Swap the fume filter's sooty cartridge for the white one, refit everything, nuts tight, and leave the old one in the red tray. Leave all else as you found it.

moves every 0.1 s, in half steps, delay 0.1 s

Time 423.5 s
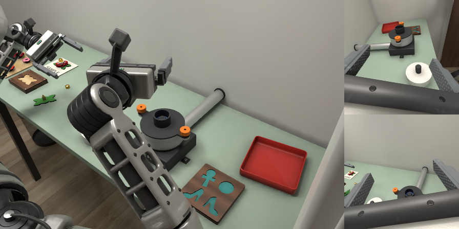C540 R483577388520519596598496481110e508613293 L415620462583524450445537425110e329647445

hold
B505500505
B516500516
B526501525
B527501525
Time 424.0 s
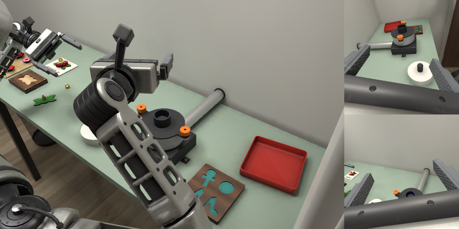C540 R484577394517519597599496484110e510613298 L414620466585524453447537424110e329647446

B516500515
hold
hold
hold
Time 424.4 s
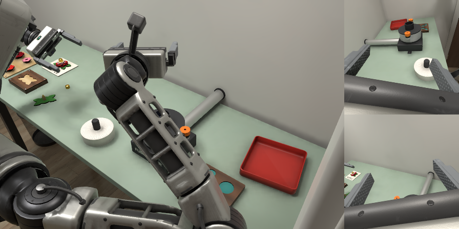C540 R485577402513519597599496487110e517613311 L412620472586524456450537422110e328647449

hold
hold
hold
R509518505492506514460 L518500486510510500460
R518538509484514530460 L541500471522524502460
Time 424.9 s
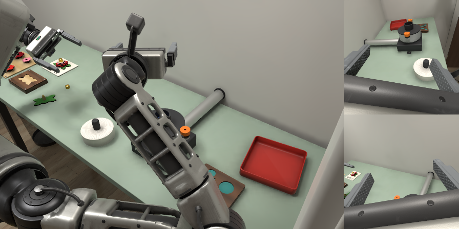C540 R485577402514520597599497487110e516613310 L413620471586524455449537422110e330647450

R529554512477526548460 L564502454538542504460
R533566513470536561478 L578506442552556502478
R536570513467546568500 L585506437562566503500e617440536
R534570512468552569500 L585508437566572503500e604408533
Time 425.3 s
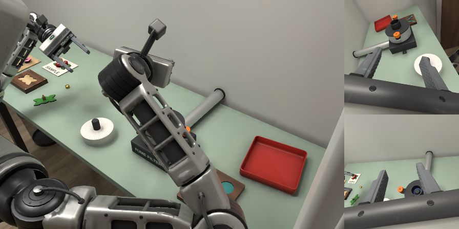C540 R491588405520541589591525468052e517613316 L425621462570539441430553452070e345642455

R529568508470558568500 L581510442568574505500e591384523
R526566505469562565500e498484542 L576512448568572505500e592372509
R523562506472568562500e497466523 L578512452568572505500e598378488
R525560504473572557500e496460515 L579514455569572503500e604388467
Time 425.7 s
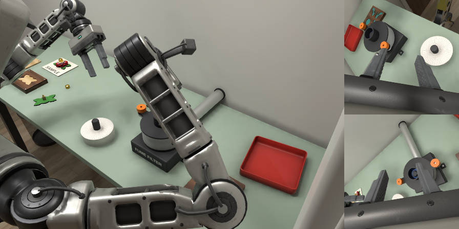C540 R498605407524575562540550423052e517608328 L445623448529576442423554534052e373613459

R523560503472574552500e495462516 L583518456567572502500e606402449
R520562503472576549500e494464518 L586524458566570503500e611426432
R519562502471578543500e494466518 L581528462556562503500
R516564502472578539500e491470524 L569534467546552503500
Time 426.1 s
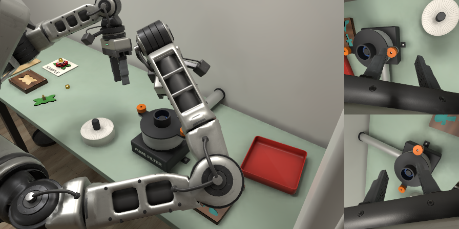C540 R502616408519592535481538410052e516602331 L461627440505596473451526583052e391598449

R513562503471574533500e493484525 L546536480533536500500
R510558500473566527500e494492523 L525532491521522499500
R503548500481550518500e495494519 L510520497508510499500
R501534498487534510500e497496510
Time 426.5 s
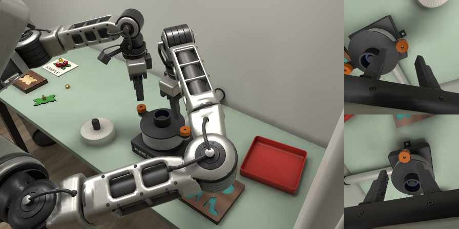C540 R506631408504600505425506434052e515598337 L472634435500600500479500598052e402596440

R501518498492516507500e498496506
hold
R500500500500500500500 L500500500500500500500
hold
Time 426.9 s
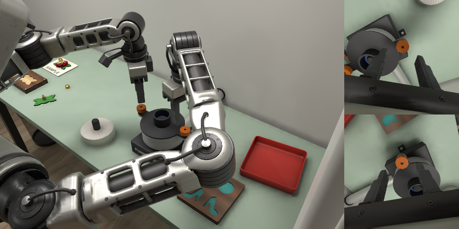C540 R506635408500600500418499443052e514597338 L472635435500600500479500598052e402596440

R499502502501500498490 L500504500500500500490
R498518503 L499518502
R498536503 L498536503500498500500
R499550502 L498550503
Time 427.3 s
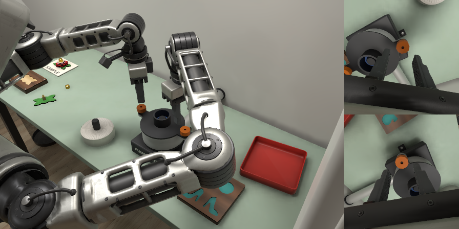C540 R505636408500600500418500443042e514598338 L472636435500600500479500598042e402597440

R499554502 L499554502500498500500
R500546500 L498546499
R500532500 L500532500
R500516500 L500516500
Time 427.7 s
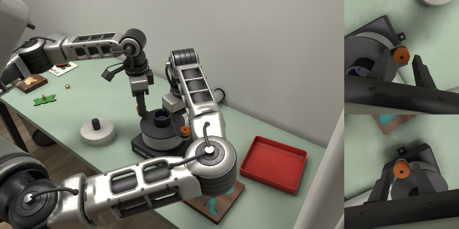C540 R505648408500600500418500443042e515603337 L472648435500600500478500598042e401604443

L500506500
R500500500
hold
R500500500500498500460 L500500500500498500460
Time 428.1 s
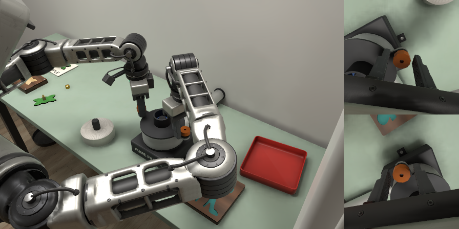C540 R505649408500600500418500443042e516603337 L472649435500600500478500598042e401604443

R500500500500484500460 L500498500500482500460
R500500500500462500463 L500498500500462500471
R500500500500426500500 L500498500500428500500
R500498500500396500500 L500498500500396500500
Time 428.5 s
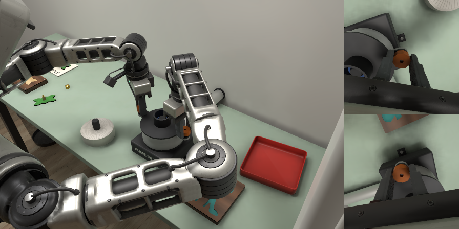C540 R505649408500600500439500421028e516604337 L472649435500600500450500586029e401604443

R500498500500384500500 L500498500500382500500
R500498500500382500500 L500498500500382500500
R500498500500382500500e500500500 L500498500500382500500
R502498501500380500500 L500498500500380500500
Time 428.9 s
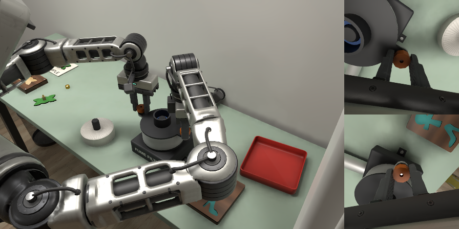C540 R505649408500600500512500401028e516605337 L472649435500600500404500527029e401603443

R502498501498380499500 L500498500500380500500
R502498501500382500500 L500498500500380500500
R502498501500382500500 L500498500500382500500
R500498503501380498500e500500500 L500498500500382500500
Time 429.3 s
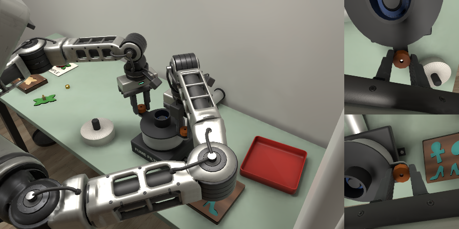C540 R505649408500600500590500457028e516606338 L472649435500600500426500432029e401602443

R500498503501380498500 L500496500500380500500
R500498503500380500500 L500496500500380500500
R499498502500380500500 L500496500500380500500
R499498502500380500500 L500496500500380500500
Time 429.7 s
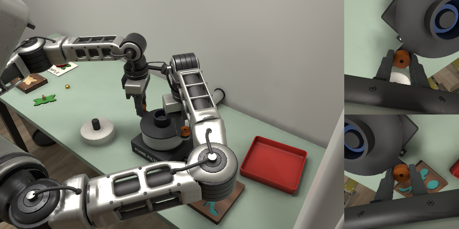C540 R505649408500600500590500544028e516607338 L472649435500600500508500400029e400601443

R499498502502380501500e500498500 L500496500500382500500
R499498502502382501500 L500496500500382500500
R499498502500382500500 L500496500500380500500
R499498502500380500500 L500496500500380500500
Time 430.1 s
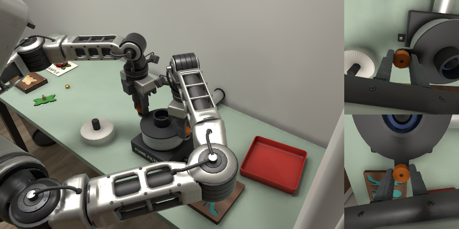C540 R505649408500600500522500598028e516607338 L472649435500600500583500444029e400600443

R499498502500380500500 L500496500500382500500
R499498502500380500500 L500496500500382500500
R499498502500380500500 L500496500500380500500
R499498502500382500500e500496497 L500496500500380500500
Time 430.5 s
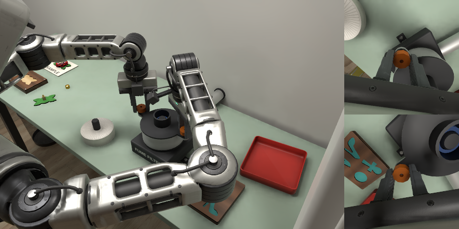C540 R505649408500600500437500578028e516608338 L472649435500600500596500529029e400599442

R500498500500386500500 L500496500500386500500
R500498500500398500500 L500496500500398500500
R500498500500438500500 L500496500500438500500
R500498500500478500500 L500496500500478500500
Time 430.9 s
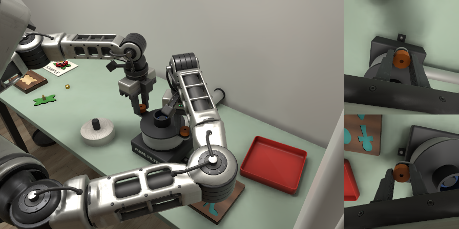C540 R505649408500600500402500522028e516608338 L472649435500600500556500583029e400598442

hold
hold
R500498500500518500511 L500496500500518500511
R500498500500540500500 L500496500500540500500
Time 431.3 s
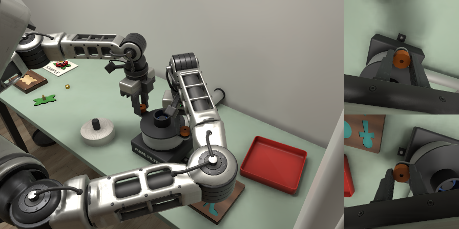C540 R505649408500600500403500522039e516608338 L472649435500600500557500582029e400598442

R498500499500574500500 L500496500500574500500
R498500499500604500500 L500496500500604500500
R500500500502616501500 L500496500500616500500
R500500500502618501500e500492500 L500502500500618500500
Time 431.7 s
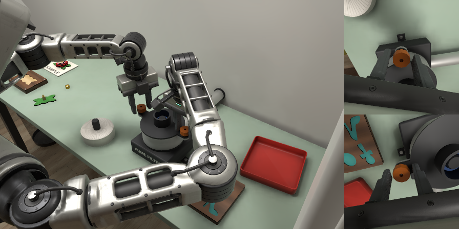C540 R505648408500600500440500580039e516608338 L472648435500600500596500526040e400599442

R500502500500618500500 L500502500500620500500
R500500500500620500500 L498502499500620500500
R500502500500620500500 L498502499502618501500
R500500500500618500500 L500500500502618501500
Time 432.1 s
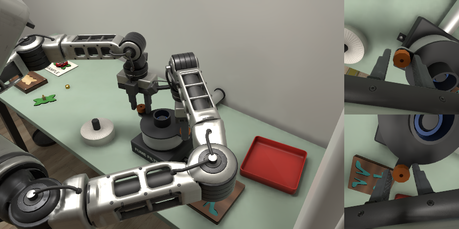C540 R505649408500600500514500599039e516607338 L472649435500600500587500450040e400600443

R500500500500618500500 L501500498500620500500
R500500500502620501500e500492497 L500500500500620500500
R500500500502620501500 L500500500500618500500
R500498500500618500500 L500500500500618500500
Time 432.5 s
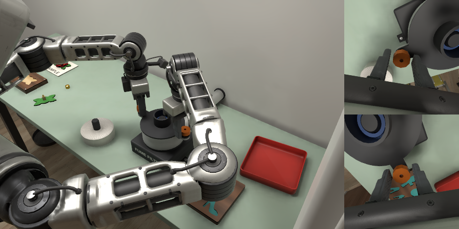C540 R505649408500600500586500551039e516606338 L472649435500600500515500401040e400601443

R500500500500618500500 L500500500500620500500
R500500500500620500500 L500500500500620500500
R500500500500620500500 L500500500500618500500
R500500500500618500500e500492497 L500500500500618500500
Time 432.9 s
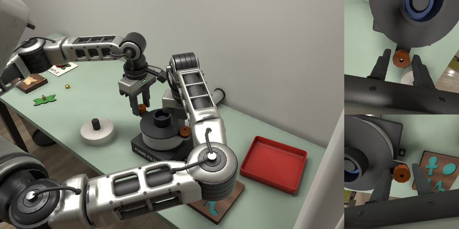C540 R505649408500600500589500454039e516606338 L472649435500600500424500435040e401602443

R500500500500618500500 L500500500500620500500
R500498500500620500500 L500500500500620500500
R500500500500620500500 L500500500500618500500
R500500500500618500500 L500500500500618500500
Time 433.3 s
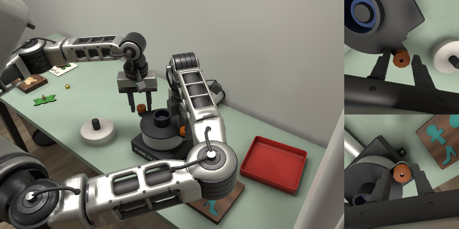C540 R505649408500600500530500405039e516605338 L472649435500600500400500508040e401603443

R500500500500618500500e500492497 L500500500502620501500
R500500500500618500500 L500500500502618501500
R500500500500614500500 L500500500500614500500
R500500500500602500500 L500500500500602500500
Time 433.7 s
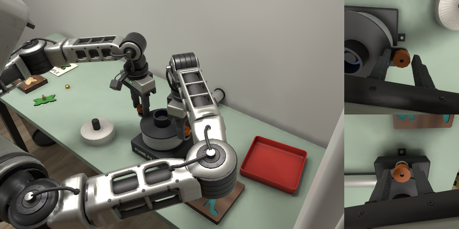C540 R505649408500600500437500422039e516603338 L472649435500600500452500588040e401604443

R500500500500562500500 L500500500500562500500
R500500500500522500500 L500500500500522500500
hold
hold
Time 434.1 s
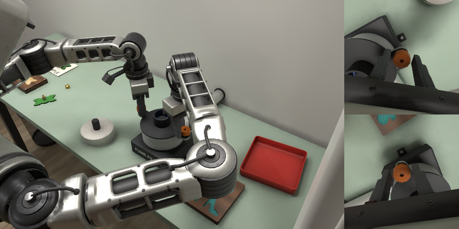C540 R505649408500600500418500443039e516603338 L472649435500600500478500598040e401604443

R498498499500482500461 L500500500500482500460
R498498499500458500500 L500500500500458500500
R500500500500426500500e500496497 L500498500500426500500
R500500500500398500500 L500498500500398500500
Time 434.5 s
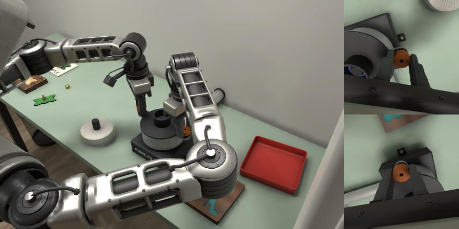C540 R505649408500600500439500420028e516603337 L472649435500600500449500586028e401604443

R500500500500384500500 L500498500500384500500
R500500500500380500500 L500498500500380500500
R500500500500380500500 L500498500500380500500
R502500501500382500500 L500498500500380500500
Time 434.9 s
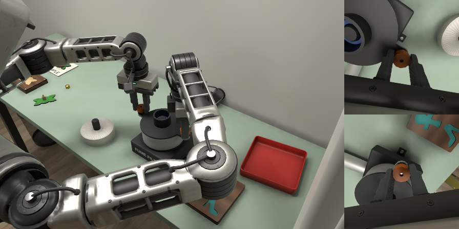C540 R505649408500600500512500401028e516604337 L472649435500600500403500526028e401603443

R502500501500382500500 L500498500500382500500
R502500501500380500500 L500498500500382500500
R502500501500380500500e499498504 L500498500500380500500
R502500501500382500500 L500498500500380500500
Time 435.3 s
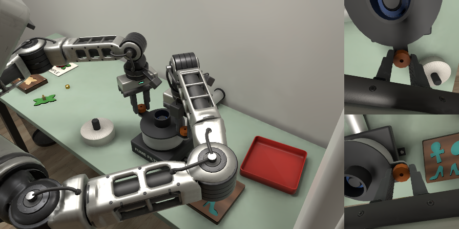C540 R505649408500600500591500458028e516605338 L472649435500600500427500432028e401602443

R500500503500382500500 L500498500500382500500
R500500503500380500500 L500498500500382500500
R500500503500380500500 L500498500500380500500
R499500502500380500500 L500498500500380500500
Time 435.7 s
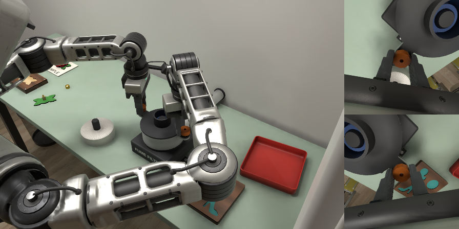C540 R505648408500600500594500534028e516606338 L472649435500600500496500400028e401602443

R499500502500380500500e500500500 L500498500500380500500
R499500502500380500500 L500498500500380500500
R499500502500382500500 L500498500500382500500
R499500502500382500500 L500498500500382500500
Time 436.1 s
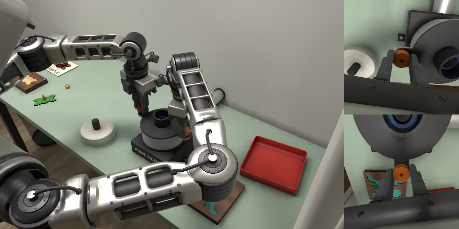C540 R505648408500600500522500598028e516607338 L472649435500600500583500444028e400600443

R499500502500380500500 L500498500500380500500
R497500500500380500500e500500500 L500498500500380500500
R497500500500380500500 L500498500500382500500
R497500500500382500500 L500498500500382500500
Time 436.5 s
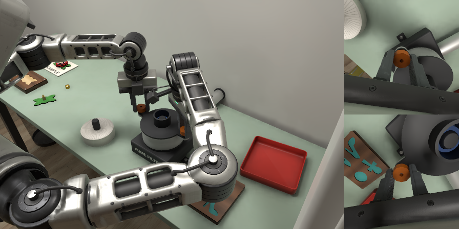C540 R505648408500600500437500578028e516607338 L472649435500600500596500529028e400599443

R498500499500386500500 L500498500500386500500
R498500499500398500500 L500498500500398500500
R498500499500438500500 L500498500500438500500
R498500499500478500500 L500498500500478500500
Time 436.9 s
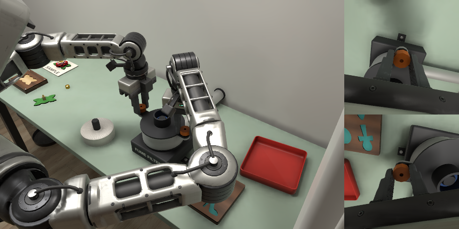C540 R505648408500600500402500519028e516608338 L472649435500600500555500584028e400598442

hold
hold
R500500500500518500511 L500498500500516500511
R500500500500540500500e500492497 L500498500500540500500
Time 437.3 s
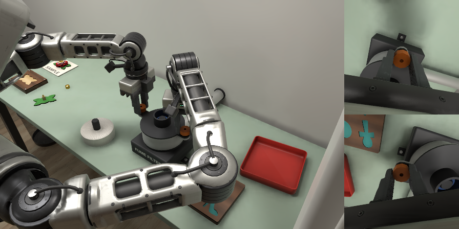C540 R505648408500600500403500522033e516608338 L472648435500600500557500582039e400597442

R498500499500574500500 L500500500500574500500
R500500500500604500500 L500502500500604500500
R501500498500616500500 L500500500502616501500
R501500498500618500500 L500500500502618501500
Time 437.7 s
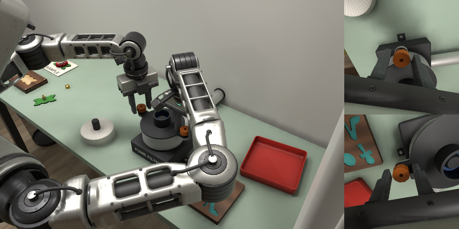C540 R505648408500600500431500572039e516607338 L472648435500600500593500537039e400599442

R500500500500620500500 L500500497500620500500
R500500500500620500500e500492497 L500502500500620500500
R500500500500618500500 L499502502500618500500
R500500500500618500500 L500500500500618500500
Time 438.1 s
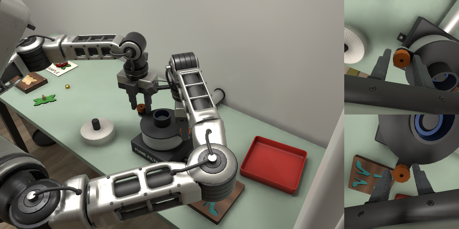C540 R505648408500600500524500597039e516606338 L472648435500600500581500441039e400601443

R500500500502620501500 L500498500500620500500
R500500500502620501500 L500500500500620500500
R500500500500618500500 L500500500500618500500
R500500500500618500500e500494500 L500500500500618500500
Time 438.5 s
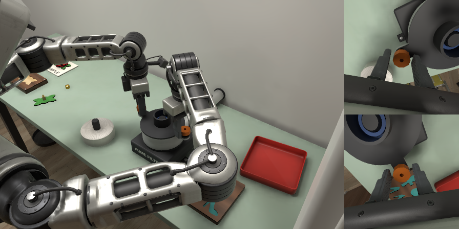C540 R505648408500600500591500541039e516606338 L472648435500600500504500400039e401602443

R500500500500620500500 L500500500500618500500
R500500500500620500500 L500500500500620500500
R500500500500618500500 L500500500500620500500
R500500500500618500500e498488499 L500500500500618500500
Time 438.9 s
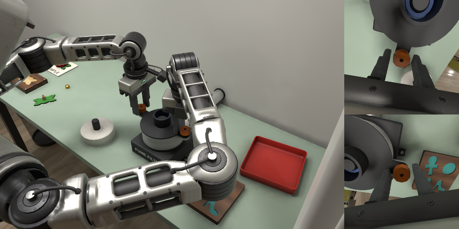C540 R505648408500600500594500465039e516606338 L472648435500600500432500427039e401602443

R500500500500620500500 L500500500500618500500
R500498500500620500500 L500500500500620500500
R500500500500618500500 L500500500500620500500
R500500500500618500500 L500500500500618500500
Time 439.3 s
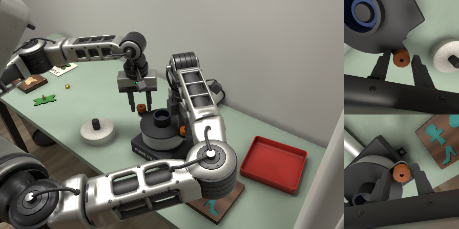C540 R505648408500600500520500402039e516604338 L472648435500600500402500519039e401603443

R500500500500620500500 L500500500500618500500
R500500500500618500500 L500500500500618500500
R500500500500614500500 L500500500500614500500
R500500500500602500500e500492497 L500500500500602500500
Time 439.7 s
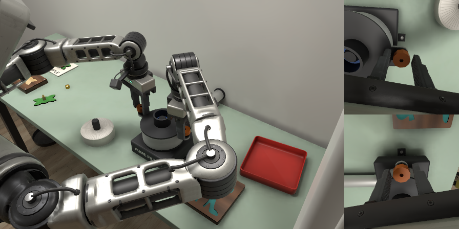C540 R505648408500600500445500416039e516604338 L472648435500600500443500582039e401604443

R500500500500562500500 L500500500500562500500
R500500500500522500500 L500500500500522500500
hold
hold
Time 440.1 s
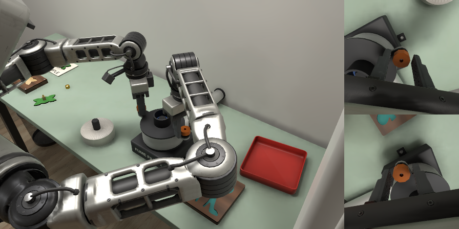C540 R505648408500600500418500443039e516603337 L472648435500600500478500598039e401604443

R500500500500482500461 L501500498500482500461
R500500500500458500500 L501500498500460500500
R500500500500426500500 L500500500500426500500
R500500500500398500500 L500500500500396500500
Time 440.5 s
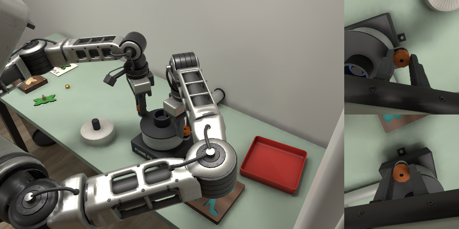C540 R505648408500600500432500426028e516603337 L472648435500600500457500590029e401604443

R500500500500384500500 L500500500500384500500
R500500500500380500500 L500500500500382500500
R500500500500380500500e500500500 L500500500500380500500
R502500501500382500500 L500500500500380500500
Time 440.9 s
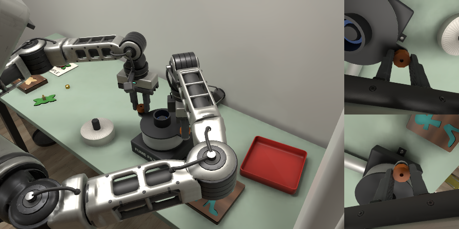C540 R505648408500600500523500403028e516604338 L472648435500600500401500515028e401603443

R502500501500382500500 L500500500500382500500
R502500501500380500500 L500500500500382500500
R502500501500380500500 L500500500500380500500
R502500501500380500500 L500500500500380500500
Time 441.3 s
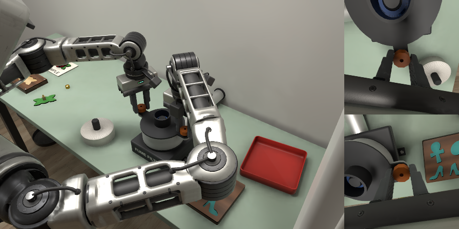C540 R505648408500600500591500458028e516606338 L472648435500600500427500432028e401602443

R500500503500382500500e500500500 L500500500500380500500
R500500503500382500500 L500500500500382500500
R499500502500380500500 L500500500500382500500
R499500502500380500500 L500500500500380500500
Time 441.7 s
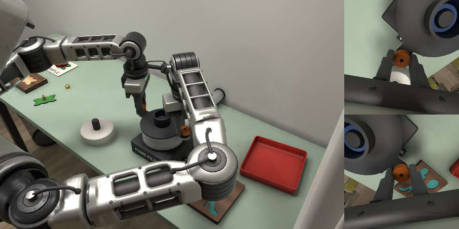C540 R505648408500600500590500544028e516606338 L472648435500600500507500400028e400601443

R499500502500380500500 L500500500500380500500
R499500502500380500500 L500500500500380500500
R499500502500380500500e500500500 L500500500500382500500
R499500502500382500500 L500500500500382500500
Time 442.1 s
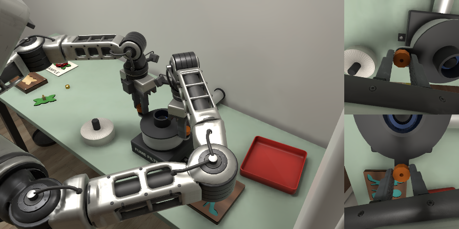C540 R505648408500600500521500598028e516607338 L472648435500600500583500444028e400600443

R499500502500382500500 L500500500500380500500
R499500502500380500500 L500500500500380500500
R499500502500380500500 L500500500500380500500
R500500500500382500500e500500500 L500500500500382500500
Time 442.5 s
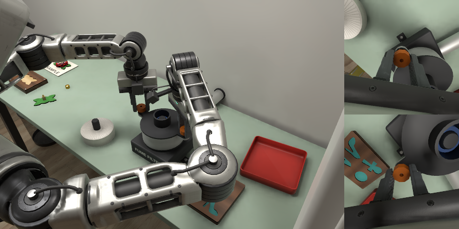C540 R505648408500600500446500584028e516608338 L472648435500600500598500519028e400599442

R500500500500386500500 L500500500500386500500
R500500500500398500500 L500500500500398500500
R500500500500438500500 L500500500500438500500
R500500500500478500500 L500500500500478500500
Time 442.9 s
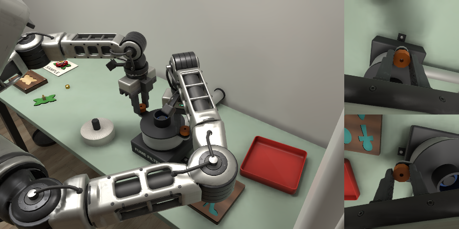C540 R505648408500600500402500519028e516608338 L472648435500600500554500584028e400598442

hold
hold
R500500500500518500511 L500500500500518500511
R500500500500540500500 L500500500500540500500
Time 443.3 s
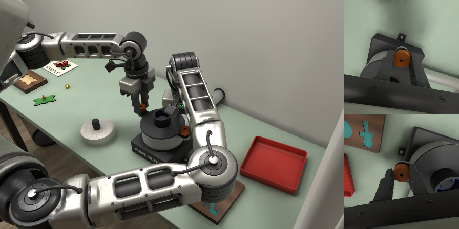C540 R505648408500600500403500523040e516608338 L472648435500600500557500582040e400598442

R500500500500574500500 L500500500500574500500
R500500500500602500500e500492497 L500500500500604500500
R500500500500616500500 L500500500500616500500
R500498500500620500500 L500500500500618500500
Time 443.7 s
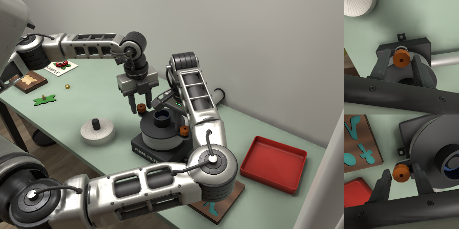C540 R505648408500600500431500572039e516608338 L472648435500600500593500537039e400599442

R500500500500618500500 L500500500500618500500
R500500500500618500500 L500502500500620500500
R500500500500620500500 L500500500500620500500
R500500500500620500500e500492497 L500500500500618500500
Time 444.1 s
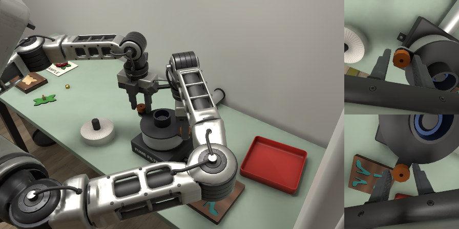C540 R505648408500600500513500599039e516607338 L472648435500600500587500450039e401600442

R500502500500618500500 L500500500500618500500
R500500500500618500500 L500500500500620500500
R500500500500620500500 L500500500500620500500
R500500500501620498500 L500500500500618500500
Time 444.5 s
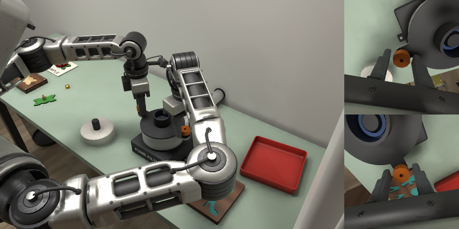C540 R505648408500600500591500541039e516606338 L472648435500600500504500400039e401602442

R500500500501618498500 L500500500500618500500
R500500500500618500500e500492497 L500500500500620500500
R500500500500620500500 L500500500500620500500
R500500500500620500500 L500500500500618500500
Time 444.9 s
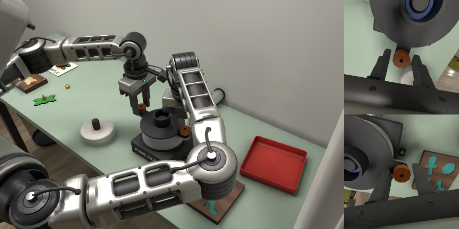C540 R505648408500600500594500465039e516605338 L472648435500600500432500427039e401602443

R500500500500618500500 L500500500500618500500
R500500500500618500500 L500500500500620500500
R500500500500620500500e500490497 L500500500500620500500
R500500500500620500500 L500500500500618500500
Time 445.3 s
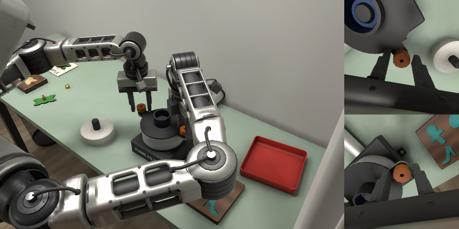C540 R505648408500600500520500402039e516604338 L472648435500600500402500519039e401603443

R500500500500618500500 L500500500500618500500
R500500500500618500500 L500500500502618501500
R500498500500614500500 L500500500502614501500
R500500500500602500500 L500500500500602500500
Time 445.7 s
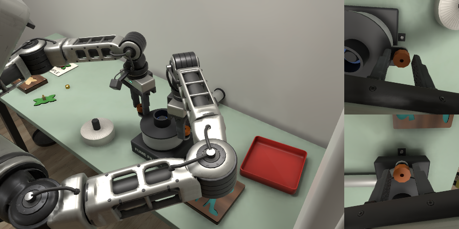C540 R505648408500600500437500422039e516603338 L472648435500600500452500588039e401603443

R500500500500562500500 L500500500500562500500
R500500500500522500500 L500500500500522500500
L500500500
hold
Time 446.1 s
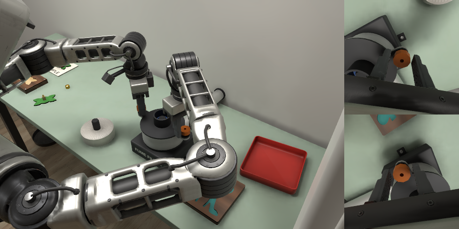C540 R505648408500600500418500443039e516603338 L472648435500600500478500598039e401604443

R500500500500496500460 L500500500500496500461
R500500500500482500500 L500500500500482500500
R500500500500460500500 L500500500500462500500
R500500500500426500500 L500500500500426500500
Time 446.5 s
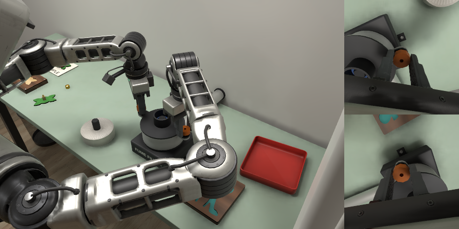C540 R505648408500600500424500435029e516603338 L472648435500600500469500595029e401604443

R500500500500398500500e499496502 L500500500500396500500
R500500500500384500500 L500500500500384500500
R500500500500380500500 L500500500500382500500
R500500500500380500500 L500500500500382500500
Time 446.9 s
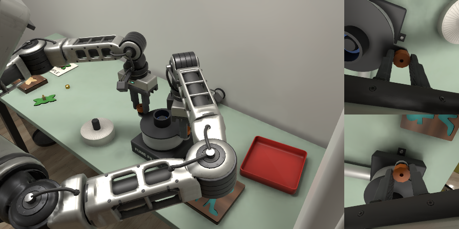C540 R505648408500600500490500401029e516603338 L472648435500600500412500547029e401603443

R502500501500382500500 L500500500500380500500
R502500501500382500500 L500500500500380500500
R502500501500380500500 L500500500500382500500
R502500501500380500500e500500500 L500500500500382500500
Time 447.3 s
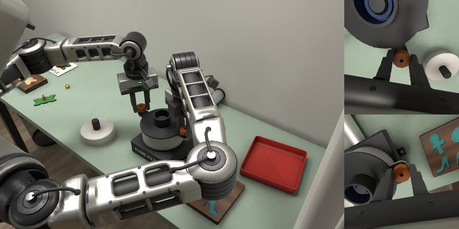C540 R505648408500600500571500430029e516605338 L472648435500600500408500460029e401603443

R502500501500382500500 L500500500500380500500
R500500503500382500500 L500500500500380500500
R499500502500380500500 L500500500500380500500
R499500502500380500500 L500500500500382500500
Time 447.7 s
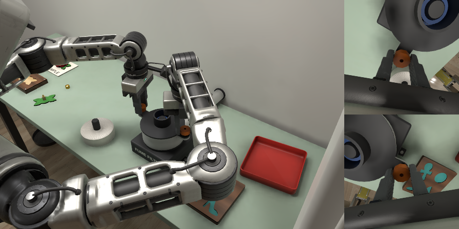C540 R505648408500600500597500523029e516606338 L472648435500600500485500401029e401602442

R499500502500380500500 L500500500500382500500
R499500502500380500500e500498500 L500500500500380500500
R499500502500382500500 L500500500500380500500
R499500502500382500500 L500500500500382500500
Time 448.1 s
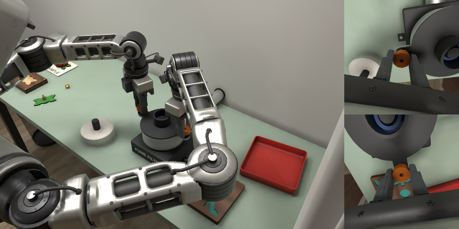C540 R505648408500600500543500590029e516606338 L472648435500600500568500427029e401600443

R499500502500380500500 L500500500500382500500
R499500502500380500500 L500500500500380500500
R499500502500380500500 L500500500500380500500
R499500502500380500500 L500500500500380500500
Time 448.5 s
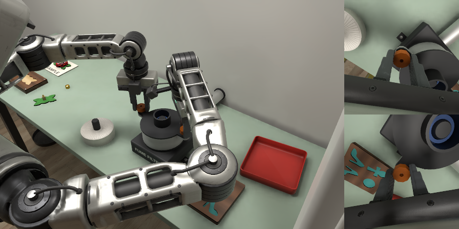C540 R505648408500600500466500594029e516607338 L472648435500600500600500496029e400600443

R500500500500382500500e500498500 L500500500500382500500
R500500500500386500500 L500500500500386500500
R500500500500398500500 L500500500500398500500
R500500500500438500500 L500500500500438500500
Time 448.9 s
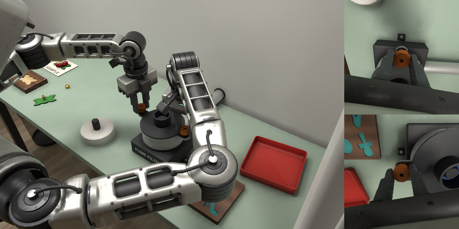C540 R505648408500600500406500535029e516608338 L472648435500600500567500574029e400598442

R500500500500478500500 L500500500500478500500
hold
hold
R500500500500518500510 L500500500500518500511
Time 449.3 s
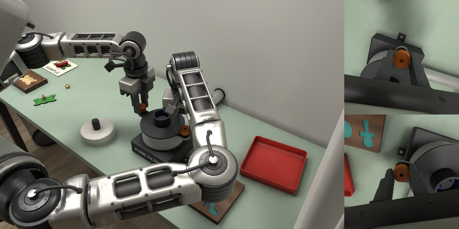C540 R505648408500600500401500517029e516608338 L472648435500600500553500585029e400598442

R500500500500540500500 L500500500500540500500
R500500500500574500500 L500500500500574500500
R500500500500602500500 L500500500502602501500
R500500500500614500500e500492497 L500500500502614501500
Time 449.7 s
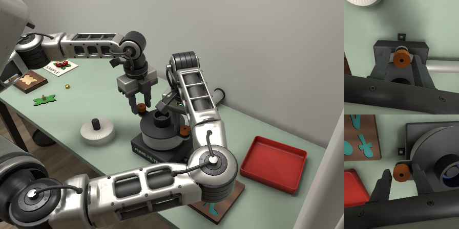C540 R505648408500600500417500555039e516608338 L472648435500600500583500556040e400598442

R500500500500618500500 L500500500500618500500
R500500500500620500500 L500500500500618500500
R500500500500618500500 L500500500500618500500
R500500500500618500500 L501500498500618500500
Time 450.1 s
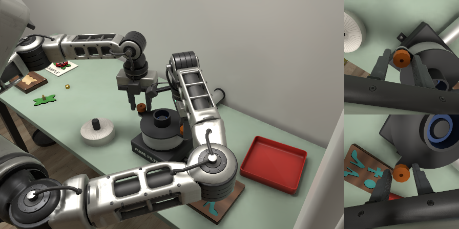C540 R505648408500600500501500600039e516607338 L472648435500600500592500461040e400600442

R500500500500618500500 L500500500500618500500
R500500500500618500500e500492497 L500500500500618500500
R500500500500618500500 L500500500500618500500
R500498500500618500500 L500500500500618500500
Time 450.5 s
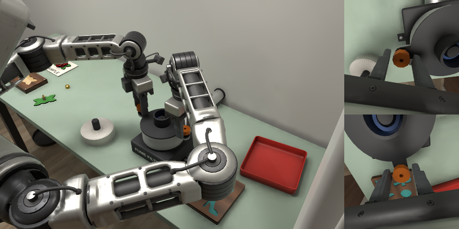C540 R505648408500600500579500562039e516606338 L472648435500600500528500404040e401601443

R500500500500618500500 L500500500500620500500
R500500500500618500500 L500502500500620500500
R500500500500618500500 L500500500500618500500
R500500500501618498500e500490497 L500500500500618500500
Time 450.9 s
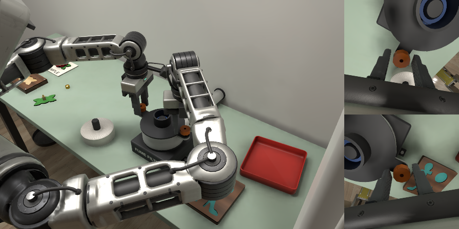C540 R505648408500600500597500478039e516606338 L472648435500600500442500418040e401602443

R500500500501618498500 L500500500500618500500
R500500500500618500500 L500500500500618500500
R500502500499618502500 L500500500500618500500
R500500500500614500500 L500500500500612500500
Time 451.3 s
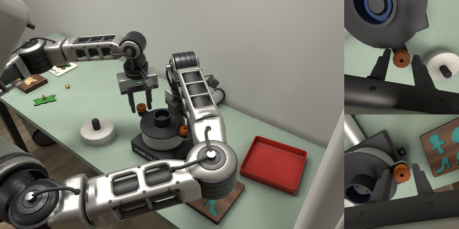C540 R505648408500600500554500416039e516604338 L472648435500600500402500482040e401603443

R500500500500602500500 L500500500500600500500
R500500500500562500500 L500500500500562500500
R500500500500522500500 L500500500500522500500
hold
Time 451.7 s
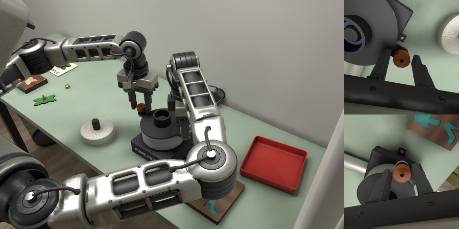C540 R505648408500600500496500400039e516604338 L472648435500600500409500541040e401603443

hold
R500500500500482500461 L502502501500482500461
R500500500500460500500 L502502501500460500500
R500500500500426500500e500498500 L500500500500428500500
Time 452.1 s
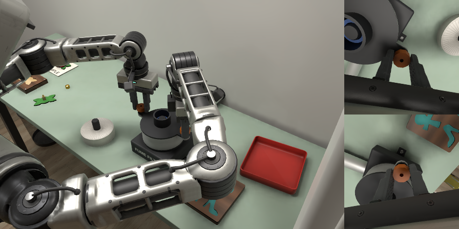C540 R505648408500600500510500401029e516605338 L472648435500600500404500527029e401603443

R500500500500396500500 L500500500500398500500
R500500500500384500500 L500500500500384500500
R500500500500382500500 L500500500500382500500
R500500500500382500500 L500500500500382500500
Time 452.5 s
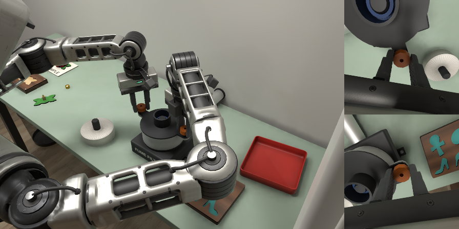C540 R505648408500600500573500432029e516605338 L472648435500600500409500458029e401602443

R500500500500382500500e500500500 L500500500500382500500
R500500500500382500500 L500500500500382500500
R500500500500382500500 L500500500500382500500
R500500500500382500500 L500500500500380500500
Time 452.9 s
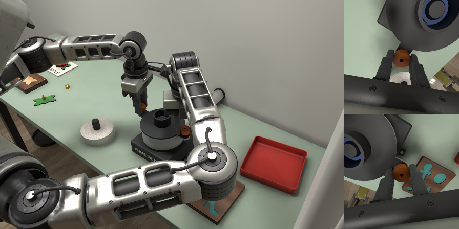C540 R505648408500600500597500525029e516606338 L472648435500600500486500401029e401601443

R500500500500382500500 L500500500500380500500
R500500500500382500500 L500500500500382500500
R500500500500382500500e500500500 L500500500500382500500
R500500500500380500500 L500500500500382500500
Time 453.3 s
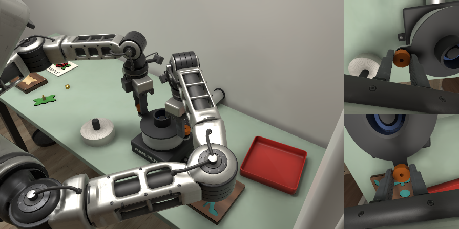C540 R505648408500600500542500591029e516607338 L472648435500600500569500427029e400600443

R500500500500380500500 L500500500500382500500
R500500500500382500500 L500500500500382500500
R500500500500382500500 L500500500500382500500
R500498500500382500500e500496497 L500498500500380500500
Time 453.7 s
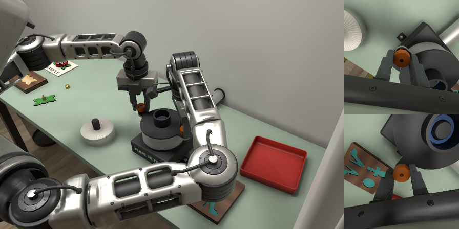C540 R505648408500600500455500589029e516608338 L472648435500600500600500508029e400599442

R499494502500382500500 L500494500500382500500e498484496
R500492500500386500500 L500492500500388500500
R500492500500398500500 L500492500500398500500
R500496500500438500500 L500496500500438500500
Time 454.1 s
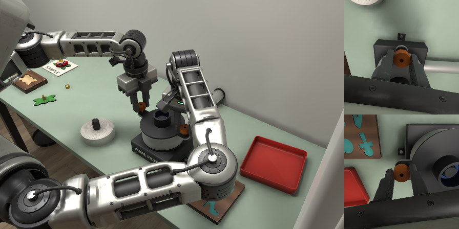C540 R505646408500600500404500526029e516607338 L472647435500600500561500579029e400596442

L500498500500478500500
L500500500
hold
R500498500 L500498500
R502482501500510500500 L499486502500502500500
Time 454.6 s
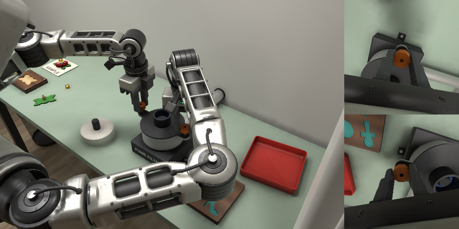C540 R505646408500600500402500517029e516607339 L472646435500600500553500585029e400596442

R507466501500524500500 L495472503500506500500
R523464506500554500500 L478470518500518500500
R541472509500582500500 L457476535500532500500
R550488511500596500500 L436488552500550500500
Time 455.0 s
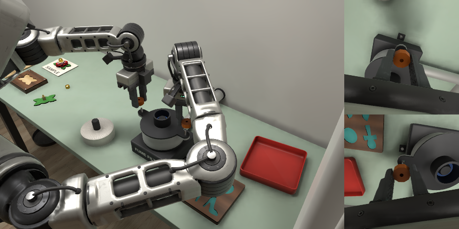C540 R508641409500600500408500538029e515605340 L470642437500600500558500581029e398594443

R551500510500600500500 L419496564500566500500
R548510510500602500500 L412510571499578502500
R545518510500602497500 L412522571499584502500
R539526508500602497500 L414536567500586500500
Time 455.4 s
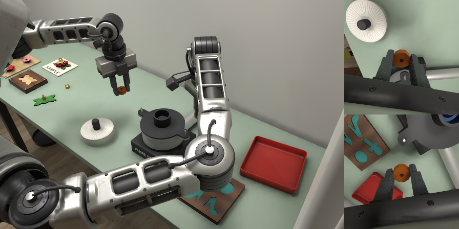C540 R520640411499600500467500595029e515604342 L451642452500600500592500539029e377596455

R535530507500602500500e499504504 L418548565502588501500
R531532506500602500500 L427566557502588501500
R528536507501602498500 L439580549500584500500
R523540506501602498500 L455590538500576500500
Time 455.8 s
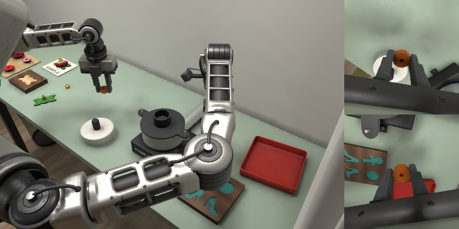C540 R527647413500600500543500590029e515606343 L434654465500600500597500474029e361605461

R520540503500604500500 L470592525502566501500
R518544504500604500500 L483580512502548501500
R515546504500602500500 L493562505500532500500
R513548503501602498500 L499542502500516500500
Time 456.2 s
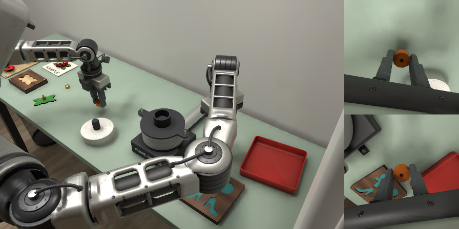C540 R531655413500600500590500543029e515609344 L428671470500600500579500438029e357612462

R512548501501602498500 L500526500
R507552501500600500500
R504552501500596500500 L500502500
R503548500500580500500
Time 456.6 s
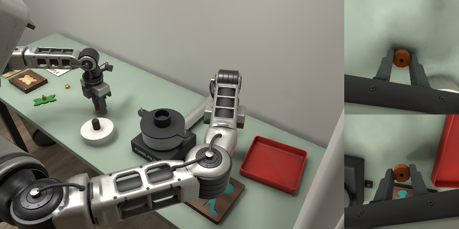C540 R533668414500600500592500460029e514615345 L428677470500600500574500433029e357615462

R503540500500558500500 L500500500
R502532501500532500500
R499524502
R498514499
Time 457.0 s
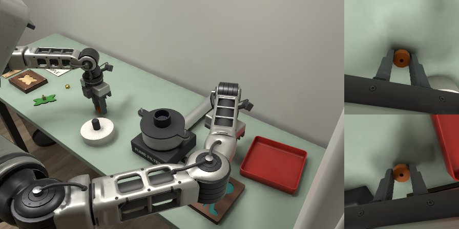C540 R534676414500600500571500430029e514619345 L428677470500600500574500433029e357615462

hold
R500500500500500500500
hold
R500500500500500500516 L500500500500500500516
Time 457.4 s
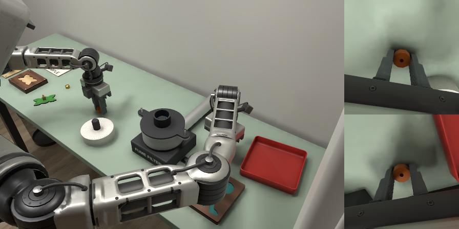C540 R534677414500600500571500430029e514619345 L428677470500600500574500433029e357615462

hold
hold
hold
R500498500 L500496500
R500480500e501482498 L500478500500502500500
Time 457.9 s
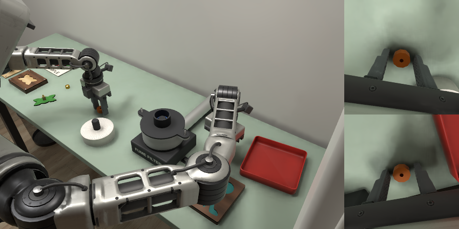C540 R534677414500600500571500430045e514619345 L428677470500600500574500433045e357615462

R500458500502502497500e503476492 L503454500501502498529
R504434501510504490500e508472473 L507428498504506495500
R508420499518506484500 L513412493507512491500
R508416496522506479500 L525406481511516489500
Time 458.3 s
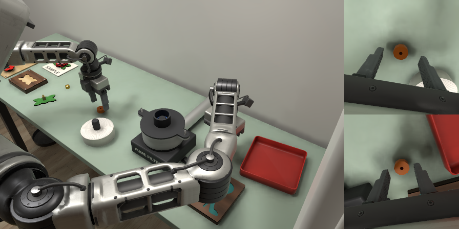C540 R534669414503600503570500429045e515614342 L429668470501600502572500431074e356611462

R509420492521506476500 L538408471511518489500
R514426485523506474500 L552418460510518487500
R516428480523508474500 L560430453511518486500
R517434468520508478500 L566440445512520484500e539466490
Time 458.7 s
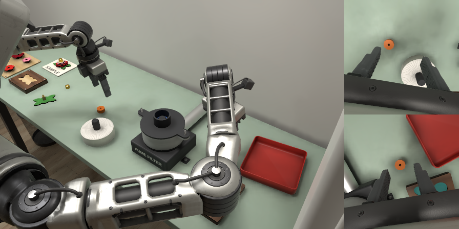C540 R537651412522596519567500425045e517609331 L437648464511599509563500422074e359603461

R519442459519506479500 L573450440511522483500e543470488
R518460461514504483500 L578460436511522483500
R513478467509502489500 L579468435509520482500
R506490482 L582474435509520482500
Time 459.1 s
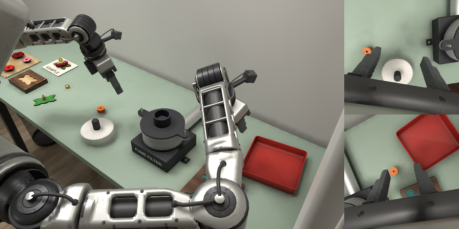C540 R541638404538587531563500422045e517607315 L455636449527595515548500412074e372596457

R502498494501500498500 L581480432509520482500
L581488432508520481500
L580494433506518482500
L577500434505516484500
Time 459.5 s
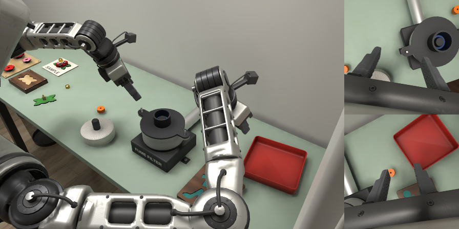C540 R541637402540586532563500422045e517607314 L470632436540590516536500407074e382595453

L571504439504514485500
L554510454501510488500
L535514469501508493500
L517512485
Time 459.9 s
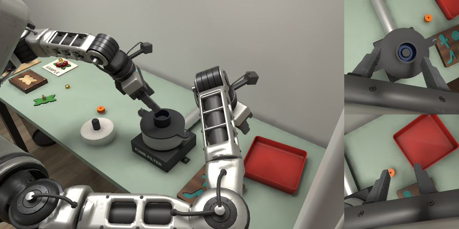C540 R541637402540586532563500422045e517607314 L485633423551585514526500404074e393596447

hold
hold
hold
L506516502
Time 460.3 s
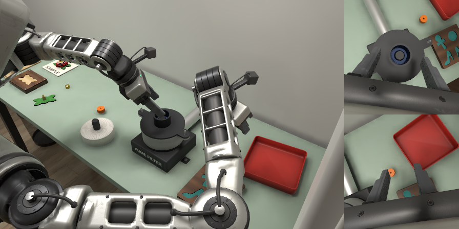C540 R541637402540586532563500422045e517607314 L487634421552584513524500403074e395597446

L515532504
L515546504
L507552501
L503544500501500498500
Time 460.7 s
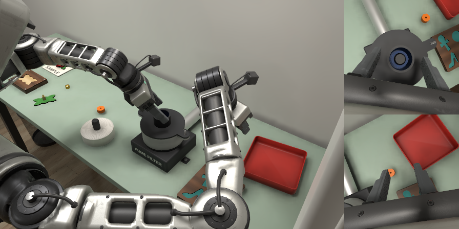C540 R541637402540586532563500422045e517607314 L490642422552584513524500403074e396600446

L500532500
L500516500
L500506500
L500500500
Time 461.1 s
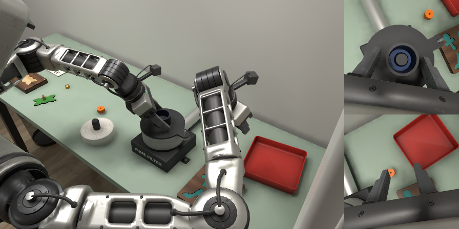C540 R541637402540586532563500422045e517607314 L490648422553584513524500403074e396604447

L500500500500500500460
L500498500500500500460
L500498500500500500460
L500500500500500500490
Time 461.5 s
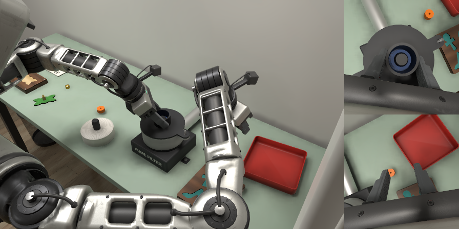C540 R541637402540586532563500422045e517607314 L490648422553584513524500403051e396604447

L500500500500500500490
L500500500500500500490
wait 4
R492484504500498500500 L500478500
R478466508500494500513 L499454502
R451462517500488500500 L497436508500498500500
R426468526500482500500 L491430518500494500500
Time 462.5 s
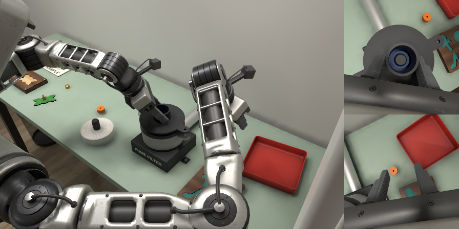C540 R538633403539586533565500424058e517606315 L490642422553584513525500403051e396602446

R413476531501478498500 L480432545500490500500
R407484531501478498500 L466444572500488500500e457468519
R404492534500476500500 L460468590500488500500e448484528
R404498534500476500500 L458494596500486500500
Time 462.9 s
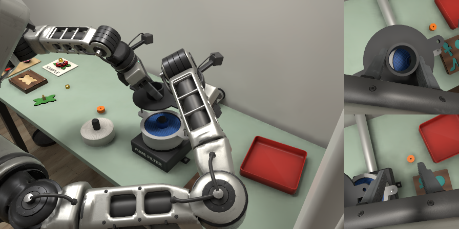C540 R516628411533585540578500438058e517603323 L483628437551584518533500406051e388594450

R406506533500476500500e498490539 L456522595500486500500
R407514531502478501500e495490542 L457542591500486500500
R414522529502480501500e495496542 L463562580500484500500
R425530525500482500500e497502536 L468576569500484500500
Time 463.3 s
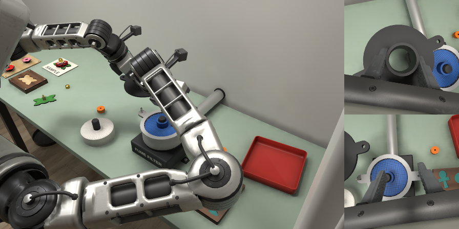C540 R498630417526585545587500450058e516602330 L475634455549584522542500409051e379598455

R451534517500486500500 L475588554500486500500
R471532511502492501500 L481594544500486500500
R489518504502496501500 L485600532502486501500
R497506500 L488602521500488500500
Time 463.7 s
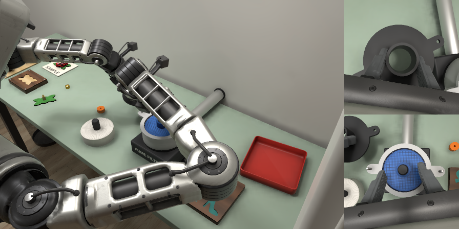C540 R488637420522585548591500458058e516603336 L470654466546584528552500414051e373607459

L494588511501490498500
L498570506
L499548502500498500500
L500528500
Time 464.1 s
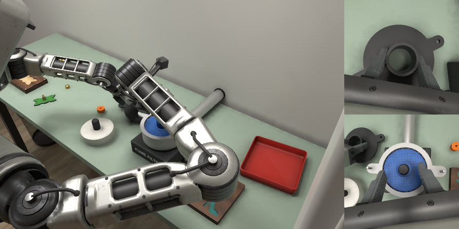C540 R488637420522585548591500458058e516603335 L469672468545584531557500418051e373617459

L500512497
hold
hold
hold
R504516508
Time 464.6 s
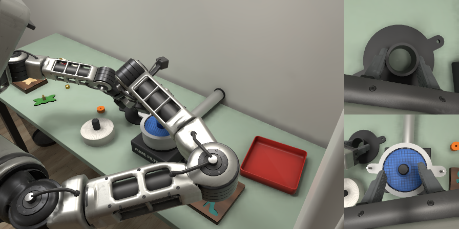C540 R488637420522585548591500458058e516603335 L469675468545584531557500418051e373619459

R507534513
R506548512
R502552507
R500544503
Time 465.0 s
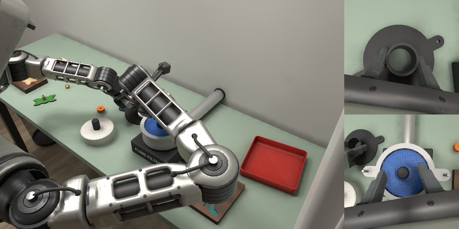C540 R489643423522585548591500458058e516606336 L469675468545584531557500418051e373619459

R500532500
R500516500
hold
hold
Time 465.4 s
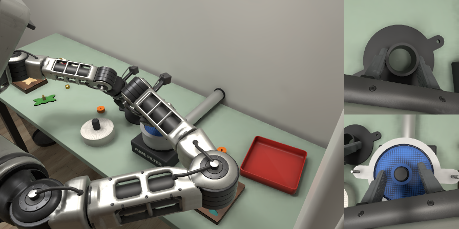C540 R489651423522585548591500458058e516610336 L469675468545584531557500418051e373619459

R500500500498500499460 L500500500
R500500500500500500460
R500500500500500500460
R500500500500500500466 L500500500
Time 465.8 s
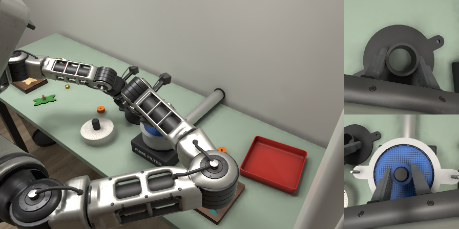C540 R489651423522585548591500458034e516610336 L469675468545584531557500418051e373619459

hold
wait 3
L500500500500500500516
hold
hold
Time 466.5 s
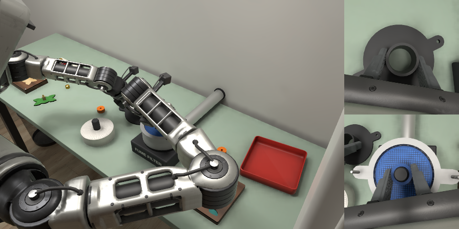C540 R489651423522585548591500458034e516610337 L469675468545584531557500418066e373619459

hold
R500488500 L500488500
R500468500 L500466500
R500454500 L495440496e495462503
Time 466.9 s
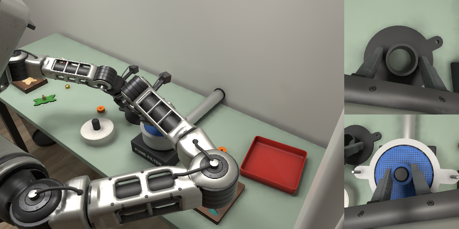C540 R489649423522585548591500458034e516609337 L469673468545584531557500418067e373619459

R500450500 L487420490499500502500
R510454503 L472416478
R533464510501502498500 L452426460499502502500
R559478518501506498500 L435444447498502503500
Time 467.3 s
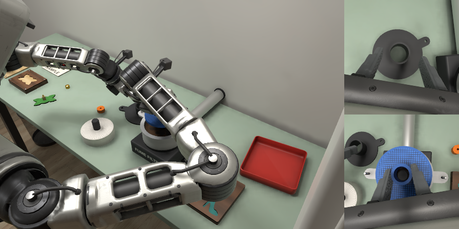C540 R492638424523585548590500457034e516605337 L463654463544584530556500417067e367608460

R583486524500510500500 L426462439498502503500
R596496530500512500500 L421476435498502503500
R601506533500512500500e499502504 L418488433498502503500e445484502
R601514533501512498500 L418502433498502503479e446490501
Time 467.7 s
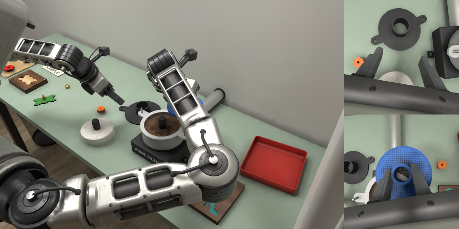C540 R509636429525585546587500451034e516605336 L448648451544585529555500417067e358605461

R601522531501512498500 L423514437e456496498
R596534530501512498500 L437522448498502503500e464508500
R592544529501512498500 L458528467e477510500
R586554527501512498500 L476524481e490510500
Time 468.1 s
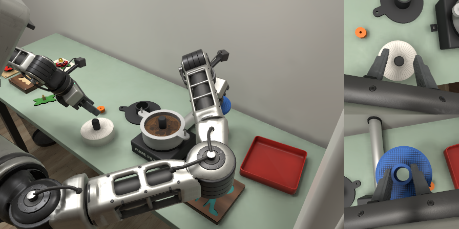C540 R531642436530585544583500444034e515607340 L433651439543586527554500416046e348604461

R578568523500512500500 L491512493
R565582521500512500500
R548592517500512497500
R530588511500510497500
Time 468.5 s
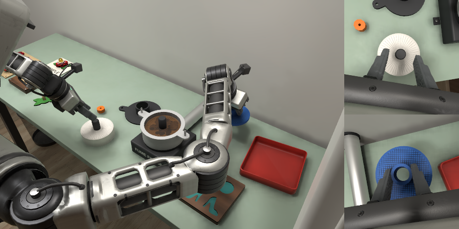C540 R548660441534585540576500435034e513615349 L431653438542587527554500416046e346605461

R515576504500506500500 L501500498
R504558501500504500500
R500538500
R499520502
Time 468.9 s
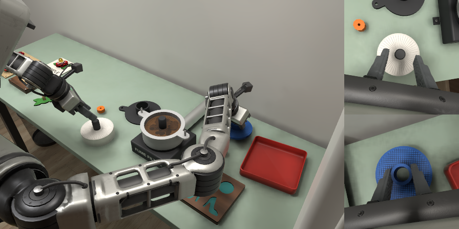C540 R550673442536585539574500433034e512621351 L431653437542587527554500416046e347605461

R500508500
hold
hold
R500500500500500500516
hold
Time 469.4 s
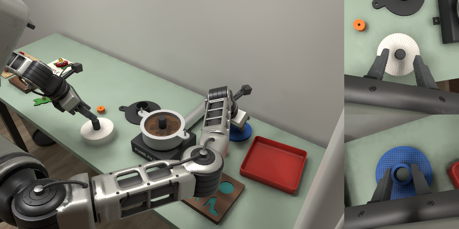C540 R550674442536585539574500433034e512621351 L431653437542587527554500416046e347605461

hold
hold
R500488500
R500466500
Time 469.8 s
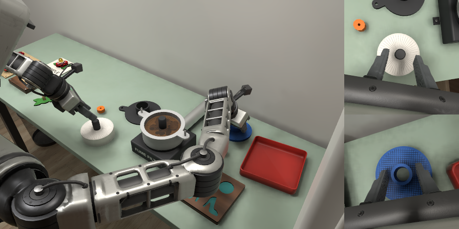C540 R550674442536585539574500433050e512621351 L431653437542587527554500416046e347605461

R496440499500498500496
R488418496500494500500
R476408491500492500500
R460408486500490500500
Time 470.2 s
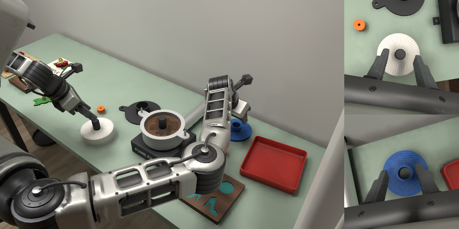C540 R549662441535585540575500434050e513616349 L431653437542587527554500416046e347605461

R444418481500488500500
R429432477499488502500
R419444474499488502500e506470469
R412454469499488502500
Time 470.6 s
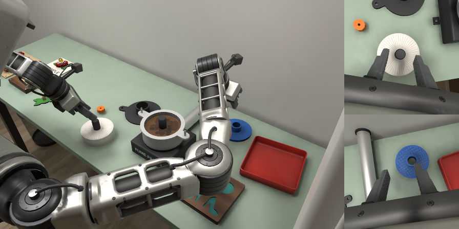C540 R535642437531585543581500442046e515607341 L431653437542587527554500416046e347605461

R406466467499488502500
R403476468499488502500
R401484468499488502500
R400492465499488502500
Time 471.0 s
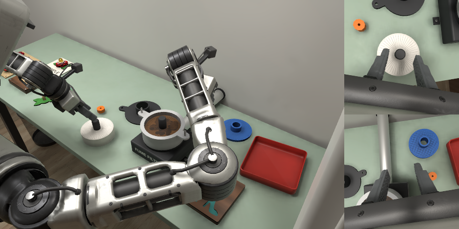C540 R517636430527585545586500449046e516605337 L431653437542587527554500416046e347605461

R402500466499490502500
R408508468499490502500
R423516475499492502500
R445522482499494502500e499500504
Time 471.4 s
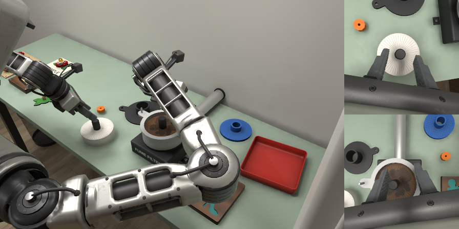C540 R494635422523585547590499456046e516604335 L431653437542587527554500416046e347605461

R469520491e500496500
R488510496e499498502
hold
R500500500
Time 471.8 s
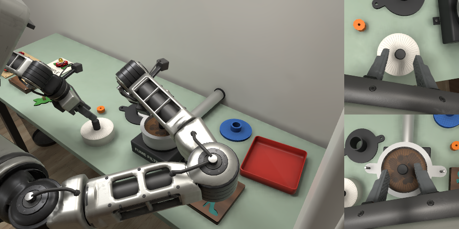C540 R488638420522585547591500458046e516604336 L431653437542587527554500416046e347605461

hold
R502508504 L503510502
R504524511 L509526507
R505540514 L511540509
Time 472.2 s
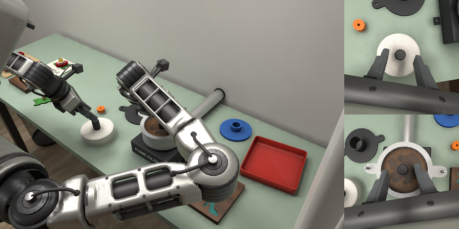C540 R488640421522585547591500458046e516604336 L431655438542587527554500416046e347606461

R504550511 L508550506
R503548505 L503550502
R502540501 L502540501
R500524500 L500524500
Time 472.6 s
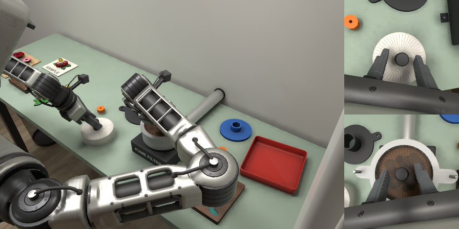C540 R489651423522586547591500458046e516610337 L433666439542587527554500416046e348613462

hold
hold
R500500500
R500500500500500500460 L500500500500500500460
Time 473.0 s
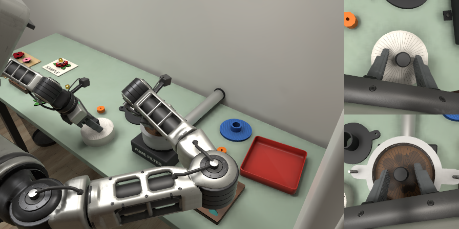C540 R489652423522586547591500458046e516610337 L433667439542587527554500416046e348613462

R500500500500500500460 L500500500500500500460
R500500500500500500460 L500500500500500500469
hold
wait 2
R500478500 L501476498
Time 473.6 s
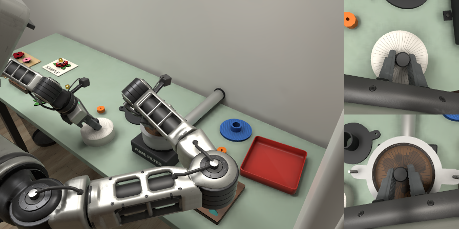C540 R489652423522586547591500458023e516610337 L433667439542587527554500416023e348613462

R500456500 L504448498500502500500e504466498
R500442500 L510420497502506501500e504448498
R501436498 L519404495500510500500
R511430496500504500500 L534400489500512500500
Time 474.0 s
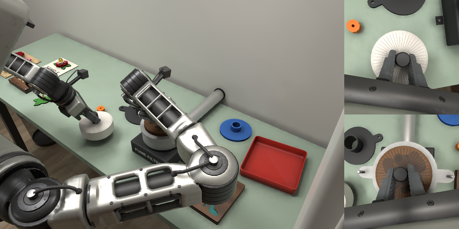C540 R489643423522586547591500458023e516605337 L434654438543587526551500414023e349604461

R526424493501508498500 L550404485500512500500
R557430486500512500500e501470473 L567416479500512500500
R582442480500514500500 L580428476500514500500
R598458475500516500500 L589442474501514498500
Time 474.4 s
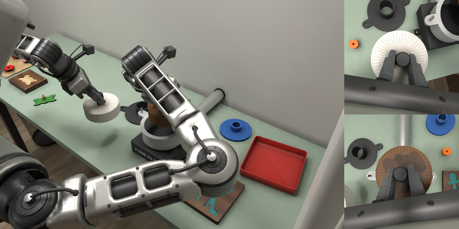C540 R498627421525586545588500452023e516600333 L447634435545587521543500410023e363595459

R604470475501518498500 L596456471501514498500
R608484473501520498500 L602472471501512498500
R609494471500520500500 L605486470501512498500
R609502471500520500500 L605504470501512498500e586498458
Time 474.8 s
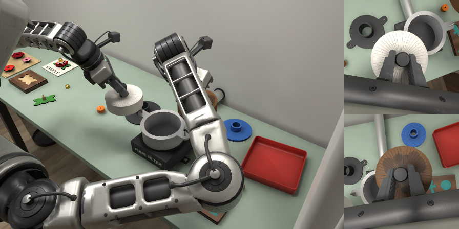C540 R521622415531585542580500440023e517601325 L468626428547587517534500406023e383591452

R608510473500520500500 L601520472498512499500e579508458
R605520473501520498500 L581538477498510499500
R604530475501520498500 L557552486501508498500
R598540475500518500500 L529550492
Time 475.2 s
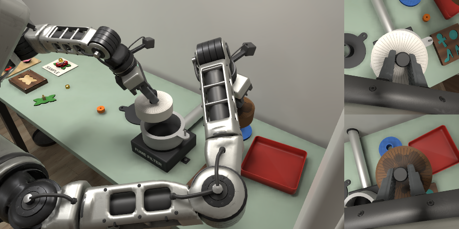C540 R545625409537585537570500429023e517604321 L488632422548587513526500403023e397595444

R593550476500518500500 L508540499
R584564477500518497500 L499522502
R572576480501518498500e503518500 L497508500
R552586485500516500500e501522498
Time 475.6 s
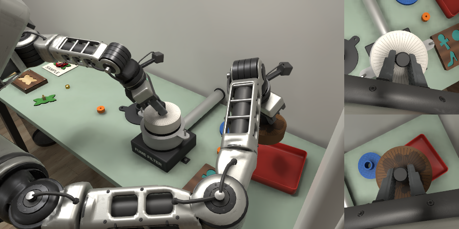C540 R562635404541585532561500421023e517607321 L490639422548587513524501403023e398597444

R536588490500514500500e500522500 L500500500
R518574496500510500500e500522500
R506552499
R500526500500502500500
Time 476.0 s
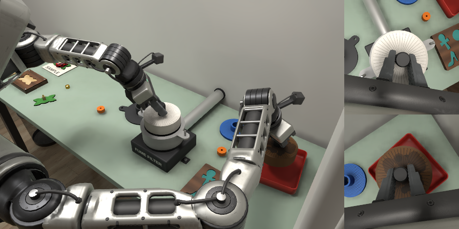C540 R571654401544586527553500415023e518612321 L490639422548587513525501403023e398598444

hold
hold
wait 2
L500502500
R501500498 L500506500
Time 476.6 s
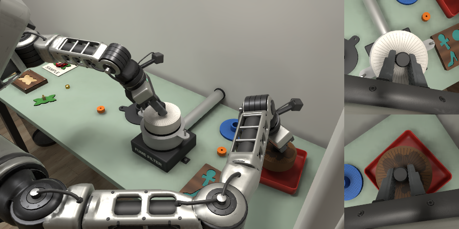C540 R571657401544586527552500415023e518613321 L490639422548587513525501403023e398598444

R501502498 L500510500
R501506498 L499510502
R501508498 L499510502
R500510500 L498510499
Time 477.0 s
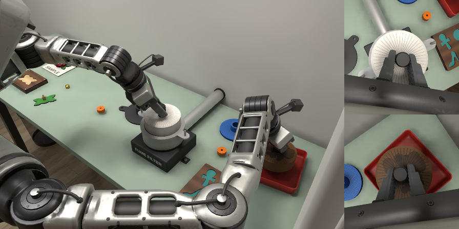C540 R572658401544586527552500415023e518613321 L490641422548587513525501403023e398598444

R500510500 L498510499
R500510500 L500510500
R500510500 L500510500
R498510499 L500510500
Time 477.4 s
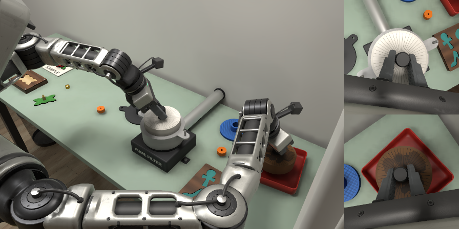C540 R572660401544586527552500415023e518614321 L490643422548587513525501403023e398600445

R498510499 L500508500
R500510500 L500508500
R500508500 L500510500
R499508502 L500510500
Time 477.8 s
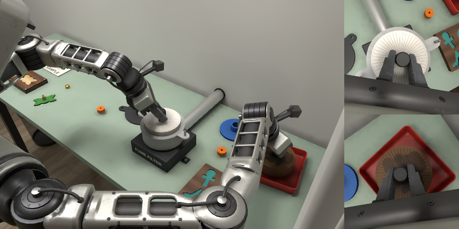C540 R572662401544586527552500415023e518615321 L490645422548587513525501403023e398601445

R499510502 L498510499
R500510500 L498510499
R500510500 L499510502
R501510498 L499508502
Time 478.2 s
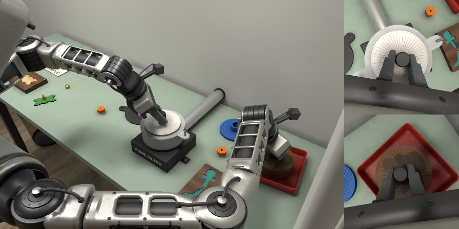C540 R572665401544586527552500415023e518616321 L490648422548587513524501403023e398602445

R500508500 L500508500
L500510500
L500510500
L500510500
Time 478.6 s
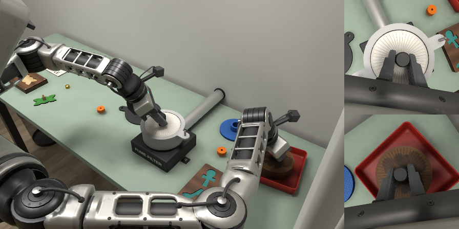C540 R572666401544585527552500415023e518616321 L490650422548587513525501403023e398603445

L500510500
L500510500
L500508500
hold
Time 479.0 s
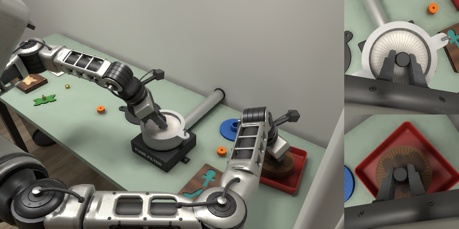C540 R572666401544586527552500415023e518616321 L490652422548587513525500403023e398604446

hold
R500500500500500500516 L500502500500500500516
hold
hold
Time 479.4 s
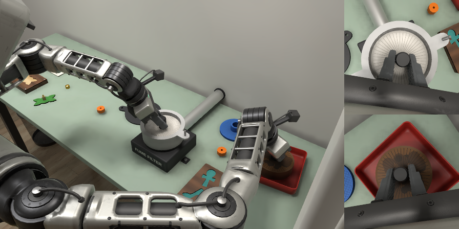C540 R572666401544586527552500415039e518616321 L490652422549587512525500403038e398605446

R500500500
R500488500 L500486500
R500468500 L500466500
R499452502 L499452502
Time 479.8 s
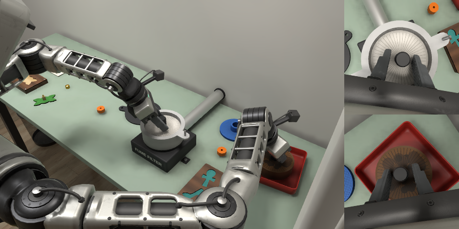C540 R572665401544586527552500415039e518616321 L490651422549586512525500403039e398604446

R495446506501498498500 L496452505
R483452525501494498519 L489458524500494500535
R468462551500490500500 L474468553500490500500
R456474575500486500500 L461482576500488497500
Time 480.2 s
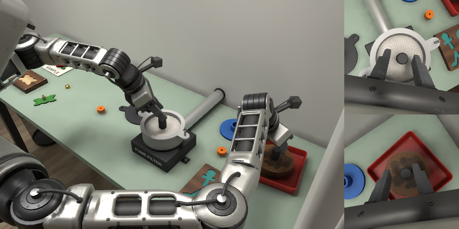C540 R569654405544585529555500416058e518612324 L488641426548586514527500404069e394599447

R448486586500484500500 L454494588500484497500
R446496588500482500500e493490561 L451506591501480498500
R446506588500480500500 L452516594501480498500
R448518586501482498500 L453530593501480498500
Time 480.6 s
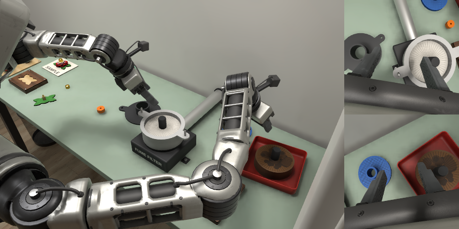C540 R559651421540585533563500423058e517611334 L479639442548586519538500407074e384599453

R451532579501484498500 L455544587501480498500
R464538558500486500500 L462558574501482498500
R478538534500490500500 L470570558501484498500
R490530515 L479570537501488498500e481526508
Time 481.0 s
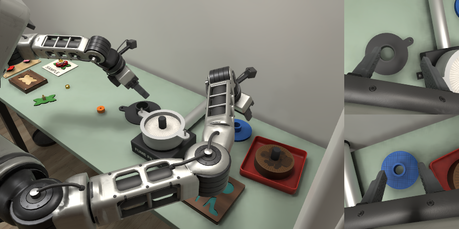C540 R549657438536585538573500431058e514613346 L469649461546585527551500414074e373605458

R498514503 L489556517501492498500
L498534506501494498500
L499516502
R500500500
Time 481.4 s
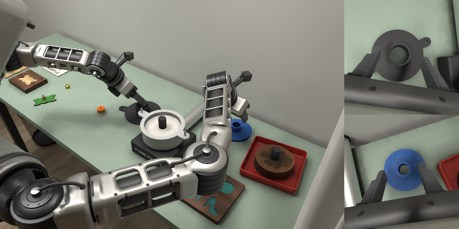C540 R548661440536585539574500433058e514615347 L467661466545584531557500418074e371610459

hold
hold
R505516507500498500500
R510534510
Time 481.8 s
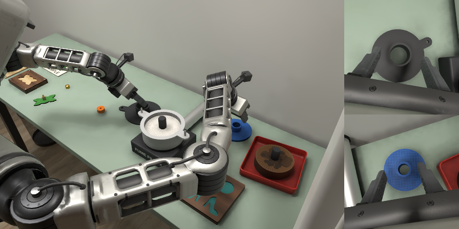C540 R548662440536585539574500433058e513615348 L466661466545584531557500418074e371610459

R510548510
R505552507
R503544502
R502532501
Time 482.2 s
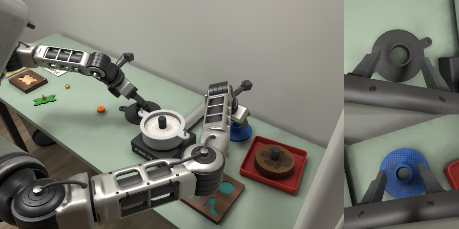C540 R550672442535585539575500433058e512620350 L466661466545584531557500418074e371610459

R500516500
hold
hold
R500500500500500500460
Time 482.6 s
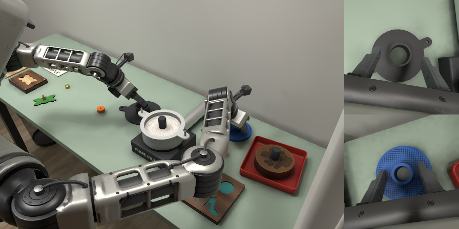C540 R550674442535585539575500433058e512621350 L466661466545584531557500418074e371610459

R500500500500500500460
R500500500500500500460
hold
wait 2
R500476500 L506516505
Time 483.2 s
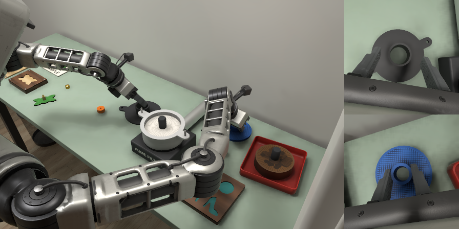C540 R550674442535585540575500433034e512621350 L466661466545584531557500418074e371610459

R498450499500498500500 L513534510
R490426497500494500500 L511548509
R477410494500492500500 L506552505
R460406489500490500500 L504544501
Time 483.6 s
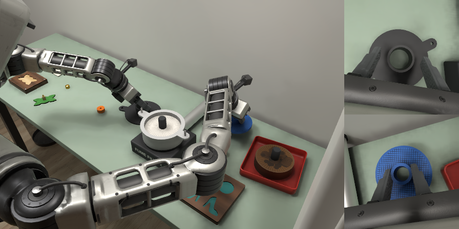C540 R547660441534585541577500436034e513615348 L469671468545584531557500418074e373615459

R445412482500490500500 L502532501500500500460
R430426478499488502500 L500518500500500500460
R420438475499488502500 L498506499500500500460
R411450474500488500500 L498500499500500500490
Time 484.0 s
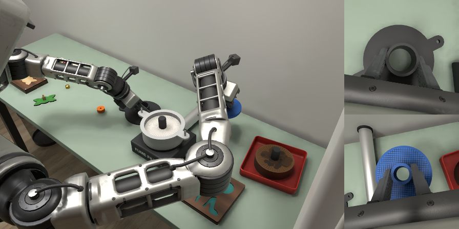C540 R533643437530585544582500443034e515608341 L469675468545584531557500418051e373617459

R405462472500488500500e504476472 L498500499500500500490
R401472471499488502500 L500500500500500500490
R398482468499488502500
R398492468499488502500
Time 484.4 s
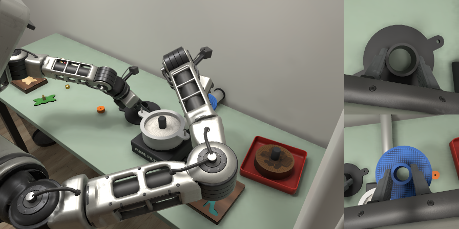C540 R514636431527584546586500450034e516605337 L469675468545584531557500418051e373618459

R401500468499488502500
R410508472499490502500
R426514478499494502500
R451522487499496502500
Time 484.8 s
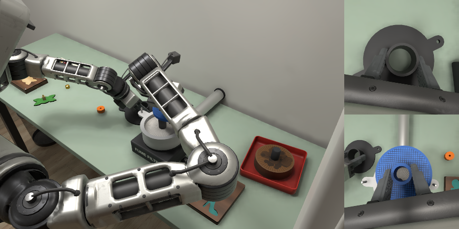C540 R494636424523585548590500456034e516604336 L469675468545584531557500418051e373618459

R477524494
R491518498500498500500
hold
hold
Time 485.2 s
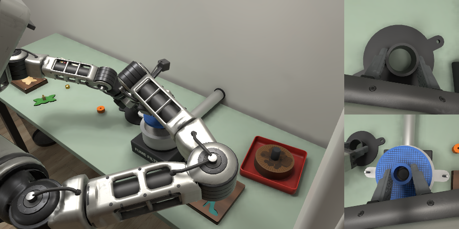C540 R489640423522585548591500458034e516605337 L469675468545584531557500418051e373617459

hold
R500502500
R501506498
R501510498
R500510500
R500512500
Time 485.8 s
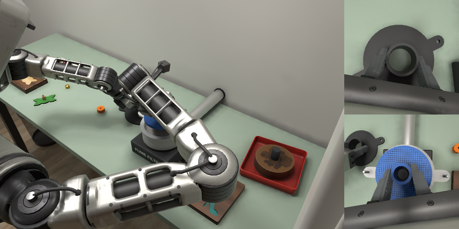C540 R489642423522585548591500458034e516606337 L469675468545584531557500418051e373617459

R500512500
R500510500
R500510500
R500510500
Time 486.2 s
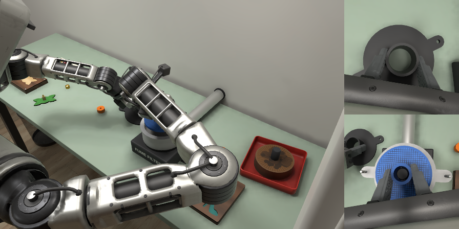C540 R489644423522585548591500458034e516607337 L469675468545584531557500418051e373617459

R500510500
R500510500
R500510500
R500510500
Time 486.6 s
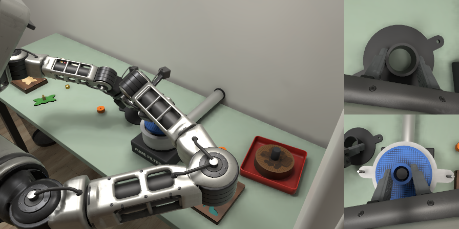C540 R489646423522585548591500458034e516608337 L469675468545584531557500418051e373617459

R500512500
R500512500
R500510500
R500510500
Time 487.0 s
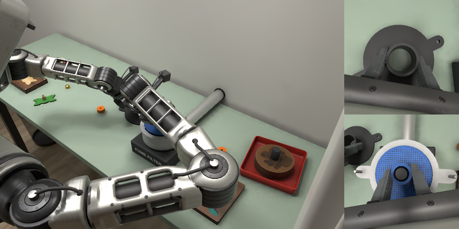C540 R489649423522585548591500458034e516609337 L469675468545584531557500418051e373617459

R500510500
R500508500
hold
hold
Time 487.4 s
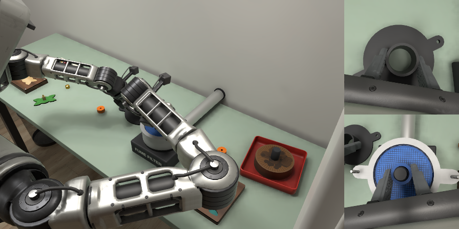C540 R489651423522585548591500458034e516610336 L469675468545584531557500418051e373617459

R500500500500500500516
hold
hold
hold
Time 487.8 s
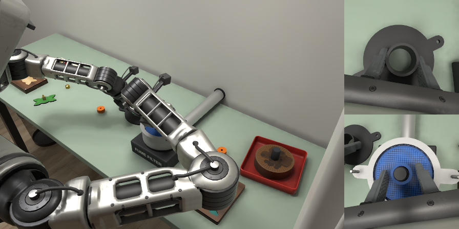C540 R489651423522585548591500458050e516610336 L469675468545584531557500418051e373617459

R500498500 L500496500
R500480500e498484503 L500478500
R500460500e498476503 L501452498500502500500
R506456499499502502500e498476499 L502422494500506500500
R517462498495504503503e498482499 L506404489500510500500
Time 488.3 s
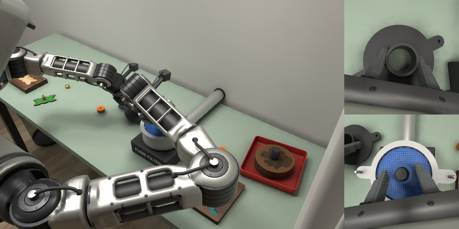C540 R489646423522585548591500458050e516608336 L469670468545584530556500417051e373615459

R545472492488508506500 L510396480500512500500
R571482487484510508500 L513396470500514500500
R589494484480514512500 L521404458500514500500
R596506481476518514500 L526410447500514500500e525450484
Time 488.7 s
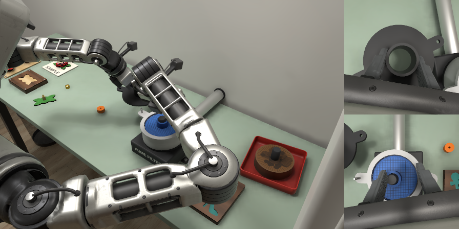C540 R501640421520590538588500452053e516605334 L471645463547584526548500412051e374603458

R596518481475520513500 L532422433500514500500
R590528482475518516500 L535434423500514500500
R586542484476518517500 L541456412500516500500
R578554485478520516500 L544474408500516500500
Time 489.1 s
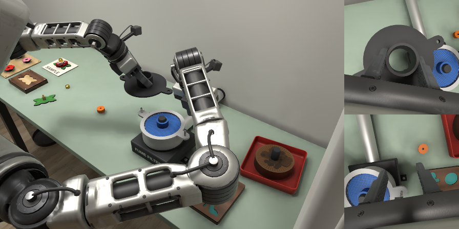C540 R521644417512598518580501440053e516606337 L478629447550584520538500407051e383594452

R561568487480518515500 L546500406500514500500
R543574491483514515500 L542522408500512500500
R525564494487510510500 L532544426500510500500
R510546497491508505500 L524556450498508499500
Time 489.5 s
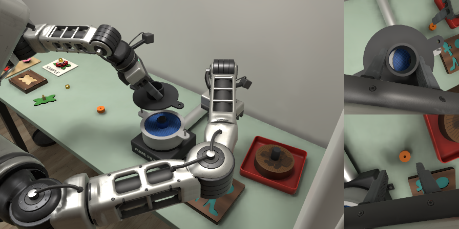C540 R533659414501600503572501431053e515611344 L488631427551584515528501404051e394595446

R500524500 L513552474498506499500
R500508500 L503538490
L500520497501502498500
hold
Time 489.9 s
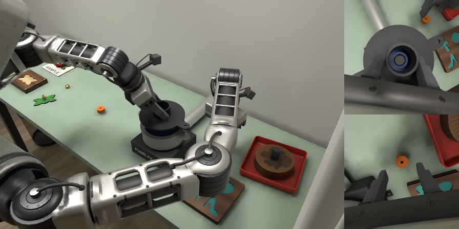C540 R534664414500600500571500429053e514612345 L490641422552584513525500403051e396599446

hold
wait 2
L500502500
L500508500
L500510500
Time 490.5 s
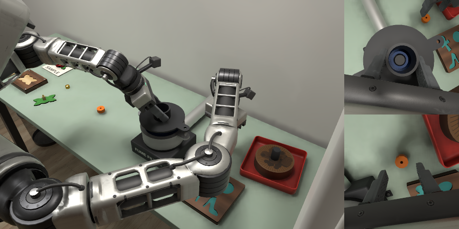C540 R534664414500600500571500429053e514612345 L490642422553584513524500403051e396599446

L500510500
L500510500
L498510499
L498508499
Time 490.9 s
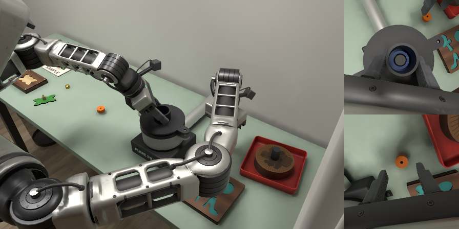C540 R534664414500600500571500429053e514612345 L490644422553584513524500403051e396601446

L500508500
L500510500
L500510500
L500510500
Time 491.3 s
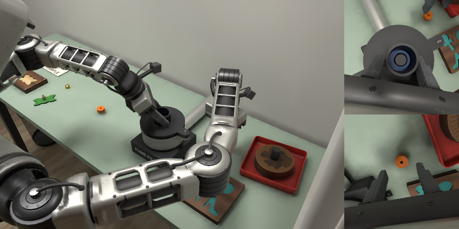C540 R534664414500600500571500429053e514612345 L490646422553584513524500403051e396601446

L500508500
L500504500
hold
hold
L500502500500500500516
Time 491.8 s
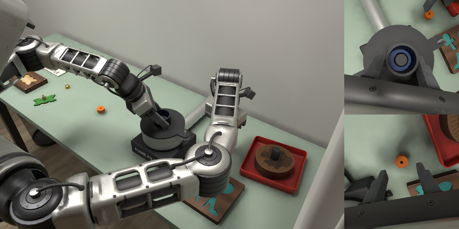C540 R534664414500600500571500429053e514612345 L490648422553584513524500403051e396602446

hold
hold
hold
L500488500
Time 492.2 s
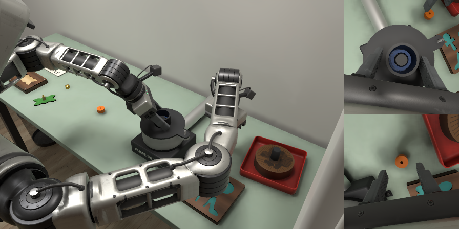C540 R534664414500600500571500429053e514612345 L490648422552584513524500403067e396602446

L500466500
L496452502
L489454507500498503500
L471462523498494506500
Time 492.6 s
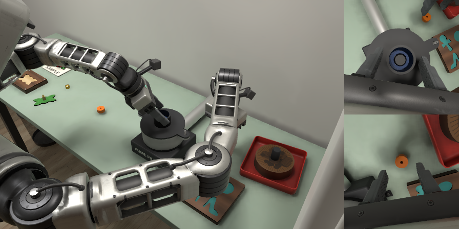C540 R534664414500600500571500429053e514612345 L489641422552584513525500403067e395598446

L447474545496488512500
L426484562496484515500
L416492569494482518500
L412500571492478519500e438488527
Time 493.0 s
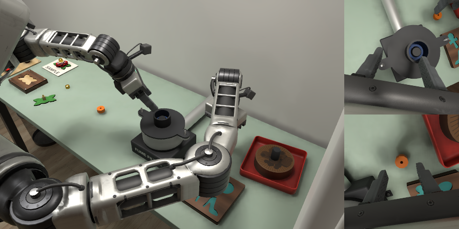C540 R534664414500600500571500429053e514612345 L479636431545588515532500405067e388596450

L412506571491478521500
L413512569491478521485
L413518569490476520500
L413524566487476520500
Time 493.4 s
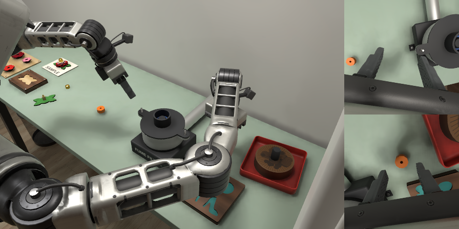C540 R534664414500600500571500429053e515612345 L458637448527595515549500413052e371595457

L414530565487478520500
L417540564488478519500
L422552561486478517500
L434564552488480516500
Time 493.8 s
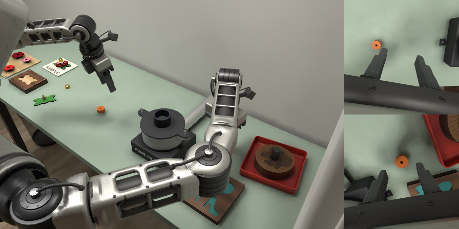C540 R534664414500600500571500429053e515612345 L439645462511599509563500423052e360600460

L448574540489482514500
L465574526491486511500
L480560512494490508500
L492538504496494505500
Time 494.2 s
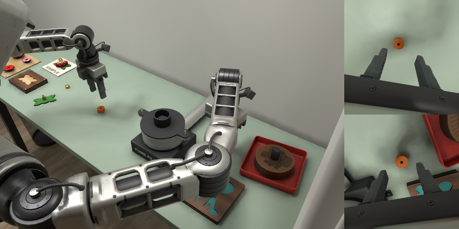C540 R534664414500600500571500429053e515612345 L429659470502600502572500430052e356606461

hold
L500504500
hold
hold
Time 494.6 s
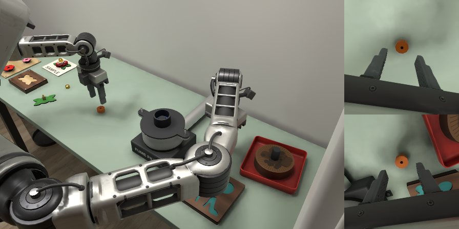C540 R534664414500600500571500429053e514612345 L428664470500600500574500432052e357608462

R500516500 L501516498
R500536500 L501534498
R500550500 L502548501
R500550500 L502552501e500518500
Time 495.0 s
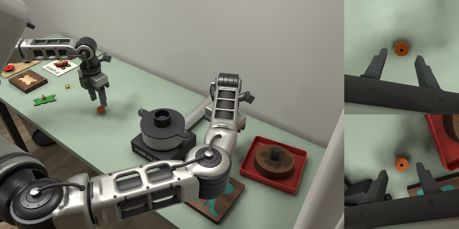C540 R534669414500600500571500429053e514614345 L428669470500600500574500432052e357610462

R500544500 L500544500e500512500
R500532500 L500530500
R498516499 L500514500
hold
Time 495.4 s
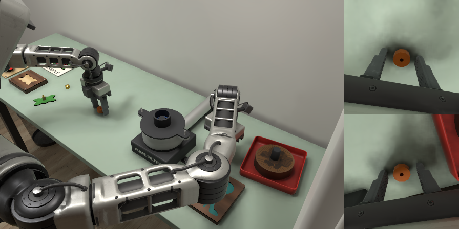C540 R534677414500600500571500429053e514618345 L428677470500600500574500432052e357613462

R500500500
R502500501500500500460 L500500500500500500460
R502500501500500500460 L500500500500500500460
R500500500500500500460 L500500500500500500460
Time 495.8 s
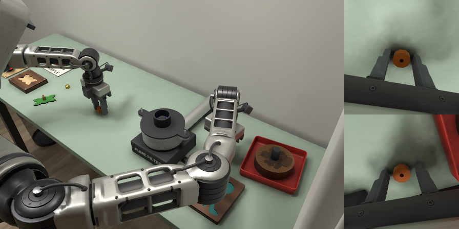C540 R534677414500600500571500429029e514618345 L428677470500600500574500432029e357613462

R500500500500500500490
R500500500500500500490
R500500500500500500490
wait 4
R500482500502490501500 L500478500500494500500
R498466499502474501500 L501454498500484500500
R498454499500448500500 L509424492500466500500
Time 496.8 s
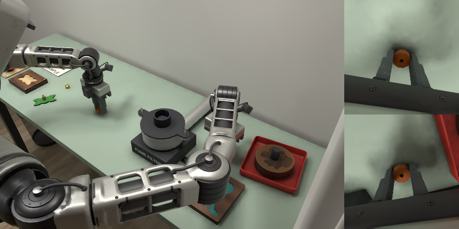C540 R534675414500600501575501433029e515617344 L428674470500600500576500435029e357611462

R497450500500424500500 L520406485500446500500
R494448501500410500500 L534400473500430500500
R494450498500406500500e498470499 L549404460500420500500
R491452498500404500500 L565418449500416500500
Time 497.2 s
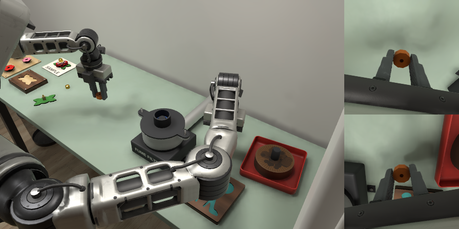C540 R533664414500600500599500485029e515612344 L434654466500600500596500473029e364601460

R490456497500402500500 L577434441500412500500
R487458497500402500500 L583452433500410500500
R485458496500402500500 L588466429500412500500
R481462495500402500500 L590482428500416500500
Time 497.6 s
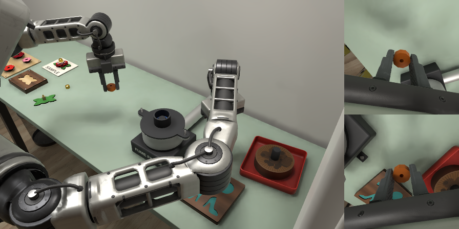C540 R530654413500600500583500556029e515608343 L451641452499600500592500538029e382594453

R478464496500402500500 L588494429501424498500
R475466496500402500500 L575504440500440497500
R474466495500402500500 L559514454500454497500
R469470494500402500500 L537522473500472500500
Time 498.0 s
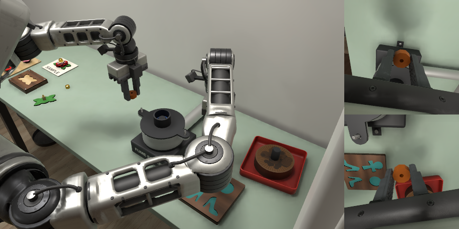C540 R526647412500600501532500595029e515606342 L467639439500600500565500576029e395592444

R468474493500402500500 L518524486500486500500
R463478492500402500500 L505516497
R458482492500402500500
R453488491498402499500
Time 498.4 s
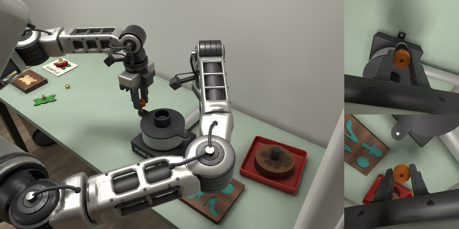C540 R518641411500600501451499587029e515604340 L472644435500600500553500585029e400594441

R452494490498404499500e501494493
R455504490499414502500
R462510490499426502500
R477518494500448500500
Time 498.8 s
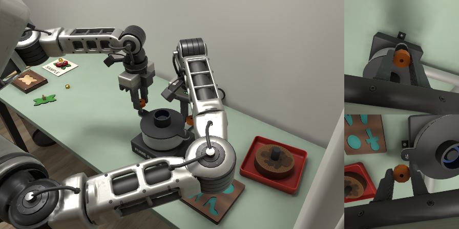C540 R509640409500600500410500543029e515604339 L472644435500600500553500585029e400594441

R488522499500472500500
R496516499500488500500
hold
hold
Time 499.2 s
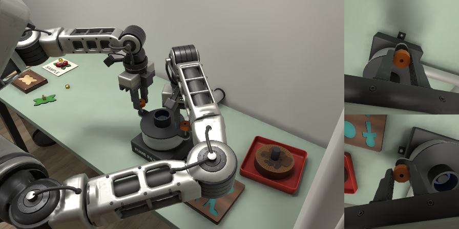C540 R505644408500600500402500518029e516606339 L472644435500600500553500585029e400594441

hold
R500502500 L500502500
R500506500 L500506500
R500510500 L500510500
R499510502 L500510500
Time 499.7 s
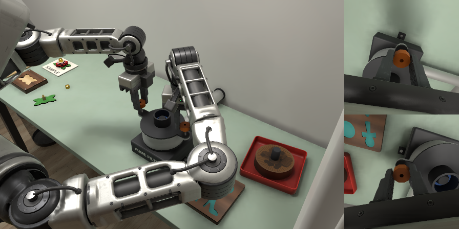C540 R505645408500600500402500518029e516606338 L472645435500600500553500585029e400595441

R500510500 L500510500
R500510500 L500510500
R500510500 L500510500
R500510500 L500510500
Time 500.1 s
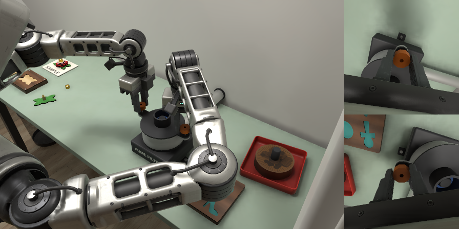C540 R505647408500600500402500518029e516607338 L472647435500600500553500585029e400596442

L500508500
R500504500
hold
hold
R500500500500516500500 L500502500500516500500
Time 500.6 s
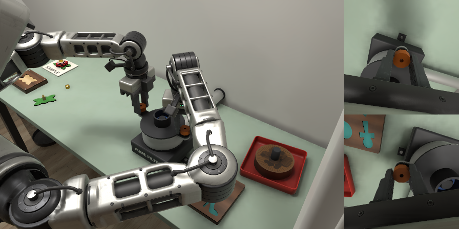C540 R505648408500600500402500518029e516608338 L472648435500600500553500585029e400596442

R500500500500540500500 L500502500500538500500
R498500499500574500500 L500502500500574500500
R498500499500602500500 L500502500500604500500
R499500502500614500500e500492497 L500502500500616500500
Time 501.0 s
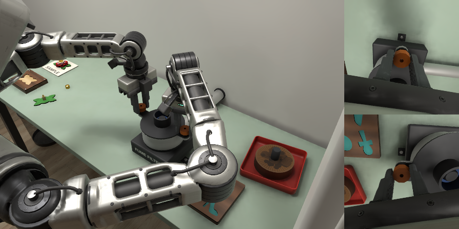C540 R505648408500600500417500556029e516608338 L472648435500600500582500557029e400597442

R499500502500618500500 L500502500500620500500
R499500502500620500500 L502502501500620500500
R499500502500620500500 L502502501500620500500
R499500502502618501500 L502502501500620500500
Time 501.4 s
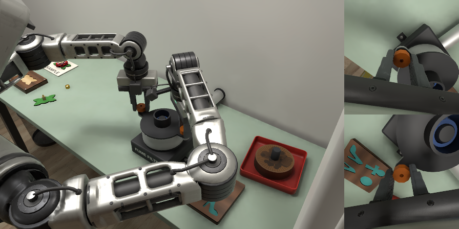C540 R505648408500600500491500600029e516606338 L472648435500600500596500471029e401599442

R499500502502618501500 L502502501500618500500
R499500502500620500500e500492497 L502502501500618500500
R499500502500620500500 L502502501500620500500
R499500502500618500500 L502502501500620500500
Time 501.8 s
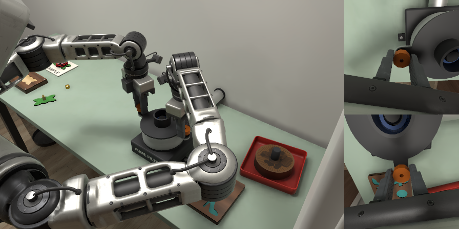C540 R505648408500600500572500569029e516605338 L472648435500600500537500407029e401600442

R499500502500618500500 L502502501500618500500
R499500502500620500500 L503502500500618500500
R499500502500620500500e500492497 L501502498500620500500
R500500500500620500500 L501502498500620500500
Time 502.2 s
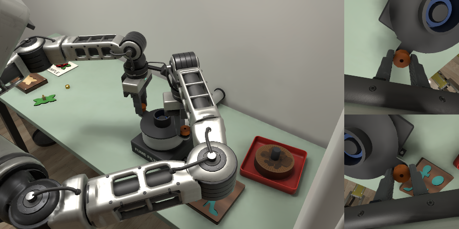C540 R505648408500600500600500498029e516605338 L472648435500600500461500408029e401601443

R500500500500618500500 L501502498500620500500
R500500500500618500500 L501502498500620500500
R500500500500620500500 L500502500500620500500
R500500500500620500500e498488499 L500502500500618500500
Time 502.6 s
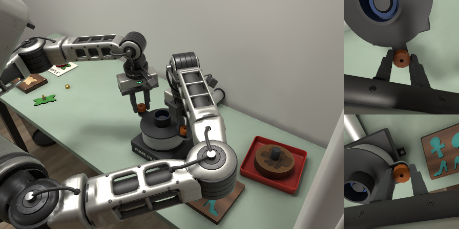C540 R505648408500600500561500421029e516604338 L472648435500600500404500474029e401602443

R500500500500620500500 L500502500500618500500
R500500500500620500500 L500502500500620500500
R500500500500618500500 L500502500500620500500
R500500500500612500500 L500502500500614500500
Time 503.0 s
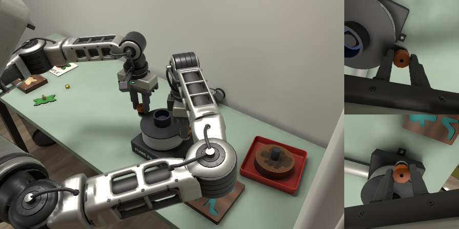C540 R505648408500600500475500403029e516603337 L472648435500600500419500559029e401603443

R500500500500602500500 L500502500500602500500
R500500500500562500500 L500502500500562500500
R500500500500522500500 L500502500500522500500
hold
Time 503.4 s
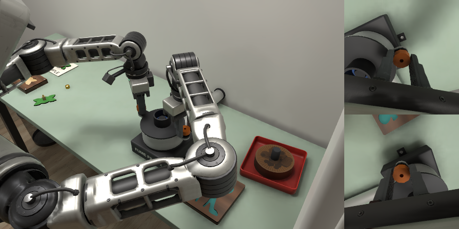C540 R505648408500600500418500442029e515602337 L472648435500600500477500597029e401604443

hold
R500500500500482500510 L500502500500482500510
R500500500500460500500 L500502500500458500500
R500500500500426500500 L500502500500424500500
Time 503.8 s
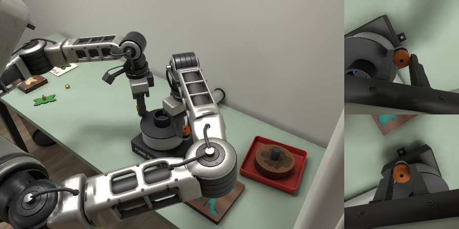C540 R505648408500600500424500435039e516603337 L472648435500600500469500595039e401604443

R500500500500398500500e500498500 L500500500500396500500
R500502500500384500500 L500500500500384500500
R500502500500382500500 L500500500500382500500
R500500500500382500500 L500500500500382500500
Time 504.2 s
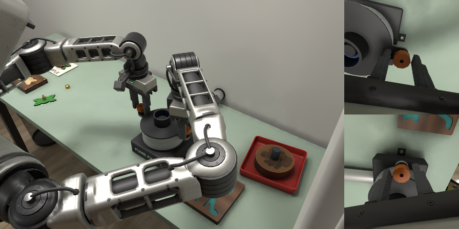C540 R505648408500600500490500401039e516603337 L472649435500600500412500547039e401603443

R500500500500380500500 L500500500500380500500
R500500500500380500500 L500500500500380500500
R500500500500382500500 L500500500500382500500
R500500500502382501500e500500500 L500500500500382500500
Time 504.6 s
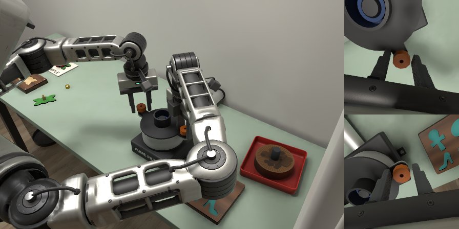C540 R505649408500600500571500430039e516605338 L472649435500600500408500460039e401602443

R500500500502380501500 L500500500500380500500
R500500500501380498500 L500498500500380500500
R500500500501382498500 L500498500501382498500
R500500500500382500500 L500500500501382498500
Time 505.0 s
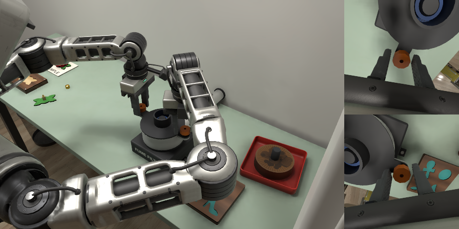C540 R505648408500600500600500501039e516605338 L472649435500600500464500407039e401602443

R500500500500380500500 L500500500500380500500
R500500500500380500500e500500500 L500500500499380502500
R500500500500382500500 L500500500500382500500
R500500500500382500500 L500500500500382500500
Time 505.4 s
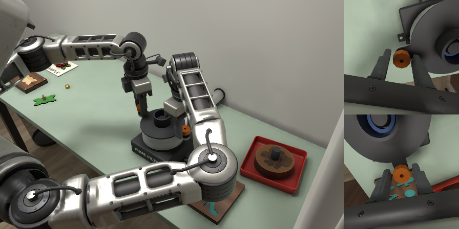C540 R505648408500600500552500585039e516606338 L472648435500600500560500420039e401600442

R500502500500380500500 L500500500500380500500
R500500500500380500500 L500500500500380500500
R500500500500382500500e500498500 L500500500500382500500e500486497
R500500500500382500500 L500500500500382500500
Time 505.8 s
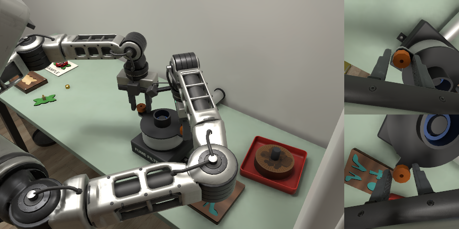C540 R505648408500600500476500597039e516607338 L472648435500600500599500486039e400599442

R500500500500382500500 L500500500500382500500
R500500500500386500500 L500500500500386500500
R500500500500398500500 L500500500500398500500
R500500500500438500500 L500500500500438500500
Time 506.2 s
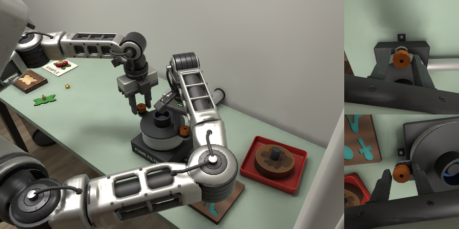C540 R505649408500600500406500535039e516608338 L472648435500600500567500574039e400596442

R500500500500478500500 L500500500500478500500
hold
hold
R499500502501518498461 L500500500500518500461
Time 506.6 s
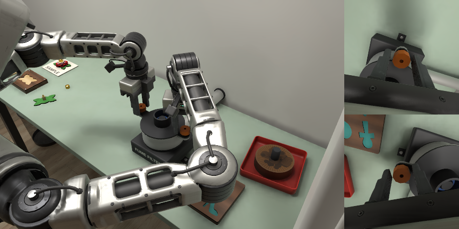C540 R505649408499600500402500517039e516608338 L472648435500600500553500585039e400596442

R500500503501540498500 L500500500500542500500
R500498500500574500500e500490497 L500500500500574500500
R500500500500604500500 L500500500500602500500
R500500500500616500500 L500500500500616500500
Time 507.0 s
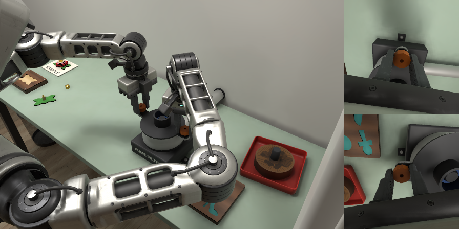C540 R505649408500600500417500556029e516607338 L472648435500600500582500557029e400597442

R500500500500618500500 L500500500500620500500
R499500502500620500500 L500500500500620500500
R499500502502620501500 L500500500500618500500
R499500502502618501500 L500500500500618500500
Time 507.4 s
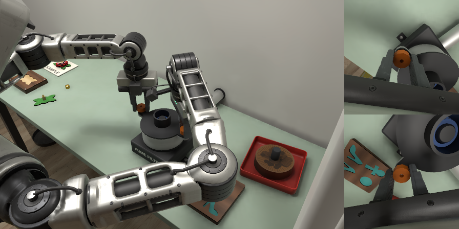C540 R505649408500600500480500598029e516607338 L472648435500600500598500482029e400599442

R499500502500618500500e500492497 L500500500500620500500
R499500502500620500500 L500500500500620500500
R499500502502620501500 L500500500500620500500
R499500502500620500500 L500500500500620500500
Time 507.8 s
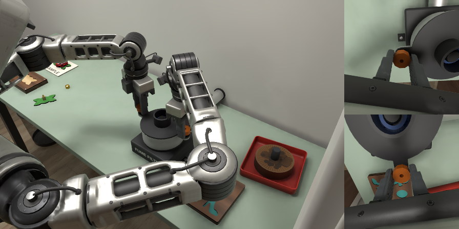C540 R505649408500600500573500569029e516606338 L472649435500600500537500407029e400600443

R499500502500618500500 L500500500500618500500
R499500502502618501500e500492497 L500500500500618500500
R499500502500620500500 L500500500500620500500
R499500502500620500500 L500502500500620500500
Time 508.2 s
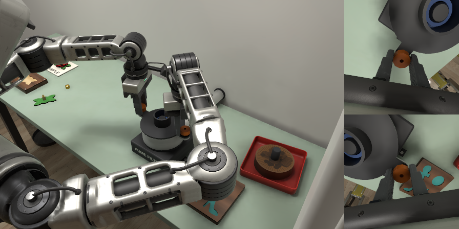C540 R505649408500600500600500498029e516605338 L472649435500600500461500408029e401601443

R499500502500618500500 L500502500500620500500
R499500502500618500500 L501502498500620500500
R499500502500620500500 L500502500500618500500
R499500502500620500500e500492497 L500502500500618500500
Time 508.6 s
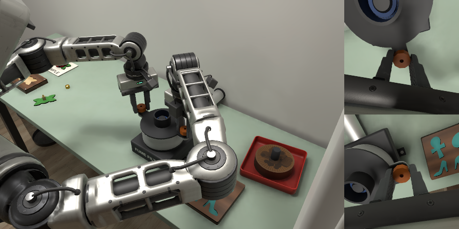C540 R505649408500600500561500420029e516604338 L472649435500600500403500474029e401602443

R499500502500620500500 L500502500500620500500
R500500500500620500500 L500502500500620500500
R500500500500618500500 L500502500500618500500
R500500500500614500500 L500502500500614500500
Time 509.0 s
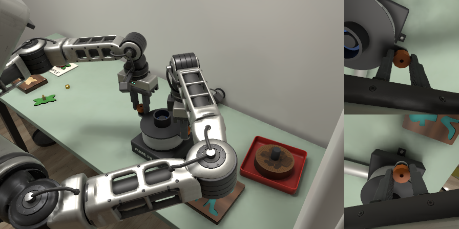C540 R505649408500600500475500403029e516603337 L472649435500600500419500559029e401603443

R500500500500602500500e498490499 L500502500500602500500
R500500500500562500500 L500502500500562500500
R500500500500522500500 L500502500500522500500
hold
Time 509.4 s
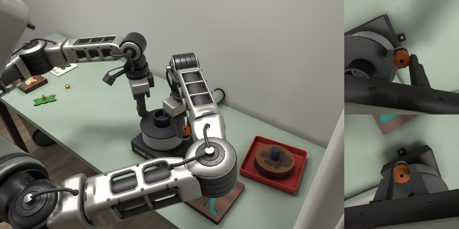C540 R505649408500600500418500443029e515602337 L472649435500600500477500597029e401604443

hold
R500500500500482500510 L500502500500482500510
R500500500500460500500 L500500500500460500500
R500500500500426500500 L500500500500426500500
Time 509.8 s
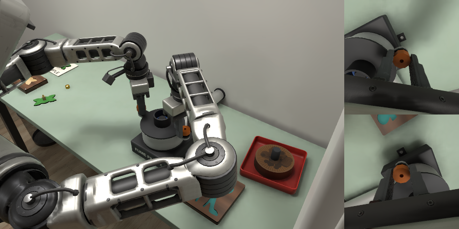C540 R505649408500600500424500435039e515602337 L472649435500600500469500595039e401604443

R500500500500396500500 L500500500500396500500
R500500500500384500500 L500500500500382500500
R500500500500382500500 L500500500500380500500
R500500500500382500500 L500500500500382500500
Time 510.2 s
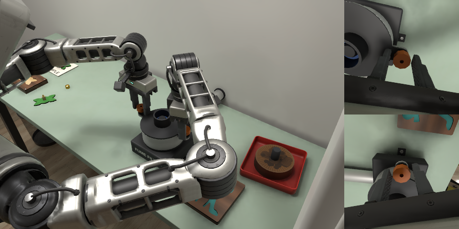C540 R505649408500600500490500401039e516604337 L472649435500600500412500547039e401603443

R502498501501380498500e500498500 L500500500500382500500
R500500500501380498500 L500500500501380498500
R500500500500382500500 L500500500501380498500
R500500500500382500500 L500500500500382500500
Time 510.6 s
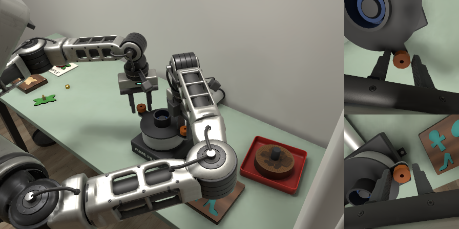C540 R505649408500600500563500422039e516604337 L472649435500600500404500471039e401602443

R500500500500380500500 L502498501500382500500
R500500500500380500500 L500498500500380500500
R500500500500382500500e500500500 L500500500500380500500
R500500500500382500500 L500502500500382500500
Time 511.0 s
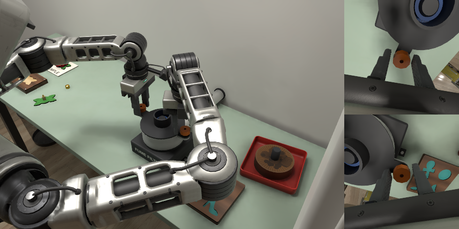C540 R505649408500600500599500512039e516605338 L472649435500600500474500403039e401601442

R500500500500380500500 L500500500500382500500
R500502500500380500500 L500500500501380498500
R500500500500382500500 L499500502501380498500
R500500500500382500500 L500500500500382500500
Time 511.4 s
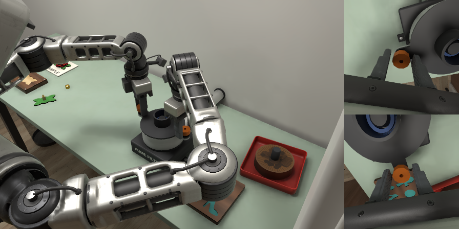C540 R505649408500600500561500579039e516606338 L472649435500600500550500414039e401600442

R500500500500380500500e500500500 L500500500500382500500
R500500500500380500500 L500500500500380500500
R500500500500382500500 L500500500500380500500
R500500500500382500500 L500500500500382500500
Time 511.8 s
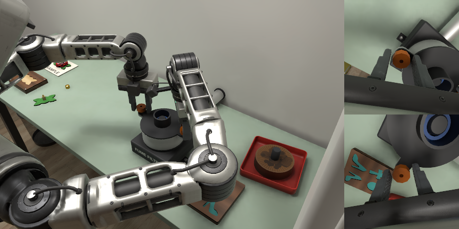C540 R505649408500600500477500597039e516607338 L472649435500600500599500485039e400599442

R500500500500382500500 L500500500500382500500
R500500500500386500500e500498500 L500500500500386500500
R500500500500398500500 L500500500500398500500
R500500500500438500500 L500500500500438500500
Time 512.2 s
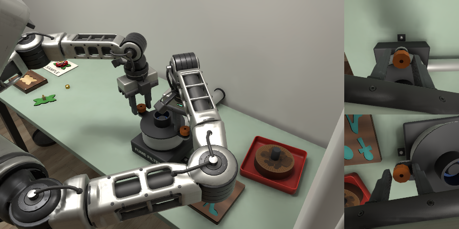C540 R505649408500600500406500535039e516607338 L472649435500600500568500574039e400597442

R500500500500478500500 L500500500500478500500
hold
hold
R500500500500518500461 L500500500500518500461
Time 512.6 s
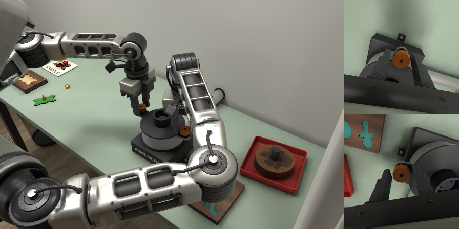C540 R505649408500600500401500517039e516608338 L472649435500600500553500585039e400597442

R500500500500540500500 L500500500500542500500
R500500500500574500500 L500500500500574500500
R500500500500604500500 L500500500500604500500
R500500500500616500500e500494497 L500500500500616500500
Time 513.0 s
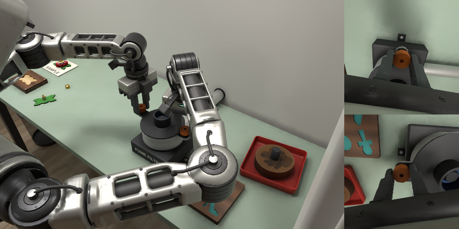C540 R505649408500600500412500547029e516608338 L472649435500600500576500565029e400597442

R500500500500618500500 L500500500500618500500
R499500502500620500500 L500500500500620500500
R499500502500620500500 L500500500500620500500
R499500502500618500500 L500500500500618500500
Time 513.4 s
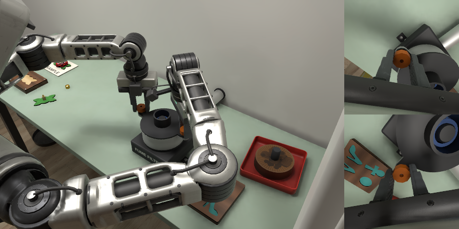C540 R505649408500600500480500598029e516607338 L472649435500600500598500482029e400599442

R499500502500618500500e500492497 L500500500500618500500
R499500502500620500500 L500500500500620500500
R499500502500620500500 L502500501500620500500
R499500502500620500500 L502500501500620500500
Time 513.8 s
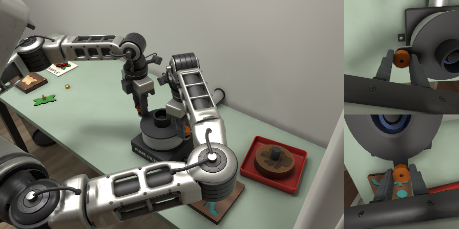C540 R505649408500600500564500577029e516606338 L472649435500600500547500412029e400601443

R499500502500618500500 L500500500500620500500
R499500502500618500500e499490502 L500500500500618500500
R499500502500620500500 L501500498500618500500
R499500502502620501500 L501500498500620500500
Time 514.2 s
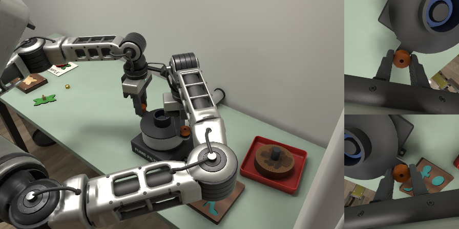C540 R505649408500600500599500486029e516605338 L472649435500600500450500413029e400602443

R499500502502618501500 L501500498500620500500
R500500503500618500500 L501500498500620500500
R500500503502620501500 L501500498500620500500
R500500503502620501500e500492497 L501500498500620500500
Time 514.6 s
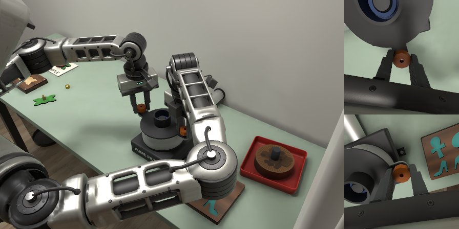C540 R505649408500600500551500414029e516604338 L472649435500600500401500485029e401603443

R500500503500620500500 L501500498500618500500
R500500500500620500500 L500500500500618500500
R500500500500618500500 L500500500500618500500
R500500500500614500500 L500500500500614500500
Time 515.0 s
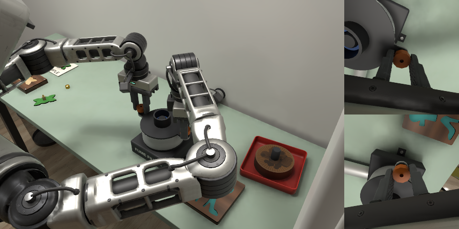C540 R505649408500600500464500407029e516603337 L472649435500600500426500568029e401604443

R500500500500602500500 L500500500500602500500
R500500500500562500500 L500500500500564500500
R500500500500522500500
hold
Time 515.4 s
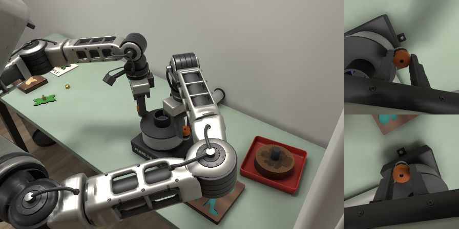C540 R505649408500600500418500443029e516603337 L472649435500600500478500597029e401604443

hold
R500500500500482500510 L500500500500482500510
R500500500500460500500e500496497 L500500500500460500500
R500500500500426500500 L500500500500426500500
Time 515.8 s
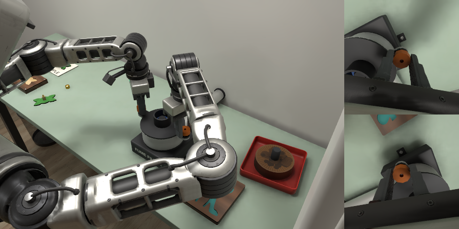C540 R505649408500600500424500435039e516603337 L472649435500600500469500595039e401604443

R500500500500396500500 L500500500500398500500
R500500500500384500500 L500500500501384498500
R500500500500382500500 L500500500501380498500
R500500500500382500500 L500500500500380500500
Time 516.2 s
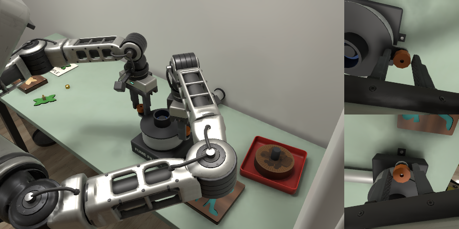C540 R505649408500600500478500402039e516604338 L472649435500600500418500557039e401603443

R500500500502380501500e500500500 L500500500498382499500
R500502500502380501500 L500500500500382500500
R500500500501382498500 L499500502500380500500
R500500500501382498500 L500500500500380500500
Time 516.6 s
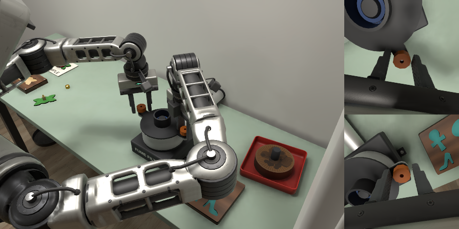C540 R505649408499600500563500422039e516604337 L472649435500600500404500471039e401603443

R500500500500380500500 L500500500500382500500
R500500500500380500500 L500500500500382500500
R500500500500382500500e500500500 L500500500500380500500
R500500500500382500500 L500498500501380498500
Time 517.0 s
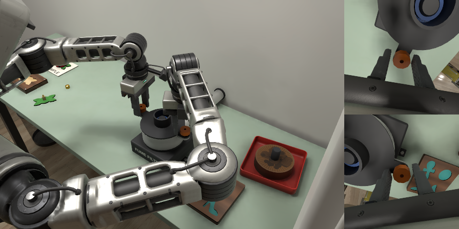C540 R505649408500600500600500501039e516606338 L472649435500600500463500407039e401602443

R500500500500380500500 L500498500501382498500
R500500500500380500500 L500500500500382500500
R500500500500382500500 L500502500498380499500
R500500500500382500500e500500500 L500500500498380499500
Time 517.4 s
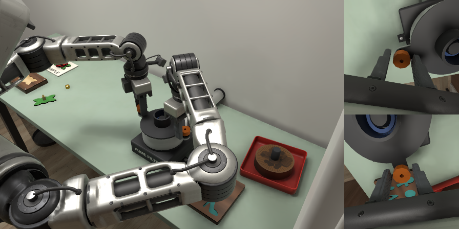C540 R505649408500600500561500579039e516607338 L472649435500600500550500413039e401601443

R500500500500380500500 L500500500500382500500
R500500500500380500500 L500500500500382500500e502486497
R500500500500382500500 L501500498500382500500
R499500502500382500500 L500498500500380500500
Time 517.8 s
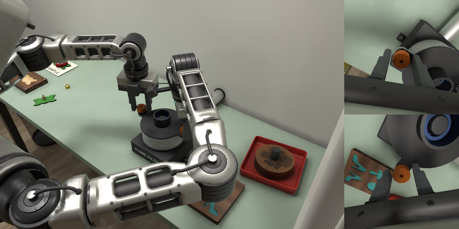C540 R505649408500600500466500594039e516607338 L472649435500600500600500496039e400598442

R500500500500382500500 L500500500500382500500
R500500500500386500500e500500500 L500500500500386500500
R500500500500398500500 L500500500500398500500
R500500500500438500500 L500500500500438500500
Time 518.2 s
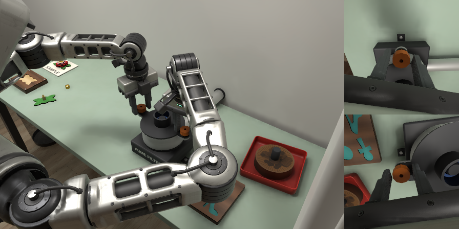C540 R505649408500600500410500544039e516608338 L472649435500600500574500567039e400597442

R500500500500478500500 L500500500500478500500
hold
hold
R500500500500518500461 L499500502498518499461
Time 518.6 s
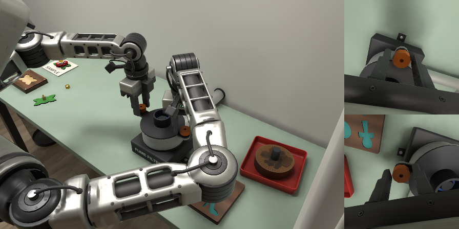C540 R505649408500600500401500517039e516608338 L472649435500600500553500585039e400597442

R502500501500540500500 L499500502498542499500
R500500500500574500500 L500500500500574500500
R500500500500604500500 L500500500502602501500
R500500500500616500500e500492497 L500500500500616500500
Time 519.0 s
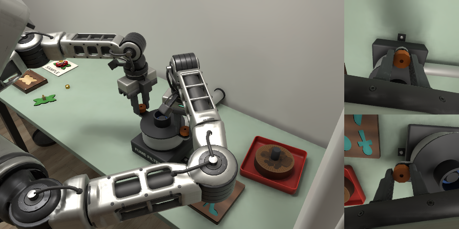C540 R505649408500600500412500547029e516608338 L472649435500600500577500564028e400597442

R500500500500618500500 L500500500500620500500
R499500502500620500500 L500500500500620500500
R499500502500620500500 L500500500500618500500
R499500502500618500500 L500500500500618500500
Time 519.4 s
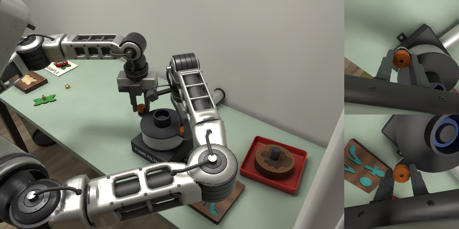C540 R505649408500600500492500600029e516607338 L472649435500600500596500471028e400600442

R499500502500618500500 L500500500500620500500
R499500502500620500500e500490497 L500500500500620500500
R499500502500620500500 L500500500500620500500
R499500502500620500500 L500500500500620500500
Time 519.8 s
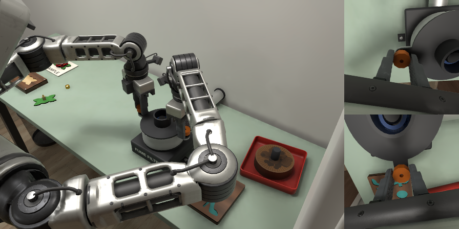C540 R505649408500600500573500569029e516606338 L472649435500600500537500407028e401601443

R499500502500618500500 L500500500500618500500
R499500502500618500500 L500500500500618500500
R499500502500620500500 L500502500500620500500
R499500502500620500500e500494497 L500502500500620500500
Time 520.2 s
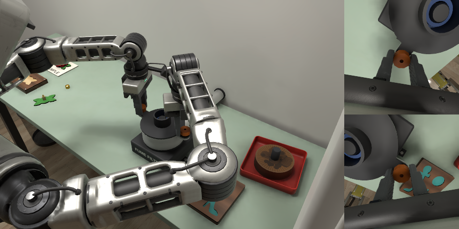C540 R505649408500600500599500486029e516606338 L472649435500600500450500413028e401602443

R500500503500618500500 L500502500500620500500
R500500503500618500500 L500502500500618500500
R500500503500620500500 L500502500500618500500
R500500503500620500500e500494497 L500502500500620500500
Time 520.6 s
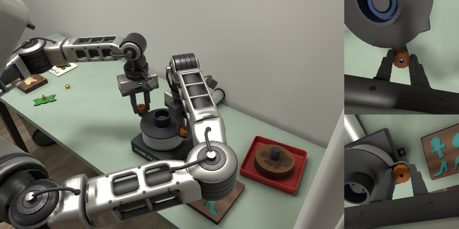C540 R505649408500600500551500414029e516605338 L472649435500600500401500485028e401603443

R502500501500620500500 L500502500500620500500
R502500501500620500500 L500502500500620500500
R500500500500618500500 L500502500500618500500
R500500500500614500500e498488499 L500502500500614500500
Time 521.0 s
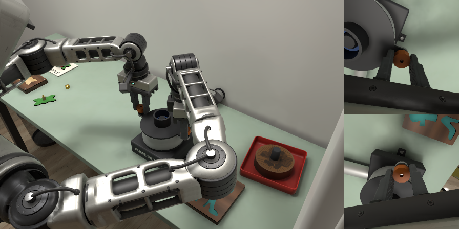C540 R505649408500600500475500403029e516604337 L472649435500600500420500560028e401603443

R500500500500602500500 L500502500500602500500
R500500500500562500500 L500502500500562500500
R500500500500522500500 L500502500500522500500
hold
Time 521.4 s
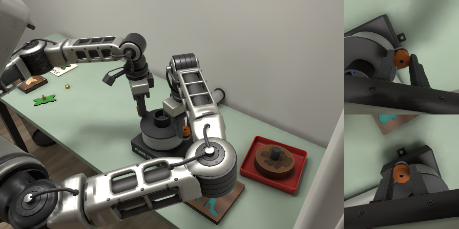C540 R505649408500600500419500442029e515602337 L472649435500600500476500597028e401604443

hold
R500500500500482500510 L500502500500482500511
R500500500500460500500 L500502500500460500500
R500500500500430500500 L500500500500428500500
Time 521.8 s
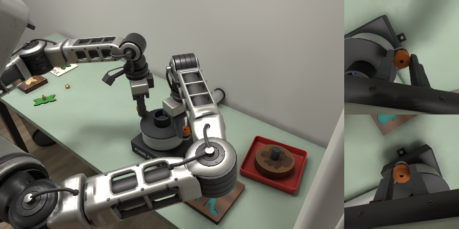C540 R505649408500600500424500436039e515602337 L472649435500600500470500595039e401604443

R500500500500406500500 L500498500500404500500
R500500500500394500500 L500498500500394500500
R500500500500390500500 L500500500500390500500
R500500500500390500500 L502500501500390500500
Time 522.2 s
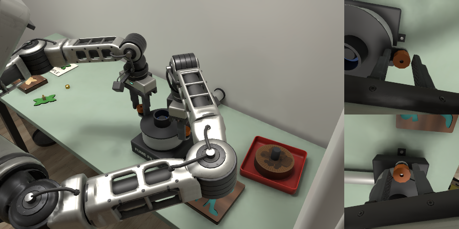C540 R505649408500600500474500404039e516604337 L472649435500600500421500561039e401603443

R500500500500392500500 L502500501500392500500
R500500500500392500500e500500500 L500500500500392500500
R500500500500390500500 L498500499500390500500
R500500500500390500500 L500500500500390500500
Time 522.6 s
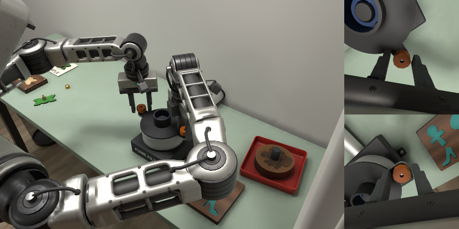C540 R505649408500600500561500421039e516605338 L472649435500600500404500473039e401603443

R500500500500392500500 L500500500500390500500
R500500500500392500500 L500500500501392498500
R500500500500390500500e500500500 L500500500501392498500
R500500500500390500500 L500500500500390500500
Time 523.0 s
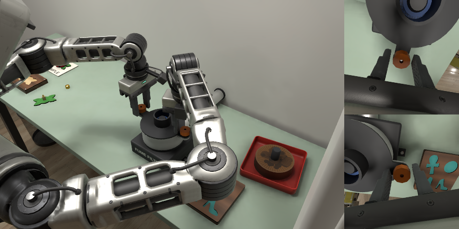C540 R505649408500600500600500491039e516606338 L472649435500600500454500411039e401602443

R500500500500392500500 L500500500500390500500
R500500500500392500500 L500500500500392500500
R500500500502390501500 L500500500500392500500
R500500500500390500500 L500500500500390500500
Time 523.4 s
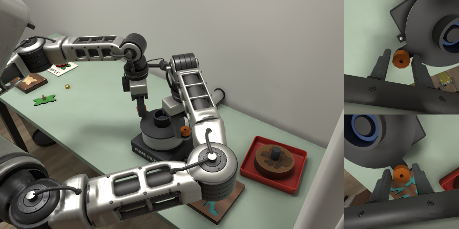C540 R505649408500600500574500567039e516607338 L472649435500600500534500406039e401601443

R500500500500392500500e500498500 L500500500500390500500
R500500500500392500500 L500500500500392500500
R500500500500392500500 L500500500500392500500
R500500500500392500500 L500500500500392500500
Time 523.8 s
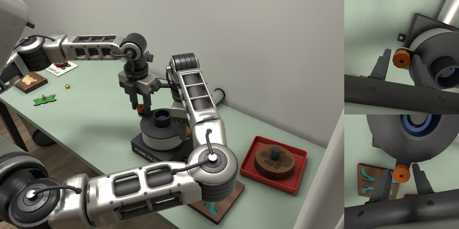C540 R505649408500600500512500599039e516607338 L472649435500600500588500452039e400600443

R502500501500400500500 L500500500500400500500
R500500500500438500500 L500500500500438500500
R500500500500478500500 L500500500500478500500
hold
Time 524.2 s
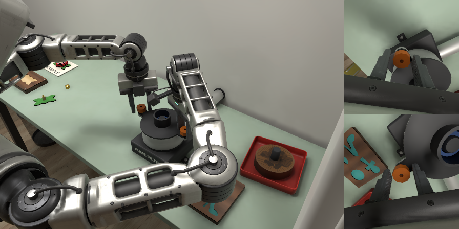C540 R505649408500600500447500585039e516608338 L472649435500600500598500517039e400599442

hold
R500500500500518500461 L500500500500518500461
R500500500500540500500 L500500500500540500500
R500500500500574500500e500492497 L500500500500574500500
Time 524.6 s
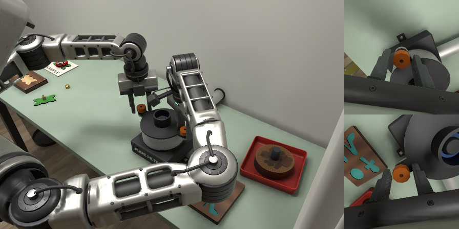C540 R505649408500600500454500589028e516608338 L472649435500600500600500510028e400599442

R500500500500602500500 L500500500500602500500
R500500500500614500500 L500500500500616500500
R499500502500618500500 L500500500500618500500
R499500502500618500500 L500500500500618500500
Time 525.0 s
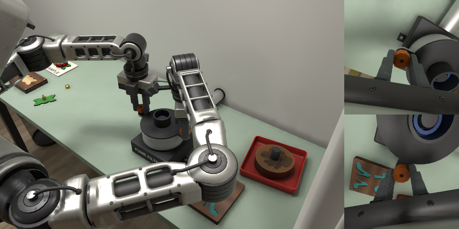C540 R505649408500600500527500596028e516607338 L472649435500600500579500438027e400601443

R499500502500618500500 L502500501500618500500
R499500502500618500500e500492497 L502500501500618500500
R499500502500618500500 L500500500500618500500
R499500502500618500500 L500500500500618500500
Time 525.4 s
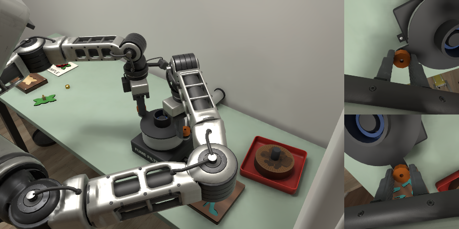C540 R505649408500600500592500539028e516606338 L472649435500600500502500400027e400602443

R499500502500618500500 L500500500500618500500
R499500502500618500500 L500500500500618500500
R499500502500616500500e500494497 L500500500500616500500
R499500502500600500500 L500500500500600500500
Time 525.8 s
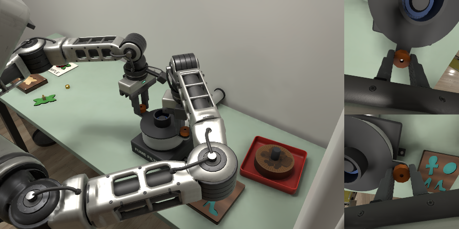C540 R505649408500600500588500453028e516605338 L472649435500600500424500435027e401603443

R502500501500578500500 L500500500500578500500
R502500501500544500500 L500500500500544500500
L500500500500516500500
hold
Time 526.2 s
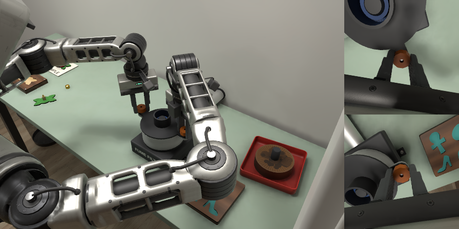C540 R505649408500600500558500418028e516605338 L472649435500600500403500477027e401603443

hold
hold
R500500500501518498500 L500500500500516500500
R502500501501538498500 L500500500500536500500
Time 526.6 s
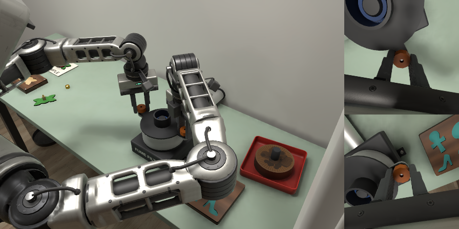C540 R505649408500600500553500415028e516605338 L472649435500600500401500483027e401603443

R500500500500552500500 L500500500500552500500
R500500500500566500500 L500500500500566500500
R500500500500584500500e499492502 L500500500500584500500
R500500500500590500500 L500500500500592500500
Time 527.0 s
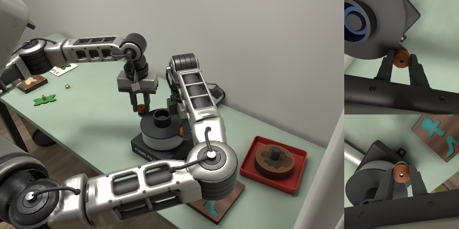C540 R505649408500600500506500400027e516604337 L472649435500600500405500532027e401603443

R500500500500560500500 L500500500500562500500
R500500500500524500500
L498500499500506500500
hold
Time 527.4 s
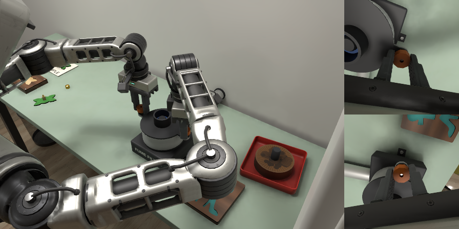C540 R505649408500600500480500402027e516604337 L472649435500600500417500555027e401604443

hold
R500500500500504500519 L498500499500502500519
hold
hold
R500500500500500500500
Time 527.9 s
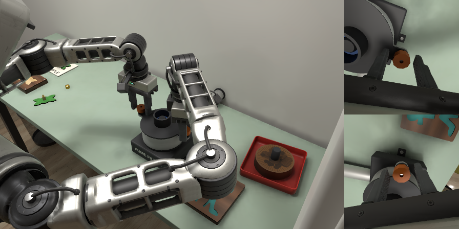C540 R505649408500600500479500402046e516604337 L472649435500600500417500556046e401604443

R500490500 L502488501
R500472500 L502470501
R500452500504492498514 L498448499501488496514
R502438497509478492500 L493430499504464485500
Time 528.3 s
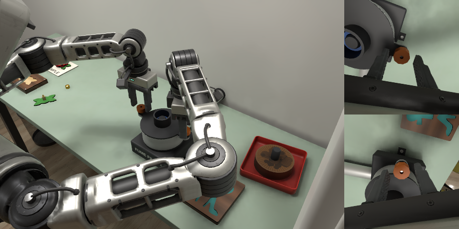C540 R505645408500600500479500402047e515603338 L472645435500600500417500555046e401602443

R505426481514460483500 L478420498506440477500
R508420458517442475500 L460422496503422470500
R512428436516432467500 L441434494500414464500
R514444417512430459500 L428452492494412462500
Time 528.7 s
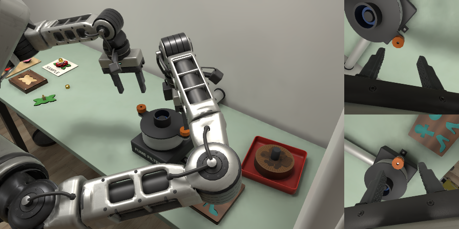C540 R507629402513598514515512402060e516598330 L466628435518598508402517511060e391594448

R514462414506436459500 L423466491491420463500
R512476423502450466500 L428476492490432467500
R508486441498466473500 L439486493490448474500
R506492457496478482500 L454490494492466481500
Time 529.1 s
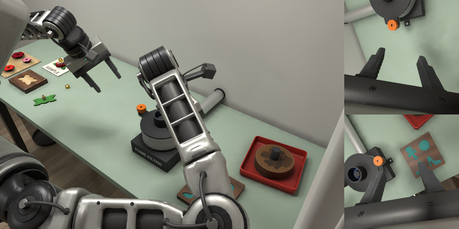C540 R510621383532590528560504420060e514601306 L448621433538591518422542454060e367591457

R505494474497488490500 L471494498496480489500
L488498499497492498500
R501500498
L502502501
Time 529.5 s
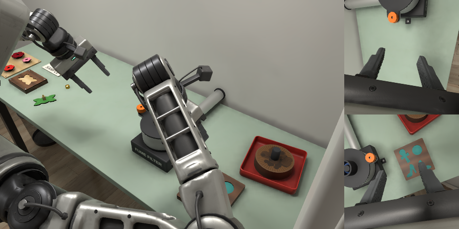C540 R510620380535589529564500423060e514602302 L444620432541589520429545446060e363591458

R500500500500500500500
hold
hold
hold
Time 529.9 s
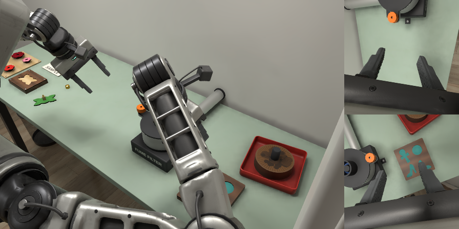C540 R510620380535589529564500423060e514602302 L444620433541589520428544446060e363591458

hold
hold
hold
hold
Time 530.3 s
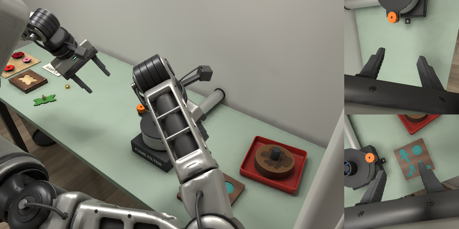C540 R510620380535589529564500423060e514602302 L444620433541589520428544446060e363591458

done
